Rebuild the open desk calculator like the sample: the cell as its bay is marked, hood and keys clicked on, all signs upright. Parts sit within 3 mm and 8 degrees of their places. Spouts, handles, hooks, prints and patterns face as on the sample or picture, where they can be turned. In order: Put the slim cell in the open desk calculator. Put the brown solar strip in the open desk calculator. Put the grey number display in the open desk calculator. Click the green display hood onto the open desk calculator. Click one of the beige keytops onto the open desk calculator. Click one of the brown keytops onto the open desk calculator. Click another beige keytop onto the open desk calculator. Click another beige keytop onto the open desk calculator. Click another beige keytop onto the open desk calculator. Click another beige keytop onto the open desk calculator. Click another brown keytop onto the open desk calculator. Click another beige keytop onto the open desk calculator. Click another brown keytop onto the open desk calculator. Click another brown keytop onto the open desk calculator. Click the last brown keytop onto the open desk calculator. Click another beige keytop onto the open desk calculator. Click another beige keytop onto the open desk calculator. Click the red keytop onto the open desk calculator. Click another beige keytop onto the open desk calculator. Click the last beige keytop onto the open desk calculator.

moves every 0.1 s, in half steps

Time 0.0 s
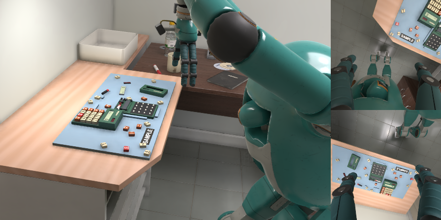C527 R523591557500600500521500402126t500425646i512574647m488574647e555564617 L519591487499600501479499598126t500575645i512426647m488426647e536547415

hold
B500499499
B501495496
B503491493
B504486489
B505482486
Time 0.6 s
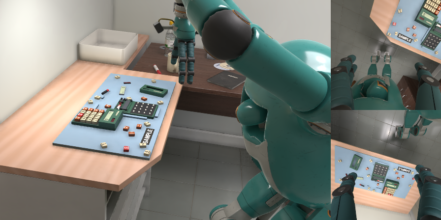C527 R523591562500600500519500402126t500425646i512574647m488574647e556564621 L518591492499600501480499598126t500575645i512426647m488426647e533547419

B505478482
B506474479
B507471477
B508468475
B508466473
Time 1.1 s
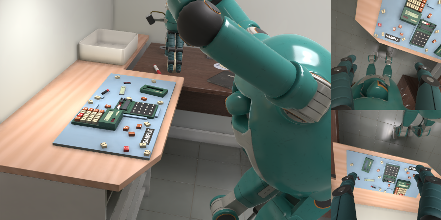C527 R523591580499600500512500401126t500425646i512574647m488574647e560564639 L512591510499600501487499599126t500575645i512426647m488426647e521547440

B509464471
B509463471
B509463470
B509463470
B509463470
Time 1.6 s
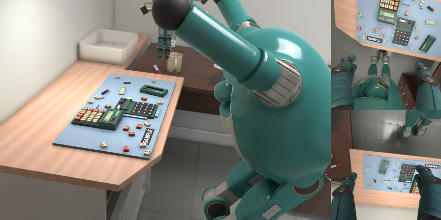C527 R525591611500600500500500400126t500425646i512574647m488574647e569564663 L506591543500600501500499600126t500575645i512426647m488426647e507547469

B509464472
B508466473
B507468474
B507470476
B507474479
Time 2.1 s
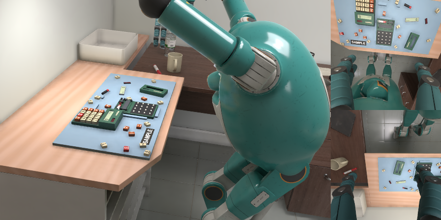C527 R530591636499600500490500401126t500425646i512574647m488574647e578564683 L504591571500600501510499600126t500575645i512426647m488426647e498547497

B506478482
B505481485
B504485489
B502490492
B501495496
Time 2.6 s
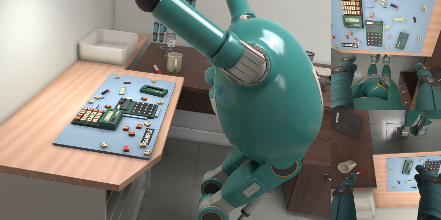C527 R533592650500600500485500401126t500425646i512574647m488574647e584564694 L504591586500600501515499599126t500575645i512426647m488426647e494547512

hold
hold
hold
hold
hold
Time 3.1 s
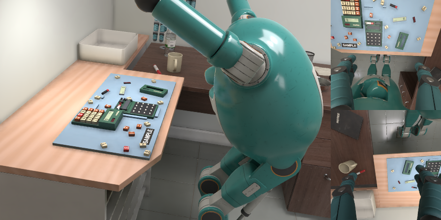C527 R533591649500600500485500401126t500425646i512574647m488574647e584564694 L504591585500600501515499599126t500575645i512426647m488426647e494547512

L494502490500492502500
L487504477501482504500
L475508457500464510500
L462512440499448514500
L454518424496436516500
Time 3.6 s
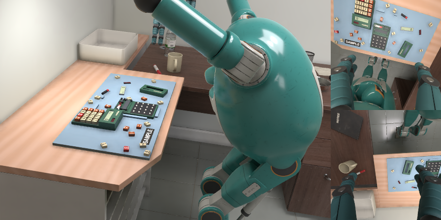C527 R533591649500600500485500401126t500425646i512574647m488574647e584564694 L500592579494600500495499600126t500575645i512426647m488426647e494546504

L448526414494428517500
L444532411490424518500
L444536413488422518500e508496455
L444542413486424515500e506500463
L444546413483424512500
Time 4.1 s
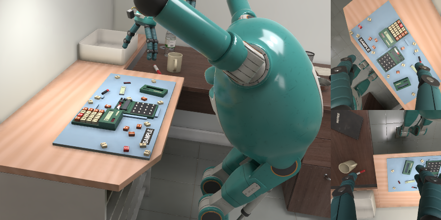C527 R533591649500600500485500401126t500425646i512574647m488574647e584564694 L483602553483597482427500569126t500575645i512426647m488426647e495545489

L443544415481426510500
L446540420482430508500
L455534434484442507500
L468528452489458504500
L481522473493476503500
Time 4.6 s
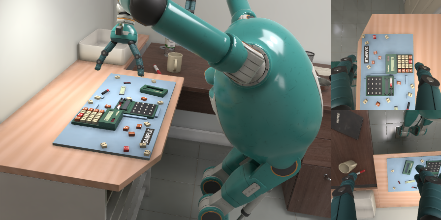C527 R533591649500600500485500401126t500425646i512574647m488574647e584564694 L470612533494592461401501517126t500575645i512426647m488426647e493550484

L492516488498490502500
L498510498
L500504500500500500500
hold
hold
hold
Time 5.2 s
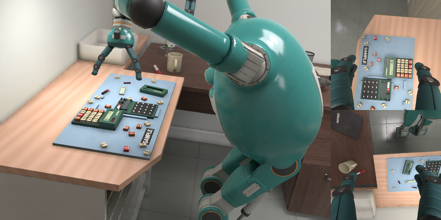C527 R533591649500600500485500401126t500425646i512574647m488574647e584564694 L469614532496592460401501512126t500575645i512426647m488426647e493552484

hold
R500500502
R499500504
R500502508
R500502508498500502500
R500502510
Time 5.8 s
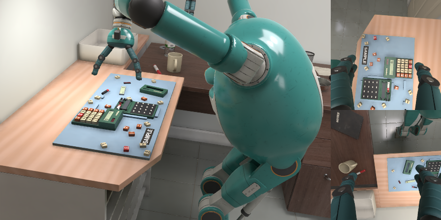C527 R533592651499600499485499401126t500425646i512574647m488574647e586565694 L469614532496592460401501512126t500575645i512426647m488426647e493552484

R497502512498500502500
R497504512498500502500
R499506512496500501500e507512504
R499506514496500501500e507516506
R496506518496500501500e507516506
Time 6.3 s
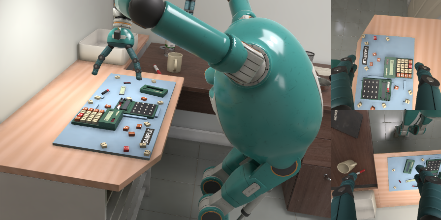C527 R532593655498600496485496401126t500425646i512574647m488574647e588567695 L469614532496592460401501512126t500575645i512426647m488426647e493552484

R496508518494500501500e511516505
R498510518494500501500e511522507 L500502500
R498512518493498503500e509524506
R494514519491496502500e509522506
R492518519491498502500e507524506
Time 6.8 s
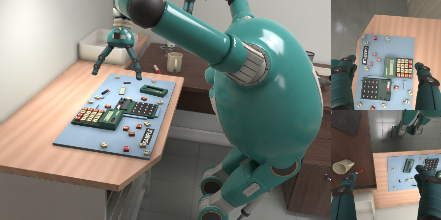C527 R531596660497599489486488402126t500425646i512574647m488574647e591573697 L469614532496592460401501512126t500575645i512426647m488426647e493552484

R492518517489496502500e505530507
R491520514489494502500e503532507
R489522514489494502500e498538508
R485526511487492501500e494538507
R482528506487490503500e492540506
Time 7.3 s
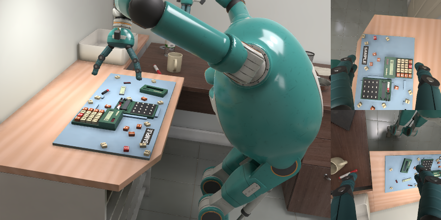C527 R528603663496597477493477403126t500425646i512574647m488574647e591582699 L469614532496592460401501512126t500575645i512426647m488426647e493552484

R481530504487488503500e488540506
R478530499485486503500e480544506
R473532494485486501500e472544504 Le500500500
R470534489485484501500e467544501
R469534483485480503500e461544499
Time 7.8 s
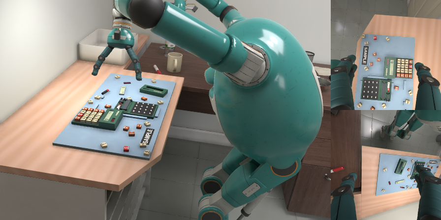C527 R521611661499593463507464407126t500425646i512574647m488574647e584593700 L469615532496592460401501512126t500575645i512426647m488426647e493552484

R466532476487478503500e460538497
R463532471487478503500e452534495
R459530466489476504500e446532494
R460532460489472502500e441532491 Le500500502
R459522454491470502500e436522485
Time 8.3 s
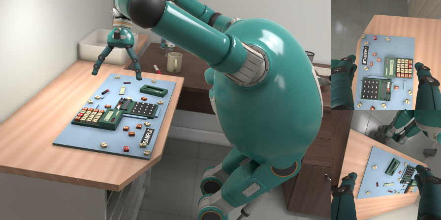C527 R510620652508589454530454416126t500425646i512574647m488574647e571603698 L469614532496592460401501512126t500575645i512426647m488426647e493552484

R461524448493470503500e434518483
R461524446495470503500e436510483
R461518444497468503500e435502481
R464514441499466504500e430498476
R467512439501466504500e431492472
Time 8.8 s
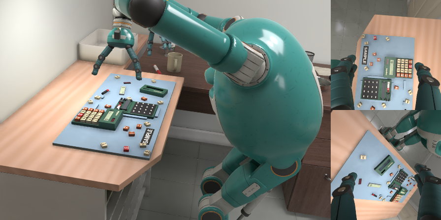C527 R500625636520588456555453431126t500425646i512574647m488574647e552605693 L469614532496592460401501512126t500575645i512426647m488426647e493551484

R470510442503468503500e433484470
R472508442505468503500e435478469
R476506445507466504500e438474467
R477504448509468504500e442466466
R480502452511470505500e443462462
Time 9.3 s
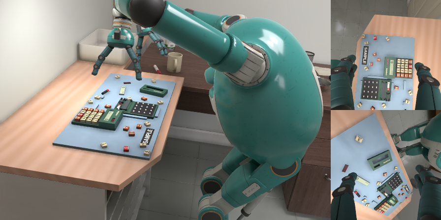C527 R493627621529591470575459448126t500425646i512574647m488574647e534598683 L469614532496592460401501512126t500575645i512426647m488426647e493551484

R481500459513470505500e451458464
R484500463515470505500e455454463
R485498468517472506500e459450462
R484498472519476506500e460450458
R484496478520478504500e466450459
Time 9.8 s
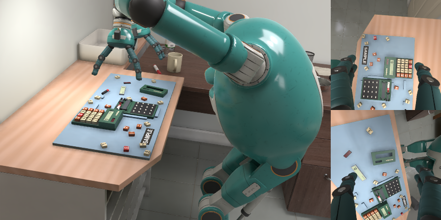C527 R489627612530595493588470464126t500425646i512574647m488574647e521586673 L469615532496592460401501512126t500575645i512426647m488426647e493551484

R485492484520478504500e472448461
R486490491519478506500e478446462
R485490495519482506500e483450465
R486488499519484506500e489450469
R485486501519486506500e489450467
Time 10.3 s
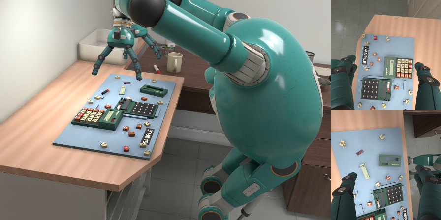C527 R485624611524596516595480476126t500425646i512574647m488574647e515572663 L469614532496592460401501512126t500575645i512426647m488426647e493551484

R485486503520486504500e493452468 Le500500502
R487486505518488504500e498456473
R488484508517490506500e499460475
R488482509515492505500e501464478
R490482510513494505500e501466478
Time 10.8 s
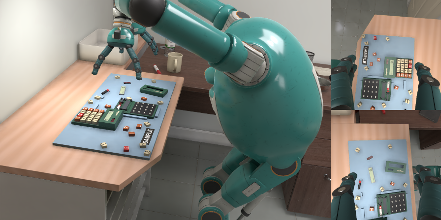C527 R481619613517593533598488483126t500425646i512574647m488574647e514560655 L469614532496592460401501512126t500575645i512426647m488426647e493551484

R492486508514494503500e501474480
R490486508511494505500e504472482
R492488508509496504500e504476484
R494488507508498502500e503482488
R495490505506498501500e502486490
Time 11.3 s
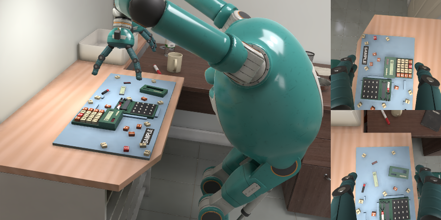C527 R479616616514590542599492486126t500425646i512574647m488574647e515553651 L469614532496592460401501512126t500575645i512426647m488426647e493551484

R495494503504498501500
R500498502
R500498500502500502500
hold
R500500500500500500500
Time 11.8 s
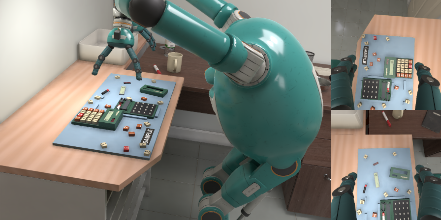C527 R478615616512589544599493486126t500425646i512574647m488574647e515552650 L469614532496592460401501512126t500575645i512426647m488426647e493551484

hold
hold
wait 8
R497502497t500503500i500497500m500497500 L497504495502510500500t500497500i500503500m500503500
R491504496496502501500t500512500i500489500m500489500e502490492 L490508490504526499500t500488500i500512500m500512500
R481510492491506502500i500488500m500488500e502488490 L483518478511548496500t500488500i500512500m500512500
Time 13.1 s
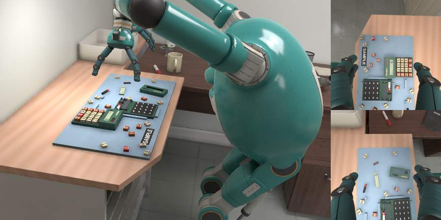C527 R477616616513590543599493486122t500430646i512569647m488569647e515552649 L468615531493592462402501521122t500570646i512431647m488431647e493552482

R474514488489508504500t500510499i500489499m500489499e495502493 L475528468516568493500t500490500i500511500m500511500
R467522484487510505500t500507499i500490499m500490499e491514496 L468542460519586488500t500493500i500511500m500511500
R461530483484510507500t500506500i500489500m500489500 L463554457520598484500t500494500i500511500m500511500
R463536483484510507500t500506500i500488500m500488500 L461562456518598484500t500495500i500511500m500511500
R465538482484510507500t500506500i500487497m500487497 L462566459514594483500t500494500i500511500m500511500e522542441
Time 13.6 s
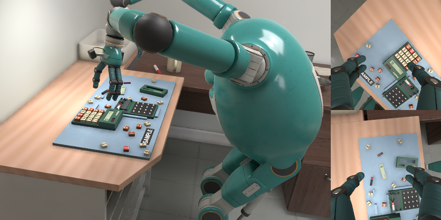C527 R469622611512595530597495478090t500443646i512551647m488551647e513555647 L459628521483598489447501585090t500557646i512449647m488449647e499562460

R467544484484510507500t500508500i500488493m500488493 L464562461509592479500t500493500i500511500m500511500e512534464
R466550486484510507500t500508500i500487486m500487486 L464556461505590479500t500492500i500511500m500511500
R465558484484510507500t500509498i500488487m500488487 L467550466502582480500t500491500i500512500m500512500
R461566481484510509500t500509494i500489491m500489491 L473540473502568484500t500491500i500512500m500512500
R461568481484512509500t500509491i500491497m500491497 L482528481500546490500t500491500i500512500m500512500
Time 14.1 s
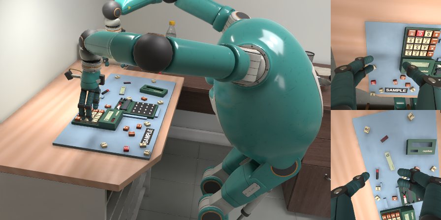C527 R460635607509598516595496470059t500455644i512531632m488531632e509565647 L451641512497600501515500599065t500546646i512464647m488464647e499571455

R463564483486512509500t500511487i500496499m500496499 L492514492499524496500t500491500i500512500m500512500
R465558484485510511500t500511489i500497500m500497500 L498506498498510500500t500489499i500506499m500506499
R469552485486508509500t500509493i500498500m500498500 Lt500488499i500505499m500505499
R476544488490508506500t500507498 Lt500488500i500503500m500503500
R483536492493506505500t500504501i500499500m500499500 L498500500500500500500t500497499i500503499m500503499
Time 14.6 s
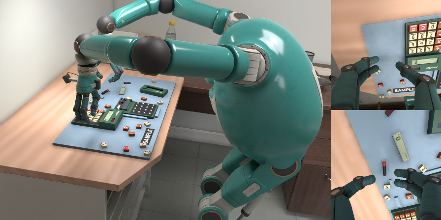C527 R450653602502600501592499460035t500472629i512524631m488524631e506576646 L449644511500600500532500595034t500529645i512477646m488477646e498573456

R491528496t500501501i500495498m500495498 Lt500486496i500513497m500513497
R498524498t500502500i500499500m500499500 Lt500497500i500501500m500501500
R500516500i500501500m500501500 Lt500488497i500507498m500507498
R500508500i500502501m500502501 Lt500502502i500494502m500494502
R500504500
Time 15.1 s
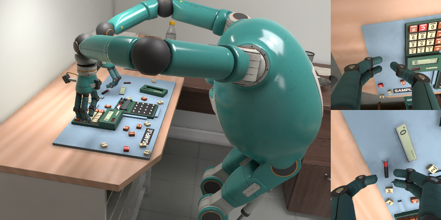C527 R448658601500600500591499459031t500475630i512523630m488523630e505579646 L449644510500600500532500595017t500518643i512484645m488484645e498573456

hold
hold
Li500499500m500499500
hold
R500506500t500506500i500495500m500495500
R502516502
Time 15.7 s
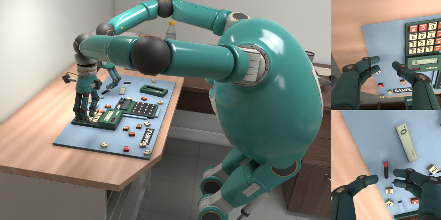C527 R449659601500600500591499459026t500478630i512521631m488521631e505579645 L449644510500600500532500595027t500522645i512479647m488479647e498573456

R503524503500498500500i500495500m500495500
R503526503t500503500i500495500m500495500
R502524502t500502500i500495500m500495500
R500518502t500503500i500495500m500495500
R500510500t500503500i500495500m500495500
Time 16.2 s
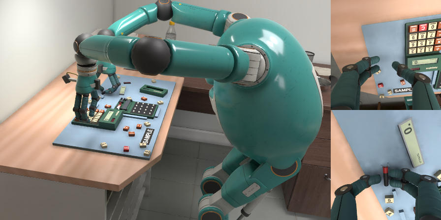C527 R449665602500600500592499460014t500483630i512514631m488514631e505582646 L449644510500600500532500595027t500522645i512479647m488479647e498573456

Rt500504500i500495500m500495500
Rt500504500i500495500m500495500
Rt500504500i500495500m500495500
Rt500504500i500499500m500495500
R500500502t500500499m500500499
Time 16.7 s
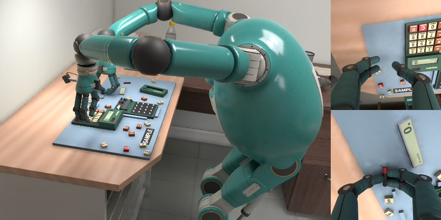C527 R449665601500600500592500460005t500487631i512510631m488509632e504583646 L449644510500600500532500595027t500522645i512479647m488479647e498573456

Rt500502498i500498498m500498498
Rt500504496i500496497m500497497
Rt500505497i500495497m500496498
hold
hold
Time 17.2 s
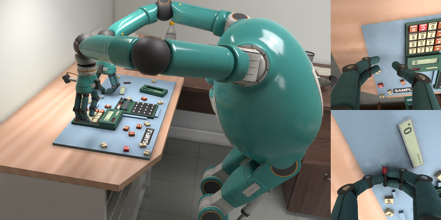C527 R449665602500600500592500460005t500487629i512509631m488509631e505583646 L449644510500600500532500595027t500522645i512479647m488479647e498573456

R498498500
R500494500
R500488498
R504484493500498500500
R514484474500494500500
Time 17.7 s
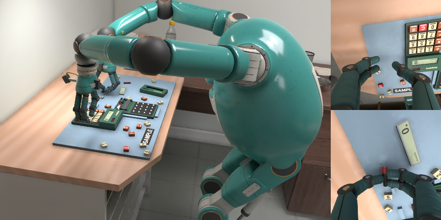C527 R450663600500600500592500461005t500487630i512509630m488509631e505581646 L449644511500600500532500595027t500522645i512479647m488479647e498573456

R523484454500492500500
R534482432500486500500
R544480416500482500500
R548484404500482500500
R548486404500482500500
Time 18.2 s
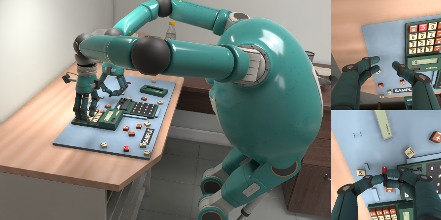C527 R460658579500600500597500474005t500487630i512509630m488509631e503577639 L449644510500600500532500595027t500522645i512479647m488479647e498573456

R545492412500482500500
R538496424500484500500
R527502447498488498500
R517504469498494500500
R507504487500498500500
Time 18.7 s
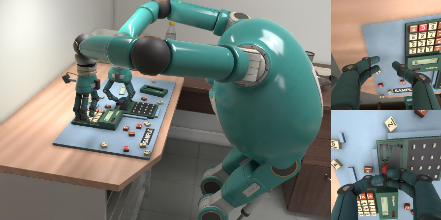C527 R468658564500600500599500485005t500487630i512509630m488509631e501577628 L449644510500600500532500595027t500522645i512479647m488479647e498573456

R503504497
Rt500504497i500496498m500495497
R500502500
hold
hold
hold
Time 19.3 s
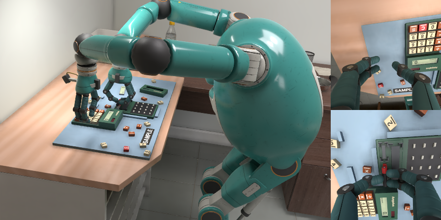C527 R468658564500600500599500485005t500487629i512509630m488509630e501577628 L449644510500600500532500595027t500522645i512479647m488479647e498573456

R500504498
R498508498498500500500
R498508498
R500506500
R500506500
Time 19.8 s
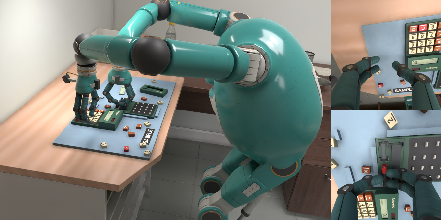C527 R468660563500600499599499485005t500487629i512509630m488509630e500578627 L449644510500600500532500595027t500522645i512479647m488479647e498573456

R500508500
R500506500
R500506500
R500508500
R500508500
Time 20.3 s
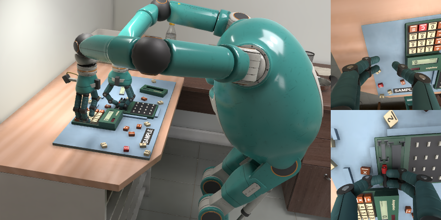C527 R468661563500600499599500485005t500487629i512509630m488508630e500579627 L449644510500600500532500595027t500522645i512479647m488479647e498573456

R500508500
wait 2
R500502500t500504498i500497499m500497499
R500498500t500501500i500499500m500499500 L500500500
Rt500499500i500501500m500501500
R500496500t500498500i500502500m500502500
R500494500t500496500i500504500m500504500
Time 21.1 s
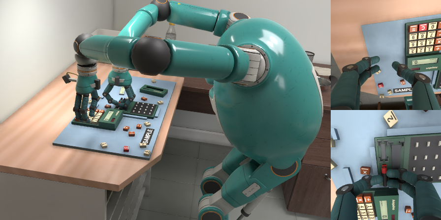C527 R468661563500600499599499485007t500485629i512510630m488509630e500579627 L449644510500600500532500595027t500522645i512479647m488479647e498573456

R500492502t500498500i500505500m500505500
R498490502
R498492500t500501500
hold
R500500500
hold
R500500500
Rt500505500i500496500m500496500
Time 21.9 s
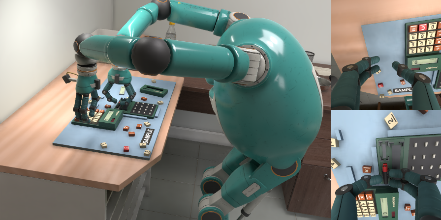C527 R468659563500600499599499485012t500484629i512514630m488514630e500578627 L449644510500600500532500595027t500522645i512479647m488479647e498573456

hold
Rt500505500i500496500m500496500
Rt500504500i500496500m500496500
Rt500503500i500496500m500496500
Rt500503500i500496500m500496500
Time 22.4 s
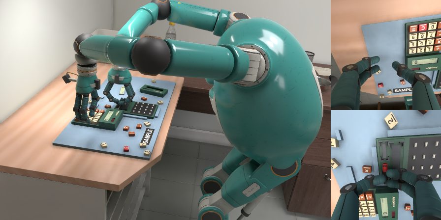C527 R468659563500600499599499485000t500491629i512508630m488508630e501578627 L449644510500600500532500595027t500522645i512479647m488479647e498573456

Rt500501500i500498500m500498500
Rt500501499
Rt500503498i500498499m500497499
R500502500t500504497i500497498m500496498
R500504500t500504498i500497498
R500508500i500497499
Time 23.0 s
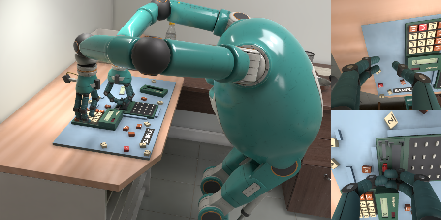C527 R468659563500600499599499485000t500495628i512505629m488504629e500578627 L449644510500600500532500595027t500522645i512479647m488479647e498573456

R500510500t500499501i500500501m500501501
R500512500t500499501m500500501
R500512500t500500501
R500514500t500503499i500498500m500498500
R500514502m500498499
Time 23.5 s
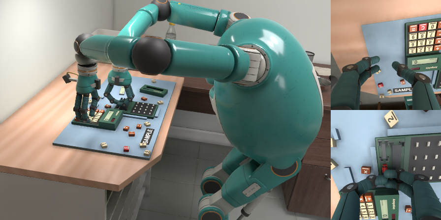C527 R468661563500600499599500485000t500495628i512504629m488504629e500579627 L449644511500600500532500595027t500522645i512479647m488479647e498573456

R500512502
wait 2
R500502502
R500492502
R500482502
R500470500t500503499i500498499m500498499
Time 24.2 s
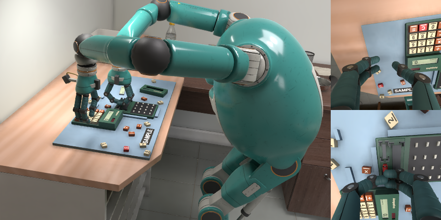C527 R468659563500600499599499485000t500495628i512504630m488504629e500578628 L449644510500600500532500595027t500522645i512479647m488479647e498573456

R502454502
R500442508m500497499
R499450522
R500470535i500497499
R500486543
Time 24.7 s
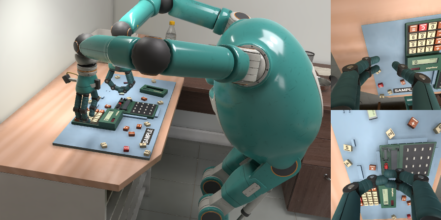C527 R468647568500600499599500485000t500496628i512504630m488504629e502572633 L449644510500600500532500595027t500522645i512479647m488479647e498573456

R500494545t500500501i500499500m500499500
R500500535
R501502521
R500502510m500499500
hold
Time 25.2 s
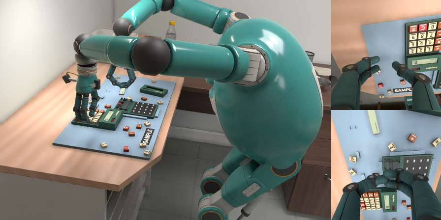C527 R468647576500600499599500485000t500495629i512504630m488504630e504571639 L449644510500600500532500595027t500522645i512479647m488479647e498573456

R500500500t500501499
hold
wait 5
Rt500498503i500503503m500502503
Rt500483513i500519513m500518513
Rt500460520i500539520m500539519
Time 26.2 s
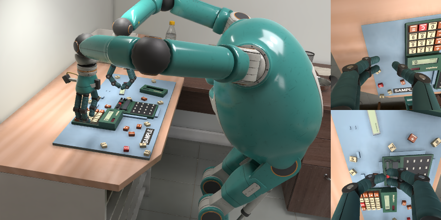C527 R468647576500600499599500485012t500485638i512515640m488514640e504571639 L449644511500600500532500595027t500522645i512479647m488479647e498573456

Rt500442514i500556514m500556514
Rt500451504i500550503m500548504
Rt500470497i500532496m500532496
Rt500486496i500515496m500516496
Rt500493497
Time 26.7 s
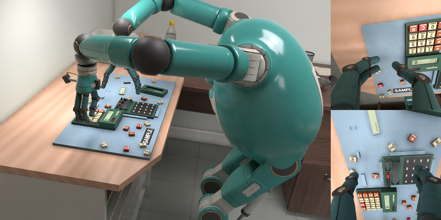C527 R468647576500600499599500485126t500427646i512572647m488572647e504571639 L449644511500600500532500595027t500522645i512479647m488479647e498573456

Rt500497499
Ri500500499
R499500506500502500500t500513500i500491500m500491500
R499500512500506500500t500512500i500488500m500488500
R500500527500516500500t500510499i500488500m500490499
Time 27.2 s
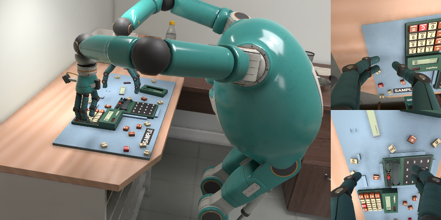C527 R468647577500600499599500483113t500435646i512565647m488565648e505571640 L449644510500600500532500595027t500522645i512479647m488479647e498573456

R500500545500526500500t500507499i500489499m500490499
R501500560500534500500t500506500i500489500m500489500e519488543
R501500568500538500500t500506500i500488500m500488500e525484551
R500500572500540500500t500506500i500488500m500488500
R500502574500542500500t500507500i500488500m500489500
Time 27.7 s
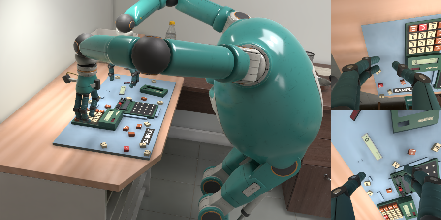C527 R468647595500600499586500450083t500446646i512545647m488547647e510568652 L449644510500600500532500595027t500522645i512479647m488479647e498572456

R500500574500544500500t500508500i500488500m500488500
R502500574500542498500t500508500i500488500m500488500
R502500574500542498500t500509500i500488500m500488500
R500500574500542500500t500509500i500488500m500488500
R500500574502542500500t500509500i500488500m500488500
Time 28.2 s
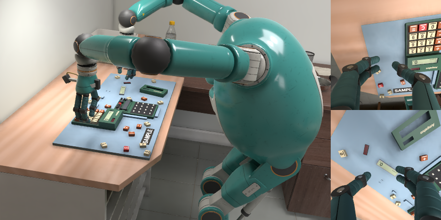C527 R468647613500600499563499422056t500458646i512529647m488531647e519568666 L449644510500600500532500595027t500522645i512479647m488479647e498572456

R500500574502542498500t500512500i500495500m500489500
R501500568500540498500t500512500i500495500m500494500
R501500560500536500500t500512500i500496500m500496500
R500508547500526500500t500503500i500499500e517498516
R499518531500516500500t500504499i500495499m500495499
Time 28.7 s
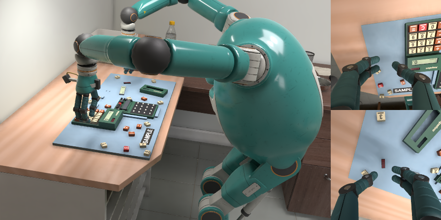C527 R468647631500600499533499406031t500473646i512521647m488521647e526568674 L449644511500600500532500595027t500522645i512479647m488479647e498573456

R499526514500508500500t500505500i500499500m500499500
R499534506t500504499i500498499m500498499
R500532500t500506499i500496499m500497499
R500520500t500501500i500499500m500501500
R500508498t500503500i500498500m500499500
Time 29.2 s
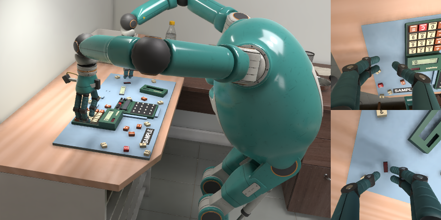C527 R468654633500600499529499404021t500479645i512517646m488517646e525571674 L449644511500600500532500595027t500522645i512479647m488479647e498573456

Rt500500501i500503501m500503501
hold
hold
R502510500502502500500t500505500i500496500m500495500
R504520501
R504526501t500506500i500495500m500495500
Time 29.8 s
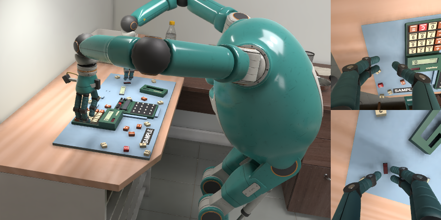C527 R469657633500600500529500404017t500482646i512517647m488516647e525572674 L449644510500600500532500595027t500522645i512479647m488479647e498573456

R504526501t500505500i500495500m500495500
R502522500t500505500i500495500m500495500
R500514500t500505500i500495500m500495500
R500506500t500505500i500495500m500495500
Rt500505500i500495500m500495500
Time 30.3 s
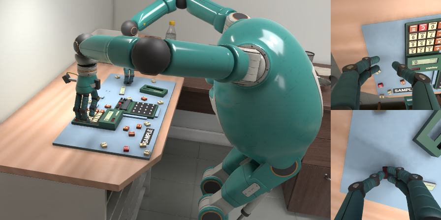C527 R469662633500600500529500404003t500490646i512510647m488510647e524574674 L449644511500600500532500595027t500522645i512479647m488479647e498573456

Rt500505500i500495500m500494500
Rt500502499i500499499m500498499
Rt500506497i500495498m500494497
Rt500507497i500494498m500494497
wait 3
R500498500
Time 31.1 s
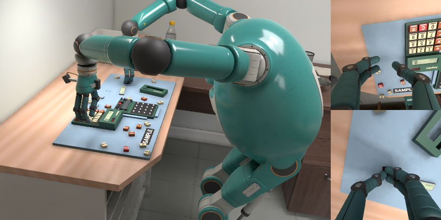C527 R469661632500600500529500404000t500494645i512506647m488506646e524574674 L449644510500600500532500595027t500522645i512479647m488479647e498573456

R500494500
R498488498
R500484492500496500500
R500482471500484500500
R502482447500470500500
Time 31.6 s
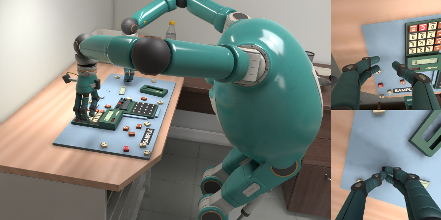C527 R469658630500600500533500406000t500493645i512506647m488506646e524572673 L449644511500600500532500595027t500522645i512479647m488479647e498573456

R502480420500454500500e471488465
R502482402500442500500e460490450
R500484391500436500500e456494441
R501488387500434500500e454498432
R501488385498434500500
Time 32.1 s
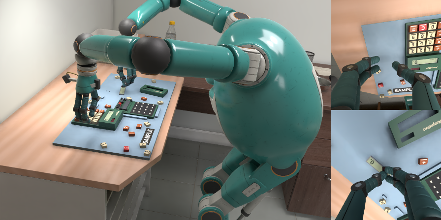C527 R469653603500600500577500436000t500493645i512506647m488506646e513570659 L449644511500600500532500595027t500522645i512479647m488479647e498572456

R503496388498434500500
R503500398500440500500
R502500412500450500500
R502502439500464500500
R500502463498478500500
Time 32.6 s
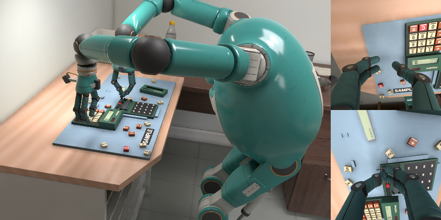C527 R470653578501600500598500481000t500493645i512506647m488506646e504573641 L449644510500600500532500595027t500522645i512479647m488479647e498572456

R500504484
R499504496500498502500
R500504500
R500502500500500500500 L500500500
hold
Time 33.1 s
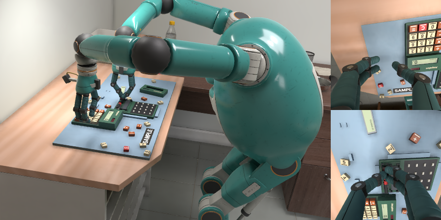C527 R470654576500600500599500486000t500493645i512506647m488506646e504574639 L449644511500600500532500595027t500522645i512479647m488479647e498572456

hold
hold
R502502502
R502506502500502500500
R500506502
R500506500
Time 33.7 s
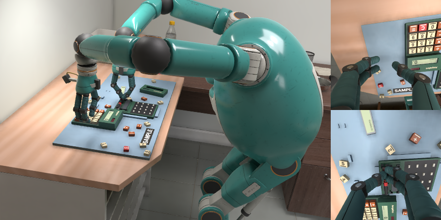C527 R470655576500600500599500485000t500493645i512506647m488506646e504574640 L449644511500600500532500595027t500522645i512479647m488479647e498572456

R500506500
hold
R500504500
hold
R500504500
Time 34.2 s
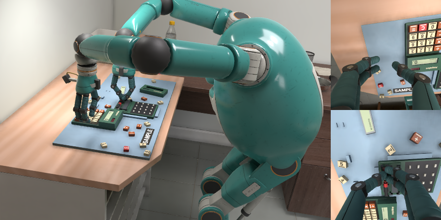C527 R470656576500600500599500485000t500493645i512506647m488506646e504575640 L449644511500600500532500595027t500522645i512479647m488479647e498572456

R500504500
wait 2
R500500500t500504497i500497498m500497498
R500498500t500495499i500506499m500505500
R500494500t500485500i500515500m500515500
R500488500t500482501i500518501m500518501
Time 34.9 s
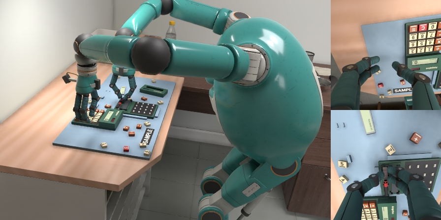C527 R470655576500600500599500485012t500485645i512514646m488514646e504575640 L449644511500600500532500595027t500522645i512479647m488479647e498572456

R500486502
R498486508
R498484526500496500500
R495480550500492500500
R492486580500490500500
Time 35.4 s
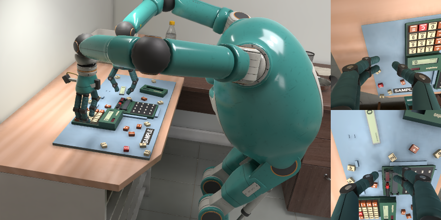C527 R469651584500600500599500489032t500475646i512524647m488524647e506572645 L449644510500600500532500595027t500522645i512479647m488479647e498572456

R489494602500488498500
R491498605500486498500
R491500592500486500500
R493506566
R495510540502496500500
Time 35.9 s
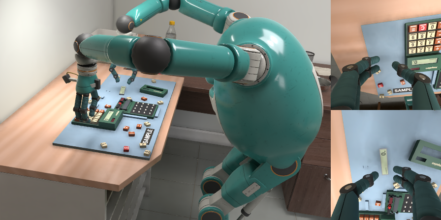C527 R467651608500600500600500499032t500475646i512524647m488524647e514573662 L449644511500600500532500595027t500522645i512479647m488479647e498572456

R498514518502496500500
R499516506500498500500
R500514500
hold
R500502500
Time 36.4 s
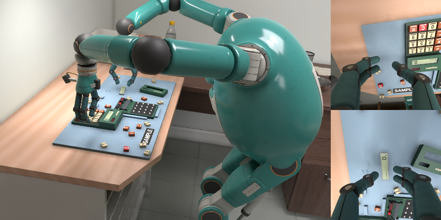C527 R467654609500600500600500500032t500475646i512524647m488524647e515575663 L449644511500600500532500595027t500522645i512479647m488479647e498572456

hold
hold
R500510500t500505500i500494500m500494500
R500522502
R500528502t500505500i500494500m500494500
R502526502500502500500t500505500i500494500m500494500e497506497
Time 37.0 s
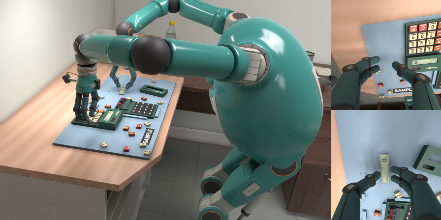C527 R467659609501600500600499500021t500480646i512518647m488518647e514577663 L449644511500600500532500595027t500522645i512479647m488479647e498572456

R502520502t500505500i500494500m500494500
R500512500t500505500i500494500m500494500
Rt500505500i500494500m500494500
Rt500505500i500494500m500494500
Rt500505500i500494500m500494500
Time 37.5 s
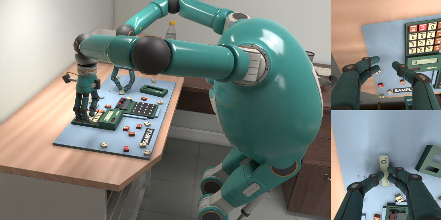C527 R467661610500600500600500499005t500488646i512510647m488510647e514577662 L449644511500600500532500595027t500522645i512479647m488479647e498572456

Rt500505500i500494499m500494499
Rt500503499i500497499m500497499
Rt500506497i500495497m500495497
Rt500509495i500493496m500493496
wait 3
R498498500
R498494500
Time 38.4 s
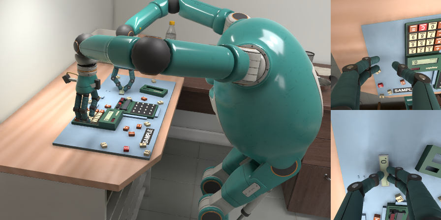C527 R467661610500600500600500499005t500488646i512509647m488509647e514577662 L449644511500600500532500595027t500522645i512479647m488479647e498573456

R500488500
R502484500
R500482498
R501482494
R503482476500502500500
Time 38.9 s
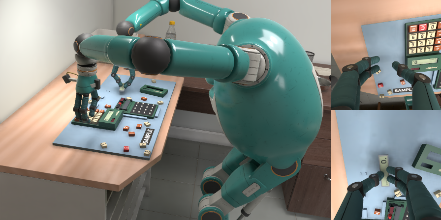C527 R467656609500600500600500499005t500488646i512509647m488509647e514576662 L449644511500600500532500595027t500522645i512479647m488479647e498573456

R508482455500504500500
R514482427500506500500
R519484406500508500500
R520490394500510500500
R520494392500512500500e467492421
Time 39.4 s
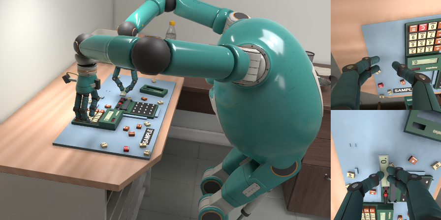C527 R472652585500600500600500492005t500488646i512509647m488509647e508574650 L449644511500600500532500595027t500522645i512479647m488479647e498573456

R519498400500510500500e474492426
R518500414500508500500
R511502441498506500500
R506500464
R504504484
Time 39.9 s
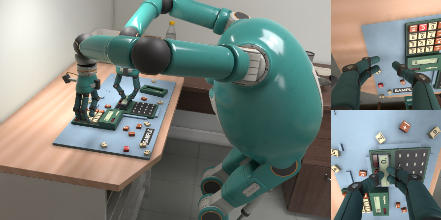C527 R475652568500600500599499486005t500488646i512509647m488509647e503573635 L449644511500600500532500595027t500522645i512479647m488479647e498572456

R501504494
R500504500
hold
hold
hold
R500502500502502500500
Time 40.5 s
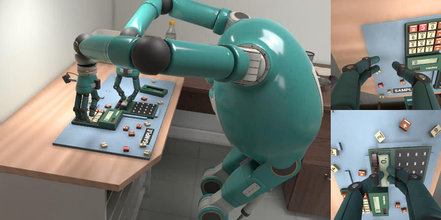C527 R475653568500600499599500486005t500488646i512509647m488509647e503574635 L449644511500600500532500595027t500522645i512479647m488479647e498572456

R500504500
R500506500
R502508500
R502508500
R500506500
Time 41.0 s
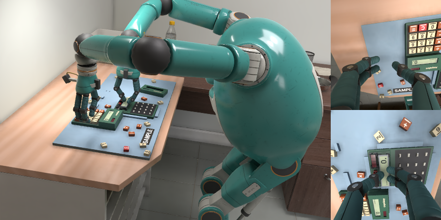C527 R475655568500600500599500485005t500488646i512509647m488509647e502574634 L449644511500600500532500595027t500522645i512479647m488479647e498572456

R500504500
R500504500
R500506500
R500506500
R500506500
hold
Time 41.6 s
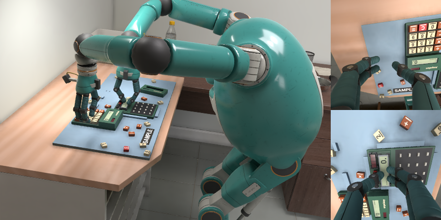C527 R475656568500600500599500485005t500487646i512509647m488509647e502575634 L449644511500600500532500595027t500522645i512479647m488479647e498572456

hold
R500502502t500508497i500494498m500494498
R500498502t500504498i500499499m500499499
R500494502t500498500i500504500m500504500
R500490500t500496500i500506500m500506500
R502488502
R505486507
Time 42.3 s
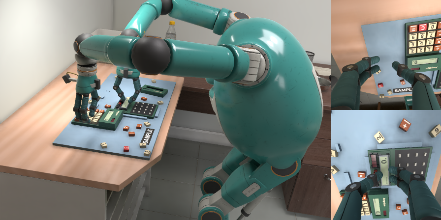C527 R475654568500600500599500485013t500484646i512514647m488515647e502574635 L449644511500600500532500595027t500522645i512479647m488479647e498572456

R511482517i500501500m500501500
R516480528
R520486537
R523494542
R519500533
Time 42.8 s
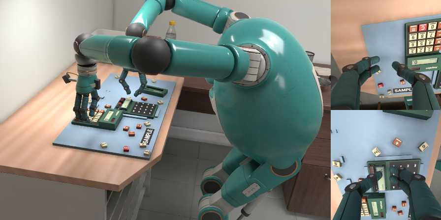C527 R480650577500600500599500485014t500484646i512515647m488515647e506571643 L449644511500600500532500595027t500522645i512479647m488479647e498572456

R512500521
R504500509
hold
hold
R505500507500490498500t500492500i500508500m500508500
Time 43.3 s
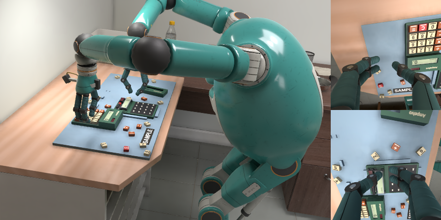C527 R481650579500600500599500486015t500483646i512515647m488515647e507570646 L449644511500600500532500595027t500522645i512479647m488479647e498572456

R510500519500478500500t500484500i500517500m500517500
R520500537500458500500t500477500i500524500m500524500
R529500552500440500500t500474500i500527500m500526500
R536500566500424500500t500480500i500520500m500520500e535496563
R541500573500414500500m500512499e544492569
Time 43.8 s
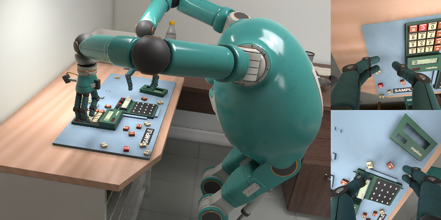C527 R488650592500600500592500538078t500452646i512547647m488546647e512570657 L449644511500600500532500595027t500522645i512479647m488479647e498572456

R542500577500410498500
R542500575500412498500
R538500568500420500500m500501500
R532502559500430500500
R523504542500450498500
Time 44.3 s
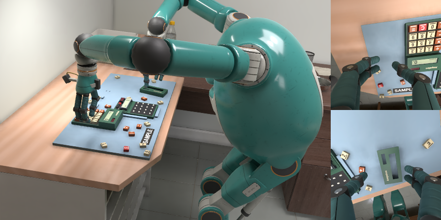C527 R499650611500600500543500590083t500449646i512549647m488550647e527571675 L449644511500600500532500595027t500522645i512479647m488479647e498573456

R513508525500470498500
R506510512500486500500
R502512502e500500500
R500510500e497496495
Re497496495
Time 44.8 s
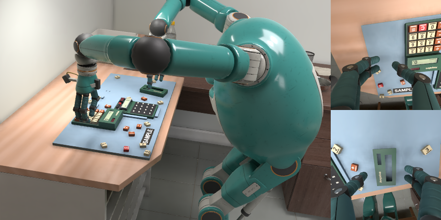C527 R500653613500600500534500594083t500449646i512549647m488550647e529571678 L449644511500600500532500595027t500522645i512479647m488479647e498572456

hold
hold
hold
hold
R500512498t500505500i500497500m500496500
R500524498i500496500m500495500
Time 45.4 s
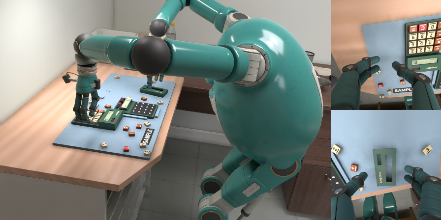C527 R500654613500600500535500594082t500450646i512549647m488549647e529571677 L449644511500600500532500595027t500522645i512479647m488479647e498573456

R500528500500500498500m500495500
R500528500i500496500m500495500
R500522500t500501500i500496500m500495500
R500514500t500502500i500496500m500495500
R500508500t500503500i500496500m500495500
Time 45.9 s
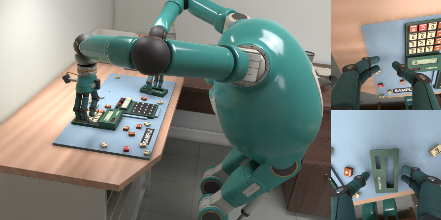C527 R500660613501600501535499594071t500454646i512543647m488542647e527575677 L449644511500600500532500595027t500522645i512479647m488479647e498573456

Ri500495500m500495500
Rt500504500i500495500m500495500
Rt500504500i500495500m500495500
Rt500504500i500495500m500495500
Rt500505500i500495500m500495500
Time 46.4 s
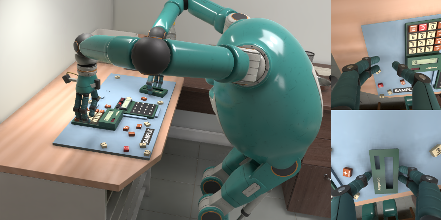C527 R500661613501600501535499594059t500460646i512536647m488535647e527575677 L449644511500600500532500595027t500522645i512479647m488479647e498573456

Rt500505500i500494500m500495500
Rt500500499i500494500m500500499
Rt500506499i500495499m500496499
Rt500520496i500487497m500486497
R500498500t500532491i500479494m500478495
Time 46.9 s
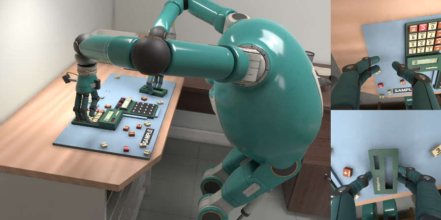C527 R500661613501600501535499594053t500462645i512532647m488532646e527575677 L449644511500600500532500595027t500522645i512479647m488479647e498573456

R500494500t500534489i500475492m500475493
R500490498t500534489i500474492m500474493
R497482493500506500500
R491474486500512500500
R480470469500526500500
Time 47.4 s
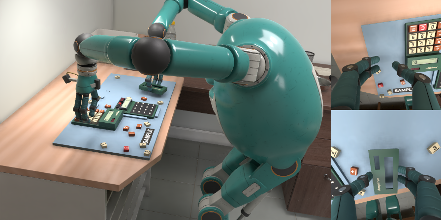C527 R498656610500600500541499591051t500463645i512532647m488532646e526573676 L449644511500600500532500595027t500522645i512479647m488479647e498573456

R470472452500544500500
R457480435500558500500
R450488423500568500500e443496427
R449496417500574500500e443494417
R447498416502576502500e449502419
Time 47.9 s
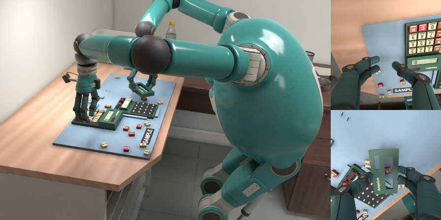C527 R486652591501600500585499552051t500463645i512532647m488532646e513572660 L449644511500600500532500595027t500522645i512479647m488479647e498572456

R447500416500576502500e455510420
R449500419500574502500e461506417
R453500426500566500500e469504421
R459500435500556502500
R473502457500540502500
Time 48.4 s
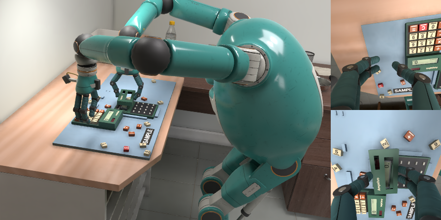C527 R475652572501600500600499497051t500463645i512532647m488532646e503574638 L449644510500600500532500595027t500522645i512479647m488479647e498573456

R483502474500526502500
R492504488
R497504497
hold
R500502500
hold
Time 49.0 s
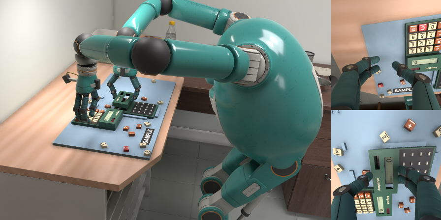C527 R472653568500600500599500486051t500463645i512532647m488532646e502574634 L449644511500600500532500595027t500522645i512479647m488479647e498573456

hold
hold
R502508500
R504514499
R504516499
R502514498
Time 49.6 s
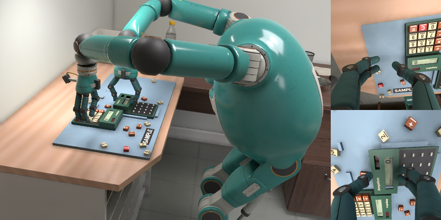C527 R473655568500600500599500486051t500463645i512532647m488532646e502576634 L449644511500600500532500595027t500522645i512479647m488479647e498573456

R500514500
R500512500
R500512500
R500514500
R500520502
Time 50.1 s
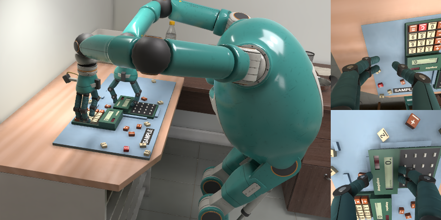C527 R473658568500600500599500486051t500463645i512532646m488532646e502577634 L449644511500600500532500595027t500522645i512479647m488479647e498573456

R500524502500500498500
R500528502
R502530502
hold
hold
R502512500t500518497i500486498m500486498
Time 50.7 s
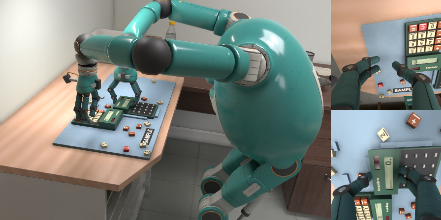C527 R473658568500600499599500486051t500464645i512532646m488532646e502578634 L449644511500600500532500595027t500522645i512479647m488479647e498573456

R502496500t500501500i500500501m500500501
R502488500t500499500i500501500m500501500
R502478502t500498500i500502500m500502500
R500466508t500497499i500503499m500503499
R502462517t500494500i500508500m500508500
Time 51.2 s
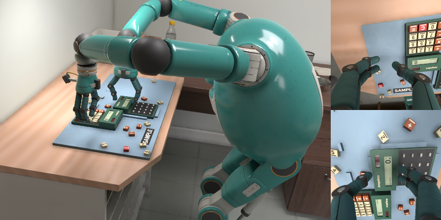C527 R473654569501600500599499486057t500460645i512535646m488534646e502575635 L449644511500600500532500595027t500522645i512479647m488479647e498573456

R505476532t500497500i500507500
R504490544
R505498540498500500500
R504500528
R501500513
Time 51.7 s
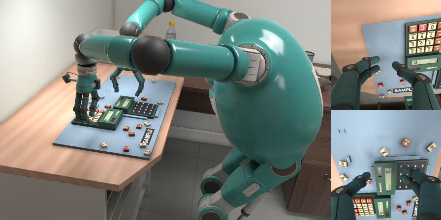C527 R474650578501600499599499486068t500457645i512541646m488542646e505573644 L449644511500600500532500595027t500522645i512479647m488479647e498573456

hold
hold
R501500504500492500500t500509500i500492500m500492500
R502500511500480500500t500512500i500488500m500488500
R503500521502464500500t500512500i500488500m500488500e507492514
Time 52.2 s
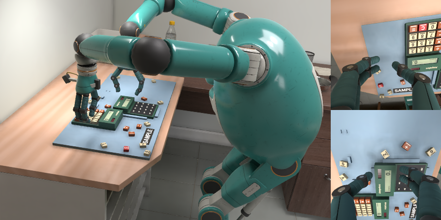C527 R474650579501600499600499491059t500461645i512538647m488538647e506573645 L449644511500600500532500595027t500522645i512479647m488479647e498573456

R505500530502450500500t500512500i500488500m500488500
R505500534500444500500t500502500i500498500m500498500
R505502534500444500500t500512497i500490498m500490498
R505504524500458500500t500504500i500495500m500495500
R501508513500474500500t500503501
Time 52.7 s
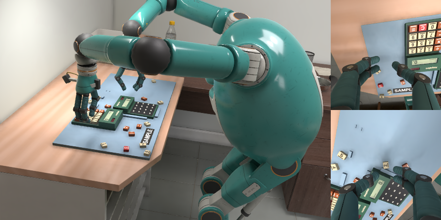C527 R476651588500600500592500539028t500478644i512522646m488523646e509573652 L449644511500600500532500595027t500522645i512479647m488479647e498573456

R501510506500488500500t500505499i500496499m500496499
R500512502t500518494i500486496m500486496
R500510500t500504499i500497499m500497499
Rt500494503i500504502m500504502
Rt500489504
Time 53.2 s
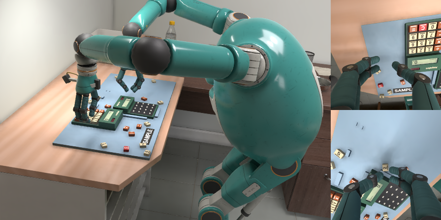C527 R476653588500600500590500543016t500484644i512517645m488517645e509575653 L449644511500600500532500595027t500522645i512479647m488479647e498573456

hold
hold
hold
R500510502t500505500i500496500m500495500
R500520502i500495500
R500526502t500505500i500495500m500494500
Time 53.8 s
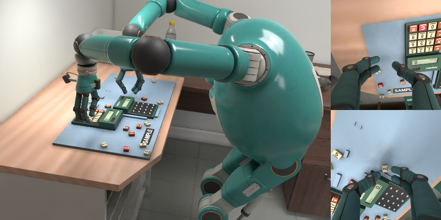C527 R476655589501600500590500543020t500481646i512518647m488518647e508576653 L449644511500600500532500595027t500522645i512479647m488479647e498573456

R500526502t500505500i500495500m500494500
R502522500t500505500i500495500m500495500
R500514500t500505500i500495500m500494500
R500506500t500505500i500494500m500494500
Rt500505500i500494500m500494500
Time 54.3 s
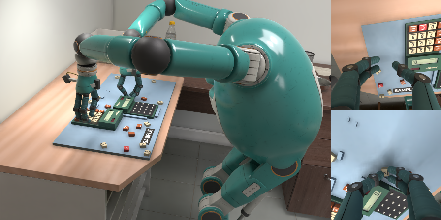C527 R476660589500600500590500543005t500488646i512511647m488510647e508578652 L449644511500600500532500595027t500522645i512479647m488479647e498573456

Rt500505500i500494500m500494500
Rt500505500i500495500
Rt500503498i500498498m500497498
Rt500506497i500496497m500495497
hold
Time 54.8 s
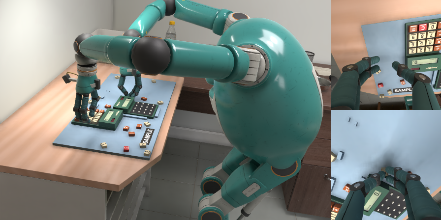C527 R476660589500600500590500543000t500490646i512507647m488507647e508578652 L449644511500600500532500595027t500522645i512479647m488479647e498573456

hold
R500496500
R500488500
R500478500
R500470500
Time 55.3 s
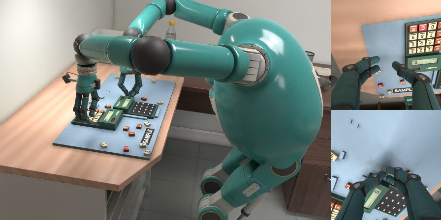C527 R476657589500600500590500543000t500490646i512507646m488507647e508577653 L449644511500600500532500595027t500522645i512479647m488479647e498573456

R501468496500502500500
R504470491500508500500
R513478472500526500500e496480483
R523486452500544500500e489480467
R534494434500560500500
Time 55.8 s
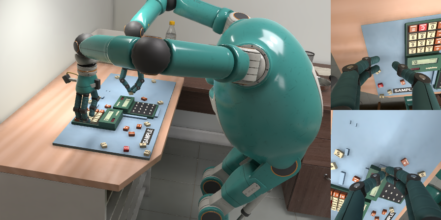C527 R479650583500600500597500526000t500490646i512507646m488507647e508572649 L449644511500600500532500595027t500522645i512479647m488479647e498573456

R537498426500566500500
R530504441500552500500
R517508463500534500500
R508512483500518500500
R503512497
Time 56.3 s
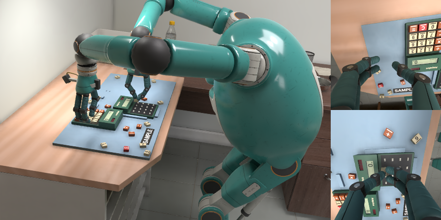C527 R485651570500600500599500485000t500490646i512507646m488507647e504571639 L449644511500600500532500595027t500522645i512479647m488479647e498573456

R500510502
R500506502
hold
hold
R500500500
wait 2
R500506498498502498500
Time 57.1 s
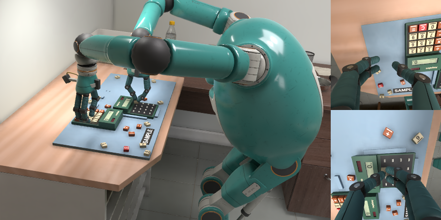C527 R485653570500600500599500485000t500490646i512507646m488507647e504572639 L449644511500600500532500595027t500522645i512479647m488479647e498573456

R503510497498504498500
R502512498
R500510500
R500510500
R500508500
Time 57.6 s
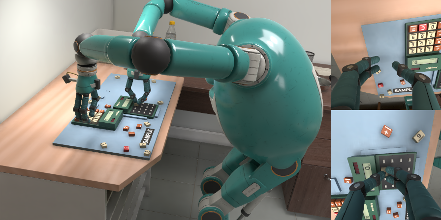C527 R485656570501600499599499484000t500490646i512507646m488507647e503574639 L449644511500600500532500595027t500522645i512479647m488479647e498573456

R500510500
R500512500
R500516500
R500522500
R502522500
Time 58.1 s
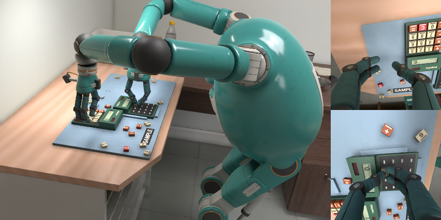C527 R485657570500600499599500484000t500491645i512508646m488508647e503575639 L449644511500600500532500595027t500522645i512479647m488479647e498572456

R502524500
hold
hold
R504504501t500504498i500497499m500496498
R506486499t500497500i500504500m500503500
R506478501500498498500t500490500i500511500m500511500
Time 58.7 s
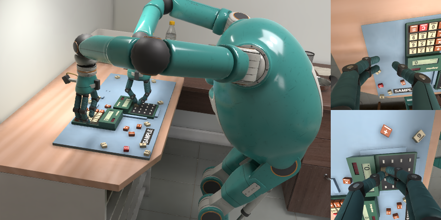C527 R486655569501600499599499484002t500489645i512509646m488508646e503574639 L449645510500600500532500595027t500522645i512479647m488479647e498573456

R503476505500492500500t500487500i500514501m500514501
R504480519500476500500t500490500e509484516
R509480535500456500500m500506500e515482534
R512484554500428500500e521490552
R517494570500408500500e527498563
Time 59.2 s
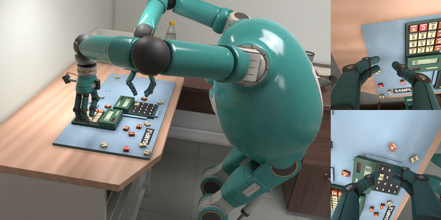C527 R488650579501600500596499527026t500478645i512521647m488521647e507571646 L449644510500600500532500595027t500522645i512479647m488479647e498573456

R517498571500406500500
R516502563500414500500
R510504545500438500500
R506506528500462500500
R504510511500482500500
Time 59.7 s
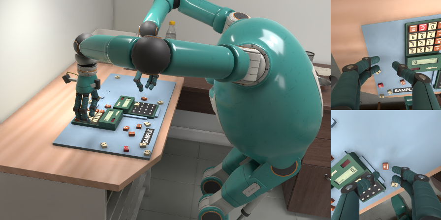C527 R491651592500600500567500575027t500478645i512521647m488521647e513572660 L449644511500600500532500595027t500522645i512479647m488479647e498572456

R502512502
R500510500
hold
hold
hold
R498512500502498500500t500505500i500494500m500495500
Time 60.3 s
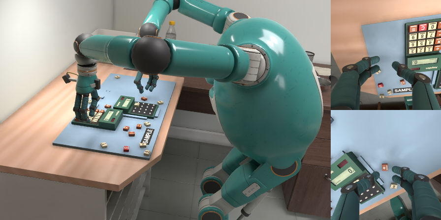C527 R491653592500600500565500576027t500478645i512521647m488521647e513573660 L449644511500600500532500595027t500522645i512479647m488479647e498572456

R498522500
R498528500t500505500i500494500m500495500
R498528502t500505500i500494500m500495500
R500524502t500505500i500494500m500495500
R500516500t500505500i500494500m500495500
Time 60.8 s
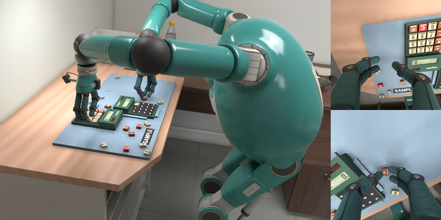C527 R491659592500600501564499577011t500485645i512513647m488514647e512577659 L449644511500600500532500595027t500522645i512479647m488479647e498572456

Rt500505500i500494500m500495500
Rt500505500i500497500m500495500
Rt500505500i500499499m500495500
Rt500506500m500499500
Rt500502499i500496499m500497499
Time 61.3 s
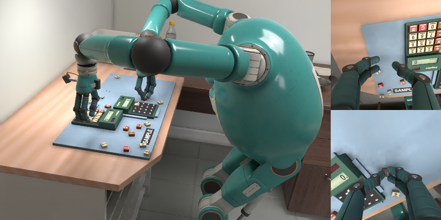C527 R491660592500600501564499577001t500492646i512510647m488510647e512577659 L449644511500600500532500595027t500522645i512479647m488479647e498572456

Rt500504498i500494499m500494498
Rt500504498i500493498m500494498
Rt500505498
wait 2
R500496500
R500488498500502500500
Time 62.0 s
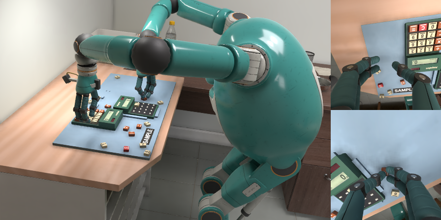C527 R491659592500600501564499576000t500491646i512508647m488508647e512577659 L449644511500600500532500595027t500522645i512479647m488479647e498573456

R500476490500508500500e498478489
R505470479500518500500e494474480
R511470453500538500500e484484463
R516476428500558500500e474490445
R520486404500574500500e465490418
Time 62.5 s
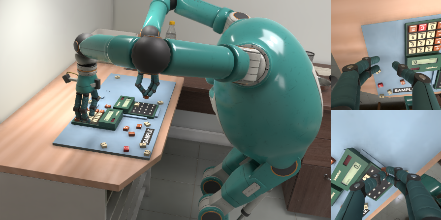C527 R494652579500600501587499550000t500491646i512508647m488508647e509572651 L449644511500600500532500595027t500522645i512479647m488479647e498572456

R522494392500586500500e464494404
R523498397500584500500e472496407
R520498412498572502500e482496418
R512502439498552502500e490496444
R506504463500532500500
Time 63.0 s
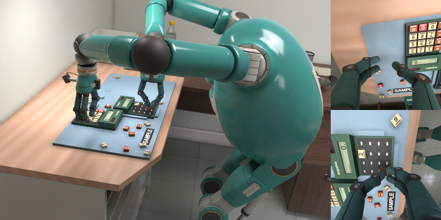C527 R498652557500600500599500489000t500493645i512506646m488506646e502571629 L449644511500600500532500595027t500522645i512479647m488479647e498572456

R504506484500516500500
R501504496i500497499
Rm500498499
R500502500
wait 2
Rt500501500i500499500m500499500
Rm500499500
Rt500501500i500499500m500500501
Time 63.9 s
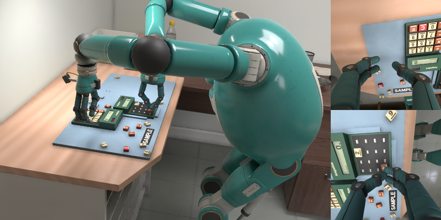C527 R499653555500600500599500485000t500494645i512505646m488505646e502571626 L449644511500600500532500595027t500522645i512479647m488479647e498573456

R501500504496498501500t500496500i500503500m500504500
R501498506489496502500t500489501i500511501m500511501
R500498510481494502500t500484501i500516501m500515501
R501498515475492501500m500513501
R500498516473492502500i500508500
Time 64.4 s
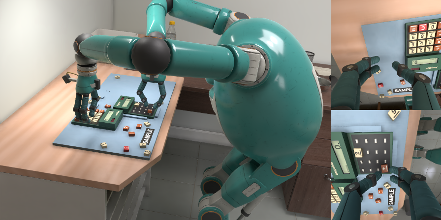C527 R499653557499599487599500489021t500480646i512518647m488518647e503573636 L449644511500600500532500595027t500522645i512479647m488479647e498573456

R500498516473492502500
R501498513479492501500
R500500508485496501500
hold
R500500500
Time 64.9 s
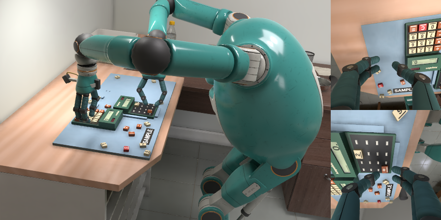C527 R499652560499596471600500494026t500478646i512521647m488522647e506577649 L449644511500600500532500595027t500522645i512479647m488479647e498573456

hold
hold
R498508498500498500500t500506500i500495500m500494500
R498514498498498500500
R498516498498498500500t500506500i500495500m500493500
R498514498t500506500i500495500m500493500
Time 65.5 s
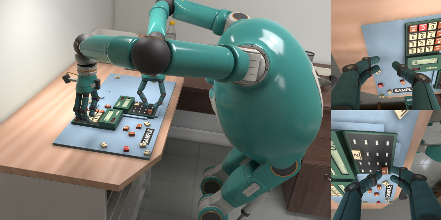C527 R498654559499595470600499495016t500483646i512517647m488516647e506579649 L449644511500600500532500595027t500522645i512479647m488479647e498573456

R499512496500498502500t500506500i500495500m500493500
R501508496t500506500i500495500m500493499
Rt500506500i500494500m500493499
Rt500506500i500494500m500494500
Ri500494500m500496500
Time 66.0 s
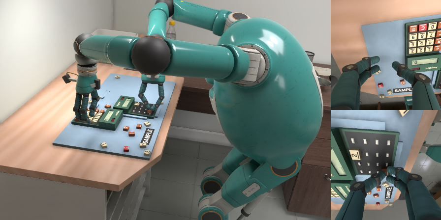C527 R498656558499595470600500496000t500491646i512509647m488508647e506580648 L449644511500600500532500595027t500522645i512479647m488479647e498573456

Rt500502499i500499499m500498499
Rt500505497i500497498m500495497
Rt500507497i500496498m500494497
hold
Rt500507497
Ri500496498
hold
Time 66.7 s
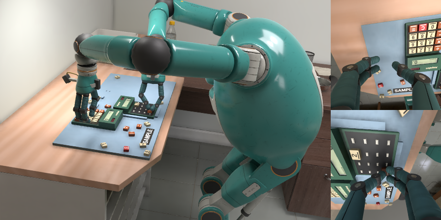C527 R498656558499595470600500496000t500492646i512508647m488508648e506580648 L449644511500600500532500595027t500522645i512479647m488479647e498573456

hold
R500498500
R500494500
R498490500502502498500
R499488496506504499500
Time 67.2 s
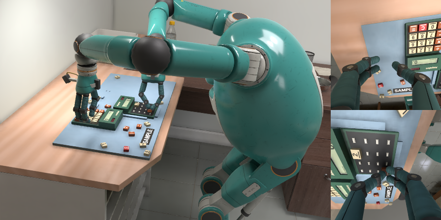C527 R498655558499595470600500496000t500492646i512509647m488508648e506579648 L449644511500600500532500595027t500522645i512479647m488479647e498573456

R502490492515506499500
R500492490521506497500
R501494488526508496500
R501496488527510498500
R501498488525508498500
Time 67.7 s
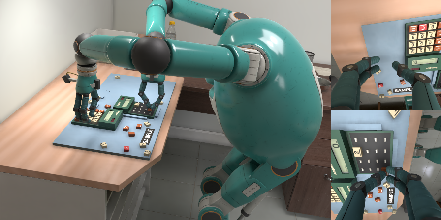C527 R499653556500599489599499489000t500492646i512509647m488508648e502574634 L449644511500600500532500595027t500522645i512479647m488479647e498573456

R500500490521508499500
R499500494513504499500
hold
hold
hold
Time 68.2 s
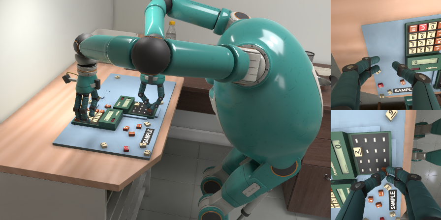C527 R499653555501600499599499485000t500492646i512509647m488508648e501573627 L449644511500600500532500595027t500522645i512479647m488479647e498573456

R502504500500500502500
R502510500
R502512502e500498498
R500510502
R500508498
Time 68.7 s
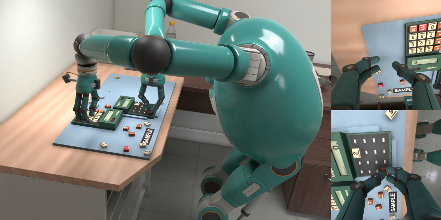C527 R499655555500600499599500485000t500492646i512509647m488508648e501572627 L449644511500600500532500595027t500522645i512479647m488479647e498572456

R500510500
R500510500
R500512500
R500516500
R500520502
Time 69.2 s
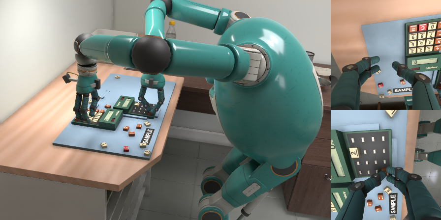C527 R499657555500600499599500485000t500492646i512509647m488508647e501574626 L449644511500600500532500595027t500522645i512479647m488479647e498572456

R500522502
R500524502
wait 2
R502504502t500505498i500497499m500495498
R502484502t500497499i500503500m500502499
R501478504502502500500t500489499i500510500m500510499
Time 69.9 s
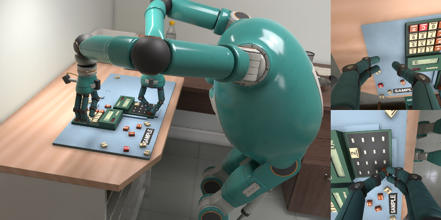C527 R499656555500600499599500485000t500491645i512509646m488509647e501573627 L449645510500600500532500595027t500522645i512479647m488479647e498573456

R502478509500508500500t500486500i500513500m500513500
R508480527500520500500
R514480548500536500500
R520486574500554500500
R524494592500566498500
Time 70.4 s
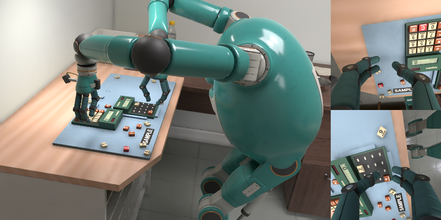C527 R502651566499600499591500459027t500478646i512522646m488521647e504568637 L449644510500600500532500595027t500522645i512479647m488479647e498572456

R526498592500568498500e534480586
R524500583500562498500
R515504559500544500500
R510510535502526498500
R505510515502512498500
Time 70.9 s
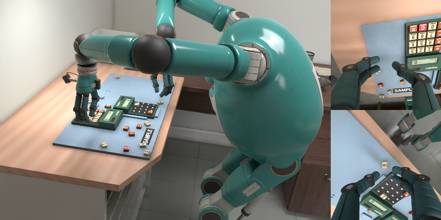C527 R507651584500600499563500422027t500478646i512522646m488522647e512566655 L449644511500600500532500595027t500522645i512479647m488479647e498572456

R501510504
R500508500500500500500
R500506500
hold
hold
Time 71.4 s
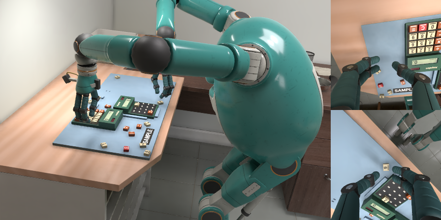C527 R507653585500600500561500421027t500478646i512522646m488522647e512567655 L449644511500600500532500595027t500522645i512479647m488479647e498572456

hold
R502510500500502500500t500505500i500496500m500495500
R504520501
R504526499500502500500t500505500i500496500m500495500
R504526499t500505500i500496500m500494500
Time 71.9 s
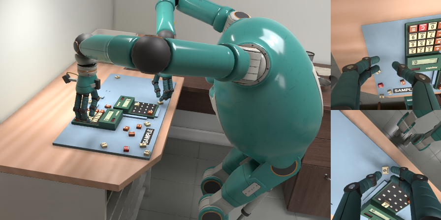C527 R508657585500600500560500420017t500483645i512518646m488517647e511569654 L449644511500600500532500595027t500522645i512479647m488479647e498572456

R502520500500502500500t500505500i500496500m500495500
R502514500t500505500i500496500m500494500
R500508500t500505500i500496500m500494500
Rt500505500i500496500m500494500
Rt500505500i500496500m500494500
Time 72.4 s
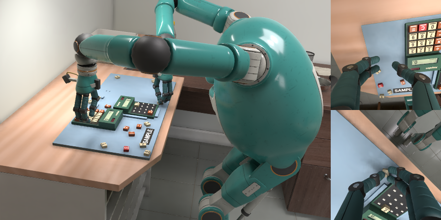C527 R508660585500600500559500420003t500490646i512512646m488508647e510572654 L449644511500600500532500595027t500522645i512479647m488479647e498572456

Rt500505500i500496500
Rt500501500i500496500m500498499
Rt500500499i500495500
Ri500495500
Rt500503499i500500499m500497499
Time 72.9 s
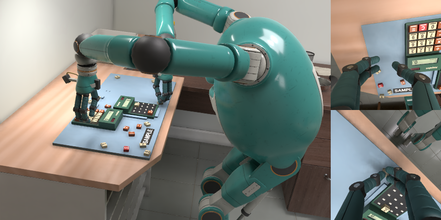C527 R508660585500600500560500420000t500490646i512507647m488508647e510571654 L449644511500600500532500595027t500522645i512479647m488479647e498572456

Rt500507498i500498498m500494498
hold
R500500500t500507497
R500494500
R498488500500498500500
R495478497500490500500e504478501
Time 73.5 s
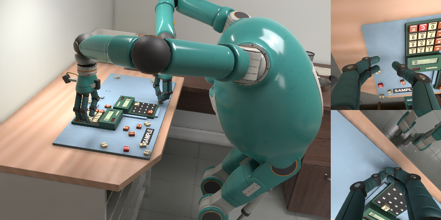C527 R508658585500600500560500420000t500492645i512506645m488509648e510571654 L449644511500600500532500595027t500522645i512479647m488479647e498572456

R490470490500478500500
R476470478500456500500
R464476469500434500500
R461488464500424500500
R463496465500424500500
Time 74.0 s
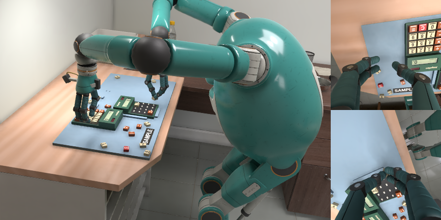C527 R501652579500600500589500455000t500492645i512506645m488509648e509568649 L449644511500600500532500595027t500522645i512479647m488479647e498573456

R471500473500440500500e487506475
R481502483500462500500e492500480
R492504492500482502500
R498506498
hold
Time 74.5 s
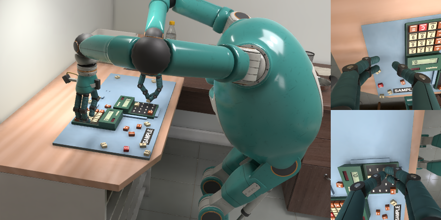C527 R497653575500600500599500486000t500492645i512506645m488509648e506569645 L449644511500600500532500595027t500522645i512479647m488479647e498572456

R500502500
hold
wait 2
R498506502498484498500
R495510503498468498500
R495512503500476500500
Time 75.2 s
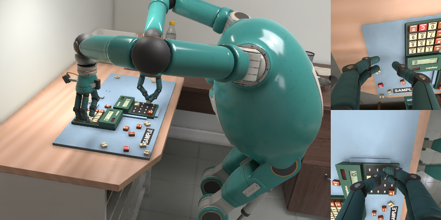C527 R496654575501600499600499497000t500492645i512506645m488509648e506571645 L449644511500600500532500595027t500522645i512479647m488479647e498573456

R498512502500492500500
R500510500
R500508500
R500510500
R500514500
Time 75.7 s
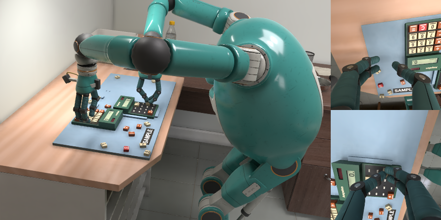C527 R496656575501600499600499501000t500492645i512506645m488509648e506573645 L449644511500600500532500595027t500522645i512479647m488479647e498572456

R500518500
R500520500
R500524500
R502526500
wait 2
R500504500t500504498i500501500m500494498
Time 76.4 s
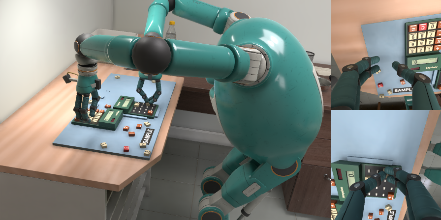C527 R496657575500600499600500501000t500492645i512505645m488509647e506573645 L449644511500600500532500595027t500522645i512479647m488479647e498573456

R500484500t500497500i500507502m500501500
R498476502500498500500t500488500i500514502m500510499
R491476502500494500500t500486501i500515502m500512500
R474480504500484500500
R453480508500470500500i500505500m500506500
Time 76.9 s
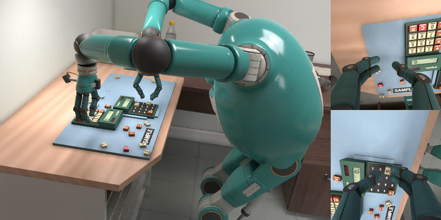C527 R493652576501600499600499507023t500479646i512520647m488519647e507571646 L449644511500600500532500595027t500522645i512479647m488479647e498572456

R427486514500454500500t500498500
R409494520500442500500e495508493
R399500522500436502500e492514488
R395500521502432502500
R395500521502430502500
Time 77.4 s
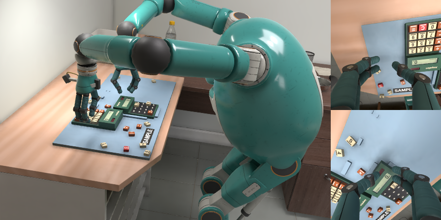C527 R469650581501600500583499556027t500478646i512521647m488522647e505575644 L449644511500600500532500595027t500522645i512479647m488479647e498572456

R397500522500432502500
R405502521500438502500
R418500518500446502500
R442504511500462502500
R466508507502476502500
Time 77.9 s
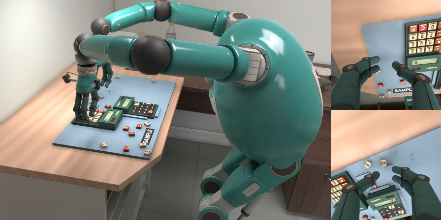C527 R446651586501600500544500590027t500478646i512521647m488522647e501582634 L449644511500600500532500595027t500522645i512479647m488479647e498572456

R483510504502488502500
R494510501
R500508500
R502506500
hold
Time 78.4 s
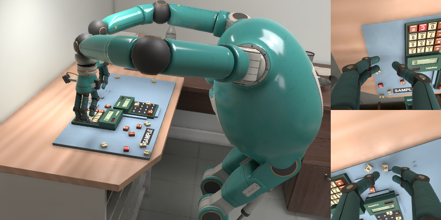C527 R444653586500600501539499592027t500478646i512521647m488522647e501583633 L449644511500600500532500595027t500522645i512479647m488479647e498572456

hold
hold
R498510500t500506500i500495500m500495500
R498520500
R500528500t500506500i500495500m500495500
R500526500t500506500i500495500m500495500
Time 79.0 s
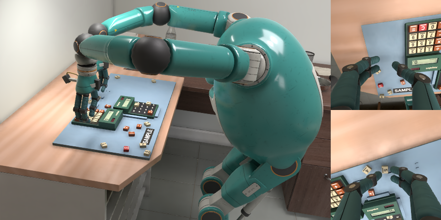C527 R444657586500600501539499592017t500483646i512517647m488517647e501585633 L449644511500600500532500595027t500522645i512479647m488479647e498572456

R500520498t500506500i500495500m500495500
R500514500t500506500i500495500m500495500
R500508500t500506500i500495500m500495500
Rt500506500i500495500m500495500
Ri500495500m500495500
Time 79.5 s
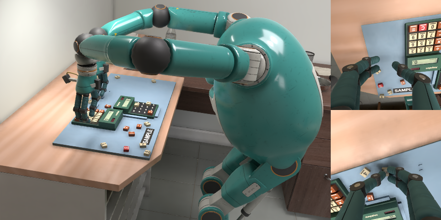C527 R444660586500600501539499592001t500492646i512510647m488510647e501587632 L449644511500600500532500595027t500522645i512479647m488479647e498572456

Ri500495500m500495500
Rt500503499i500498499m500498499
Rt500506497i500496498m500496498
Rt500507496i500495497m500496497
hold
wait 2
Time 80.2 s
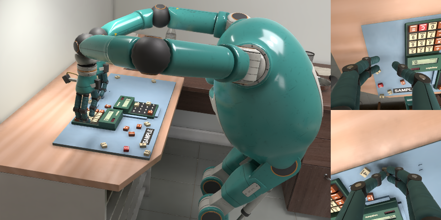C527 R444660586500600501539499592000t500493646i512510647m488510647e501587632 L449644511500600500532500595027t500522645i512479647m488479647e498572456

R500496500
R500488500500498500500
R507476497500490500500
R518470494500480500500
R536468488500460500500
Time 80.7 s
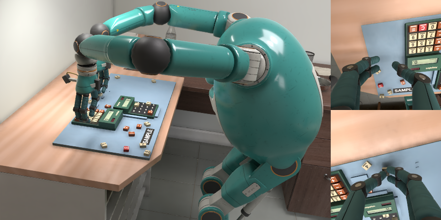C527 R447655585500600501529499596000t500493646i512510647m488510647e501584634 L449644511500600500532500595027t500522645i512479647m488479647e498572456

R552470481500440500500
R569478475500420498500
R580488471500408498500e509480525
R585496468500404498500
R585500468500402498500
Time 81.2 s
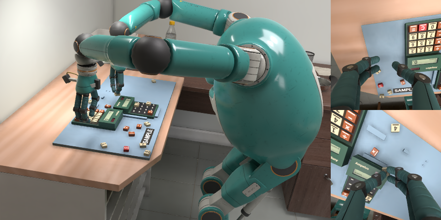C527 R467651578499600501450499587000t500493646i512510647m488510647e503579641 L449644511500600500532500595027t500522645i512479647m488479647e498572456

R585502470498402498500
R585500470498404498500
R576500472500412500500e500492498
R565500476500424500500
R547502484500446498500
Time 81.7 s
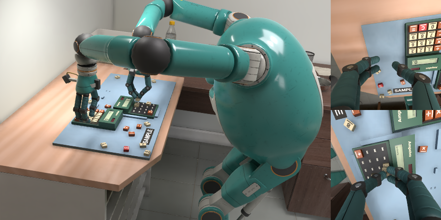C527 R487651570499600500403499524000t500493646i512510647m488510647e504578642 L449644510500600500532500595027t500522645i512479647m488479647e498572456

R527508492500468498500
R511510496500486498500
R504510499
R500508500
hold
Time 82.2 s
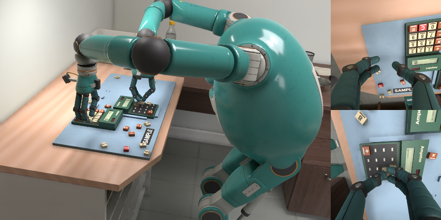C527 R489653570500600501401500514000t500493646i512510647m488510647e503579641 L449644511500600500532500595027t500522645i512479647m488479647e498572456

hold
hold
R500508498498498502500
R503514497
R502514498
R500512498
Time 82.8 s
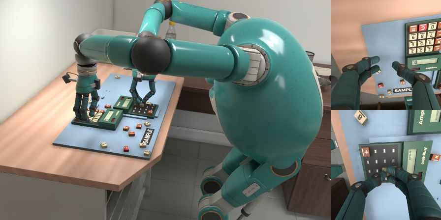C527 R490655569499600499401499514000t500493646i512510647m488510647e503581641 L449644511500600500532500595027t500522645i512479647m488479647e498572456

R500512500
R500510500
R498510502
R498514502
R500520502
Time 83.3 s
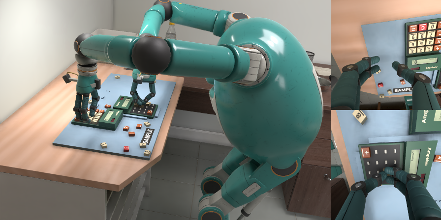C527 R490657569499600499401499514000t500494645i512505645m488506645e503582641 L449644511500600500532500595027t500522645i512479647m488479647e498572456

R500522502t500505498
R500526502
R498528502
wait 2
R500506502t500503499i500501501m500501501
R500486502t500495500i500507502m500507502
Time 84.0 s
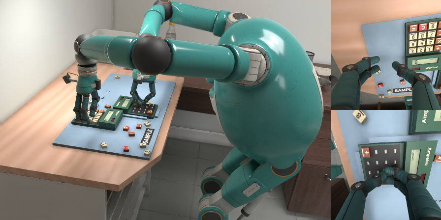C527 R490657569499600499401499514000t500494645i512506645m488507645e503582641 L449645510500600500532500595027t500522645i512479647m488479647e498573456

R499478506t500486501i500514502m500513502
R501476513500498500500t500483501i500515501m500514501
R505480534500492500500t500488501m500510501
R505480559500488500500i500505500
R509488588500484500500e538484578
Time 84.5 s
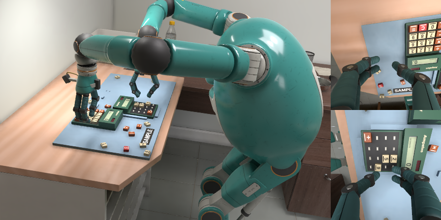C527 R491651579499600499400499507026t500478646i512521646m488521647e506579649 L449644510500600500532500595027t500522645i512479647m488479647e498572456

R512494607500480498500e552486596
R515498616500478498500e565490603
R514500620500478500500e574492597
R514500620500478498500e582490590
R512500620500476498500
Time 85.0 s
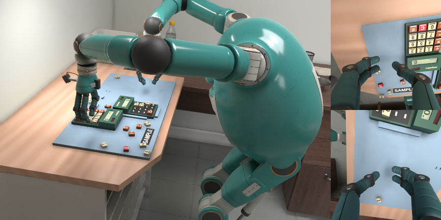C527 R494650611500600499401499486027t500477646i512521646m488521647e525576675 L449644511500600500532500595027t500522645i512479647m488479647e498572456

R512502620500476498500
R512502618500478500500
R511500607502480500500
R510500592502482500500
R506504565500486500500
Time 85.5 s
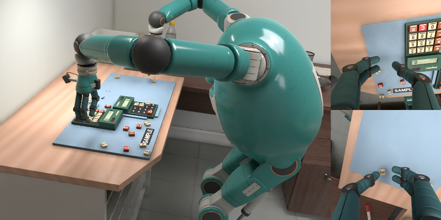C527 R497651640500600499405499468027t500477646i512521646m488521647e548574690 L449644511500600500532500595027t500522645i512479647m488479647e498572456

R503508540500492500500
R502510519
R499510504
R498508500
R500506500
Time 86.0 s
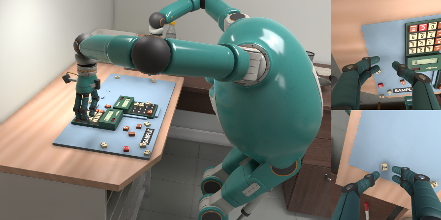C527 R498653643500600499406499466027t500477646i512521646m488521647e552575692 L449644511500600500532500595027t500522645i512479647m488479647e498572456

hold
hold
hold
R501510496t500506500i500496500m500495500
R503520495502498500500
R505524495t500506500i500496500m500494500
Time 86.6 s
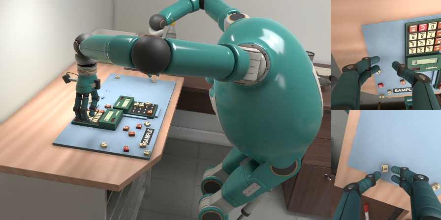C527 R498655643500600500406500465020t500482646i512519646m488518647e551576692 L449644511500600500532500595027t500522645i512479647m488479647e498572456

R503524497502500500500t500506500i500495500m500494500
R502520498t500506500m500494500e495500497
R500514498t500506500i500495500m500494500
Rt500506500i500495500m500494500
R500500500t500506500i500495500m500494500
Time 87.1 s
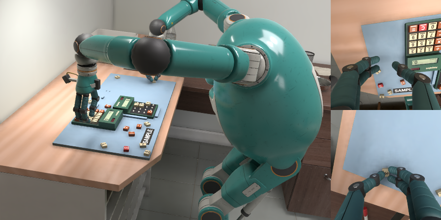C527 R498660642500600501406500465004t500490646i512513646m488510647e549577691 L449644511500600500532500595027t500522645i512479647m488479647e498573456

Ri500495500m500494500
Rt500501499i500495500m500498499
Rt500503499i500499500m500497499
Rt500506497i500497498m500495497
Rt500508497i500496498m500494498
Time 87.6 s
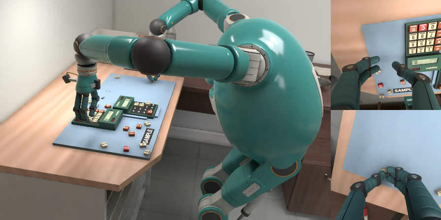C527 R498660642500600501406500465000t500492646i512510647m488508647e549577691 L449644511500600500532500595027t500522645i512479647m488479647e498573456

Ri500496498m500493497
hold
hold
R500496500
R500488498
R498476491500502500500
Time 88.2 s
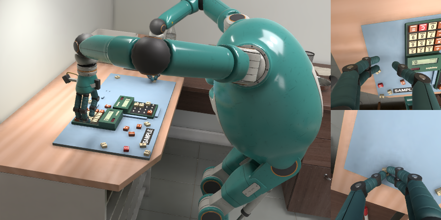C527 R499659642500600501406500465000t500492646i512510647m488509647e550576691 L449644511500600500532500595027t500522645i512479647m488479647e498573456

R494470480500506500500
R491472459500510500500
R486478435500514500500
R482488416500518500500
R479496403498520500500e419506451
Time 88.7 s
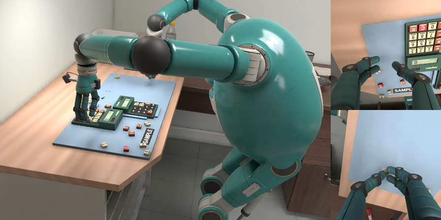C527 R496652628500600501403500476000t500492646i512510647m488509647e540576686 L449644511500600500532500595027t500522645i512479647m488479647e498573456

R480500399498522500500e419502443
R480500399500522500500
R478500399500522500500
R480504399500522500500
R478498399498522502500
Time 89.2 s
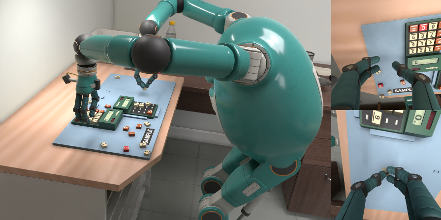C527 R490652601500600500400500496000t500492646i512510647m488509647e518578668 L449644511500600500532500595027t500522645i512479647m488479647e498572456

R480498399498522502500e442504419
R482500408500520500500e452500423
R485500423500516500500e463504430
R488500446498512502500e478502452
R493504468498508502500
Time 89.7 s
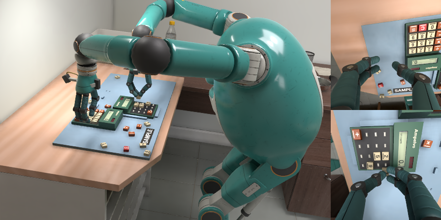C527 R485652578500600500401500513000t500492646i512510647m488509647e506579649 L449644510500600500532500595027t500522645i512479647m488479647e498572456

R497504485
R499506496
hold
hold
hold
R502506500502496500500
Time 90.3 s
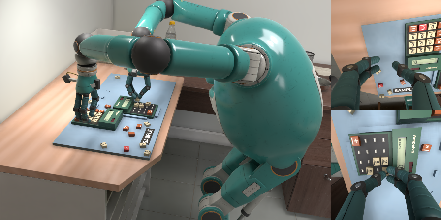C527 R485653576499600499401500514000t500492646i512510647m488509647e505580647 L449644511500600500532500595027t500522645i512479647m488479647e498572456

R500512498504494501500
R500514498
R500512500
R500510500
R500508500
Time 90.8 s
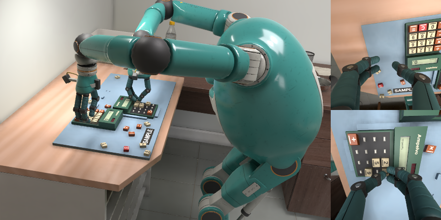C527 R485656576499600501401499512000t500492646i512510647m488509647e505582646 L449644511500600500532500595027t500522645i512479647m488479647e498572456

R500510500
R500516500
R500522500
R500526500
R502528500
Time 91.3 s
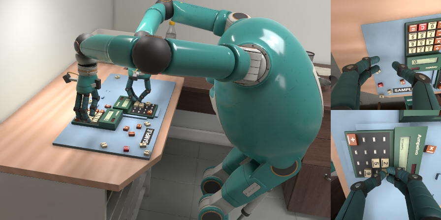C527 R485657576498600501401498512000t500492646i512509646m488508647e505582646 L449644511500600500532500595027t500522645i512479647m488479647e498572456

R502530502
R500532502
hold
hold
R502506500t500506497i500498499m500495498
R503484503t500498499i500504500m500503499
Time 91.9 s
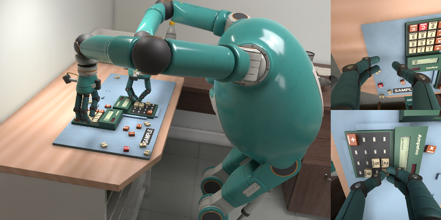C527 R485656576498600501401498512000t500492646i512510646m488509647e505582646 L449645510500600500532500595027t500522645i512479647m488479647e498573456

R499478512498502498500t500488499i500510500m500510499
R492478525498506500500t500485500i500511500m500512499
R481482549500512500500
R469482573500518498500
R461488592498522498500
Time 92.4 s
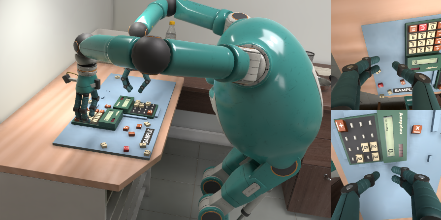C527 R480651589500600500403499523026t500478645i512521646m488521646e509579654 L449644511500600500532500595027t500522645i512479647m488479647e498572456

R456496603500526500500e539492564
R455498609500526500500e540490558
R453498606500526500500
R453500606500526500500
R455502609500526500500
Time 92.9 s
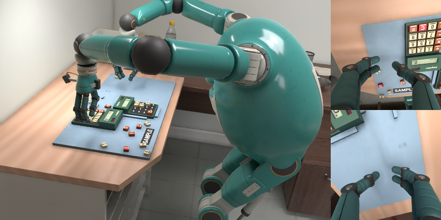C527 R468651618500600500411500546027t500477645i512521646m488521646e519578669 L449644511500600500532500595027t500522645i512479647m488479647e498572456

R455502609500526500500
R456502605500526500500
R458500595502524502500
R463500582502520502500
R475504558500514500500
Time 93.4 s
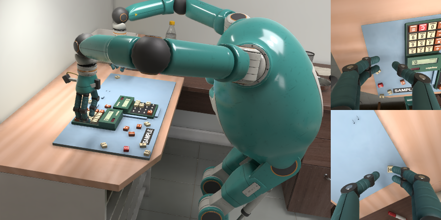C527 R457651644500600499423500564027t500477645i512521646m488521646e524580675 L449644511500600500532500595027t500522645i512479647m488479647e498572456

R486506536500510500500
R493510515
R497512503
R500510498
hold
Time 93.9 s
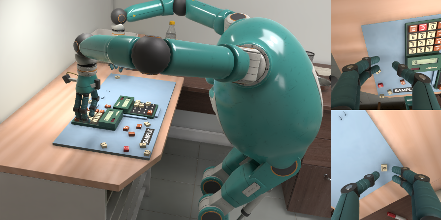C527 R455653647499600499425500566027t500477645i512521646m488521646e524582675 L449644511500600500532500595027t500522645i512479647m488479647e498572456

R500502500
hold
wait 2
R501510496t500505500i500496500m500496500
R503520495502502500500
R503526497t500505500e497502497
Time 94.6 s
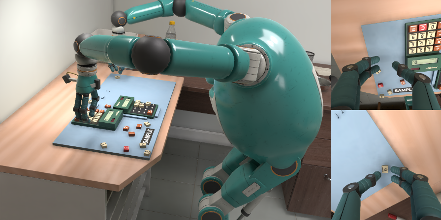C527 R456656646499600500426499567019t500481645i512518646m488518646e524583675 L449644511500600500532500595027t500522645i512479647m488479647e498572456

R500524498502502500500t500505500i500496500m500496500
R500518498t500505500i500496500m500496500
R500514500t500505500i500496500m500496500
R500508500t500505500i500496500m500496500
Rt500505500i500496500m500496500
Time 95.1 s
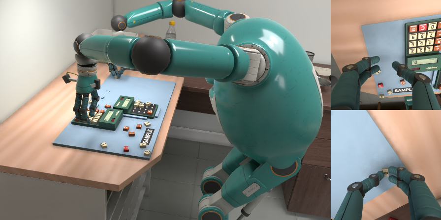C527 R456660646499600501426499568007t500489645i512513646m488513646e523584675 L449644511500600500532500595027t500522645i512479647m488479647e498572456

Rt500505500i500496500m500496500
Rt500505500i500496500m500496500
Ri500496500m500496500
Rt500501500i500498500m500496500
Rt500502499m500499499
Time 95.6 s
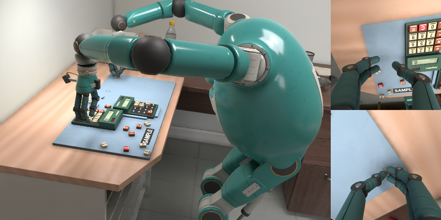C527 R456660646499600501426499567000t500493646i512510647m488510647e523584675 L449644511500600500532500595027t500522645i512479647m488479647e498572456

Rt500506497i500496498m500496498
hold
hold
R500494500
R500488500
R504478493500498500500
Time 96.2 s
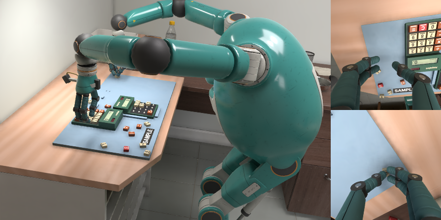C527 R456659646499600501426499568000t500493646i512510647m488510647e523583675 L449644511500600500532500595027t500522645i512479647m488479647e498572456

R511472480500496500500
R520470459500492500500
R530476439500488500500
R541486419500484500500
R548496406498480498500
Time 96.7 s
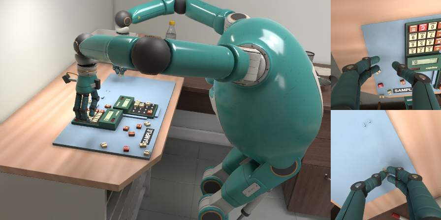C527 R461652636499600501421498562000t500493646i512510647m488510647e523580674 L449644511500600500532500595027t500522645i512479647m488479647e498572456

R549500402498480498500
R549500402498480500500e476492472
R549500402500480500500
R551500403500480500500
R551500403498480500500
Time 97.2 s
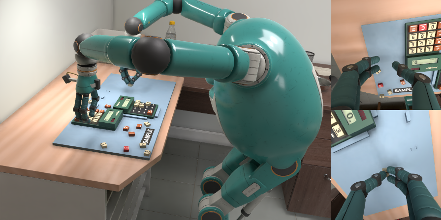C527 R476652606499600501410499544000t500493646i512510647m488510647e517578667 L449644511500600500532500595027t500522645i512479647m488479647e498573456

R548500404498480498500
R548500404498482498500
R549500402498482500500e465498439
R549500402500480500500e465494430
R548500404500480500500
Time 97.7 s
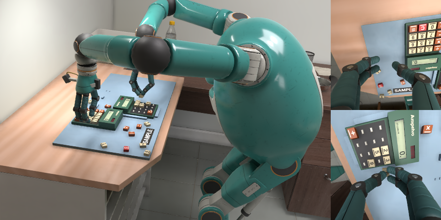C527 R489652579499600500404499527000t500493646i512510647m488510647e507578651 L449644511500600500532500595027t500522645i512479647m488479647e498572456

R544502414498482500500
R537500426498484500500
R526502448498490500500
R515502469498494500500
R507504485
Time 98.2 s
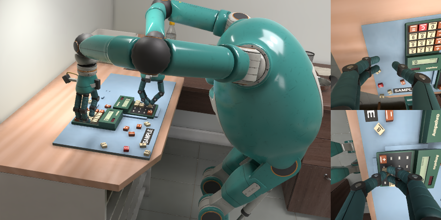C527 R498653562500600499401500515000t500493646i512510647m488510647e502580636 L449644511500600500532500595027t500522645i512479647m488479647e498573456

R501504496
R500504500
hold
R500502500
hold
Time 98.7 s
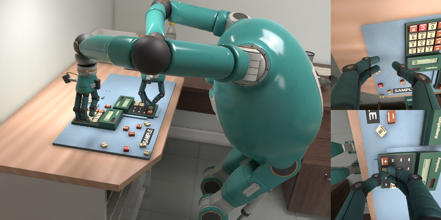C527 R499653561500600499401500515000t500493646i512510647m488510647e502580635 L449644511500600500532500595027t500522645i512479647m488479647e498573456

hold
hold
R500504500502498500500
R502508498504498501500
R502510498
R500510498
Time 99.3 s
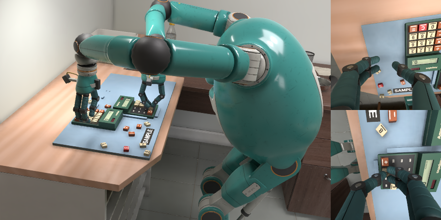C527 R499655561499600500401499514000t500493646i512510647m488510647e501581634 L449644511500600500532500595027t500522645i512479647m488479647e498573456

R500510500
R502508500
R502510500
R500512500
R500516500
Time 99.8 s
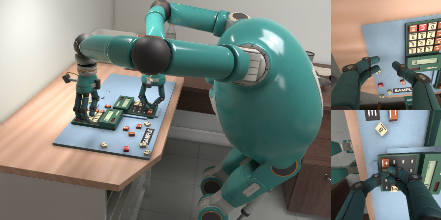C527 R499657561499600500401499514000t500493645i512510647m488510647e501582634 L449644511500600500532500595027t500522645i512479647m488479647e498572456

R500522500
R500522502
R500524502
hold
hold
R500504500t500504499i500497499m500497499 L500500510
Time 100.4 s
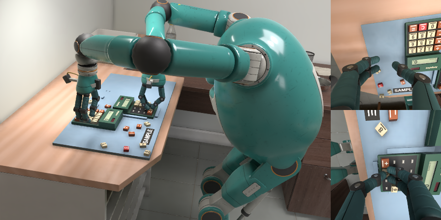C527 R499657561499600500401499514000t500493645i512510646m488510646e501582634 L449644511500600500532500595027t500522645i512479647m488479647e498573456

R500484502t500496500i500503500m500503500 L501500525
R501472506t500487500i500509500m500509500 L505498548
R500464516t500484500i500512500m500512500 L511498570
R497450538e515462540 L513500589e469494556
R496432565 L512500599
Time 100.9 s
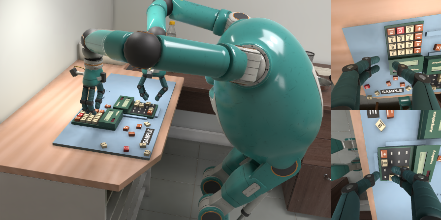C527 R498647567499600500401499514026t500478645i512521646m488521646e503577639 L451644528500600500532500595027t500522645i512478647m488478647e493572465

R494426589 L513500604
R494432607 L513500604
R494450616 L514500602500498502500
R496470618500502498500e570486600 L514500600
R494488618e575494593 L512502591
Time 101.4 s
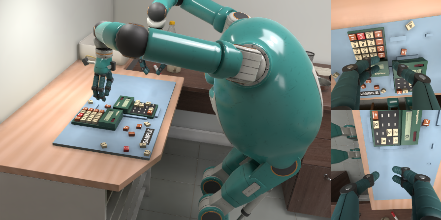C527 R497633597499600500401499514028t500477645i512522646m488522646e518569666 L455644556500600500531500595027t500522645i512478647m488478647e485573486

R494498616e579500586 L511502578502500500500
R495502614500500500500e580506573 L508514555
R494498607500500500500e581502566 L505522534
R495500587e564502545 L503536513
R496502565e547498529 L500538502
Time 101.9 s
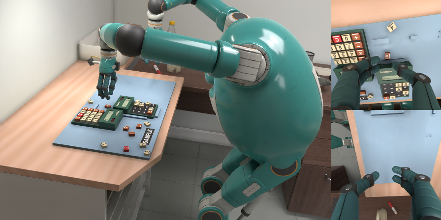C527 R496633625500600499401500514028t500477645i512522646m488522646e539569684 L457650567500600500531500595027t500522645i512479647m488478647e483577498

R498500536e527500516 L498528500
R498500516500500500500e513498507 L500516500
Re502500500 L500506500
hold
hold
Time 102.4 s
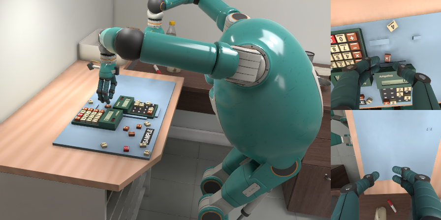C527 R496633629500600499401500514028t500477645i512522646m488522646e543569687 L457653567500600501531500595027t500522645i512479647m488478647e482579498

hold
Rt500495500i500505500m500505500 L500510502t500496500i500505500m500505500
R500500500t500487500i500513500m500513500 L499520504t500495500e500502508
Rt500479500i500521500m500521500 L499526504t500495500i500505500m500505500e500504510
Rt500475500i500525500m500525500 L501524504500502500500t500495500i500505500m500505500e498512508
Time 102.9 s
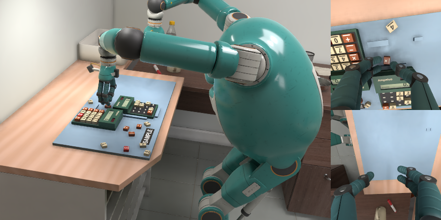C527 R496633628500600500401500514060t500461645i512538647m488538647e543569686 L457657568500600501531499595017t500517645i512483647m488483647e482579499

Rt500473500i500527500m500527500 L502522500t500495500i500505500m500505500
Rt500472500i500525500m500525500 L500512500t500495500i500505500m500505500
Rt500480501i500519501m500519501 Lt500495500i500506500m500506500
Ri500515499m500515499 L500502500t500495500i500506500m500506500
Rt500493499m500509499 Lt500495500i500501500m500501500
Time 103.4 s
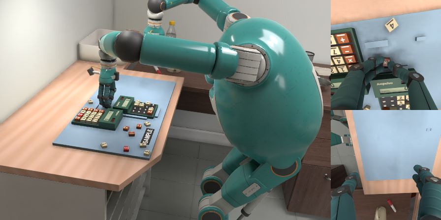C527 R496633628500600500401500514126t500428647i512571647m488571647e543569687 L457659568500600501532499595005t500512646i512489648m488489648e482582500

Rt500496499 Lt500494499i500500499
Ri500502500 Lt500497499i500504499m500504499
Lt500495498i500507498m500507498
Lt500495498i500507498
Lt500495498i500506498m500505498
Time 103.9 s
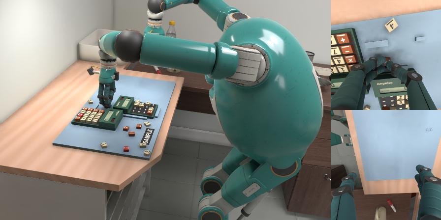C527 R496633628500600500401500514126t500424645i512574647m488574646e543569687 L457659568500600501532499595000t500509646i512492647m488492647e482581500

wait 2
L500498500
L500490500
L500476500
L500468498
L505468497500508500500
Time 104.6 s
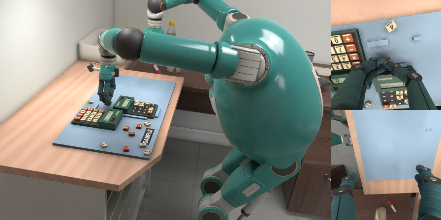C527 R496633628500600499401500514126t500424645i512574647m488574646e543569687 L457655568500600501532500595000t500509646i512492647m488492647e482579499

L515472497500520500500
L530482493500538498500
L544492485500558498500
L558498480500576500500
L568500479500588500500
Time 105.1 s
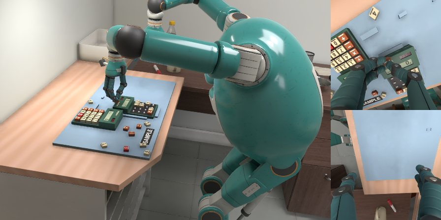C527 R496633628500600499401500514126t500424645i512574647m488574646e543569687 L466650565500600501569500572000t500509646i512492647m488492647e483577493

L573500478500594498500e506492466
L571500477500592498500e506490473
L564500480500584500500
L553500481500572500500
L538504486500552498500
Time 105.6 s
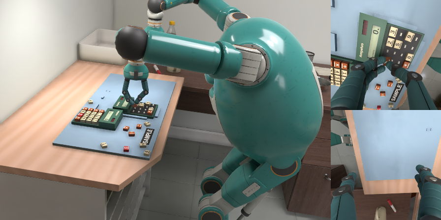C527 R496633628500600499401500514126t500424645i512574647m488574646e543569687 L484651559499600501600501500000t500509646i512492647m488492647e484575486

L524506493500532498500
L511510498
L502510500
L500508500498500500500
L500506500
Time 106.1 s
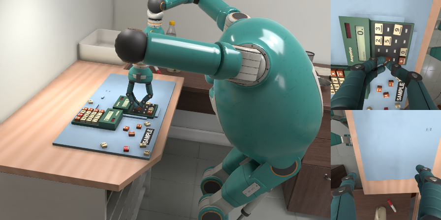C527 R496633628500600500401500514126t500424645i512574647m488574646e543569687 L487653558500600500599500486000t500509646i512492647m488492647e484577485

L500502500500500500500
hold
hold
L500506498500498500500
L498510498502496502500
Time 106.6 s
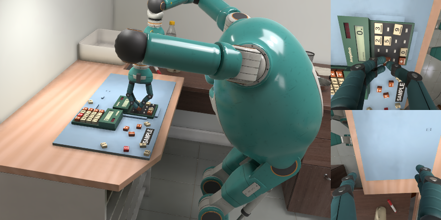C527 R496633628500600500401500514126t500424645i512574647m488574646e543569687 L488653558500600500599500486000t500509646i512492647m488492647e484577485

L498510498
L500508500
L500508500
L500508500
L500510500
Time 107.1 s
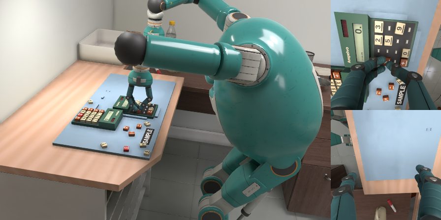C527 R496633628500600499401500514126t500424645i512574647m488574646e543569687 L487656557499600501599501487000t500509646i512492647m488492647e484578485

L500514500
L500518500
L500522500
L500524500
L500528500
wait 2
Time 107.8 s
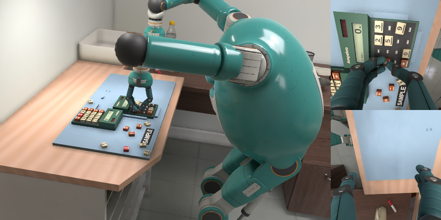C527 R496633628500600500401500514126t500424645i512574647m488574646e543569686 L487656558498600502599502487000t500509645i512492646m488492646e484579485

L500504500t500497499i500503499m500503499e500496502
L502484498498498498500t500503500i500496500m500496500e502482498
L506476491498490500500t500511500i500489500m500489500
L511476480500478502500t500513500i500487500m500487500
L522484458500458500500
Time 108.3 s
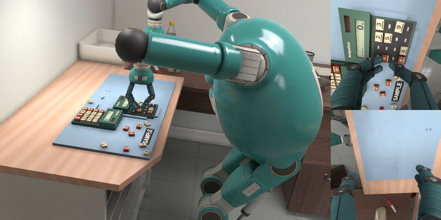C527 R496633629500600499401500515126t500424645i512574647m488574646e543569687 L489653555499600500600501496017t500518645i512484646m488484646e485576483

L527484443500440498500
L531488435500432498500
L533494436500434500500
L525502452500450500500e522488458
L515508471500468500500e513496478
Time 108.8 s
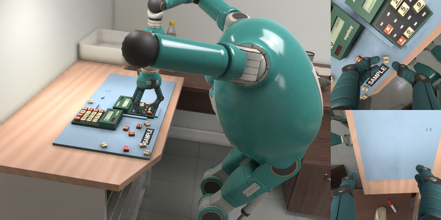C527 R496633628500600500401500514126t500424645i512574647m488574646e543569686 L496650540499600501587500549026t500522645i512479646m488479646e491572467

L507510487e505502489
L503512497498496498500
L500508500
L500506500
hold
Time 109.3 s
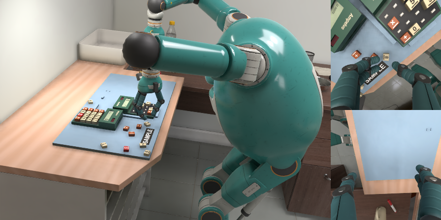C527 R496633628500600499401500514126t500424645i512574647m488574646e543569687 L497653538500600501584500555026t500522645i512479646m488479646e492573466

hold
hold
L498510502t500496500i500504500m500505500
L497520503
L498526502500500502500i500504500
L498526502t500496500i500504500m500505500
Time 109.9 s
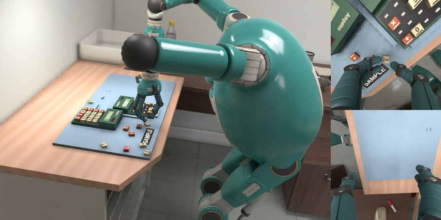C527 R496633628500600500401500514126t500424645i512574647m488574646e543569687 L497656538499600501584500554019t500519645i512482646m488483646e491575467

L500520502i500504500m500505500
L498514500t500496500i500504500m500505500
Lt500496500i500504500m500505500
L500502500t500496500i500504500m500505500
Lt500496500i500504500m500505500
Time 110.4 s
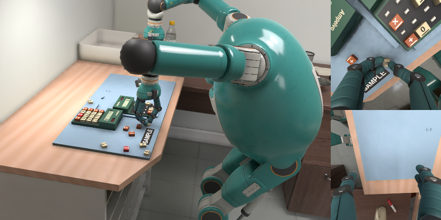C527 R496633628500600500401500514126t500424645i512574647m488574646e543569687 L496660539499600500584501554007t500513645i512488646m488490647e490578468

Lt500496500i500504500m500505500
Lt500496500i500504500m500505500
Lt500496500i500505500
Lt500501500i500501500m500502499
Lt500497498i500503498m500504497
Lt500495497i500504497m500505497
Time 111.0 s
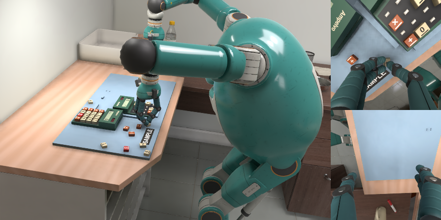C527 R496633628500600500401500514126t500424645i512574647m488574646e543569687 L496659539499600500584501554001t500510645i512491647m488493647e490577468

Lt500495498i500504498
hold
L500496500
L500488500500498500500
L499478504500490500500
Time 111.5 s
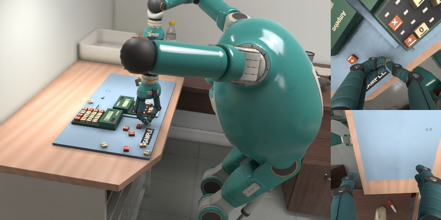C527 R496633628500600500401500514126t500424645i512574647m488574646e543569687 L496658539499600500584501555001t500510645i512492646m488493646e490577468

L500470510500478500500
L499472520500456500500
L499478531500434500500e491484533
L497486538498414500500e485486540
L498494547498400500500e482494551
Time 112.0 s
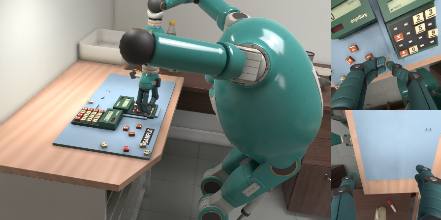C527 R495633628500600500401500514126t500424645i512574647m488574646e543569687 L496652545499600500548500588001t500510645i512492646m488493646e488573474

L500500547500392500500e483504547
L497498549502390502500e487498546
L500504547500390500500e487498546
L500500547500392500500
L500500547500392500500
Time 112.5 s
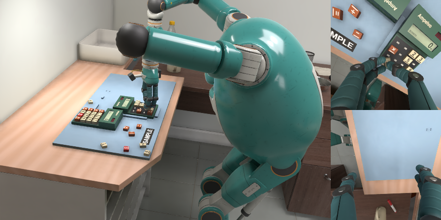C527 R496633628500600500401500514126t500424645i512574647m488574646e543569686 L496652558500600500450500587001t500510645i512492646m488493646e485573487

L498498547502392502500
L498500543502402502500e496496544
L498500536502416500500e498496536
L499502524500440500500e499496524
L501504515500464500500
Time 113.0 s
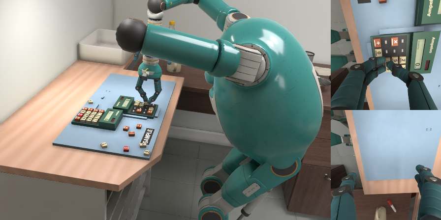C527 R496633629500600500401500514126t500424645i512574647m488574646e543569687 L496652569500600501403500523001t500510645i512492646m488493646e483573497

L501504506502482500500
L500504502
L500504500500500500500
hold
L500502500
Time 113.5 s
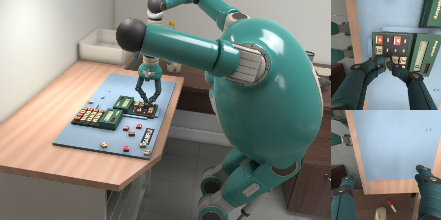C527 R496633628500600499401500514126t500424645i512574647m488574646e543569687 L496653570500600501401499515001t500510645i512492646m488493646e483573498

hold
hold
hold
L500504498498508500500
L499508496498512498500
L499510496500510498500
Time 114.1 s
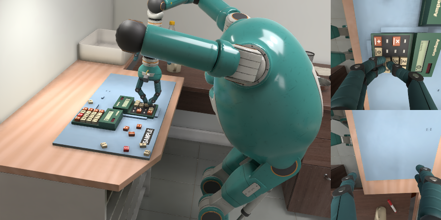C527 R496633629500600499401500514126t500424645i512574647m488574646e543569687 L496654569501600501402500521001t500510645i512492646m488493646e483574498

L498510498500504500500
L500508500
L500508502
L500510500
L500512500
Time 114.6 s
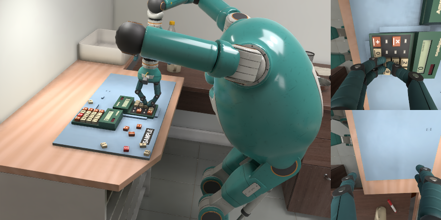C527 R496633628500600500401500514126t500424645i512574647m488574646e543569687 L495656569500600501402500522000t500510645i512492646m488493646e483575498

L500516498
L500520498
L500522498
L500524498
hold
L500524498
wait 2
L500504498t500497499i500501499m500504499
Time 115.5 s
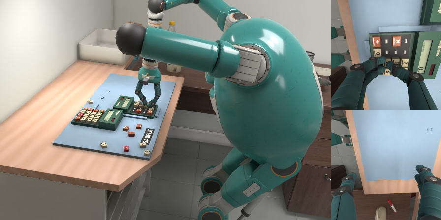C527 R496633628500600500401500514126t500424645i512574647m488574646e543569687 L496656569500600501402499522000t500510645i512492646m488493646e483576498

L499484496t500503500i500495500m500497500
L499478487t500510501i500489501m500489501
L498478475500496500500t500513501i500487501m500486500
L495482452500494500500
L489482430500492500500m500494500e515478425
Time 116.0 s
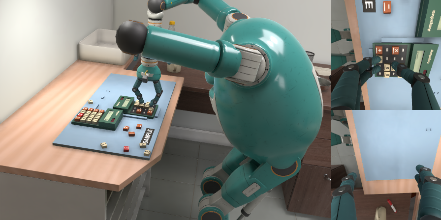C527 R496633629500600499401500514126t500424645i512574647m488574646e543569687 L494651561500600501402500519025t500522646i512480646m488480646e484573492

L487488411500490500500e523480409
L488494401500490500500
L489498405500492500500
L490500420500492500500
L492504443498494500500
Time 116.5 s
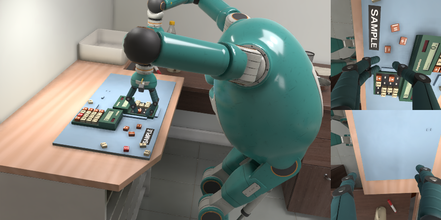C527 R496633628500600499401500514126t500424645i512574647m488574646e543569687 L491650537500600502401500510027t500523646i512479646m488479646e492570466

L495508466498496500500
L497510485
L499512496
L500510500
hold
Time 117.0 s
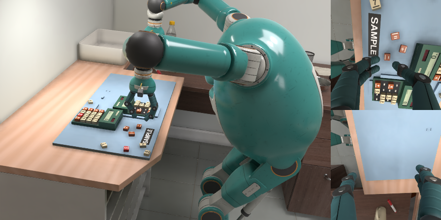C527 R496633628500600500401500514126t500424645i512574647m488574646e543569687 L491653534500600501400500509027t500523646i512479646m488479646e494572463

hold
hold
L498512498t500494500i500505500m500505500
L499522496500502500500
L499526496t500494500m500505500e497506505
L498526498t500494500i500505500m500505500e496506507
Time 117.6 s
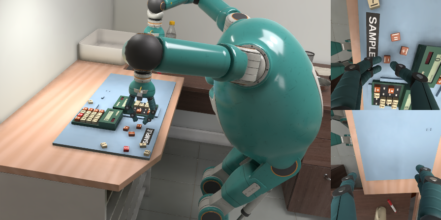C527 R496633628500600500401500514126t500424645i512574647m488574646e543569687 L490657534500600501401500510017t500517646i512483646m488483646e493573463

Re500500500 L498520498t500495500i500505500m500505500e498510502
L500516500t500495500i500505500m500505500
Lt500495500i500505500m500505500
L500500500t500495500i500505500m500505500
Lt500495500i500505500m500499500
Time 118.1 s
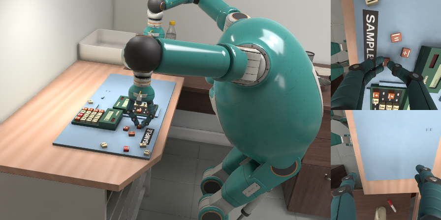C527 R496633628500600499401500514126t500424645i512574647m488574646e543569687 L490659534500600501401500510005t500511646i512489647m488489647e493575463

Lt500497499i500502499m500502499
Lt500493497i500505498m500506498
Lt500493497i500506498m500507498
hold
hold
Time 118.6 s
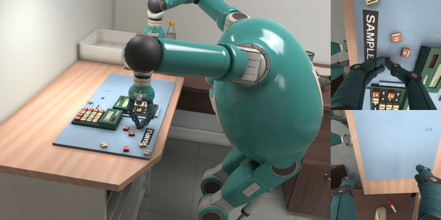C527 R496633628500600499401500514126t500424645i512574647m488574646e543569687 L490659533500600501400500510000t500508645i512491647m488491647e493575463

L500496500
L500488500
L502476509500502500500
L503468523
L505472548500504500500
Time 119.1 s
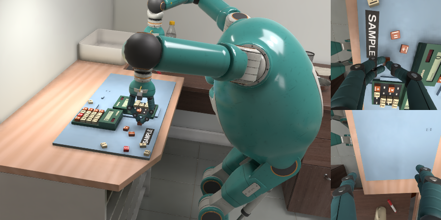C527 R496633628500600500401500514126t500424645i512574647m488574646e543569687 L491655536500600501401500511000t500508646i512491647m488491647e493572464

L509480570500504500500
L512488581500504500500e469494581
L512494581500504500500e473496582
L509500561500504500500e481500563
L506504536
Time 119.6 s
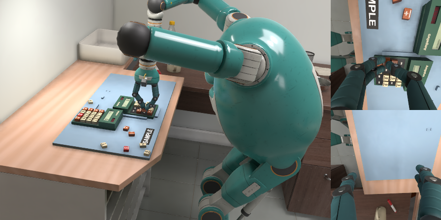C527 R496633629500600500401500514126t500424645i512574647m488574646e543569687 L493652555500600500401500515000t500508646i512491647m488491647e486571484

L503506515
hold
L500504500
hold
hold
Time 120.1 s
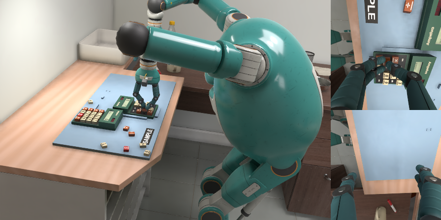C527 R496633628500600500401500514126t500424645i512574647m488574646e543569687 L494653557500600501401500515000t500508646i512491647m488491647e485572486

hold
L498506500
L496510501500498500500
L496512501
L500510500
L500508500
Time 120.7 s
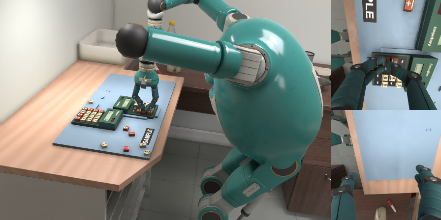C527 R496633628500600500401500514126t500424645i512574647m488574646e543569687 L493655557500600501401500514000t500508646i512491647m488491647e485574486

L500508500
L500510500
L500514500
L500520500
L500524498
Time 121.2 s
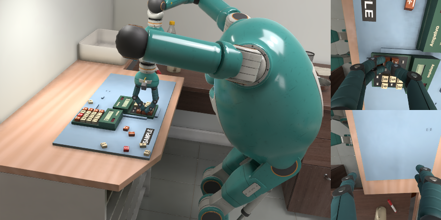C527 R496633628500600500401500514126t500424645i512574647m488574646e543569687 L493656557499600501401499514000t500508645i512491647m488491647e484574486

L500526498
L500528498
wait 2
L500504498t500497498i500503499m500503499
L500484498t500504500i500497500m500497500
L496476489t500511500i500490500m500490500
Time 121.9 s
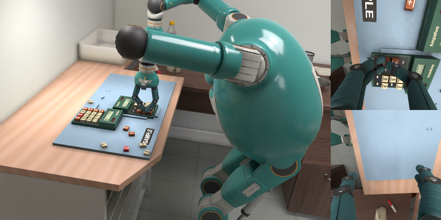C527 R495633629500600499401500514126t500424645i512574647m488574646e543569687 L493655557500600500401500514001t500509645i512491646m488491646e485574486

L490478479t500514501i500488501m500488501
L483484459500504500500
L472484442500506500500i500495500m500495500
L463488426500508500500e529484427
L461494419500508500500
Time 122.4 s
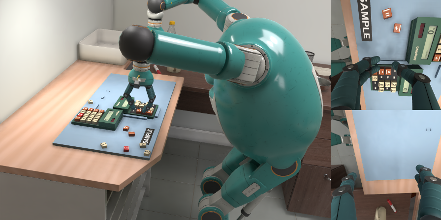C527 R495633628500600499401500514126t500424645i512574647m488574646e543569687 L487651544500600501402499518026t500522646i512479647m488479647e489571472

L464498424500508500500
L470502434500506500500
L478504454500504500500
L486508472
L492510488
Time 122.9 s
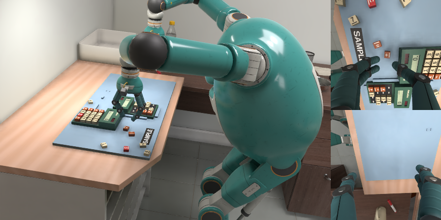C527 R496633628500600499401500514126t500424645i512574647m488574646e543569687 L480651530500600501403499523027t500522646i512479646m488479647e496571459

L499512496
L500510500
hold
hold
hold
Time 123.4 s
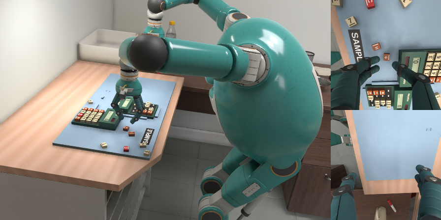C527 R496633628500600500401500514126t500424645i512574647m488574646e543569687 L479653529500600501403499523027t500522646i512479646m488479647e496572459

L500510498498502500500t500494500i500505500m500505500
L499520496
L499526496t500494500i500505500m500505500
L499524496t500494500i500505500m500505500
L498520498t500494500i500505500m500505500
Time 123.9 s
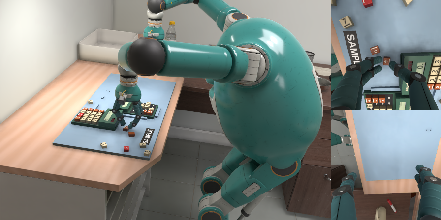C527 R496633628500600500401500514126t500424645i512574647m488574646e543569687 L479658528500600500403500524012t500514646i512485647m488485647e495575459

L500514500t500494500i500505500m500505500
Lt500494500i500505500m500505500
L500502500t500494500i500505500m500505500
Li500505500m500505500
Li500501500m500506500
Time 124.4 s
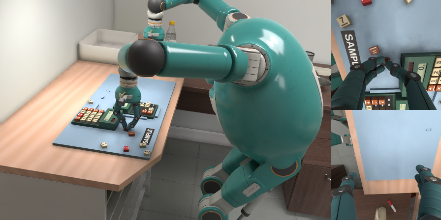C527 R496633628500600500401500514126t500424645i512574647m488574646e543569687 L479659528500600500403499524000t500507646i512490647m488491647e495575459

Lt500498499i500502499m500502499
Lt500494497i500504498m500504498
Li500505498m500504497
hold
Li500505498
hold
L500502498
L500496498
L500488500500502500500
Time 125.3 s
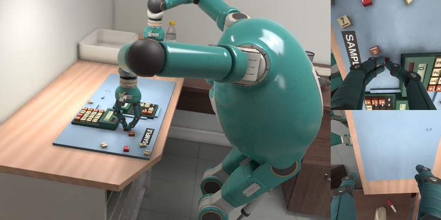C527 R496633628500600499401500514126t500424645i512574647m488574646e543569687 L479659528500600500403500524000t500507646i512490647m488490647e495575459

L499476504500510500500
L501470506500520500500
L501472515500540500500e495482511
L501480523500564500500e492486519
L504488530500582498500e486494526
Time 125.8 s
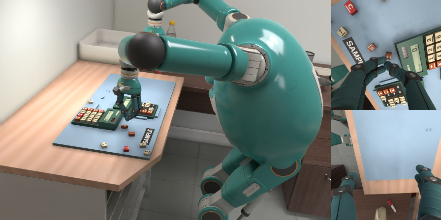C527 R496633628500600500401500514126t500424645i512574647m488574646e543569687 L479652531499600500415499552000t500504644i512493646m488493645e495572461

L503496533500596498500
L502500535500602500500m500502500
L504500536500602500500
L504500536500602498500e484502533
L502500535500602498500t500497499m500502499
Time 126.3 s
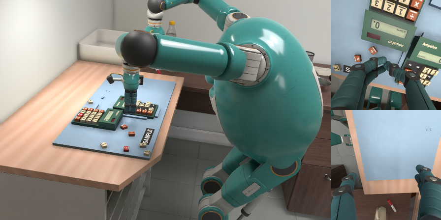C527 R495633628499600500401499514126t500424645i512574647m488574646e543569687 L480651541500600500500500600000t500504644i512494646m488494646e490573469

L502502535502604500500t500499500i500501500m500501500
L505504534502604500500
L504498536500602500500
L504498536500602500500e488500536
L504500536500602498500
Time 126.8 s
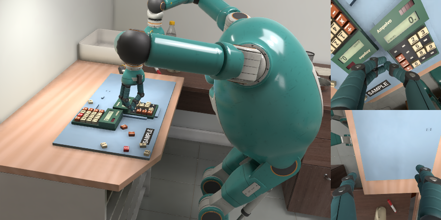C527 R496633628500600499401500514126t500424645i512574647m488574646e543569686 L482652551499600500583501556000t500504645i512493646m488493646e487575478

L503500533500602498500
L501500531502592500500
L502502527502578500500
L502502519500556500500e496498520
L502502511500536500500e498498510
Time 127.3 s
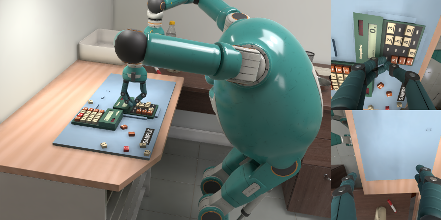C527 R496633628500600500401500514126t500424645i512574647m488574646e543569687 L482652558499600500599501489000t500504645i512493646m488494646e484577485

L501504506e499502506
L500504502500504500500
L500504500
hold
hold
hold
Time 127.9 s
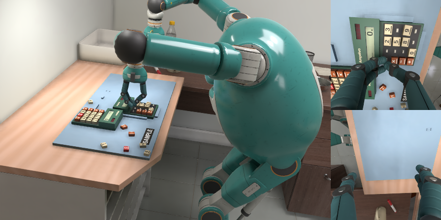C527 R496633628500600500401500514126t500424645i512574647m488574646e543569687 L482653559499600500599501485000t500504645i512493646m488494646e484577486

L499496496500488500500t500500499i500500499m500500499
L498492489500474500500t500508500i500494500m500494500
L497488479500452500500t500516501i500487501m500487501
L495488470500428500500t500517501i500486501m500486501
L494492464500408500500
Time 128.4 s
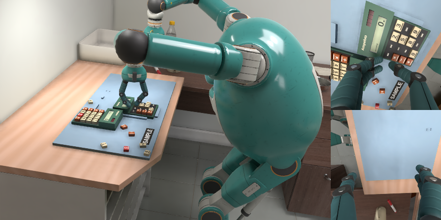C527 R496633628500600499401500514126t500424645i512574647m488574646e543569687 L481651554499600500598500520017t500517645i512483647m488483647e485576481

L493496459500398500500e514484464
L493498457500394500500
L493498459500392500500
L493504457498390500500
L493500457498392500500e516490465
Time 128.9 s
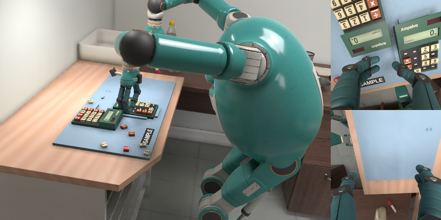C527 R496633628500600500401500514126t500424645i512574647m488574646e543568686 L479650543500600500536500593027t500522645i512478647m488479647e489574471

L493500457500392500500e518490465
L493498459500392502500e518494465
L494498462500402502500e517492469
L495502468500418500500e516494475
L495504478500442500500
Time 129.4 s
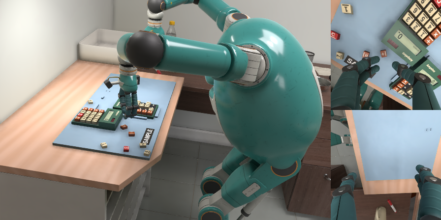C527 R496633628500600499401500515126t500424645i512574647m488574646e543569687 L478650532499600501447499585027t500522645i512478647m488479647e494571462

L497508485500464500500
L499510494500482500500
L500512498
hold
L500504500
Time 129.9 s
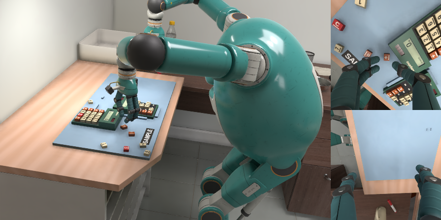C527 R496633628500600499401500514126t500424645i512574647m488574646e543569687 L477653530499600501433499575027t500522645i512478647m488479647e495573460

hold
hold
hold
L498510500t500495500i500505500m500505500
L498520500498502500500
L496524499t500495500i500505500m500505500
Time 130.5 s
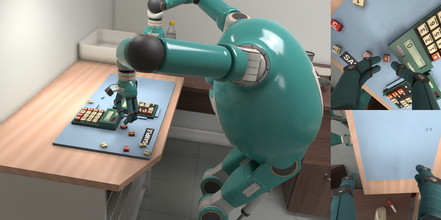C527 R496633628500600500401500514126t500424645i512574647m488574646e543569687 L477654530499600501434499575022t500520645i512481647m488481647e494574461

L496522499t500495500i500505500m500505500
L498518498t500495500i500505500m500505500
L500512500t500495500i500505500m500505500
L500506500t500495500i500505500m500505500
Lt500495500i500505500m500505500
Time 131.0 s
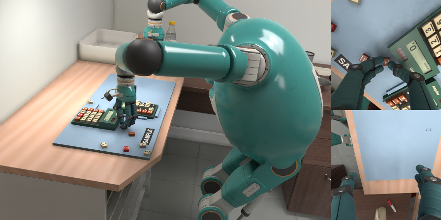C527 R496633628500600500401500514126t500424645i512574647m488574646e543569687 L477659530500600500434500575006t500512645i512488647m488489647e493576462

Lt500495500i500505500m500505500
Lt500495500i500505500m500506500
Lt500499499i500502499m500502499
Lt500495498i500504498m500504498
Lt500495497
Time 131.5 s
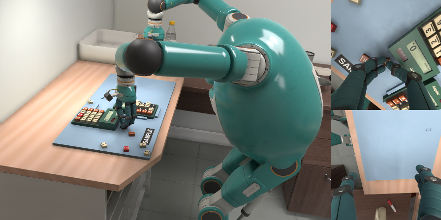C527 R496633628500600500401500514126t500424645i512574647m488574646e543569687 L477659530500600500434500575000t500509646i512492647m488492647e494576461

Lm500504498
hold
hold
L500496500
L500488502500502500500
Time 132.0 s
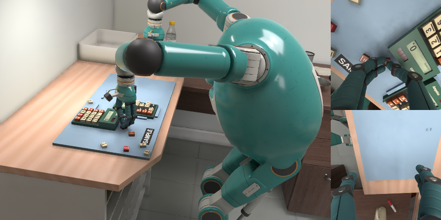C527 R496633628500600500401500514126t500424645i512574647m488574646e543569687 L477659530500600500434500575000t500509645i512492647m488492647e494576461

L501478504500510500500
L502472509500522500500
L502472519500544500500e495484513
L506478528500566498500e490490524
L506488536500588498500e486498527
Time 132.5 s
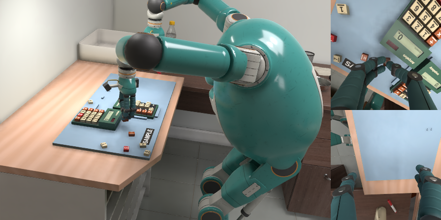C527 R496633628500600500401500515126t500424645i512574647m488574646e543570687 L478652534500600500462500592000t500509645i512492647m488492647e493573464

L507494543500604500500e482504535
L509502543500608500500e481504537
L509500543500610500500
L509500543500610498500
L509500543502610498500
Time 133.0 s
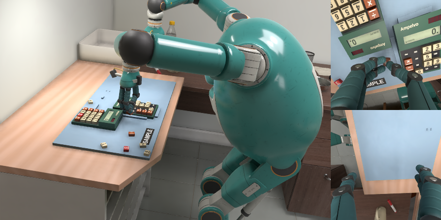C527 R496633628500600500401500514126t500424645i512574647m488574646e543569687 L480652546500600500557501582000t500509645i512492647m488492647e488574474

L509502543502610500500e487504538
L507500543502608500500
L508498539500598500500
L507502532500584500500
L503502523502560500500
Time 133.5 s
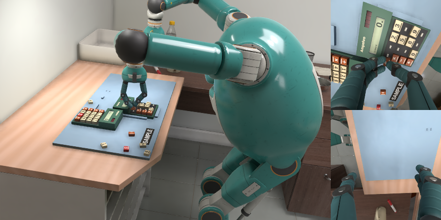C527 R496633629500600500401500514126t500424645i512574647m488574646e543569686 L482652556499600500600501502000t500509645i512492647m488492647e485576483

L503502515500538498500
L503504507500518500500
L500504502
L500504500500500500500
hold
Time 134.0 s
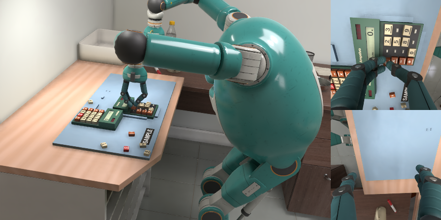C527 R496633628500600500401500514126t500424645i512574647m488574646e543569686 L482653559499600501599501484000t500509645i512492647m488492647e484578485

hold
hold
L498506498500498500500
L498510498
L498510500500498500500
L500510500
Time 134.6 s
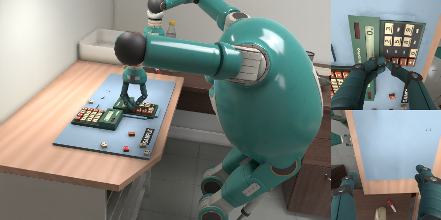C527 R496633628500600500401500514126t500424645i512574647m488574646e543569686 L482654558499600501599501486000t500509645i512492647m488492647e484579485

L500510500
L500508500
L500510500
L500514500
L500518500500500500500
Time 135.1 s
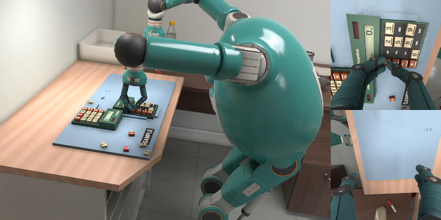C527 R496633628500600500401500514126t500424645i512574647m488574646e543569686 L482656558499600501599501486000t500510646i512493646m488493646e484580485

L500522498
L502526498
L502528498
hold
hold
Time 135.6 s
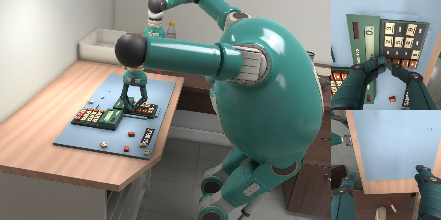C527 R496633628500600500401500514126t500424645i512574647m488574646e543569686 L482656558497600502599503486000t500510645i512493646m488493646e484580485

L502506498t500495498i500501499m500502499e499494504
L505486497499498496500t500502499i500495500m500495500
L504478491498490498500t500510500i500489500m500489500
L504476484500478500500t500514501i500487501m500487501
L503482468500456498500m500490501
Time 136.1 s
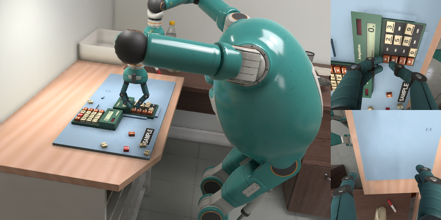C527 R496633629500600499401500515126t500424645i512574647m488574646e543569687 L483653556499600501600501494017t500518645i512484646m488484646e485577483

L503482451500434498500t500505500
L504488439498416500500
L505494431498406500500i500499500e525482442
L506498430500402500500
L506500430500400500500
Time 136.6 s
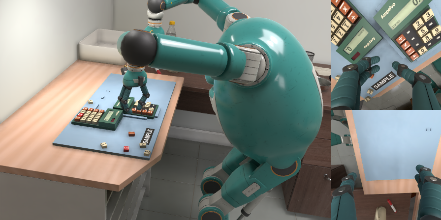C527 R496633628500600499401500514126t500424645i512574647m488574646e543569687 L484650540499600501575500566027t500523645i512479647m488479647e491573468

L506502430500400500500
L504500429500404500500e542492440
L504500437500412500500e538492449
L504502446500424500500e536492457
L505506462498446500500
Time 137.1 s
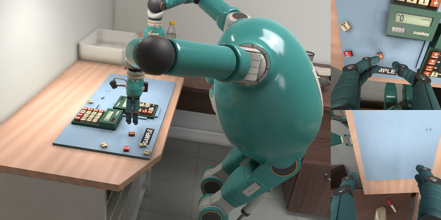C527 R495633628500600499401500514126t500424645i512574647m488574646e543569687 L485650522499600501500499600027t500523645i512479647m488479647e501571452

L501506478498466500500
L498506491500484500500
L501512496
L500510500
L500506500
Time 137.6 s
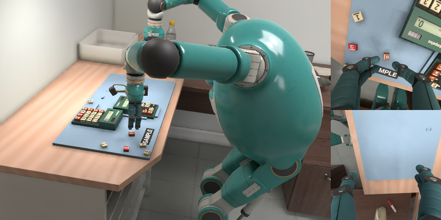C527 R496633628500600500401500514126t500424645i512574647m488574646e543570687 L485652519499600501484499599027t500523645i512479647m488479647e503572450

hold
hold
L498510500t500496500i500505500m500505500
L496520499498502500500t500495500m500506500
L496526499i500506500m500506500
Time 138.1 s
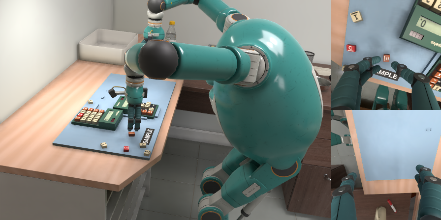C527 R496633628500600500401500514126t500424645i512574647m488574646e543570687 L485655519500600500485500599020t500520645i512482647m488482647e502573450

L498526500500502500500t500495500i500506499m500506499
L498520500t500496500i500506499m500506499
L498512500t500495500i500505500m500506500
L500506500t500495500i500504500
Lt500495500i500504500m500505500
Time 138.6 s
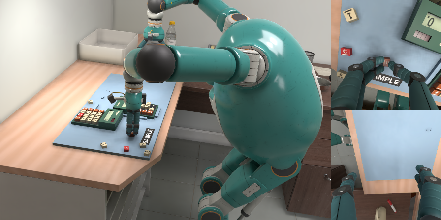C527 R496633628500600500401500514126t500424645i512574647m488574646e543570687 L484659519500600500486500599006t500513645i512489646m488490647e501575451

Lt500495500i500505500m500505500
Lt500495500m500505499
Lt500495500i500499500
Lt500498499i500502499
Lt500495497i500504498m500505497
hold
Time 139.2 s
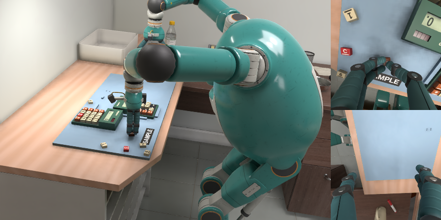C527 R496633628500600500401500514126t500424645i512574647m488574646e543570687 L484659519500600500486500599000t500509646i512492647m488492647e501575451

L500502500
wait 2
L500496500
L500490502
L502478509500494500500
L506470520500486500500
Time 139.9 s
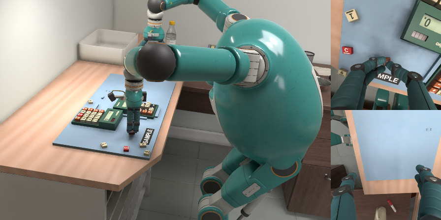C527 R496633628500600500401500514126t500424645i512574647m488574646e543570687 L484658519500600500485500599000t500509645i512492647m488492647e501574451

L513472544500472500500
L520478566500458500500
L526486586500444500500e452490575
L529494597500436500500
L532498604500432500500
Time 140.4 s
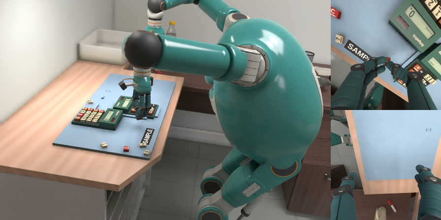C527 R495633628500600500401500514126t500424645i512574647m488574646e543569687 L490652539500600500445500584000t500509645i512492647m488492647e492572467

L534502604500430500500
L532500604502430500500e469500610
L531500599502432500500
L529500591502438500500
L525502580502446500500
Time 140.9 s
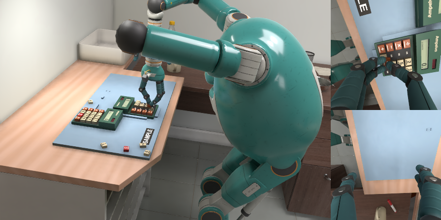C527 R496633628500600500401500514126t500424645i512574647m488574646e543569687 L499652566500600500406500535000t500509645i512492647m488492647e483573495

L518500557502462500500
L511502533500478500500
L505504513500488500500
L500504502
L498504500502500500500
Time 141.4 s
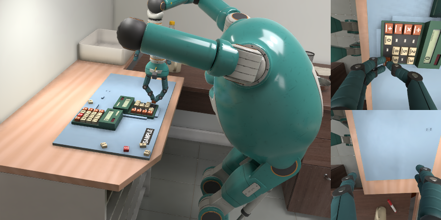C527 R496633628500600500401500514126t500424645i512574647m488574646e543569687 L502652575500600501401500515000t500509645i512492647m488492647e483574505

hold
hold
hold
L500506498500498500500
L498510498498496500500
L498512500
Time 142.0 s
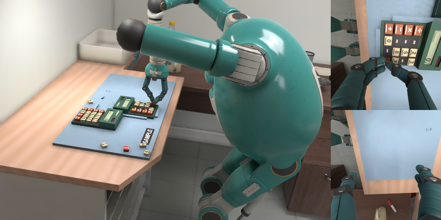C527 R496633628500600500401500514126t500424645i512574647m488574646e543569687 L502654574500600501401500514000t500509645i512492647m488492647e483575504

L500510500
L500510500
L500508500
L500510500
L500514500
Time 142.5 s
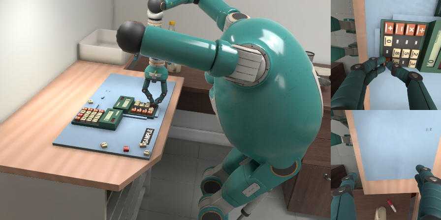C527 R496633628500600500401500514126t500424645i512574647m488574646e543569687 L502656574500600501401500514000t500509645i512492647m488492647e483576505

L500518498
L500522498
L500524498500500498500
L500526498
hold
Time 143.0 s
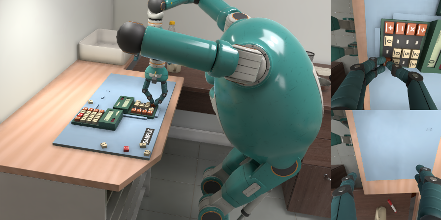C527 R496633628500600500401500514126t500424645i512574647m488574646e543569687 L502656574500600502401499514000t500509645i512492646m488492646e483577505

L500526498
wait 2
L500504498t500497499i500503499m500504499e502494502
L498484498t500503500i500496500m500497500
L490478500498498500500t500510500i500489500m500489500
L480478499500496500500t500513501i500487501m500487501
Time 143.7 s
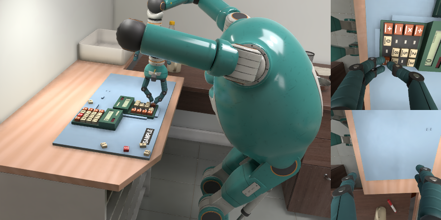C527 R495633629500600499401500514126t500424645i512574647m488574646e543569687 L501654574500600501401500513006t500512645i512488646m488489646e483574505

L457482500500490500500m500489501
L430482502500482500500
L405488503500478500500t500502500
L388494503500474500500
L380498504500472500500
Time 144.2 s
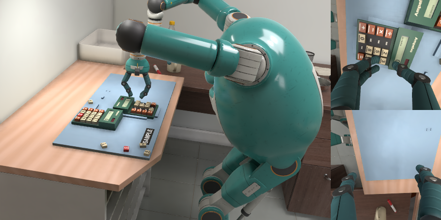C527 R496633628500600500401500514126t500424645i512574647m488574646e543569687 L480650575501600501400501496026t500522646i512479647m488478647e483575502

L380500504500472502500
L380502504500472502500
L382502504500472502500
L392502504500474502500
L409502504500478502500
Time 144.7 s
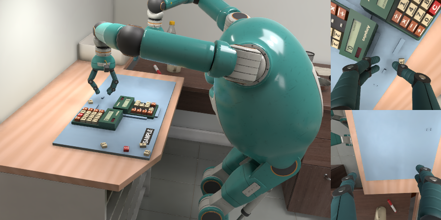C527 R496633628500600500401500514126t500424645i512574647m488574646e543569686 L448650576501600500404501471027t500523646i512479647m488478647e483581510

L436504502502484502500
L461508501502490502500
L481510502
L494512501
L500510500
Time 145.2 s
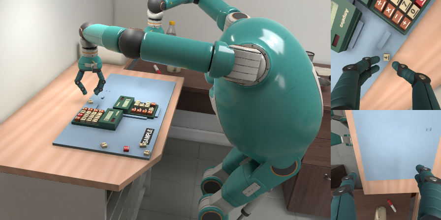C527 R496633628500600500401500514126t500424645i512574647m488574646e543569686 L438652576500600501407501463027t500523646i512479647m488478647e483584517

hold
L500502500
hold
hold
hold
L500510500t500495500i500505500m500506500
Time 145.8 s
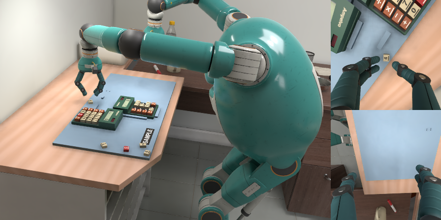C527 R496633628500600500401500514126t500424645i512574647m488574646e543569687 L438653576500600501407500463026t500522646i512479647m488478647e483585516

L500520500
L500524500t500495500i500505500m500506500
L500522498t500495500i500505500m500506500
L500520498t500495500i500505500m500506500
L500514500t500495500i500505500m500507500
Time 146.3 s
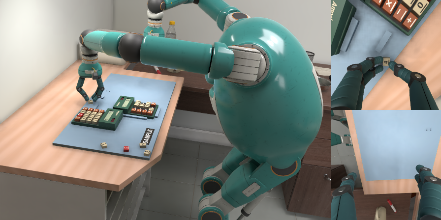C527 R496633628500600500401500514126t500424645i512574647m488574646e543569687 L438658576500600501407500463011t500515646i512486647m488487647e483588517

Lt500495500i500506500m500507499
L500502500t500495500i500506500m500507499
Lt500494500i500506500
Lt500494499i500506499
L500504500498500498500t500498499i500502499
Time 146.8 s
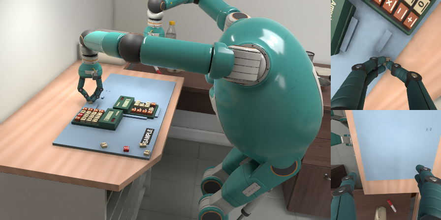C527 R496633628500600500401500514126t500424645i512574647m488574646e543569687 L438659576500600501407500463000t500509646i512493647m488493648e483588517

L500504500t500495497i500504498m500505498
L500504500500500500500m500505497
Li500504498
hold
hold
L500496500
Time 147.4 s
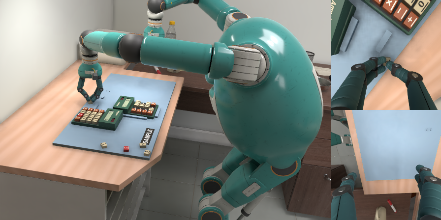C527 R496633628500600500401500514126t500424645i512574647m488574646e543569687 L438659576500600501407500463000t500509646i512492647m488492647e483588517

L500488500500502500500
L504478499500510500500
L511470496500522500500
L520470494500544500500
L530474493500566498500
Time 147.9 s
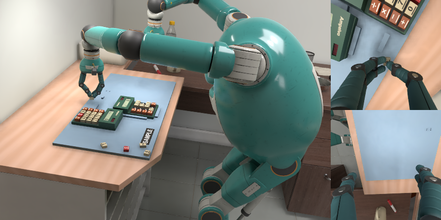C527 R496633628500600499401500514126t500424645i512574647m488574646e543569687 L440654576500600501403500475000t500509646i512492647m488492647e483584514

L541482489500588498500
L550490489500602498500e499480461
L552498487498608498500
L552500487498610498500
L550500487500610498500
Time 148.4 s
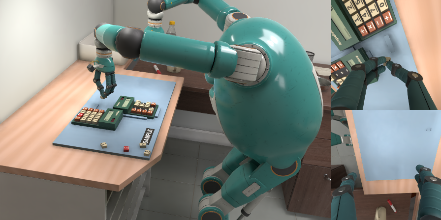C527 R496633628500600499401500514126t500424645i512574647m488574646e543569687 L454651572501600499426501568000t500509646i512492647m488492647e482581505

L550500487500608498500
L552502487500610498500
L552500487500610500500
L550500487500610498500
L550500487500610498500e501498476
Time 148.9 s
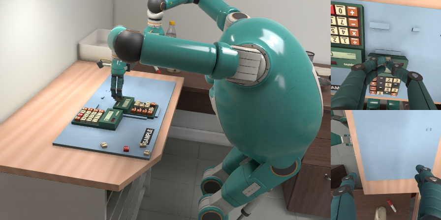C527 R496633628500600499401500514126t500424645i512574647m488574646e543569687 L468651569499600499521501598000t500509646i512492647m488492647e482581497

L550500487500608498500e502492480
L552500489500608498500
L552498489502610498500
L550502487502608498500
L544500487500598498500
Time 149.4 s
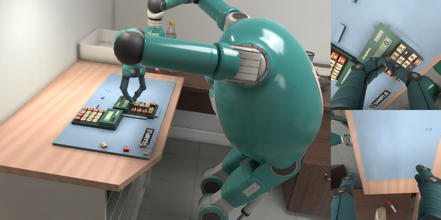C527 R496633628500600499401500514126t500424645i512574647m488574646e543569687 L482651565499600501594501533000t500509646i512492647m488492647e483580491

L539500490500584498500
L528502494500560498500
L517506496500536500500e500498498
L507510497500516500500
L502510500
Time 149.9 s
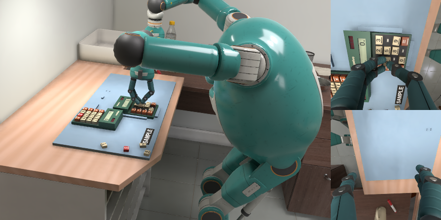C527 R496633628500600499401500514126t500424645i512574647m488574646e543569687 L488652563499600501599501484000t500509646i512492647m488492647e483581489

L500508500
L500506500500500500500
hold
hold
hold
L498504498498498500500
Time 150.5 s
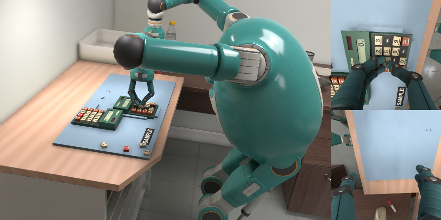C527 R496633628500600500401500514126t500424645i512574647m488574646e543569687 L488653564499600501599501484000t500509646i512492647m488492647e483582489

L498508498498496500500
L498510500
L500510500
L500508500
L500508500
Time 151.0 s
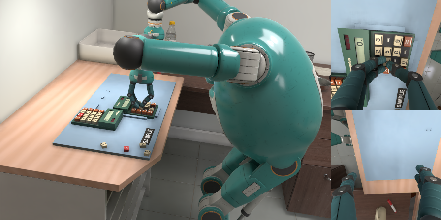C527 R496633628500600500401500514126t500424645i512574647m488574646e543569687 L488656563500600500599500486000t500509646i512492647m488492647e483583490

L500510500
L500512500
L500518500
L500522500
L500524500500500500500
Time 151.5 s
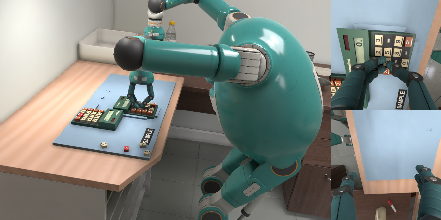C527 R496633628500600500401500514126t500424645i512574647m488574646e543569686 L488656563499600501599501486000t500510645i512493646m488493646e483584490

L500526500
L500528498
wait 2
L500504498t500496499i500502499m500503499
L501484496t500503500i500495500m500496500
L502476490500492500500t500510500i500489500m500489500
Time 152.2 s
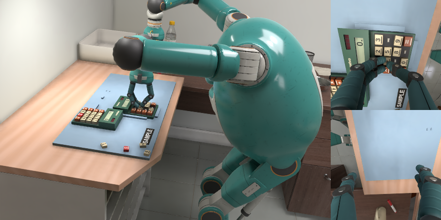C527 R495633629500600499401500514126t500424645i512574647m488574646e543569687 L488654563499600501599501487003t500511645i512491646m488491646e483583489

L504476482500482502500t500513501i500486501m500486501
L505482458500462500500
L507482434500440500500t500505500e517478432
L511486408500418500500i500498500m500498500e530476414
L516492393498404500500e540480394
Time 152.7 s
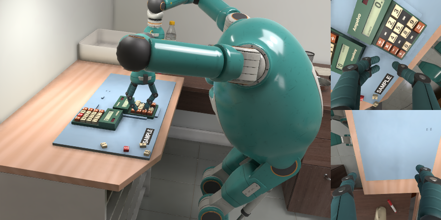C527 R495633629500600499401500514126t500424645i512574647m488574646e543569687 L490649546499600501592501539027t500523645i512479647m488479647e487578475

L516498387500396498500e554486389
L516502385500394498500e566490388
L514498384500394500500e577484395
L516500387498396500500e588480403
L515502397498406498500
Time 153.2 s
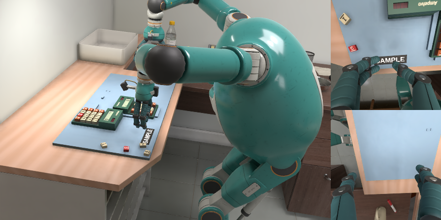C527 R496633628500600499401500514126t500424645i512574647m488574646e543569687 L494650514499600501519499598027t500523645i512478647m488479647e507574445

L511500414500420500500
L507504440500442500500
L506508463498466500500
L502510482498484500500
L499512496
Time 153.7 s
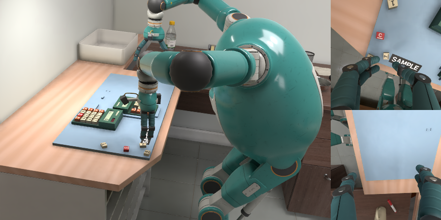C527 R496633628500600499401500514126t500424645i512574647m488574646e543569687 L496651503499600501480499598027t500523645i512478647m488479647e521572434

L500510500
L500506500
hold
hold
hold
L498510500500502500500t500495500i500506500m500506500
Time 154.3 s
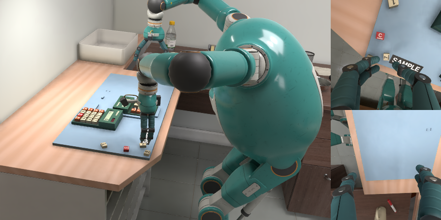C527 R496633628500600500401500514126t500424645i512574647m488574646e543569687 L496653502499600501480499598027t500523645i512478647m488479647e520573435

L496520499
L496526499500502500500t500495500i500506500m500506500
L496526499t500495500i500506500m500506500
L498520500t500495500i500506500m500506500
L500512500t500495500i500506499m500506499
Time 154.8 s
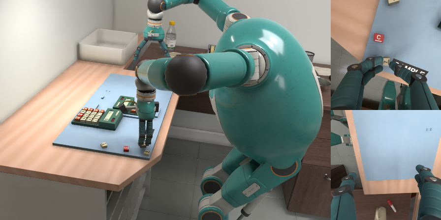C527 R496633628500600500401500514126t500424645i512574647m488574646e543569687 L495659502499600501482499598011t500515645i512487647m488487647e518575435

L500506500t500495500i500506499m500506499
Lt500495500i500505500m500506500
Lt500495500i500504500
Lt500495500i500504500m500504500
Lt500498499i500501499m500502499
Lt500495497i500504498m500505497
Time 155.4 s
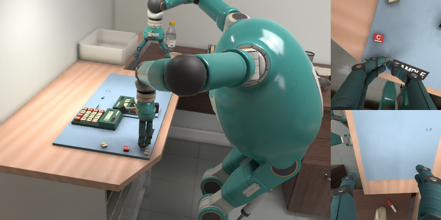C527 R496633628500600499401500514126t500424645i512574647m488574646e543569687 L495659502499600501482499598000t500509646i512493647m488493648e518576435

hold
hold
hold
L500494500
L500488502498502500500
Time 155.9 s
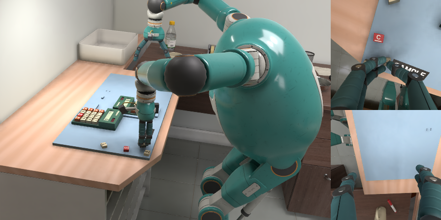C527 R496633628500600500401500514126t500424645i512574647m488574646e543569687 L495659502499600501482499598000t500510646i512493647m488493647e518576435

L500478510498510500500
L499472522500520500500
L498472547500542500500e463492528
L498478571500564500500e440496546
L496488591500584500500e420508570
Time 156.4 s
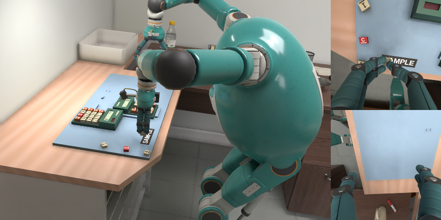C527 R495633628499600500401500514126t500424645i512574647m488574646e543569686 L495652512499600500513500599000t500510646i512493647m488493647e510574442

L496496606500596498500e413512587
L495496612502600498500
L499500613500602500500
L497498614502604500500
L498502610500602500500e450514612
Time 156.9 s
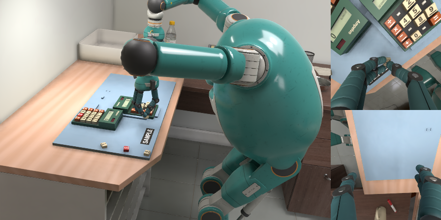C527 R496633628500600500401500515126t500424645i512574647m488574646e543570687 L494651542499600500588500548000t500510646i512493647m488493647e489578469

L498502600502592500500e465504599
L497500585502578498500e477506583
L499502559500556498500
L500502537502534500500
L498504516502516502500
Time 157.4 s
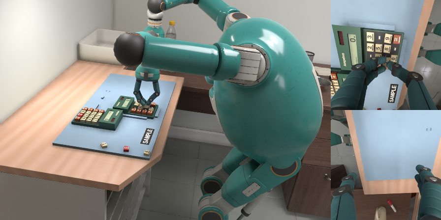C527 R496633629500600500401500514126t500424645i512574647m488574646e543569686 L494652562500600500599500487000t500510646i512493647m488493647e483580489

L499504504
hold
L500502498
hold
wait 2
L500506500
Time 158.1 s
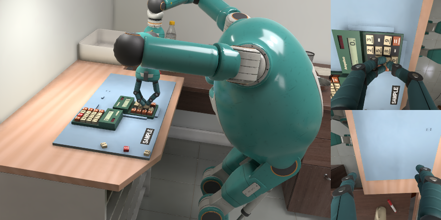C527 R496633628500600500401500514126t500424645i512574647m488574646e543569687 L494652563499600501599501485000t500510646i512493647m488493647e483581489

L498510500
L498512500
L500512500
L500510500
L500508500
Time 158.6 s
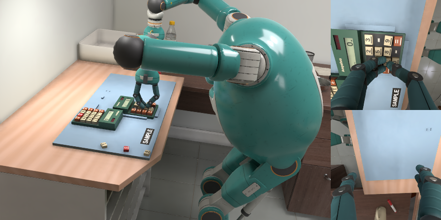C527 R496633628500600500401500514126t500424645i512574647m488574646e543569687 L493655563499600501599501485000t500510646i512493647m488493647e483582490

L500510500
L500512500
L502518500
L502524500
L502526498
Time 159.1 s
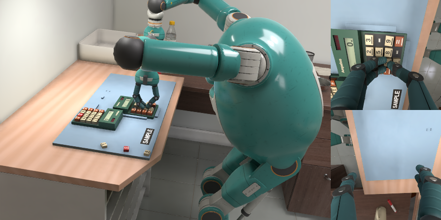C527 R496633628500600500401500514126t500424645i512574647m488574646e543569686 L493656563498600501599502485000t500511646i512494645m488494645e483583490

L504528499
hold
hold
L504504499t500495498i500501500m500502500
L503482497t500501499i500494501m500495501
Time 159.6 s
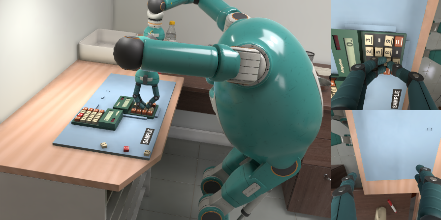C527 R496633628500600499401500514126t500424645i512574647m488574646e543569687 L493656563499600501599501485000t500510645i512493646m488493646e483583490

L499476487t500509500i500488501m500488501
L496478470500498500500t500513501i500486501m500485501
L493484441500494500500
L484482416500492500500m500494500e526478414
L481486395500490500500e540474396
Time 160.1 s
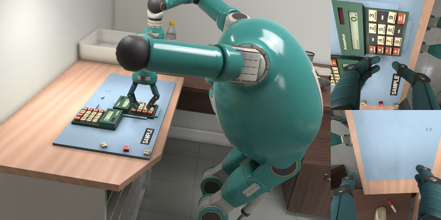C527 R495633628500600499401500514126t500424645i512574647m488574646e543569687 L491650548499600501599501489026t500522646i512479647m488479647e486579477

L482494381500490500500
L481500375498490500500
L481500377498490500500
L480500379498490498500
L480500379500490498500
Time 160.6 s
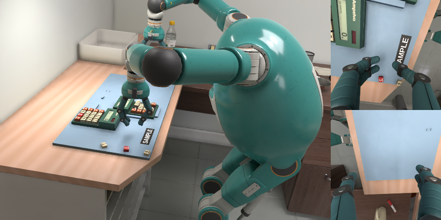C527 R496633628500600499401500514126t500424645i512574647m488574646e543569687 L485650514499600501600501499027t500523646i512479647m488478647e505576446

L480500389500490500500
L484500406498492502500
L488504434498494500500
L493508459
L496512481500498500500
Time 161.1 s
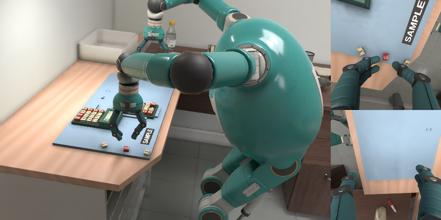C527 R496633628500600499401500514126t500424645i512574647m488574646e543569687 L482651495499600501600501505027t500523646i512479647m488478647e521573434

L499512494
L500510500
hold
L500502502
hold
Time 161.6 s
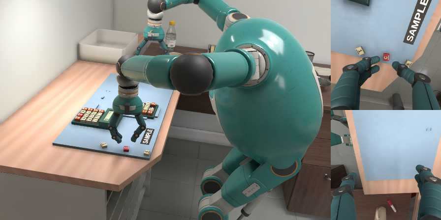C527 R496633628500600500401500514126t500424645i512574647m488574646e543569687 L482653495499600501600501505027t500523646i512479647m488478647e521574434

hold
hold
L502510502t500494500i500506500m500505500e495496505
L501520504498500502500
L499524504t500494500i500506500m500505500
L500526502t500494500i500506500m500505500
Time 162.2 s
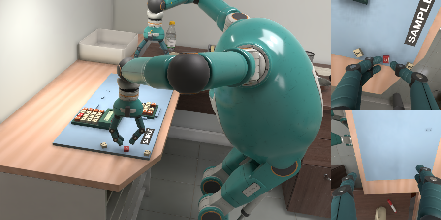C527 R496633628500600500401500514126t500424645i512574647m488574646e543569687 L482655495499600500600501505018t500518646i512483647m488482647e519574435

L500520502t500494500i500506500m500505500
L500514500t500494500i500506500m500505500
Lt500494500i500506500m500505500
Lt500494500i500506500m500505500
Lm500505500
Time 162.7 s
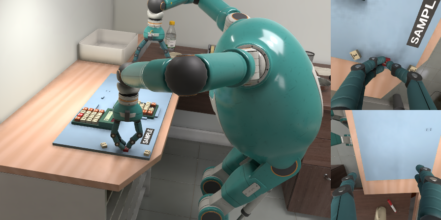C527 R496633628500600499401500514126t500424645i512574647m488574646e543569687 L482659495499600500600502505001t500509646i512492647m488489647e518575435

Lt500498499i500502499m500502499
Lt500495497i500505497m500503498
Lt500494497m500503498
Lt500494497
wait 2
L500496500
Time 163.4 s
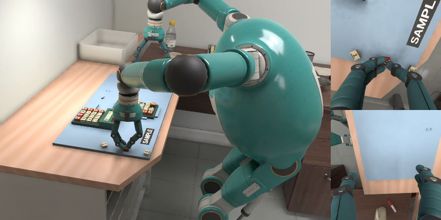C527 R496633628500600499401500514126t500424645i512574647m488574646e543569687 L482659495499600500600501505000t500509646i512492647m488491647e518575435

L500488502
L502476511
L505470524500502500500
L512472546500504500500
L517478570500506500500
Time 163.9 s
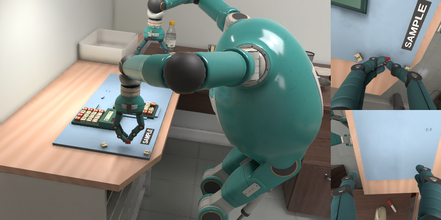C527 R496633628500600500401500514126t500424645i512574647m488574646e543569687 L483653501498600500600502504000t500509646i512492647m488491647e516574437

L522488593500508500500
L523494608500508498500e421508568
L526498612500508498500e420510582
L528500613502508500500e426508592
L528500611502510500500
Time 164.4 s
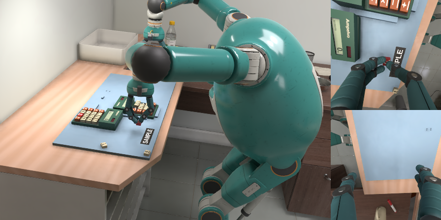C527 R496633628500600500401500514126t500424645i512574647m488574646e543569686 L490652529499600500600501496000t500508645i512492647m488491646e497577456

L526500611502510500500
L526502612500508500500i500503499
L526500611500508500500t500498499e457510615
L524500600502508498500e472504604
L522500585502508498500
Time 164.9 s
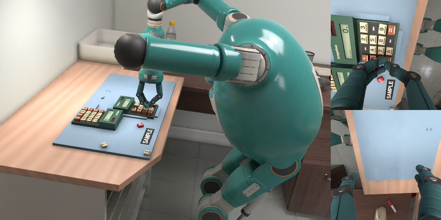C527 R496633629500600500401500514126t500424645i512574647m488574646e543569687 L497652559500600500599500488000t500505644i512495646m488493645e484580486

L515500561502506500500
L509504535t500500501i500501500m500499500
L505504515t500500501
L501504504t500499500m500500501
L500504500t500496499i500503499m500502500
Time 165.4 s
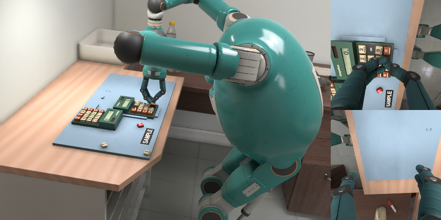C527 R496633628500600500401500514126t500424645i512574647m488574646e543569687 L500652568499600501599501485000t500505645i512495646m488492646e482581496

Lt500496498i500504499m500503499
Lm500503499
Lt500499500i500502500m500501500
Lt500499500i500502499
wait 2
L499498496500490500500t500503500i500498500m500497500
L497494487500478500500t500512500i500489500m500490500
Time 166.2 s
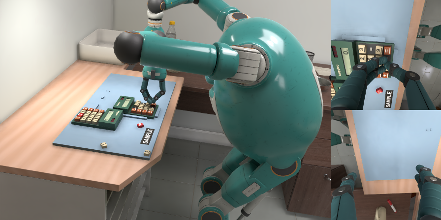C527 R496633628500600499401500514126t500424645i512574647m488574646e543569687 L500652568499600501599501488000t500505645i512495646m488493646e482581496

L493488476500456500500t500517500i500484500m500486500
L491486467500436500500t500514500i500486500
L491492459498418500500e506486454
L488496452498408500500e509488451
L487498450500404500500e512492445
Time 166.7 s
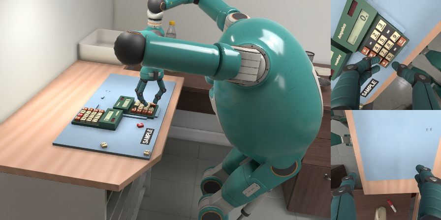C527 R496633628500600499401500514126t500424645i512574647m488574646e543569687 L497650558500600500587500549025t500522645i512479646m488480646e484579485

L487500450500402500500e515492444
L489500450500402500500e516494446
L489500450500404500500e519492451
L489500450500404500500e521492452
L486498452500404500500e523492454
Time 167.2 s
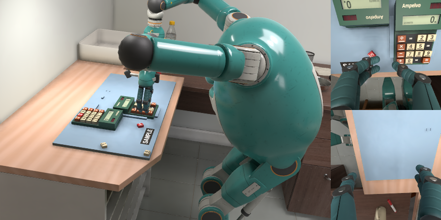C527 R495633628499600499401499514126t500424645i512574647m488574646e543569687 L494649544499600501514499599026t500522645i512479646m488479646e489576471

L490502455500412500500e521500453
L490502461500426500500e520496466
L494504472498448500500
L495504485500468500500
L499516494500484500500
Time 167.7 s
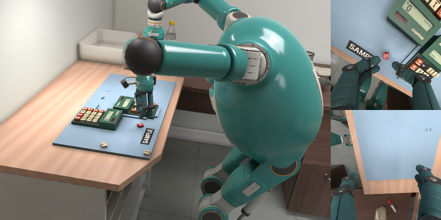C527 R496633628500600500401500514126t500424645i512574647m488574646e543569686 L492651535500600501456499590026t500522645i512479646m488479646e493576462

L500512500
L502508500
L500504500
hold
hold
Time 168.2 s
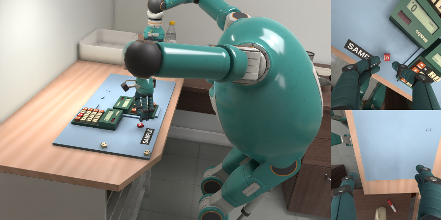C527 R496633628500600500401500514126t500424645i512574647m488574646e543569686 L492653535499600501454499589026t500522645i512479646m488479646e493577462

hold
L498510500t500496500i500504500m500504500
L498520500498498500500
L498524500t500496500i500504500
L498524500t500496500i500504500m500504500
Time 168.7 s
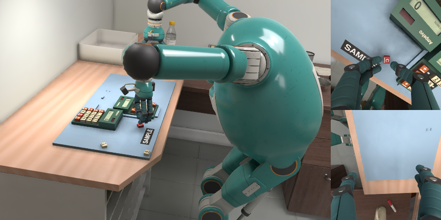C527 R496633628500600500401500514126t500424645i512574647m488574646e543569686 L491657535499600500453500588018t500518645i512483646m488483646e492579463

L498520500t500496500i500504500m500504500
L498514500t500496500i500504500
L500506500500500498500t500496500i500504500m500504500
Lt500496500i500504500m500504500
L500500500500500500500t500496500i500504500m500504500
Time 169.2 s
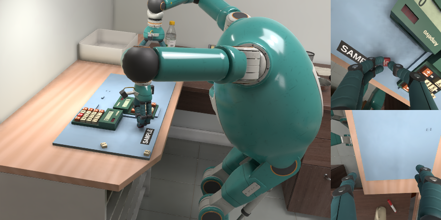C527 R496633628500600500401500514126t500424645i512574647m488574646e543569686 L491659535500600500453500588006t500512645i512489646m488489646e492581463

Lt500496500i500505500m500504500
Lt500496500i500505500m500504500
Lt500496500i500505500m500504500
Lt500501500i500501500m500504500
Lt500498499i500502499m500501499
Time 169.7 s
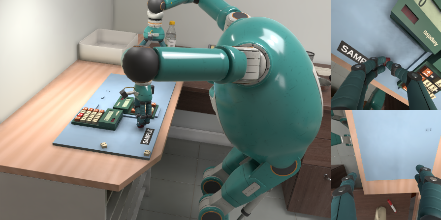C527 R496633628500600500401500514126t500424645i512574647m488574646e543569686 L491659535500600500453500588000t500510646i512492647m488492647e492581463

Lt500495498i500504498m500503498
hold
L500500500
L500494500
L500488502500498500500
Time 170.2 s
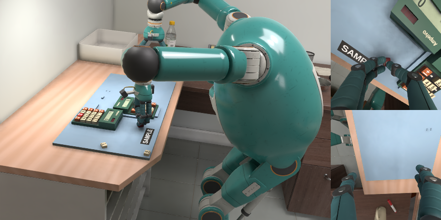C527 R496633628500600500401500514126t500424645i512574647m488574646e543569686 L491658535500600500453500588000t500509646i512492647m488492646e492581463

L502478509500492500500
L506472520500484500500
L513472544500466500500e481486539
L518476566500448500500e472486568
L526486584500432500500
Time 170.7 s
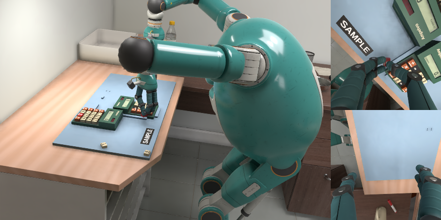C527 R495633628500600500401500515126t500424645i512574647m488574646e543569687 L494651546500600501428499570000t500509646i512492647m488492646e488578471

L529492597500422500500
L529502591500424500500
L523500579502434502500
L518502555502452500500e492498562
L511502533502472500500
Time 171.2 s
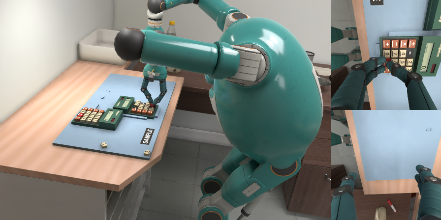C527 R496633629500600499401500514126t500424645i512574647m488574646e543569686 L501652567500600501402500519000t500509646i512492647m488492646e483578494

L505504515502486500500
hold
L500504498
hold
L500502500
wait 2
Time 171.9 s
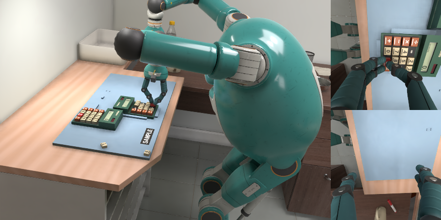C527 R496633628500600499401500514126t500424645i512574647m488574646e543569687 L501653568500600502401499515000t500509646i512492647m488492646e482579496

hold
L498506500498498500500
L498510500498496500500
L498512500
L500512500
L500510500
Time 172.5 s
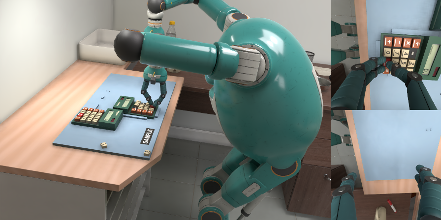C527 R496633628500600500401500514126t500424645i512574647m488574646e543569687 L501655568500600501401500514000t500509646i512492647m488492646e482580497

L500508500
L500510500
L500512500
L500518500
L500522500
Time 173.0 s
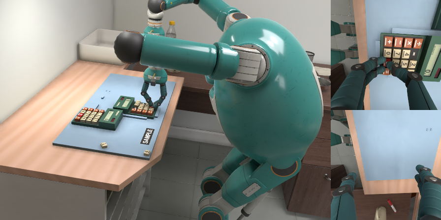C527 R496633628500600500401500514126t500424645i512574647m488574646e543569687 L501656568499600501401499514000t500509646i512492647m488492645e482581497

L500524500
L500526500
L498528500
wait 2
L500504500t500496498i500503499m500502500
L498482498t500503499i500496500m500496501
L492476488498496498500t500511500i500489500m500489501
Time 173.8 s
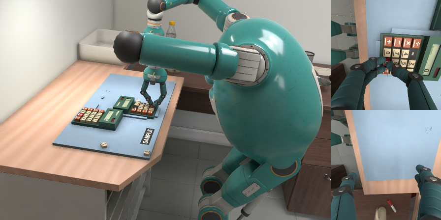C527 R495633629500600499401500515126t500424645i512574647m488574646e543569687 L500654568500600501401500513002t500510644i512491646m488490646e482581497

L487478475500494500500t500514501i500487500m500487501
L476482452500488500500m500490501
L463482430500482500500
L452488411500478500500e526480405
L449494400500474500500
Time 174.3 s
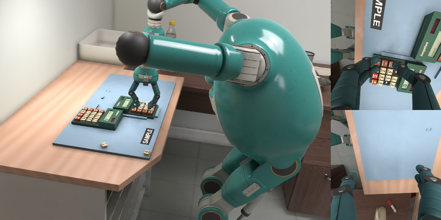C527 R495633628500600499401500514126t500424645i512574647m488574646e543569687 L491650550500600501400500498027t500523646i512479646m488479647e486577479

L446498395500472500500
L446500395500474500500
L446500395498474500500
L446502395498474500500
L444502395500474502500
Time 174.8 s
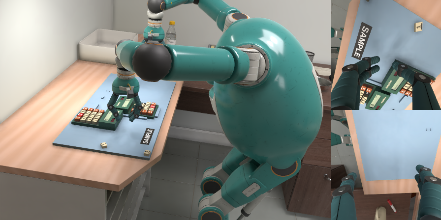C527 R496633628500600499401500514126t500424645i512574647m488574646e543569687 L476650521500600501404500473027t500523646i512479646m488479647e499576453

L445500397500474502500e552488444
L451500407498476500500
L459500421498480500500
L470506444500484500500
L481508467500490502500
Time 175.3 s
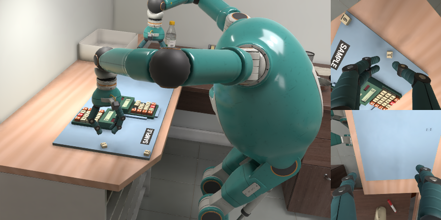C527 R496633628500600499401500514126t500424645i512574647m488574646e543569687 L465650500499600501411500455027t500523646i512479646m488479647e509574442

L493510484
L499512496
hold
L500504502
hold
L500502500
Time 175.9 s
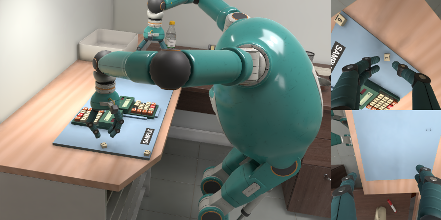C527 R496633628500600500401500514126t500424645i512574647m488574646e543569687 L464652499499600501411499454027t500523646i512479646m488479647e510575442

hold
hold
L500510498t500495500i500504500m500504500
L498520498500498498500m500505500
L499526496t500494500i500504500m500505500
L498526498500498500500t500494500i500504500m500505500
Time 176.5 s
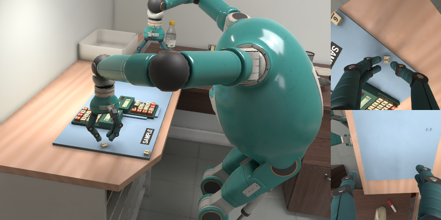C527 R496633628500600500401500514126t500424645i512574647m488574646e543569687 L464656498500600501411500454018t500518646i512482646m488483647e509577442

L500520500t500495500i500504500m500505500
L500514500t500494500i500504500m500505500
Lt500495500i500504500m500505500
Lt500494500i500504500m500505500
Lt500494500i500505500m500506500
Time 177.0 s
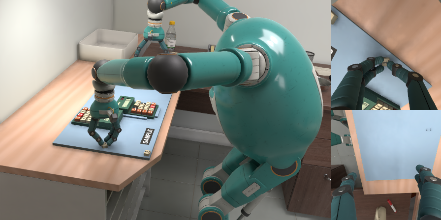C527 R496633628500600500401500514126t500424645i512574647m488574646e543569687 L464659498499600501412500453004t500510646i512488646m488489647e509578442

Li500505500m500506499
Li500505500m500502499
Lt500497499i500501500m500503499
Lt500494497i500503498m500506498
Lt500493497i500504498
Lm500507497
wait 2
L500496498
L502488500
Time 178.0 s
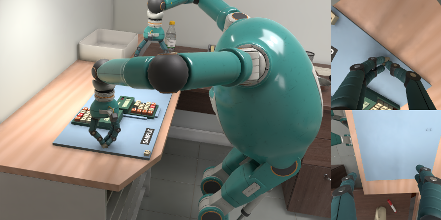C527 R496633628500600499401500514126t500424645i512574647m488574646e543569687 L464658498499600501412500453000t500507646i512490647m488490648e509578442

L503476507500510500500
L503470513500522498500
L506468528500546498500
L511472543500570500500e483490521
L516482557500590500500e475490527
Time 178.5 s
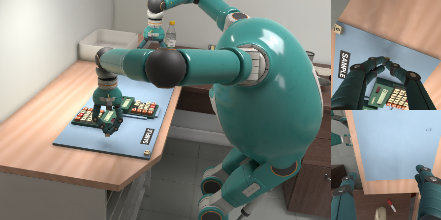C527 R496633628500600500401500514126t500424645i512574647m488574646e543569687 L466651506500600501400500493000t500507646i512490647m488490648e507575444

L518490564500604498500
L520496566500612498500
L519500568500614500500
L519500568500612500500
L519500568502612498500e467502544
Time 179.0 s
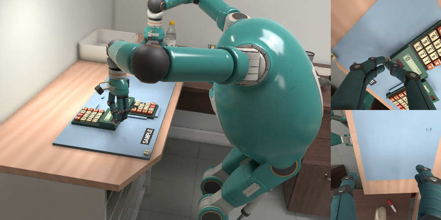C527 R496633628500600500401500514126t500424645i512574647m488574646e543569687 L471650524500600500444501583000t500507646i512490647m488490648e498577454

L519500568502612498500
L520500566502612500500
L520500566502612500500
L517500568500614500500e471506557
L517500568500614500500e473504557
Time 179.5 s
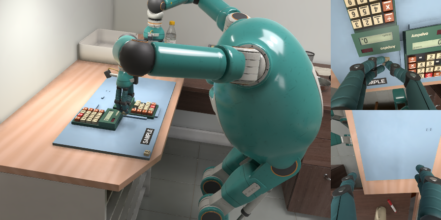C527 R496633628500600500401500514126t500424645i512574647m488574646e543569687 L477650543499600499546501589000t500507646i512490647m488490648e489579468

L519500568502612498500e477506558
L522500566502612498500e479510557
L518498566502610500500e482506562
L517502559500602500500e485506558
L515500553502586500500
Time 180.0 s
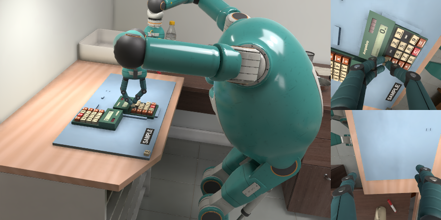C527 R495633628500600500401500514126t500424645i512574647m488574646e543569687 L482650559499600500598501517000t500507646i512490647m488490648e484580485

L512506536502562498500
L506506520500538500500
L502510509500518500500
L502510502
L500508500
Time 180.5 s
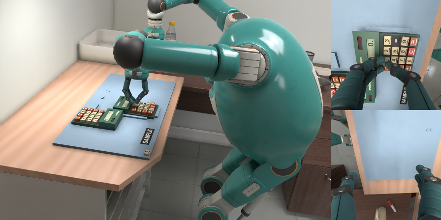C527 R496633628500600500401500514126t500424645i512574647m488574646e543569687 L483652564500600501599501484000t500507646i512490647m488490648e483583490

L500504500
L500502500
hold
hold
L502506498
L502510498500498502500
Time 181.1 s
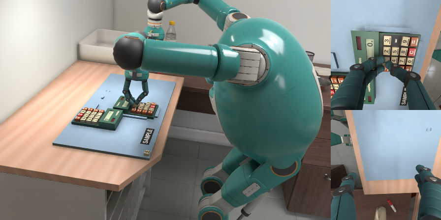C527 R496633628500600499401500514126t500424645i512574647m488574646e543569687 L484653564499600501599501485000t500507646i512490647m488490648e483583490

L502512498
L500512500
L500510500
L500508500
L500510500
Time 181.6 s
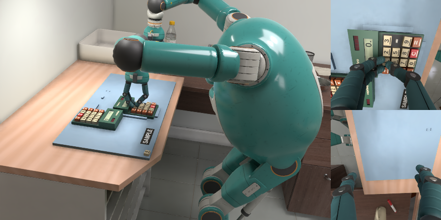C527 R496633628500600500401500514126t500424645i512574647m488574646e543569687 L484656564499600501599502485000t500507646i512490647m488490647e483585490

L500514500
L500520500
L500526500
L500528500
L500530498
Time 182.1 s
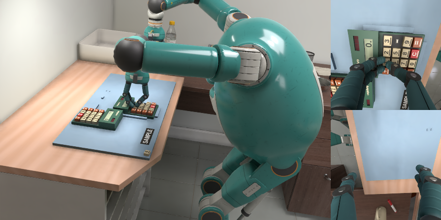C527 R496633628500600500401500514126t500424645i512574647m488574646e543569686 L484656564497600501599503485000t500508646i512491646m488491647e483585490

hold
hold
L502506498t500495497i500502498m500504498
L505486497t500503499i500496500m500498500
L507478487t500512500i500491500m500491500
L508476473t500516501i500488501m500488500
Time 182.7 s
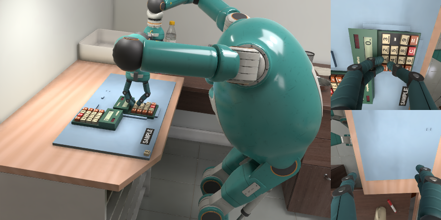C527 R495633629500600499401500515126t500424645i512574647m488574646e543569687 L484654563499600501599502485006t500511645i512487646m488488647e483584489

L512482449500502500500t500512500
L513482425500504500500i500495500
L517486406500506498500e531480407
L522494394498506498500e542480397
L523498390498506500500e553484395
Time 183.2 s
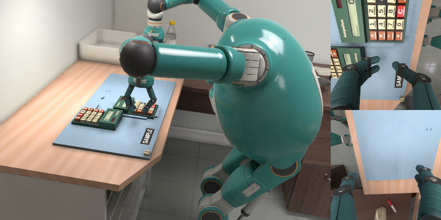C527 R496633628500600499401500514126t500424645i512574647m488574646e543569687 L489650539499600501598502481027t500523645i512478647m488479647e490579467

L523500390498506500500e562486397
L523502390498506498500e574482398
L523500390498506498500
L521498390500506500500
L522502392498506500500
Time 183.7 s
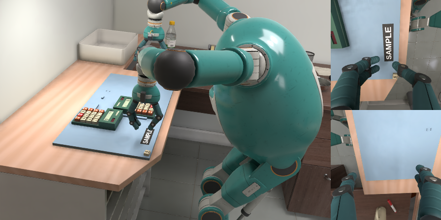C527 R496633628500600499401500514126t500424645i512574647m488574646e543569687 L495650508499600501597501475027t500523645i512478647m488478647e512574440

L520500402498506500500
L517500416
L511502441500502498500
L506508464
L502512484
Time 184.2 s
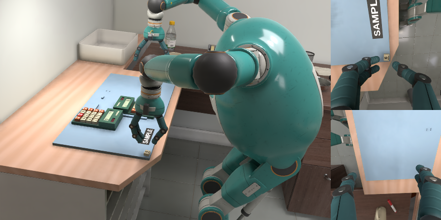C527 R496633628500600499401500514126t500424645i512574647m488574646e543569687 L499651491499600500596501473027t500523645i512478647m488478647e533570429

L499512496
L500508500
L500504500
L500502500
hold
hold
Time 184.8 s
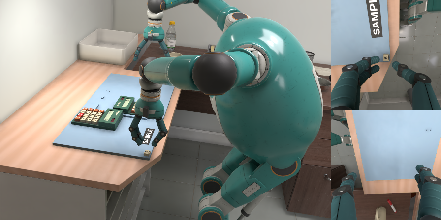C527 R496633628500600500401500514126t500424645i512574647m488574646e543569687 L498653491499600500596501473027t500523645i512478647m488478647e533571429

L502510502500502502500t500496500i500504500m500505500
L502522502i500505500
L502526502t500496500i500505500m500505500
L502526502t500496500i500505500m500506500
L500520500500500502500t500496500i500505500m500506500
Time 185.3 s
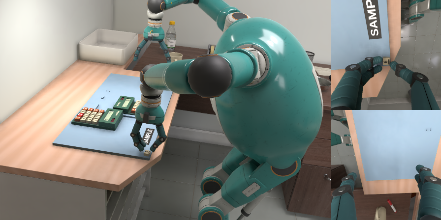C527 R496633628500600500401500514126t500424645i512574647m488574646e543569687 L499658492499600500596501472015t500517645i512484647m488485647e530572429

L500512500t500496500i500505500m500506500
L500506500t500496500i500505500m500506500
Lt500496500i500505500m500506500
Lt500496501i500505500m500506500
Lt500496501i500505500
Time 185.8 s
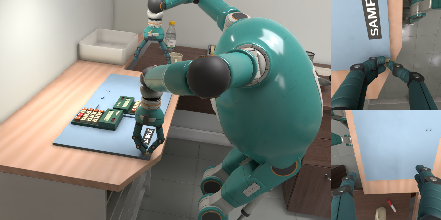C527 R496633628500600500401500514126t500424645i512574647m488574646e543569687 L499659492498600500596502472001t500511646i512492647m488494647e530573429

Lt500495500i500505500
Lt500498499i500501499m500502499
Lt500496498i500504498m500505498
Lt500494497i500505497m500506497
hold
hold
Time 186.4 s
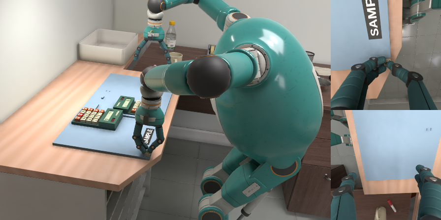C527 R496633628500600499401500514126t500424645i512574647m488574646e543569687 L499659492498600500596502472000t500511646i512492647m488494647e530573429

hold
L500498500
L500496500
L497492505
L491492512
L482490527500498500500
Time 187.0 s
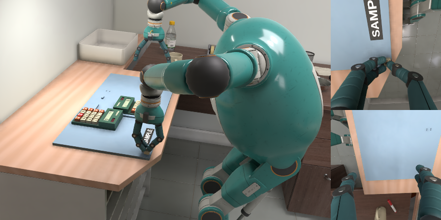C527 R496633628500600500401500514126t500424645i512574647m488574646e543569687 L498658493498600500596502472000t500511646i512492647m488494647e529573430

L476488542
L471486563500496500500e432510538
L469484581
L470482598500496500500
L475484609500494500500
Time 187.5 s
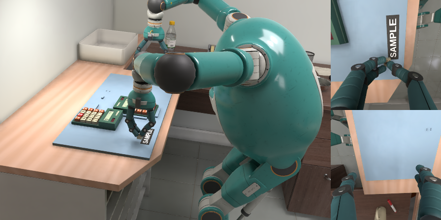C527 R496633628500600500401500514126t500424645i512574647m488574646e543569686 L490654512498600500597502475000t500511646i512492647m488494647e510577442

L484486617500494500500e408514596
L489488621502496500500e419508603
L495492620502496498500e430512607
L498498618500494498500e440514611
L502500617500494500500e451510616
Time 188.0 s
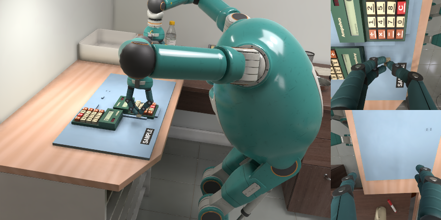C527 R496633628500600500401500515126t500424645i512574647m488574646e543569687 L488651544500600500598500480000t500511646i512492647m488494647e488580470

L506500616502496500500e464508613
L507502606502496500500
L508502592502496500500
L506502571
L506502553502498500500
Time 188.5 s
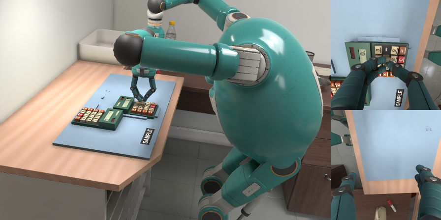C527 R496633629500600500401500514126t500424645i512574647m488574646e543569686 L490651571500600500599500484000t500511646i512492647m488494647e482583497

L503504533
L502506517
L501504506
L500502502
L500502500
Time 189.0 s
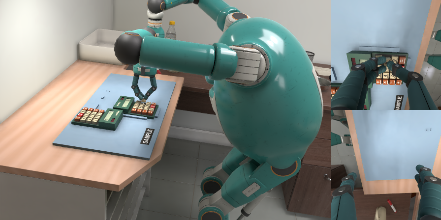C527 R496633628500600500401500514126t500424645i512574647m488574646e543569687 L490652576500600501599500484000t500511646i512492647m488494647e482584502

hold
hold
hold
hold
L498504500500502502500
L498510500
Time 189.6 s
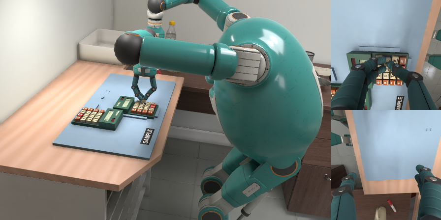C527 R496633628500600500401500514126t500424645i512574647m488574646e543569687 L490653576499600501599501484000t500511646i512492647m488494647e482584502

L500512500500502500500
L500510500
L500508500
L500508500
L500510500
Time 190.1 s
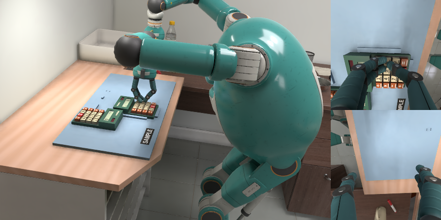C527 R496633628500600500401500514126t500424645i512574647m488574646e543569687 L490656576499600501599501483000t500510646i512495645m488494647e482586502

L500512500
L500516500
L500520500
L500524500
L500526500
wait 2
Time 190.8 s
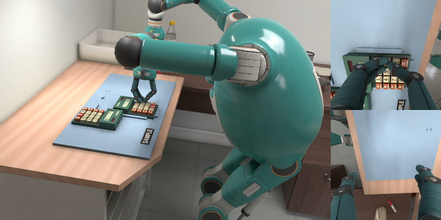C527 R496633628500600500401500514126t500424645i512574647m488574646e543569686 L490656576499600501599501483000t500510645i512497645m488493647e482586502

L500504500t500495499i500499501m500505499
L500484500t500500499i500494501m500499499
L498472498t500505500i500489502m500493500
L499464496t500507500i500489501m500491499
L498454491i500492501e503466488
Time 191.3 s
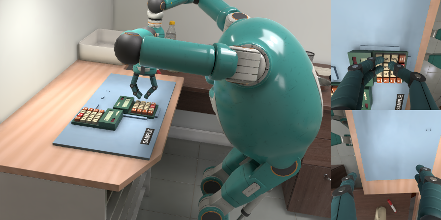C527 R496633628500600499401500514126t500424645i512574647m488574646e543569687 L490650575499600501599501483011t500515645i512487646m488487646e482584501

L494436488m500496500
L491418484
L491408477t500501500
L493418478
L494438482
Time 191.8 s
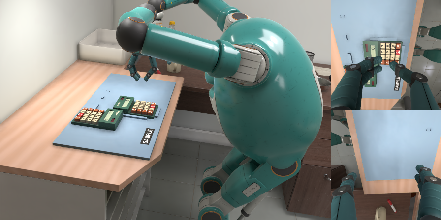C527 R496633628500600499401500514126t500424645i512574647m488574646e543569687 L488629570499600501599501483016t500517645i512484647m488484646e484572495

L494462488
L495480493
hold
hold
hold
L500500500500500502500
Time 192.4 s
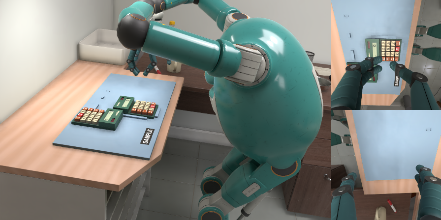C527 R496633628500600500401500514126t500424645i512574647m488574646e543569687 L488625569499600501599501483016t500517645i512484647m488484646e485569493

Lt500504500i500495500m500495500
Lt500513500i500487500m500487500
Lt500520500i500480500m500479500
Lt500525500i500475500m500475500
Lt500526500i500473500m500473500
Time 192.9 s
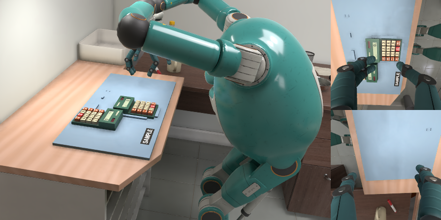C527 R496633628500600500401500514126t500424645i512574647m488574646e543569687 L488625569498600501599502483046t500533646i512469647m488469647e485569493

Lt500527500i500472500m500473500
Lt500527500i500473500m500472500
Li500479499m500478499
Lt500510500i500487499m500487499
Lt500506499
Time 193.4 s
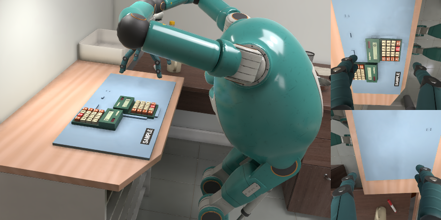C527 R496633628500600500401500514126t500424645i512574647m488574646e543569687 L488625569498600501599502483126t500572646i512428647m488427646e485569493

hold
hold
hold
hold
hold
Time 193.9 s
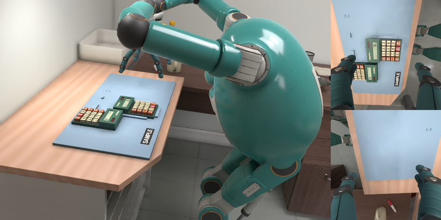C527 R496633628500600500401500514126t500424645i512574647m488574646e543569687 L488625569498600501599502483126t500575645i512426647m488426646e485569493

hold
hold
hold
hold
hold
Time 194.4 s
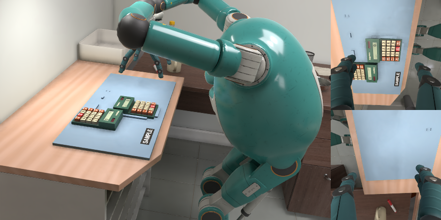C527 R496633628500600500401500514126t500424645i512574647m488574646e543569687 L488625569498600501599502483126t500575645i512426647m488426646e485569493

done
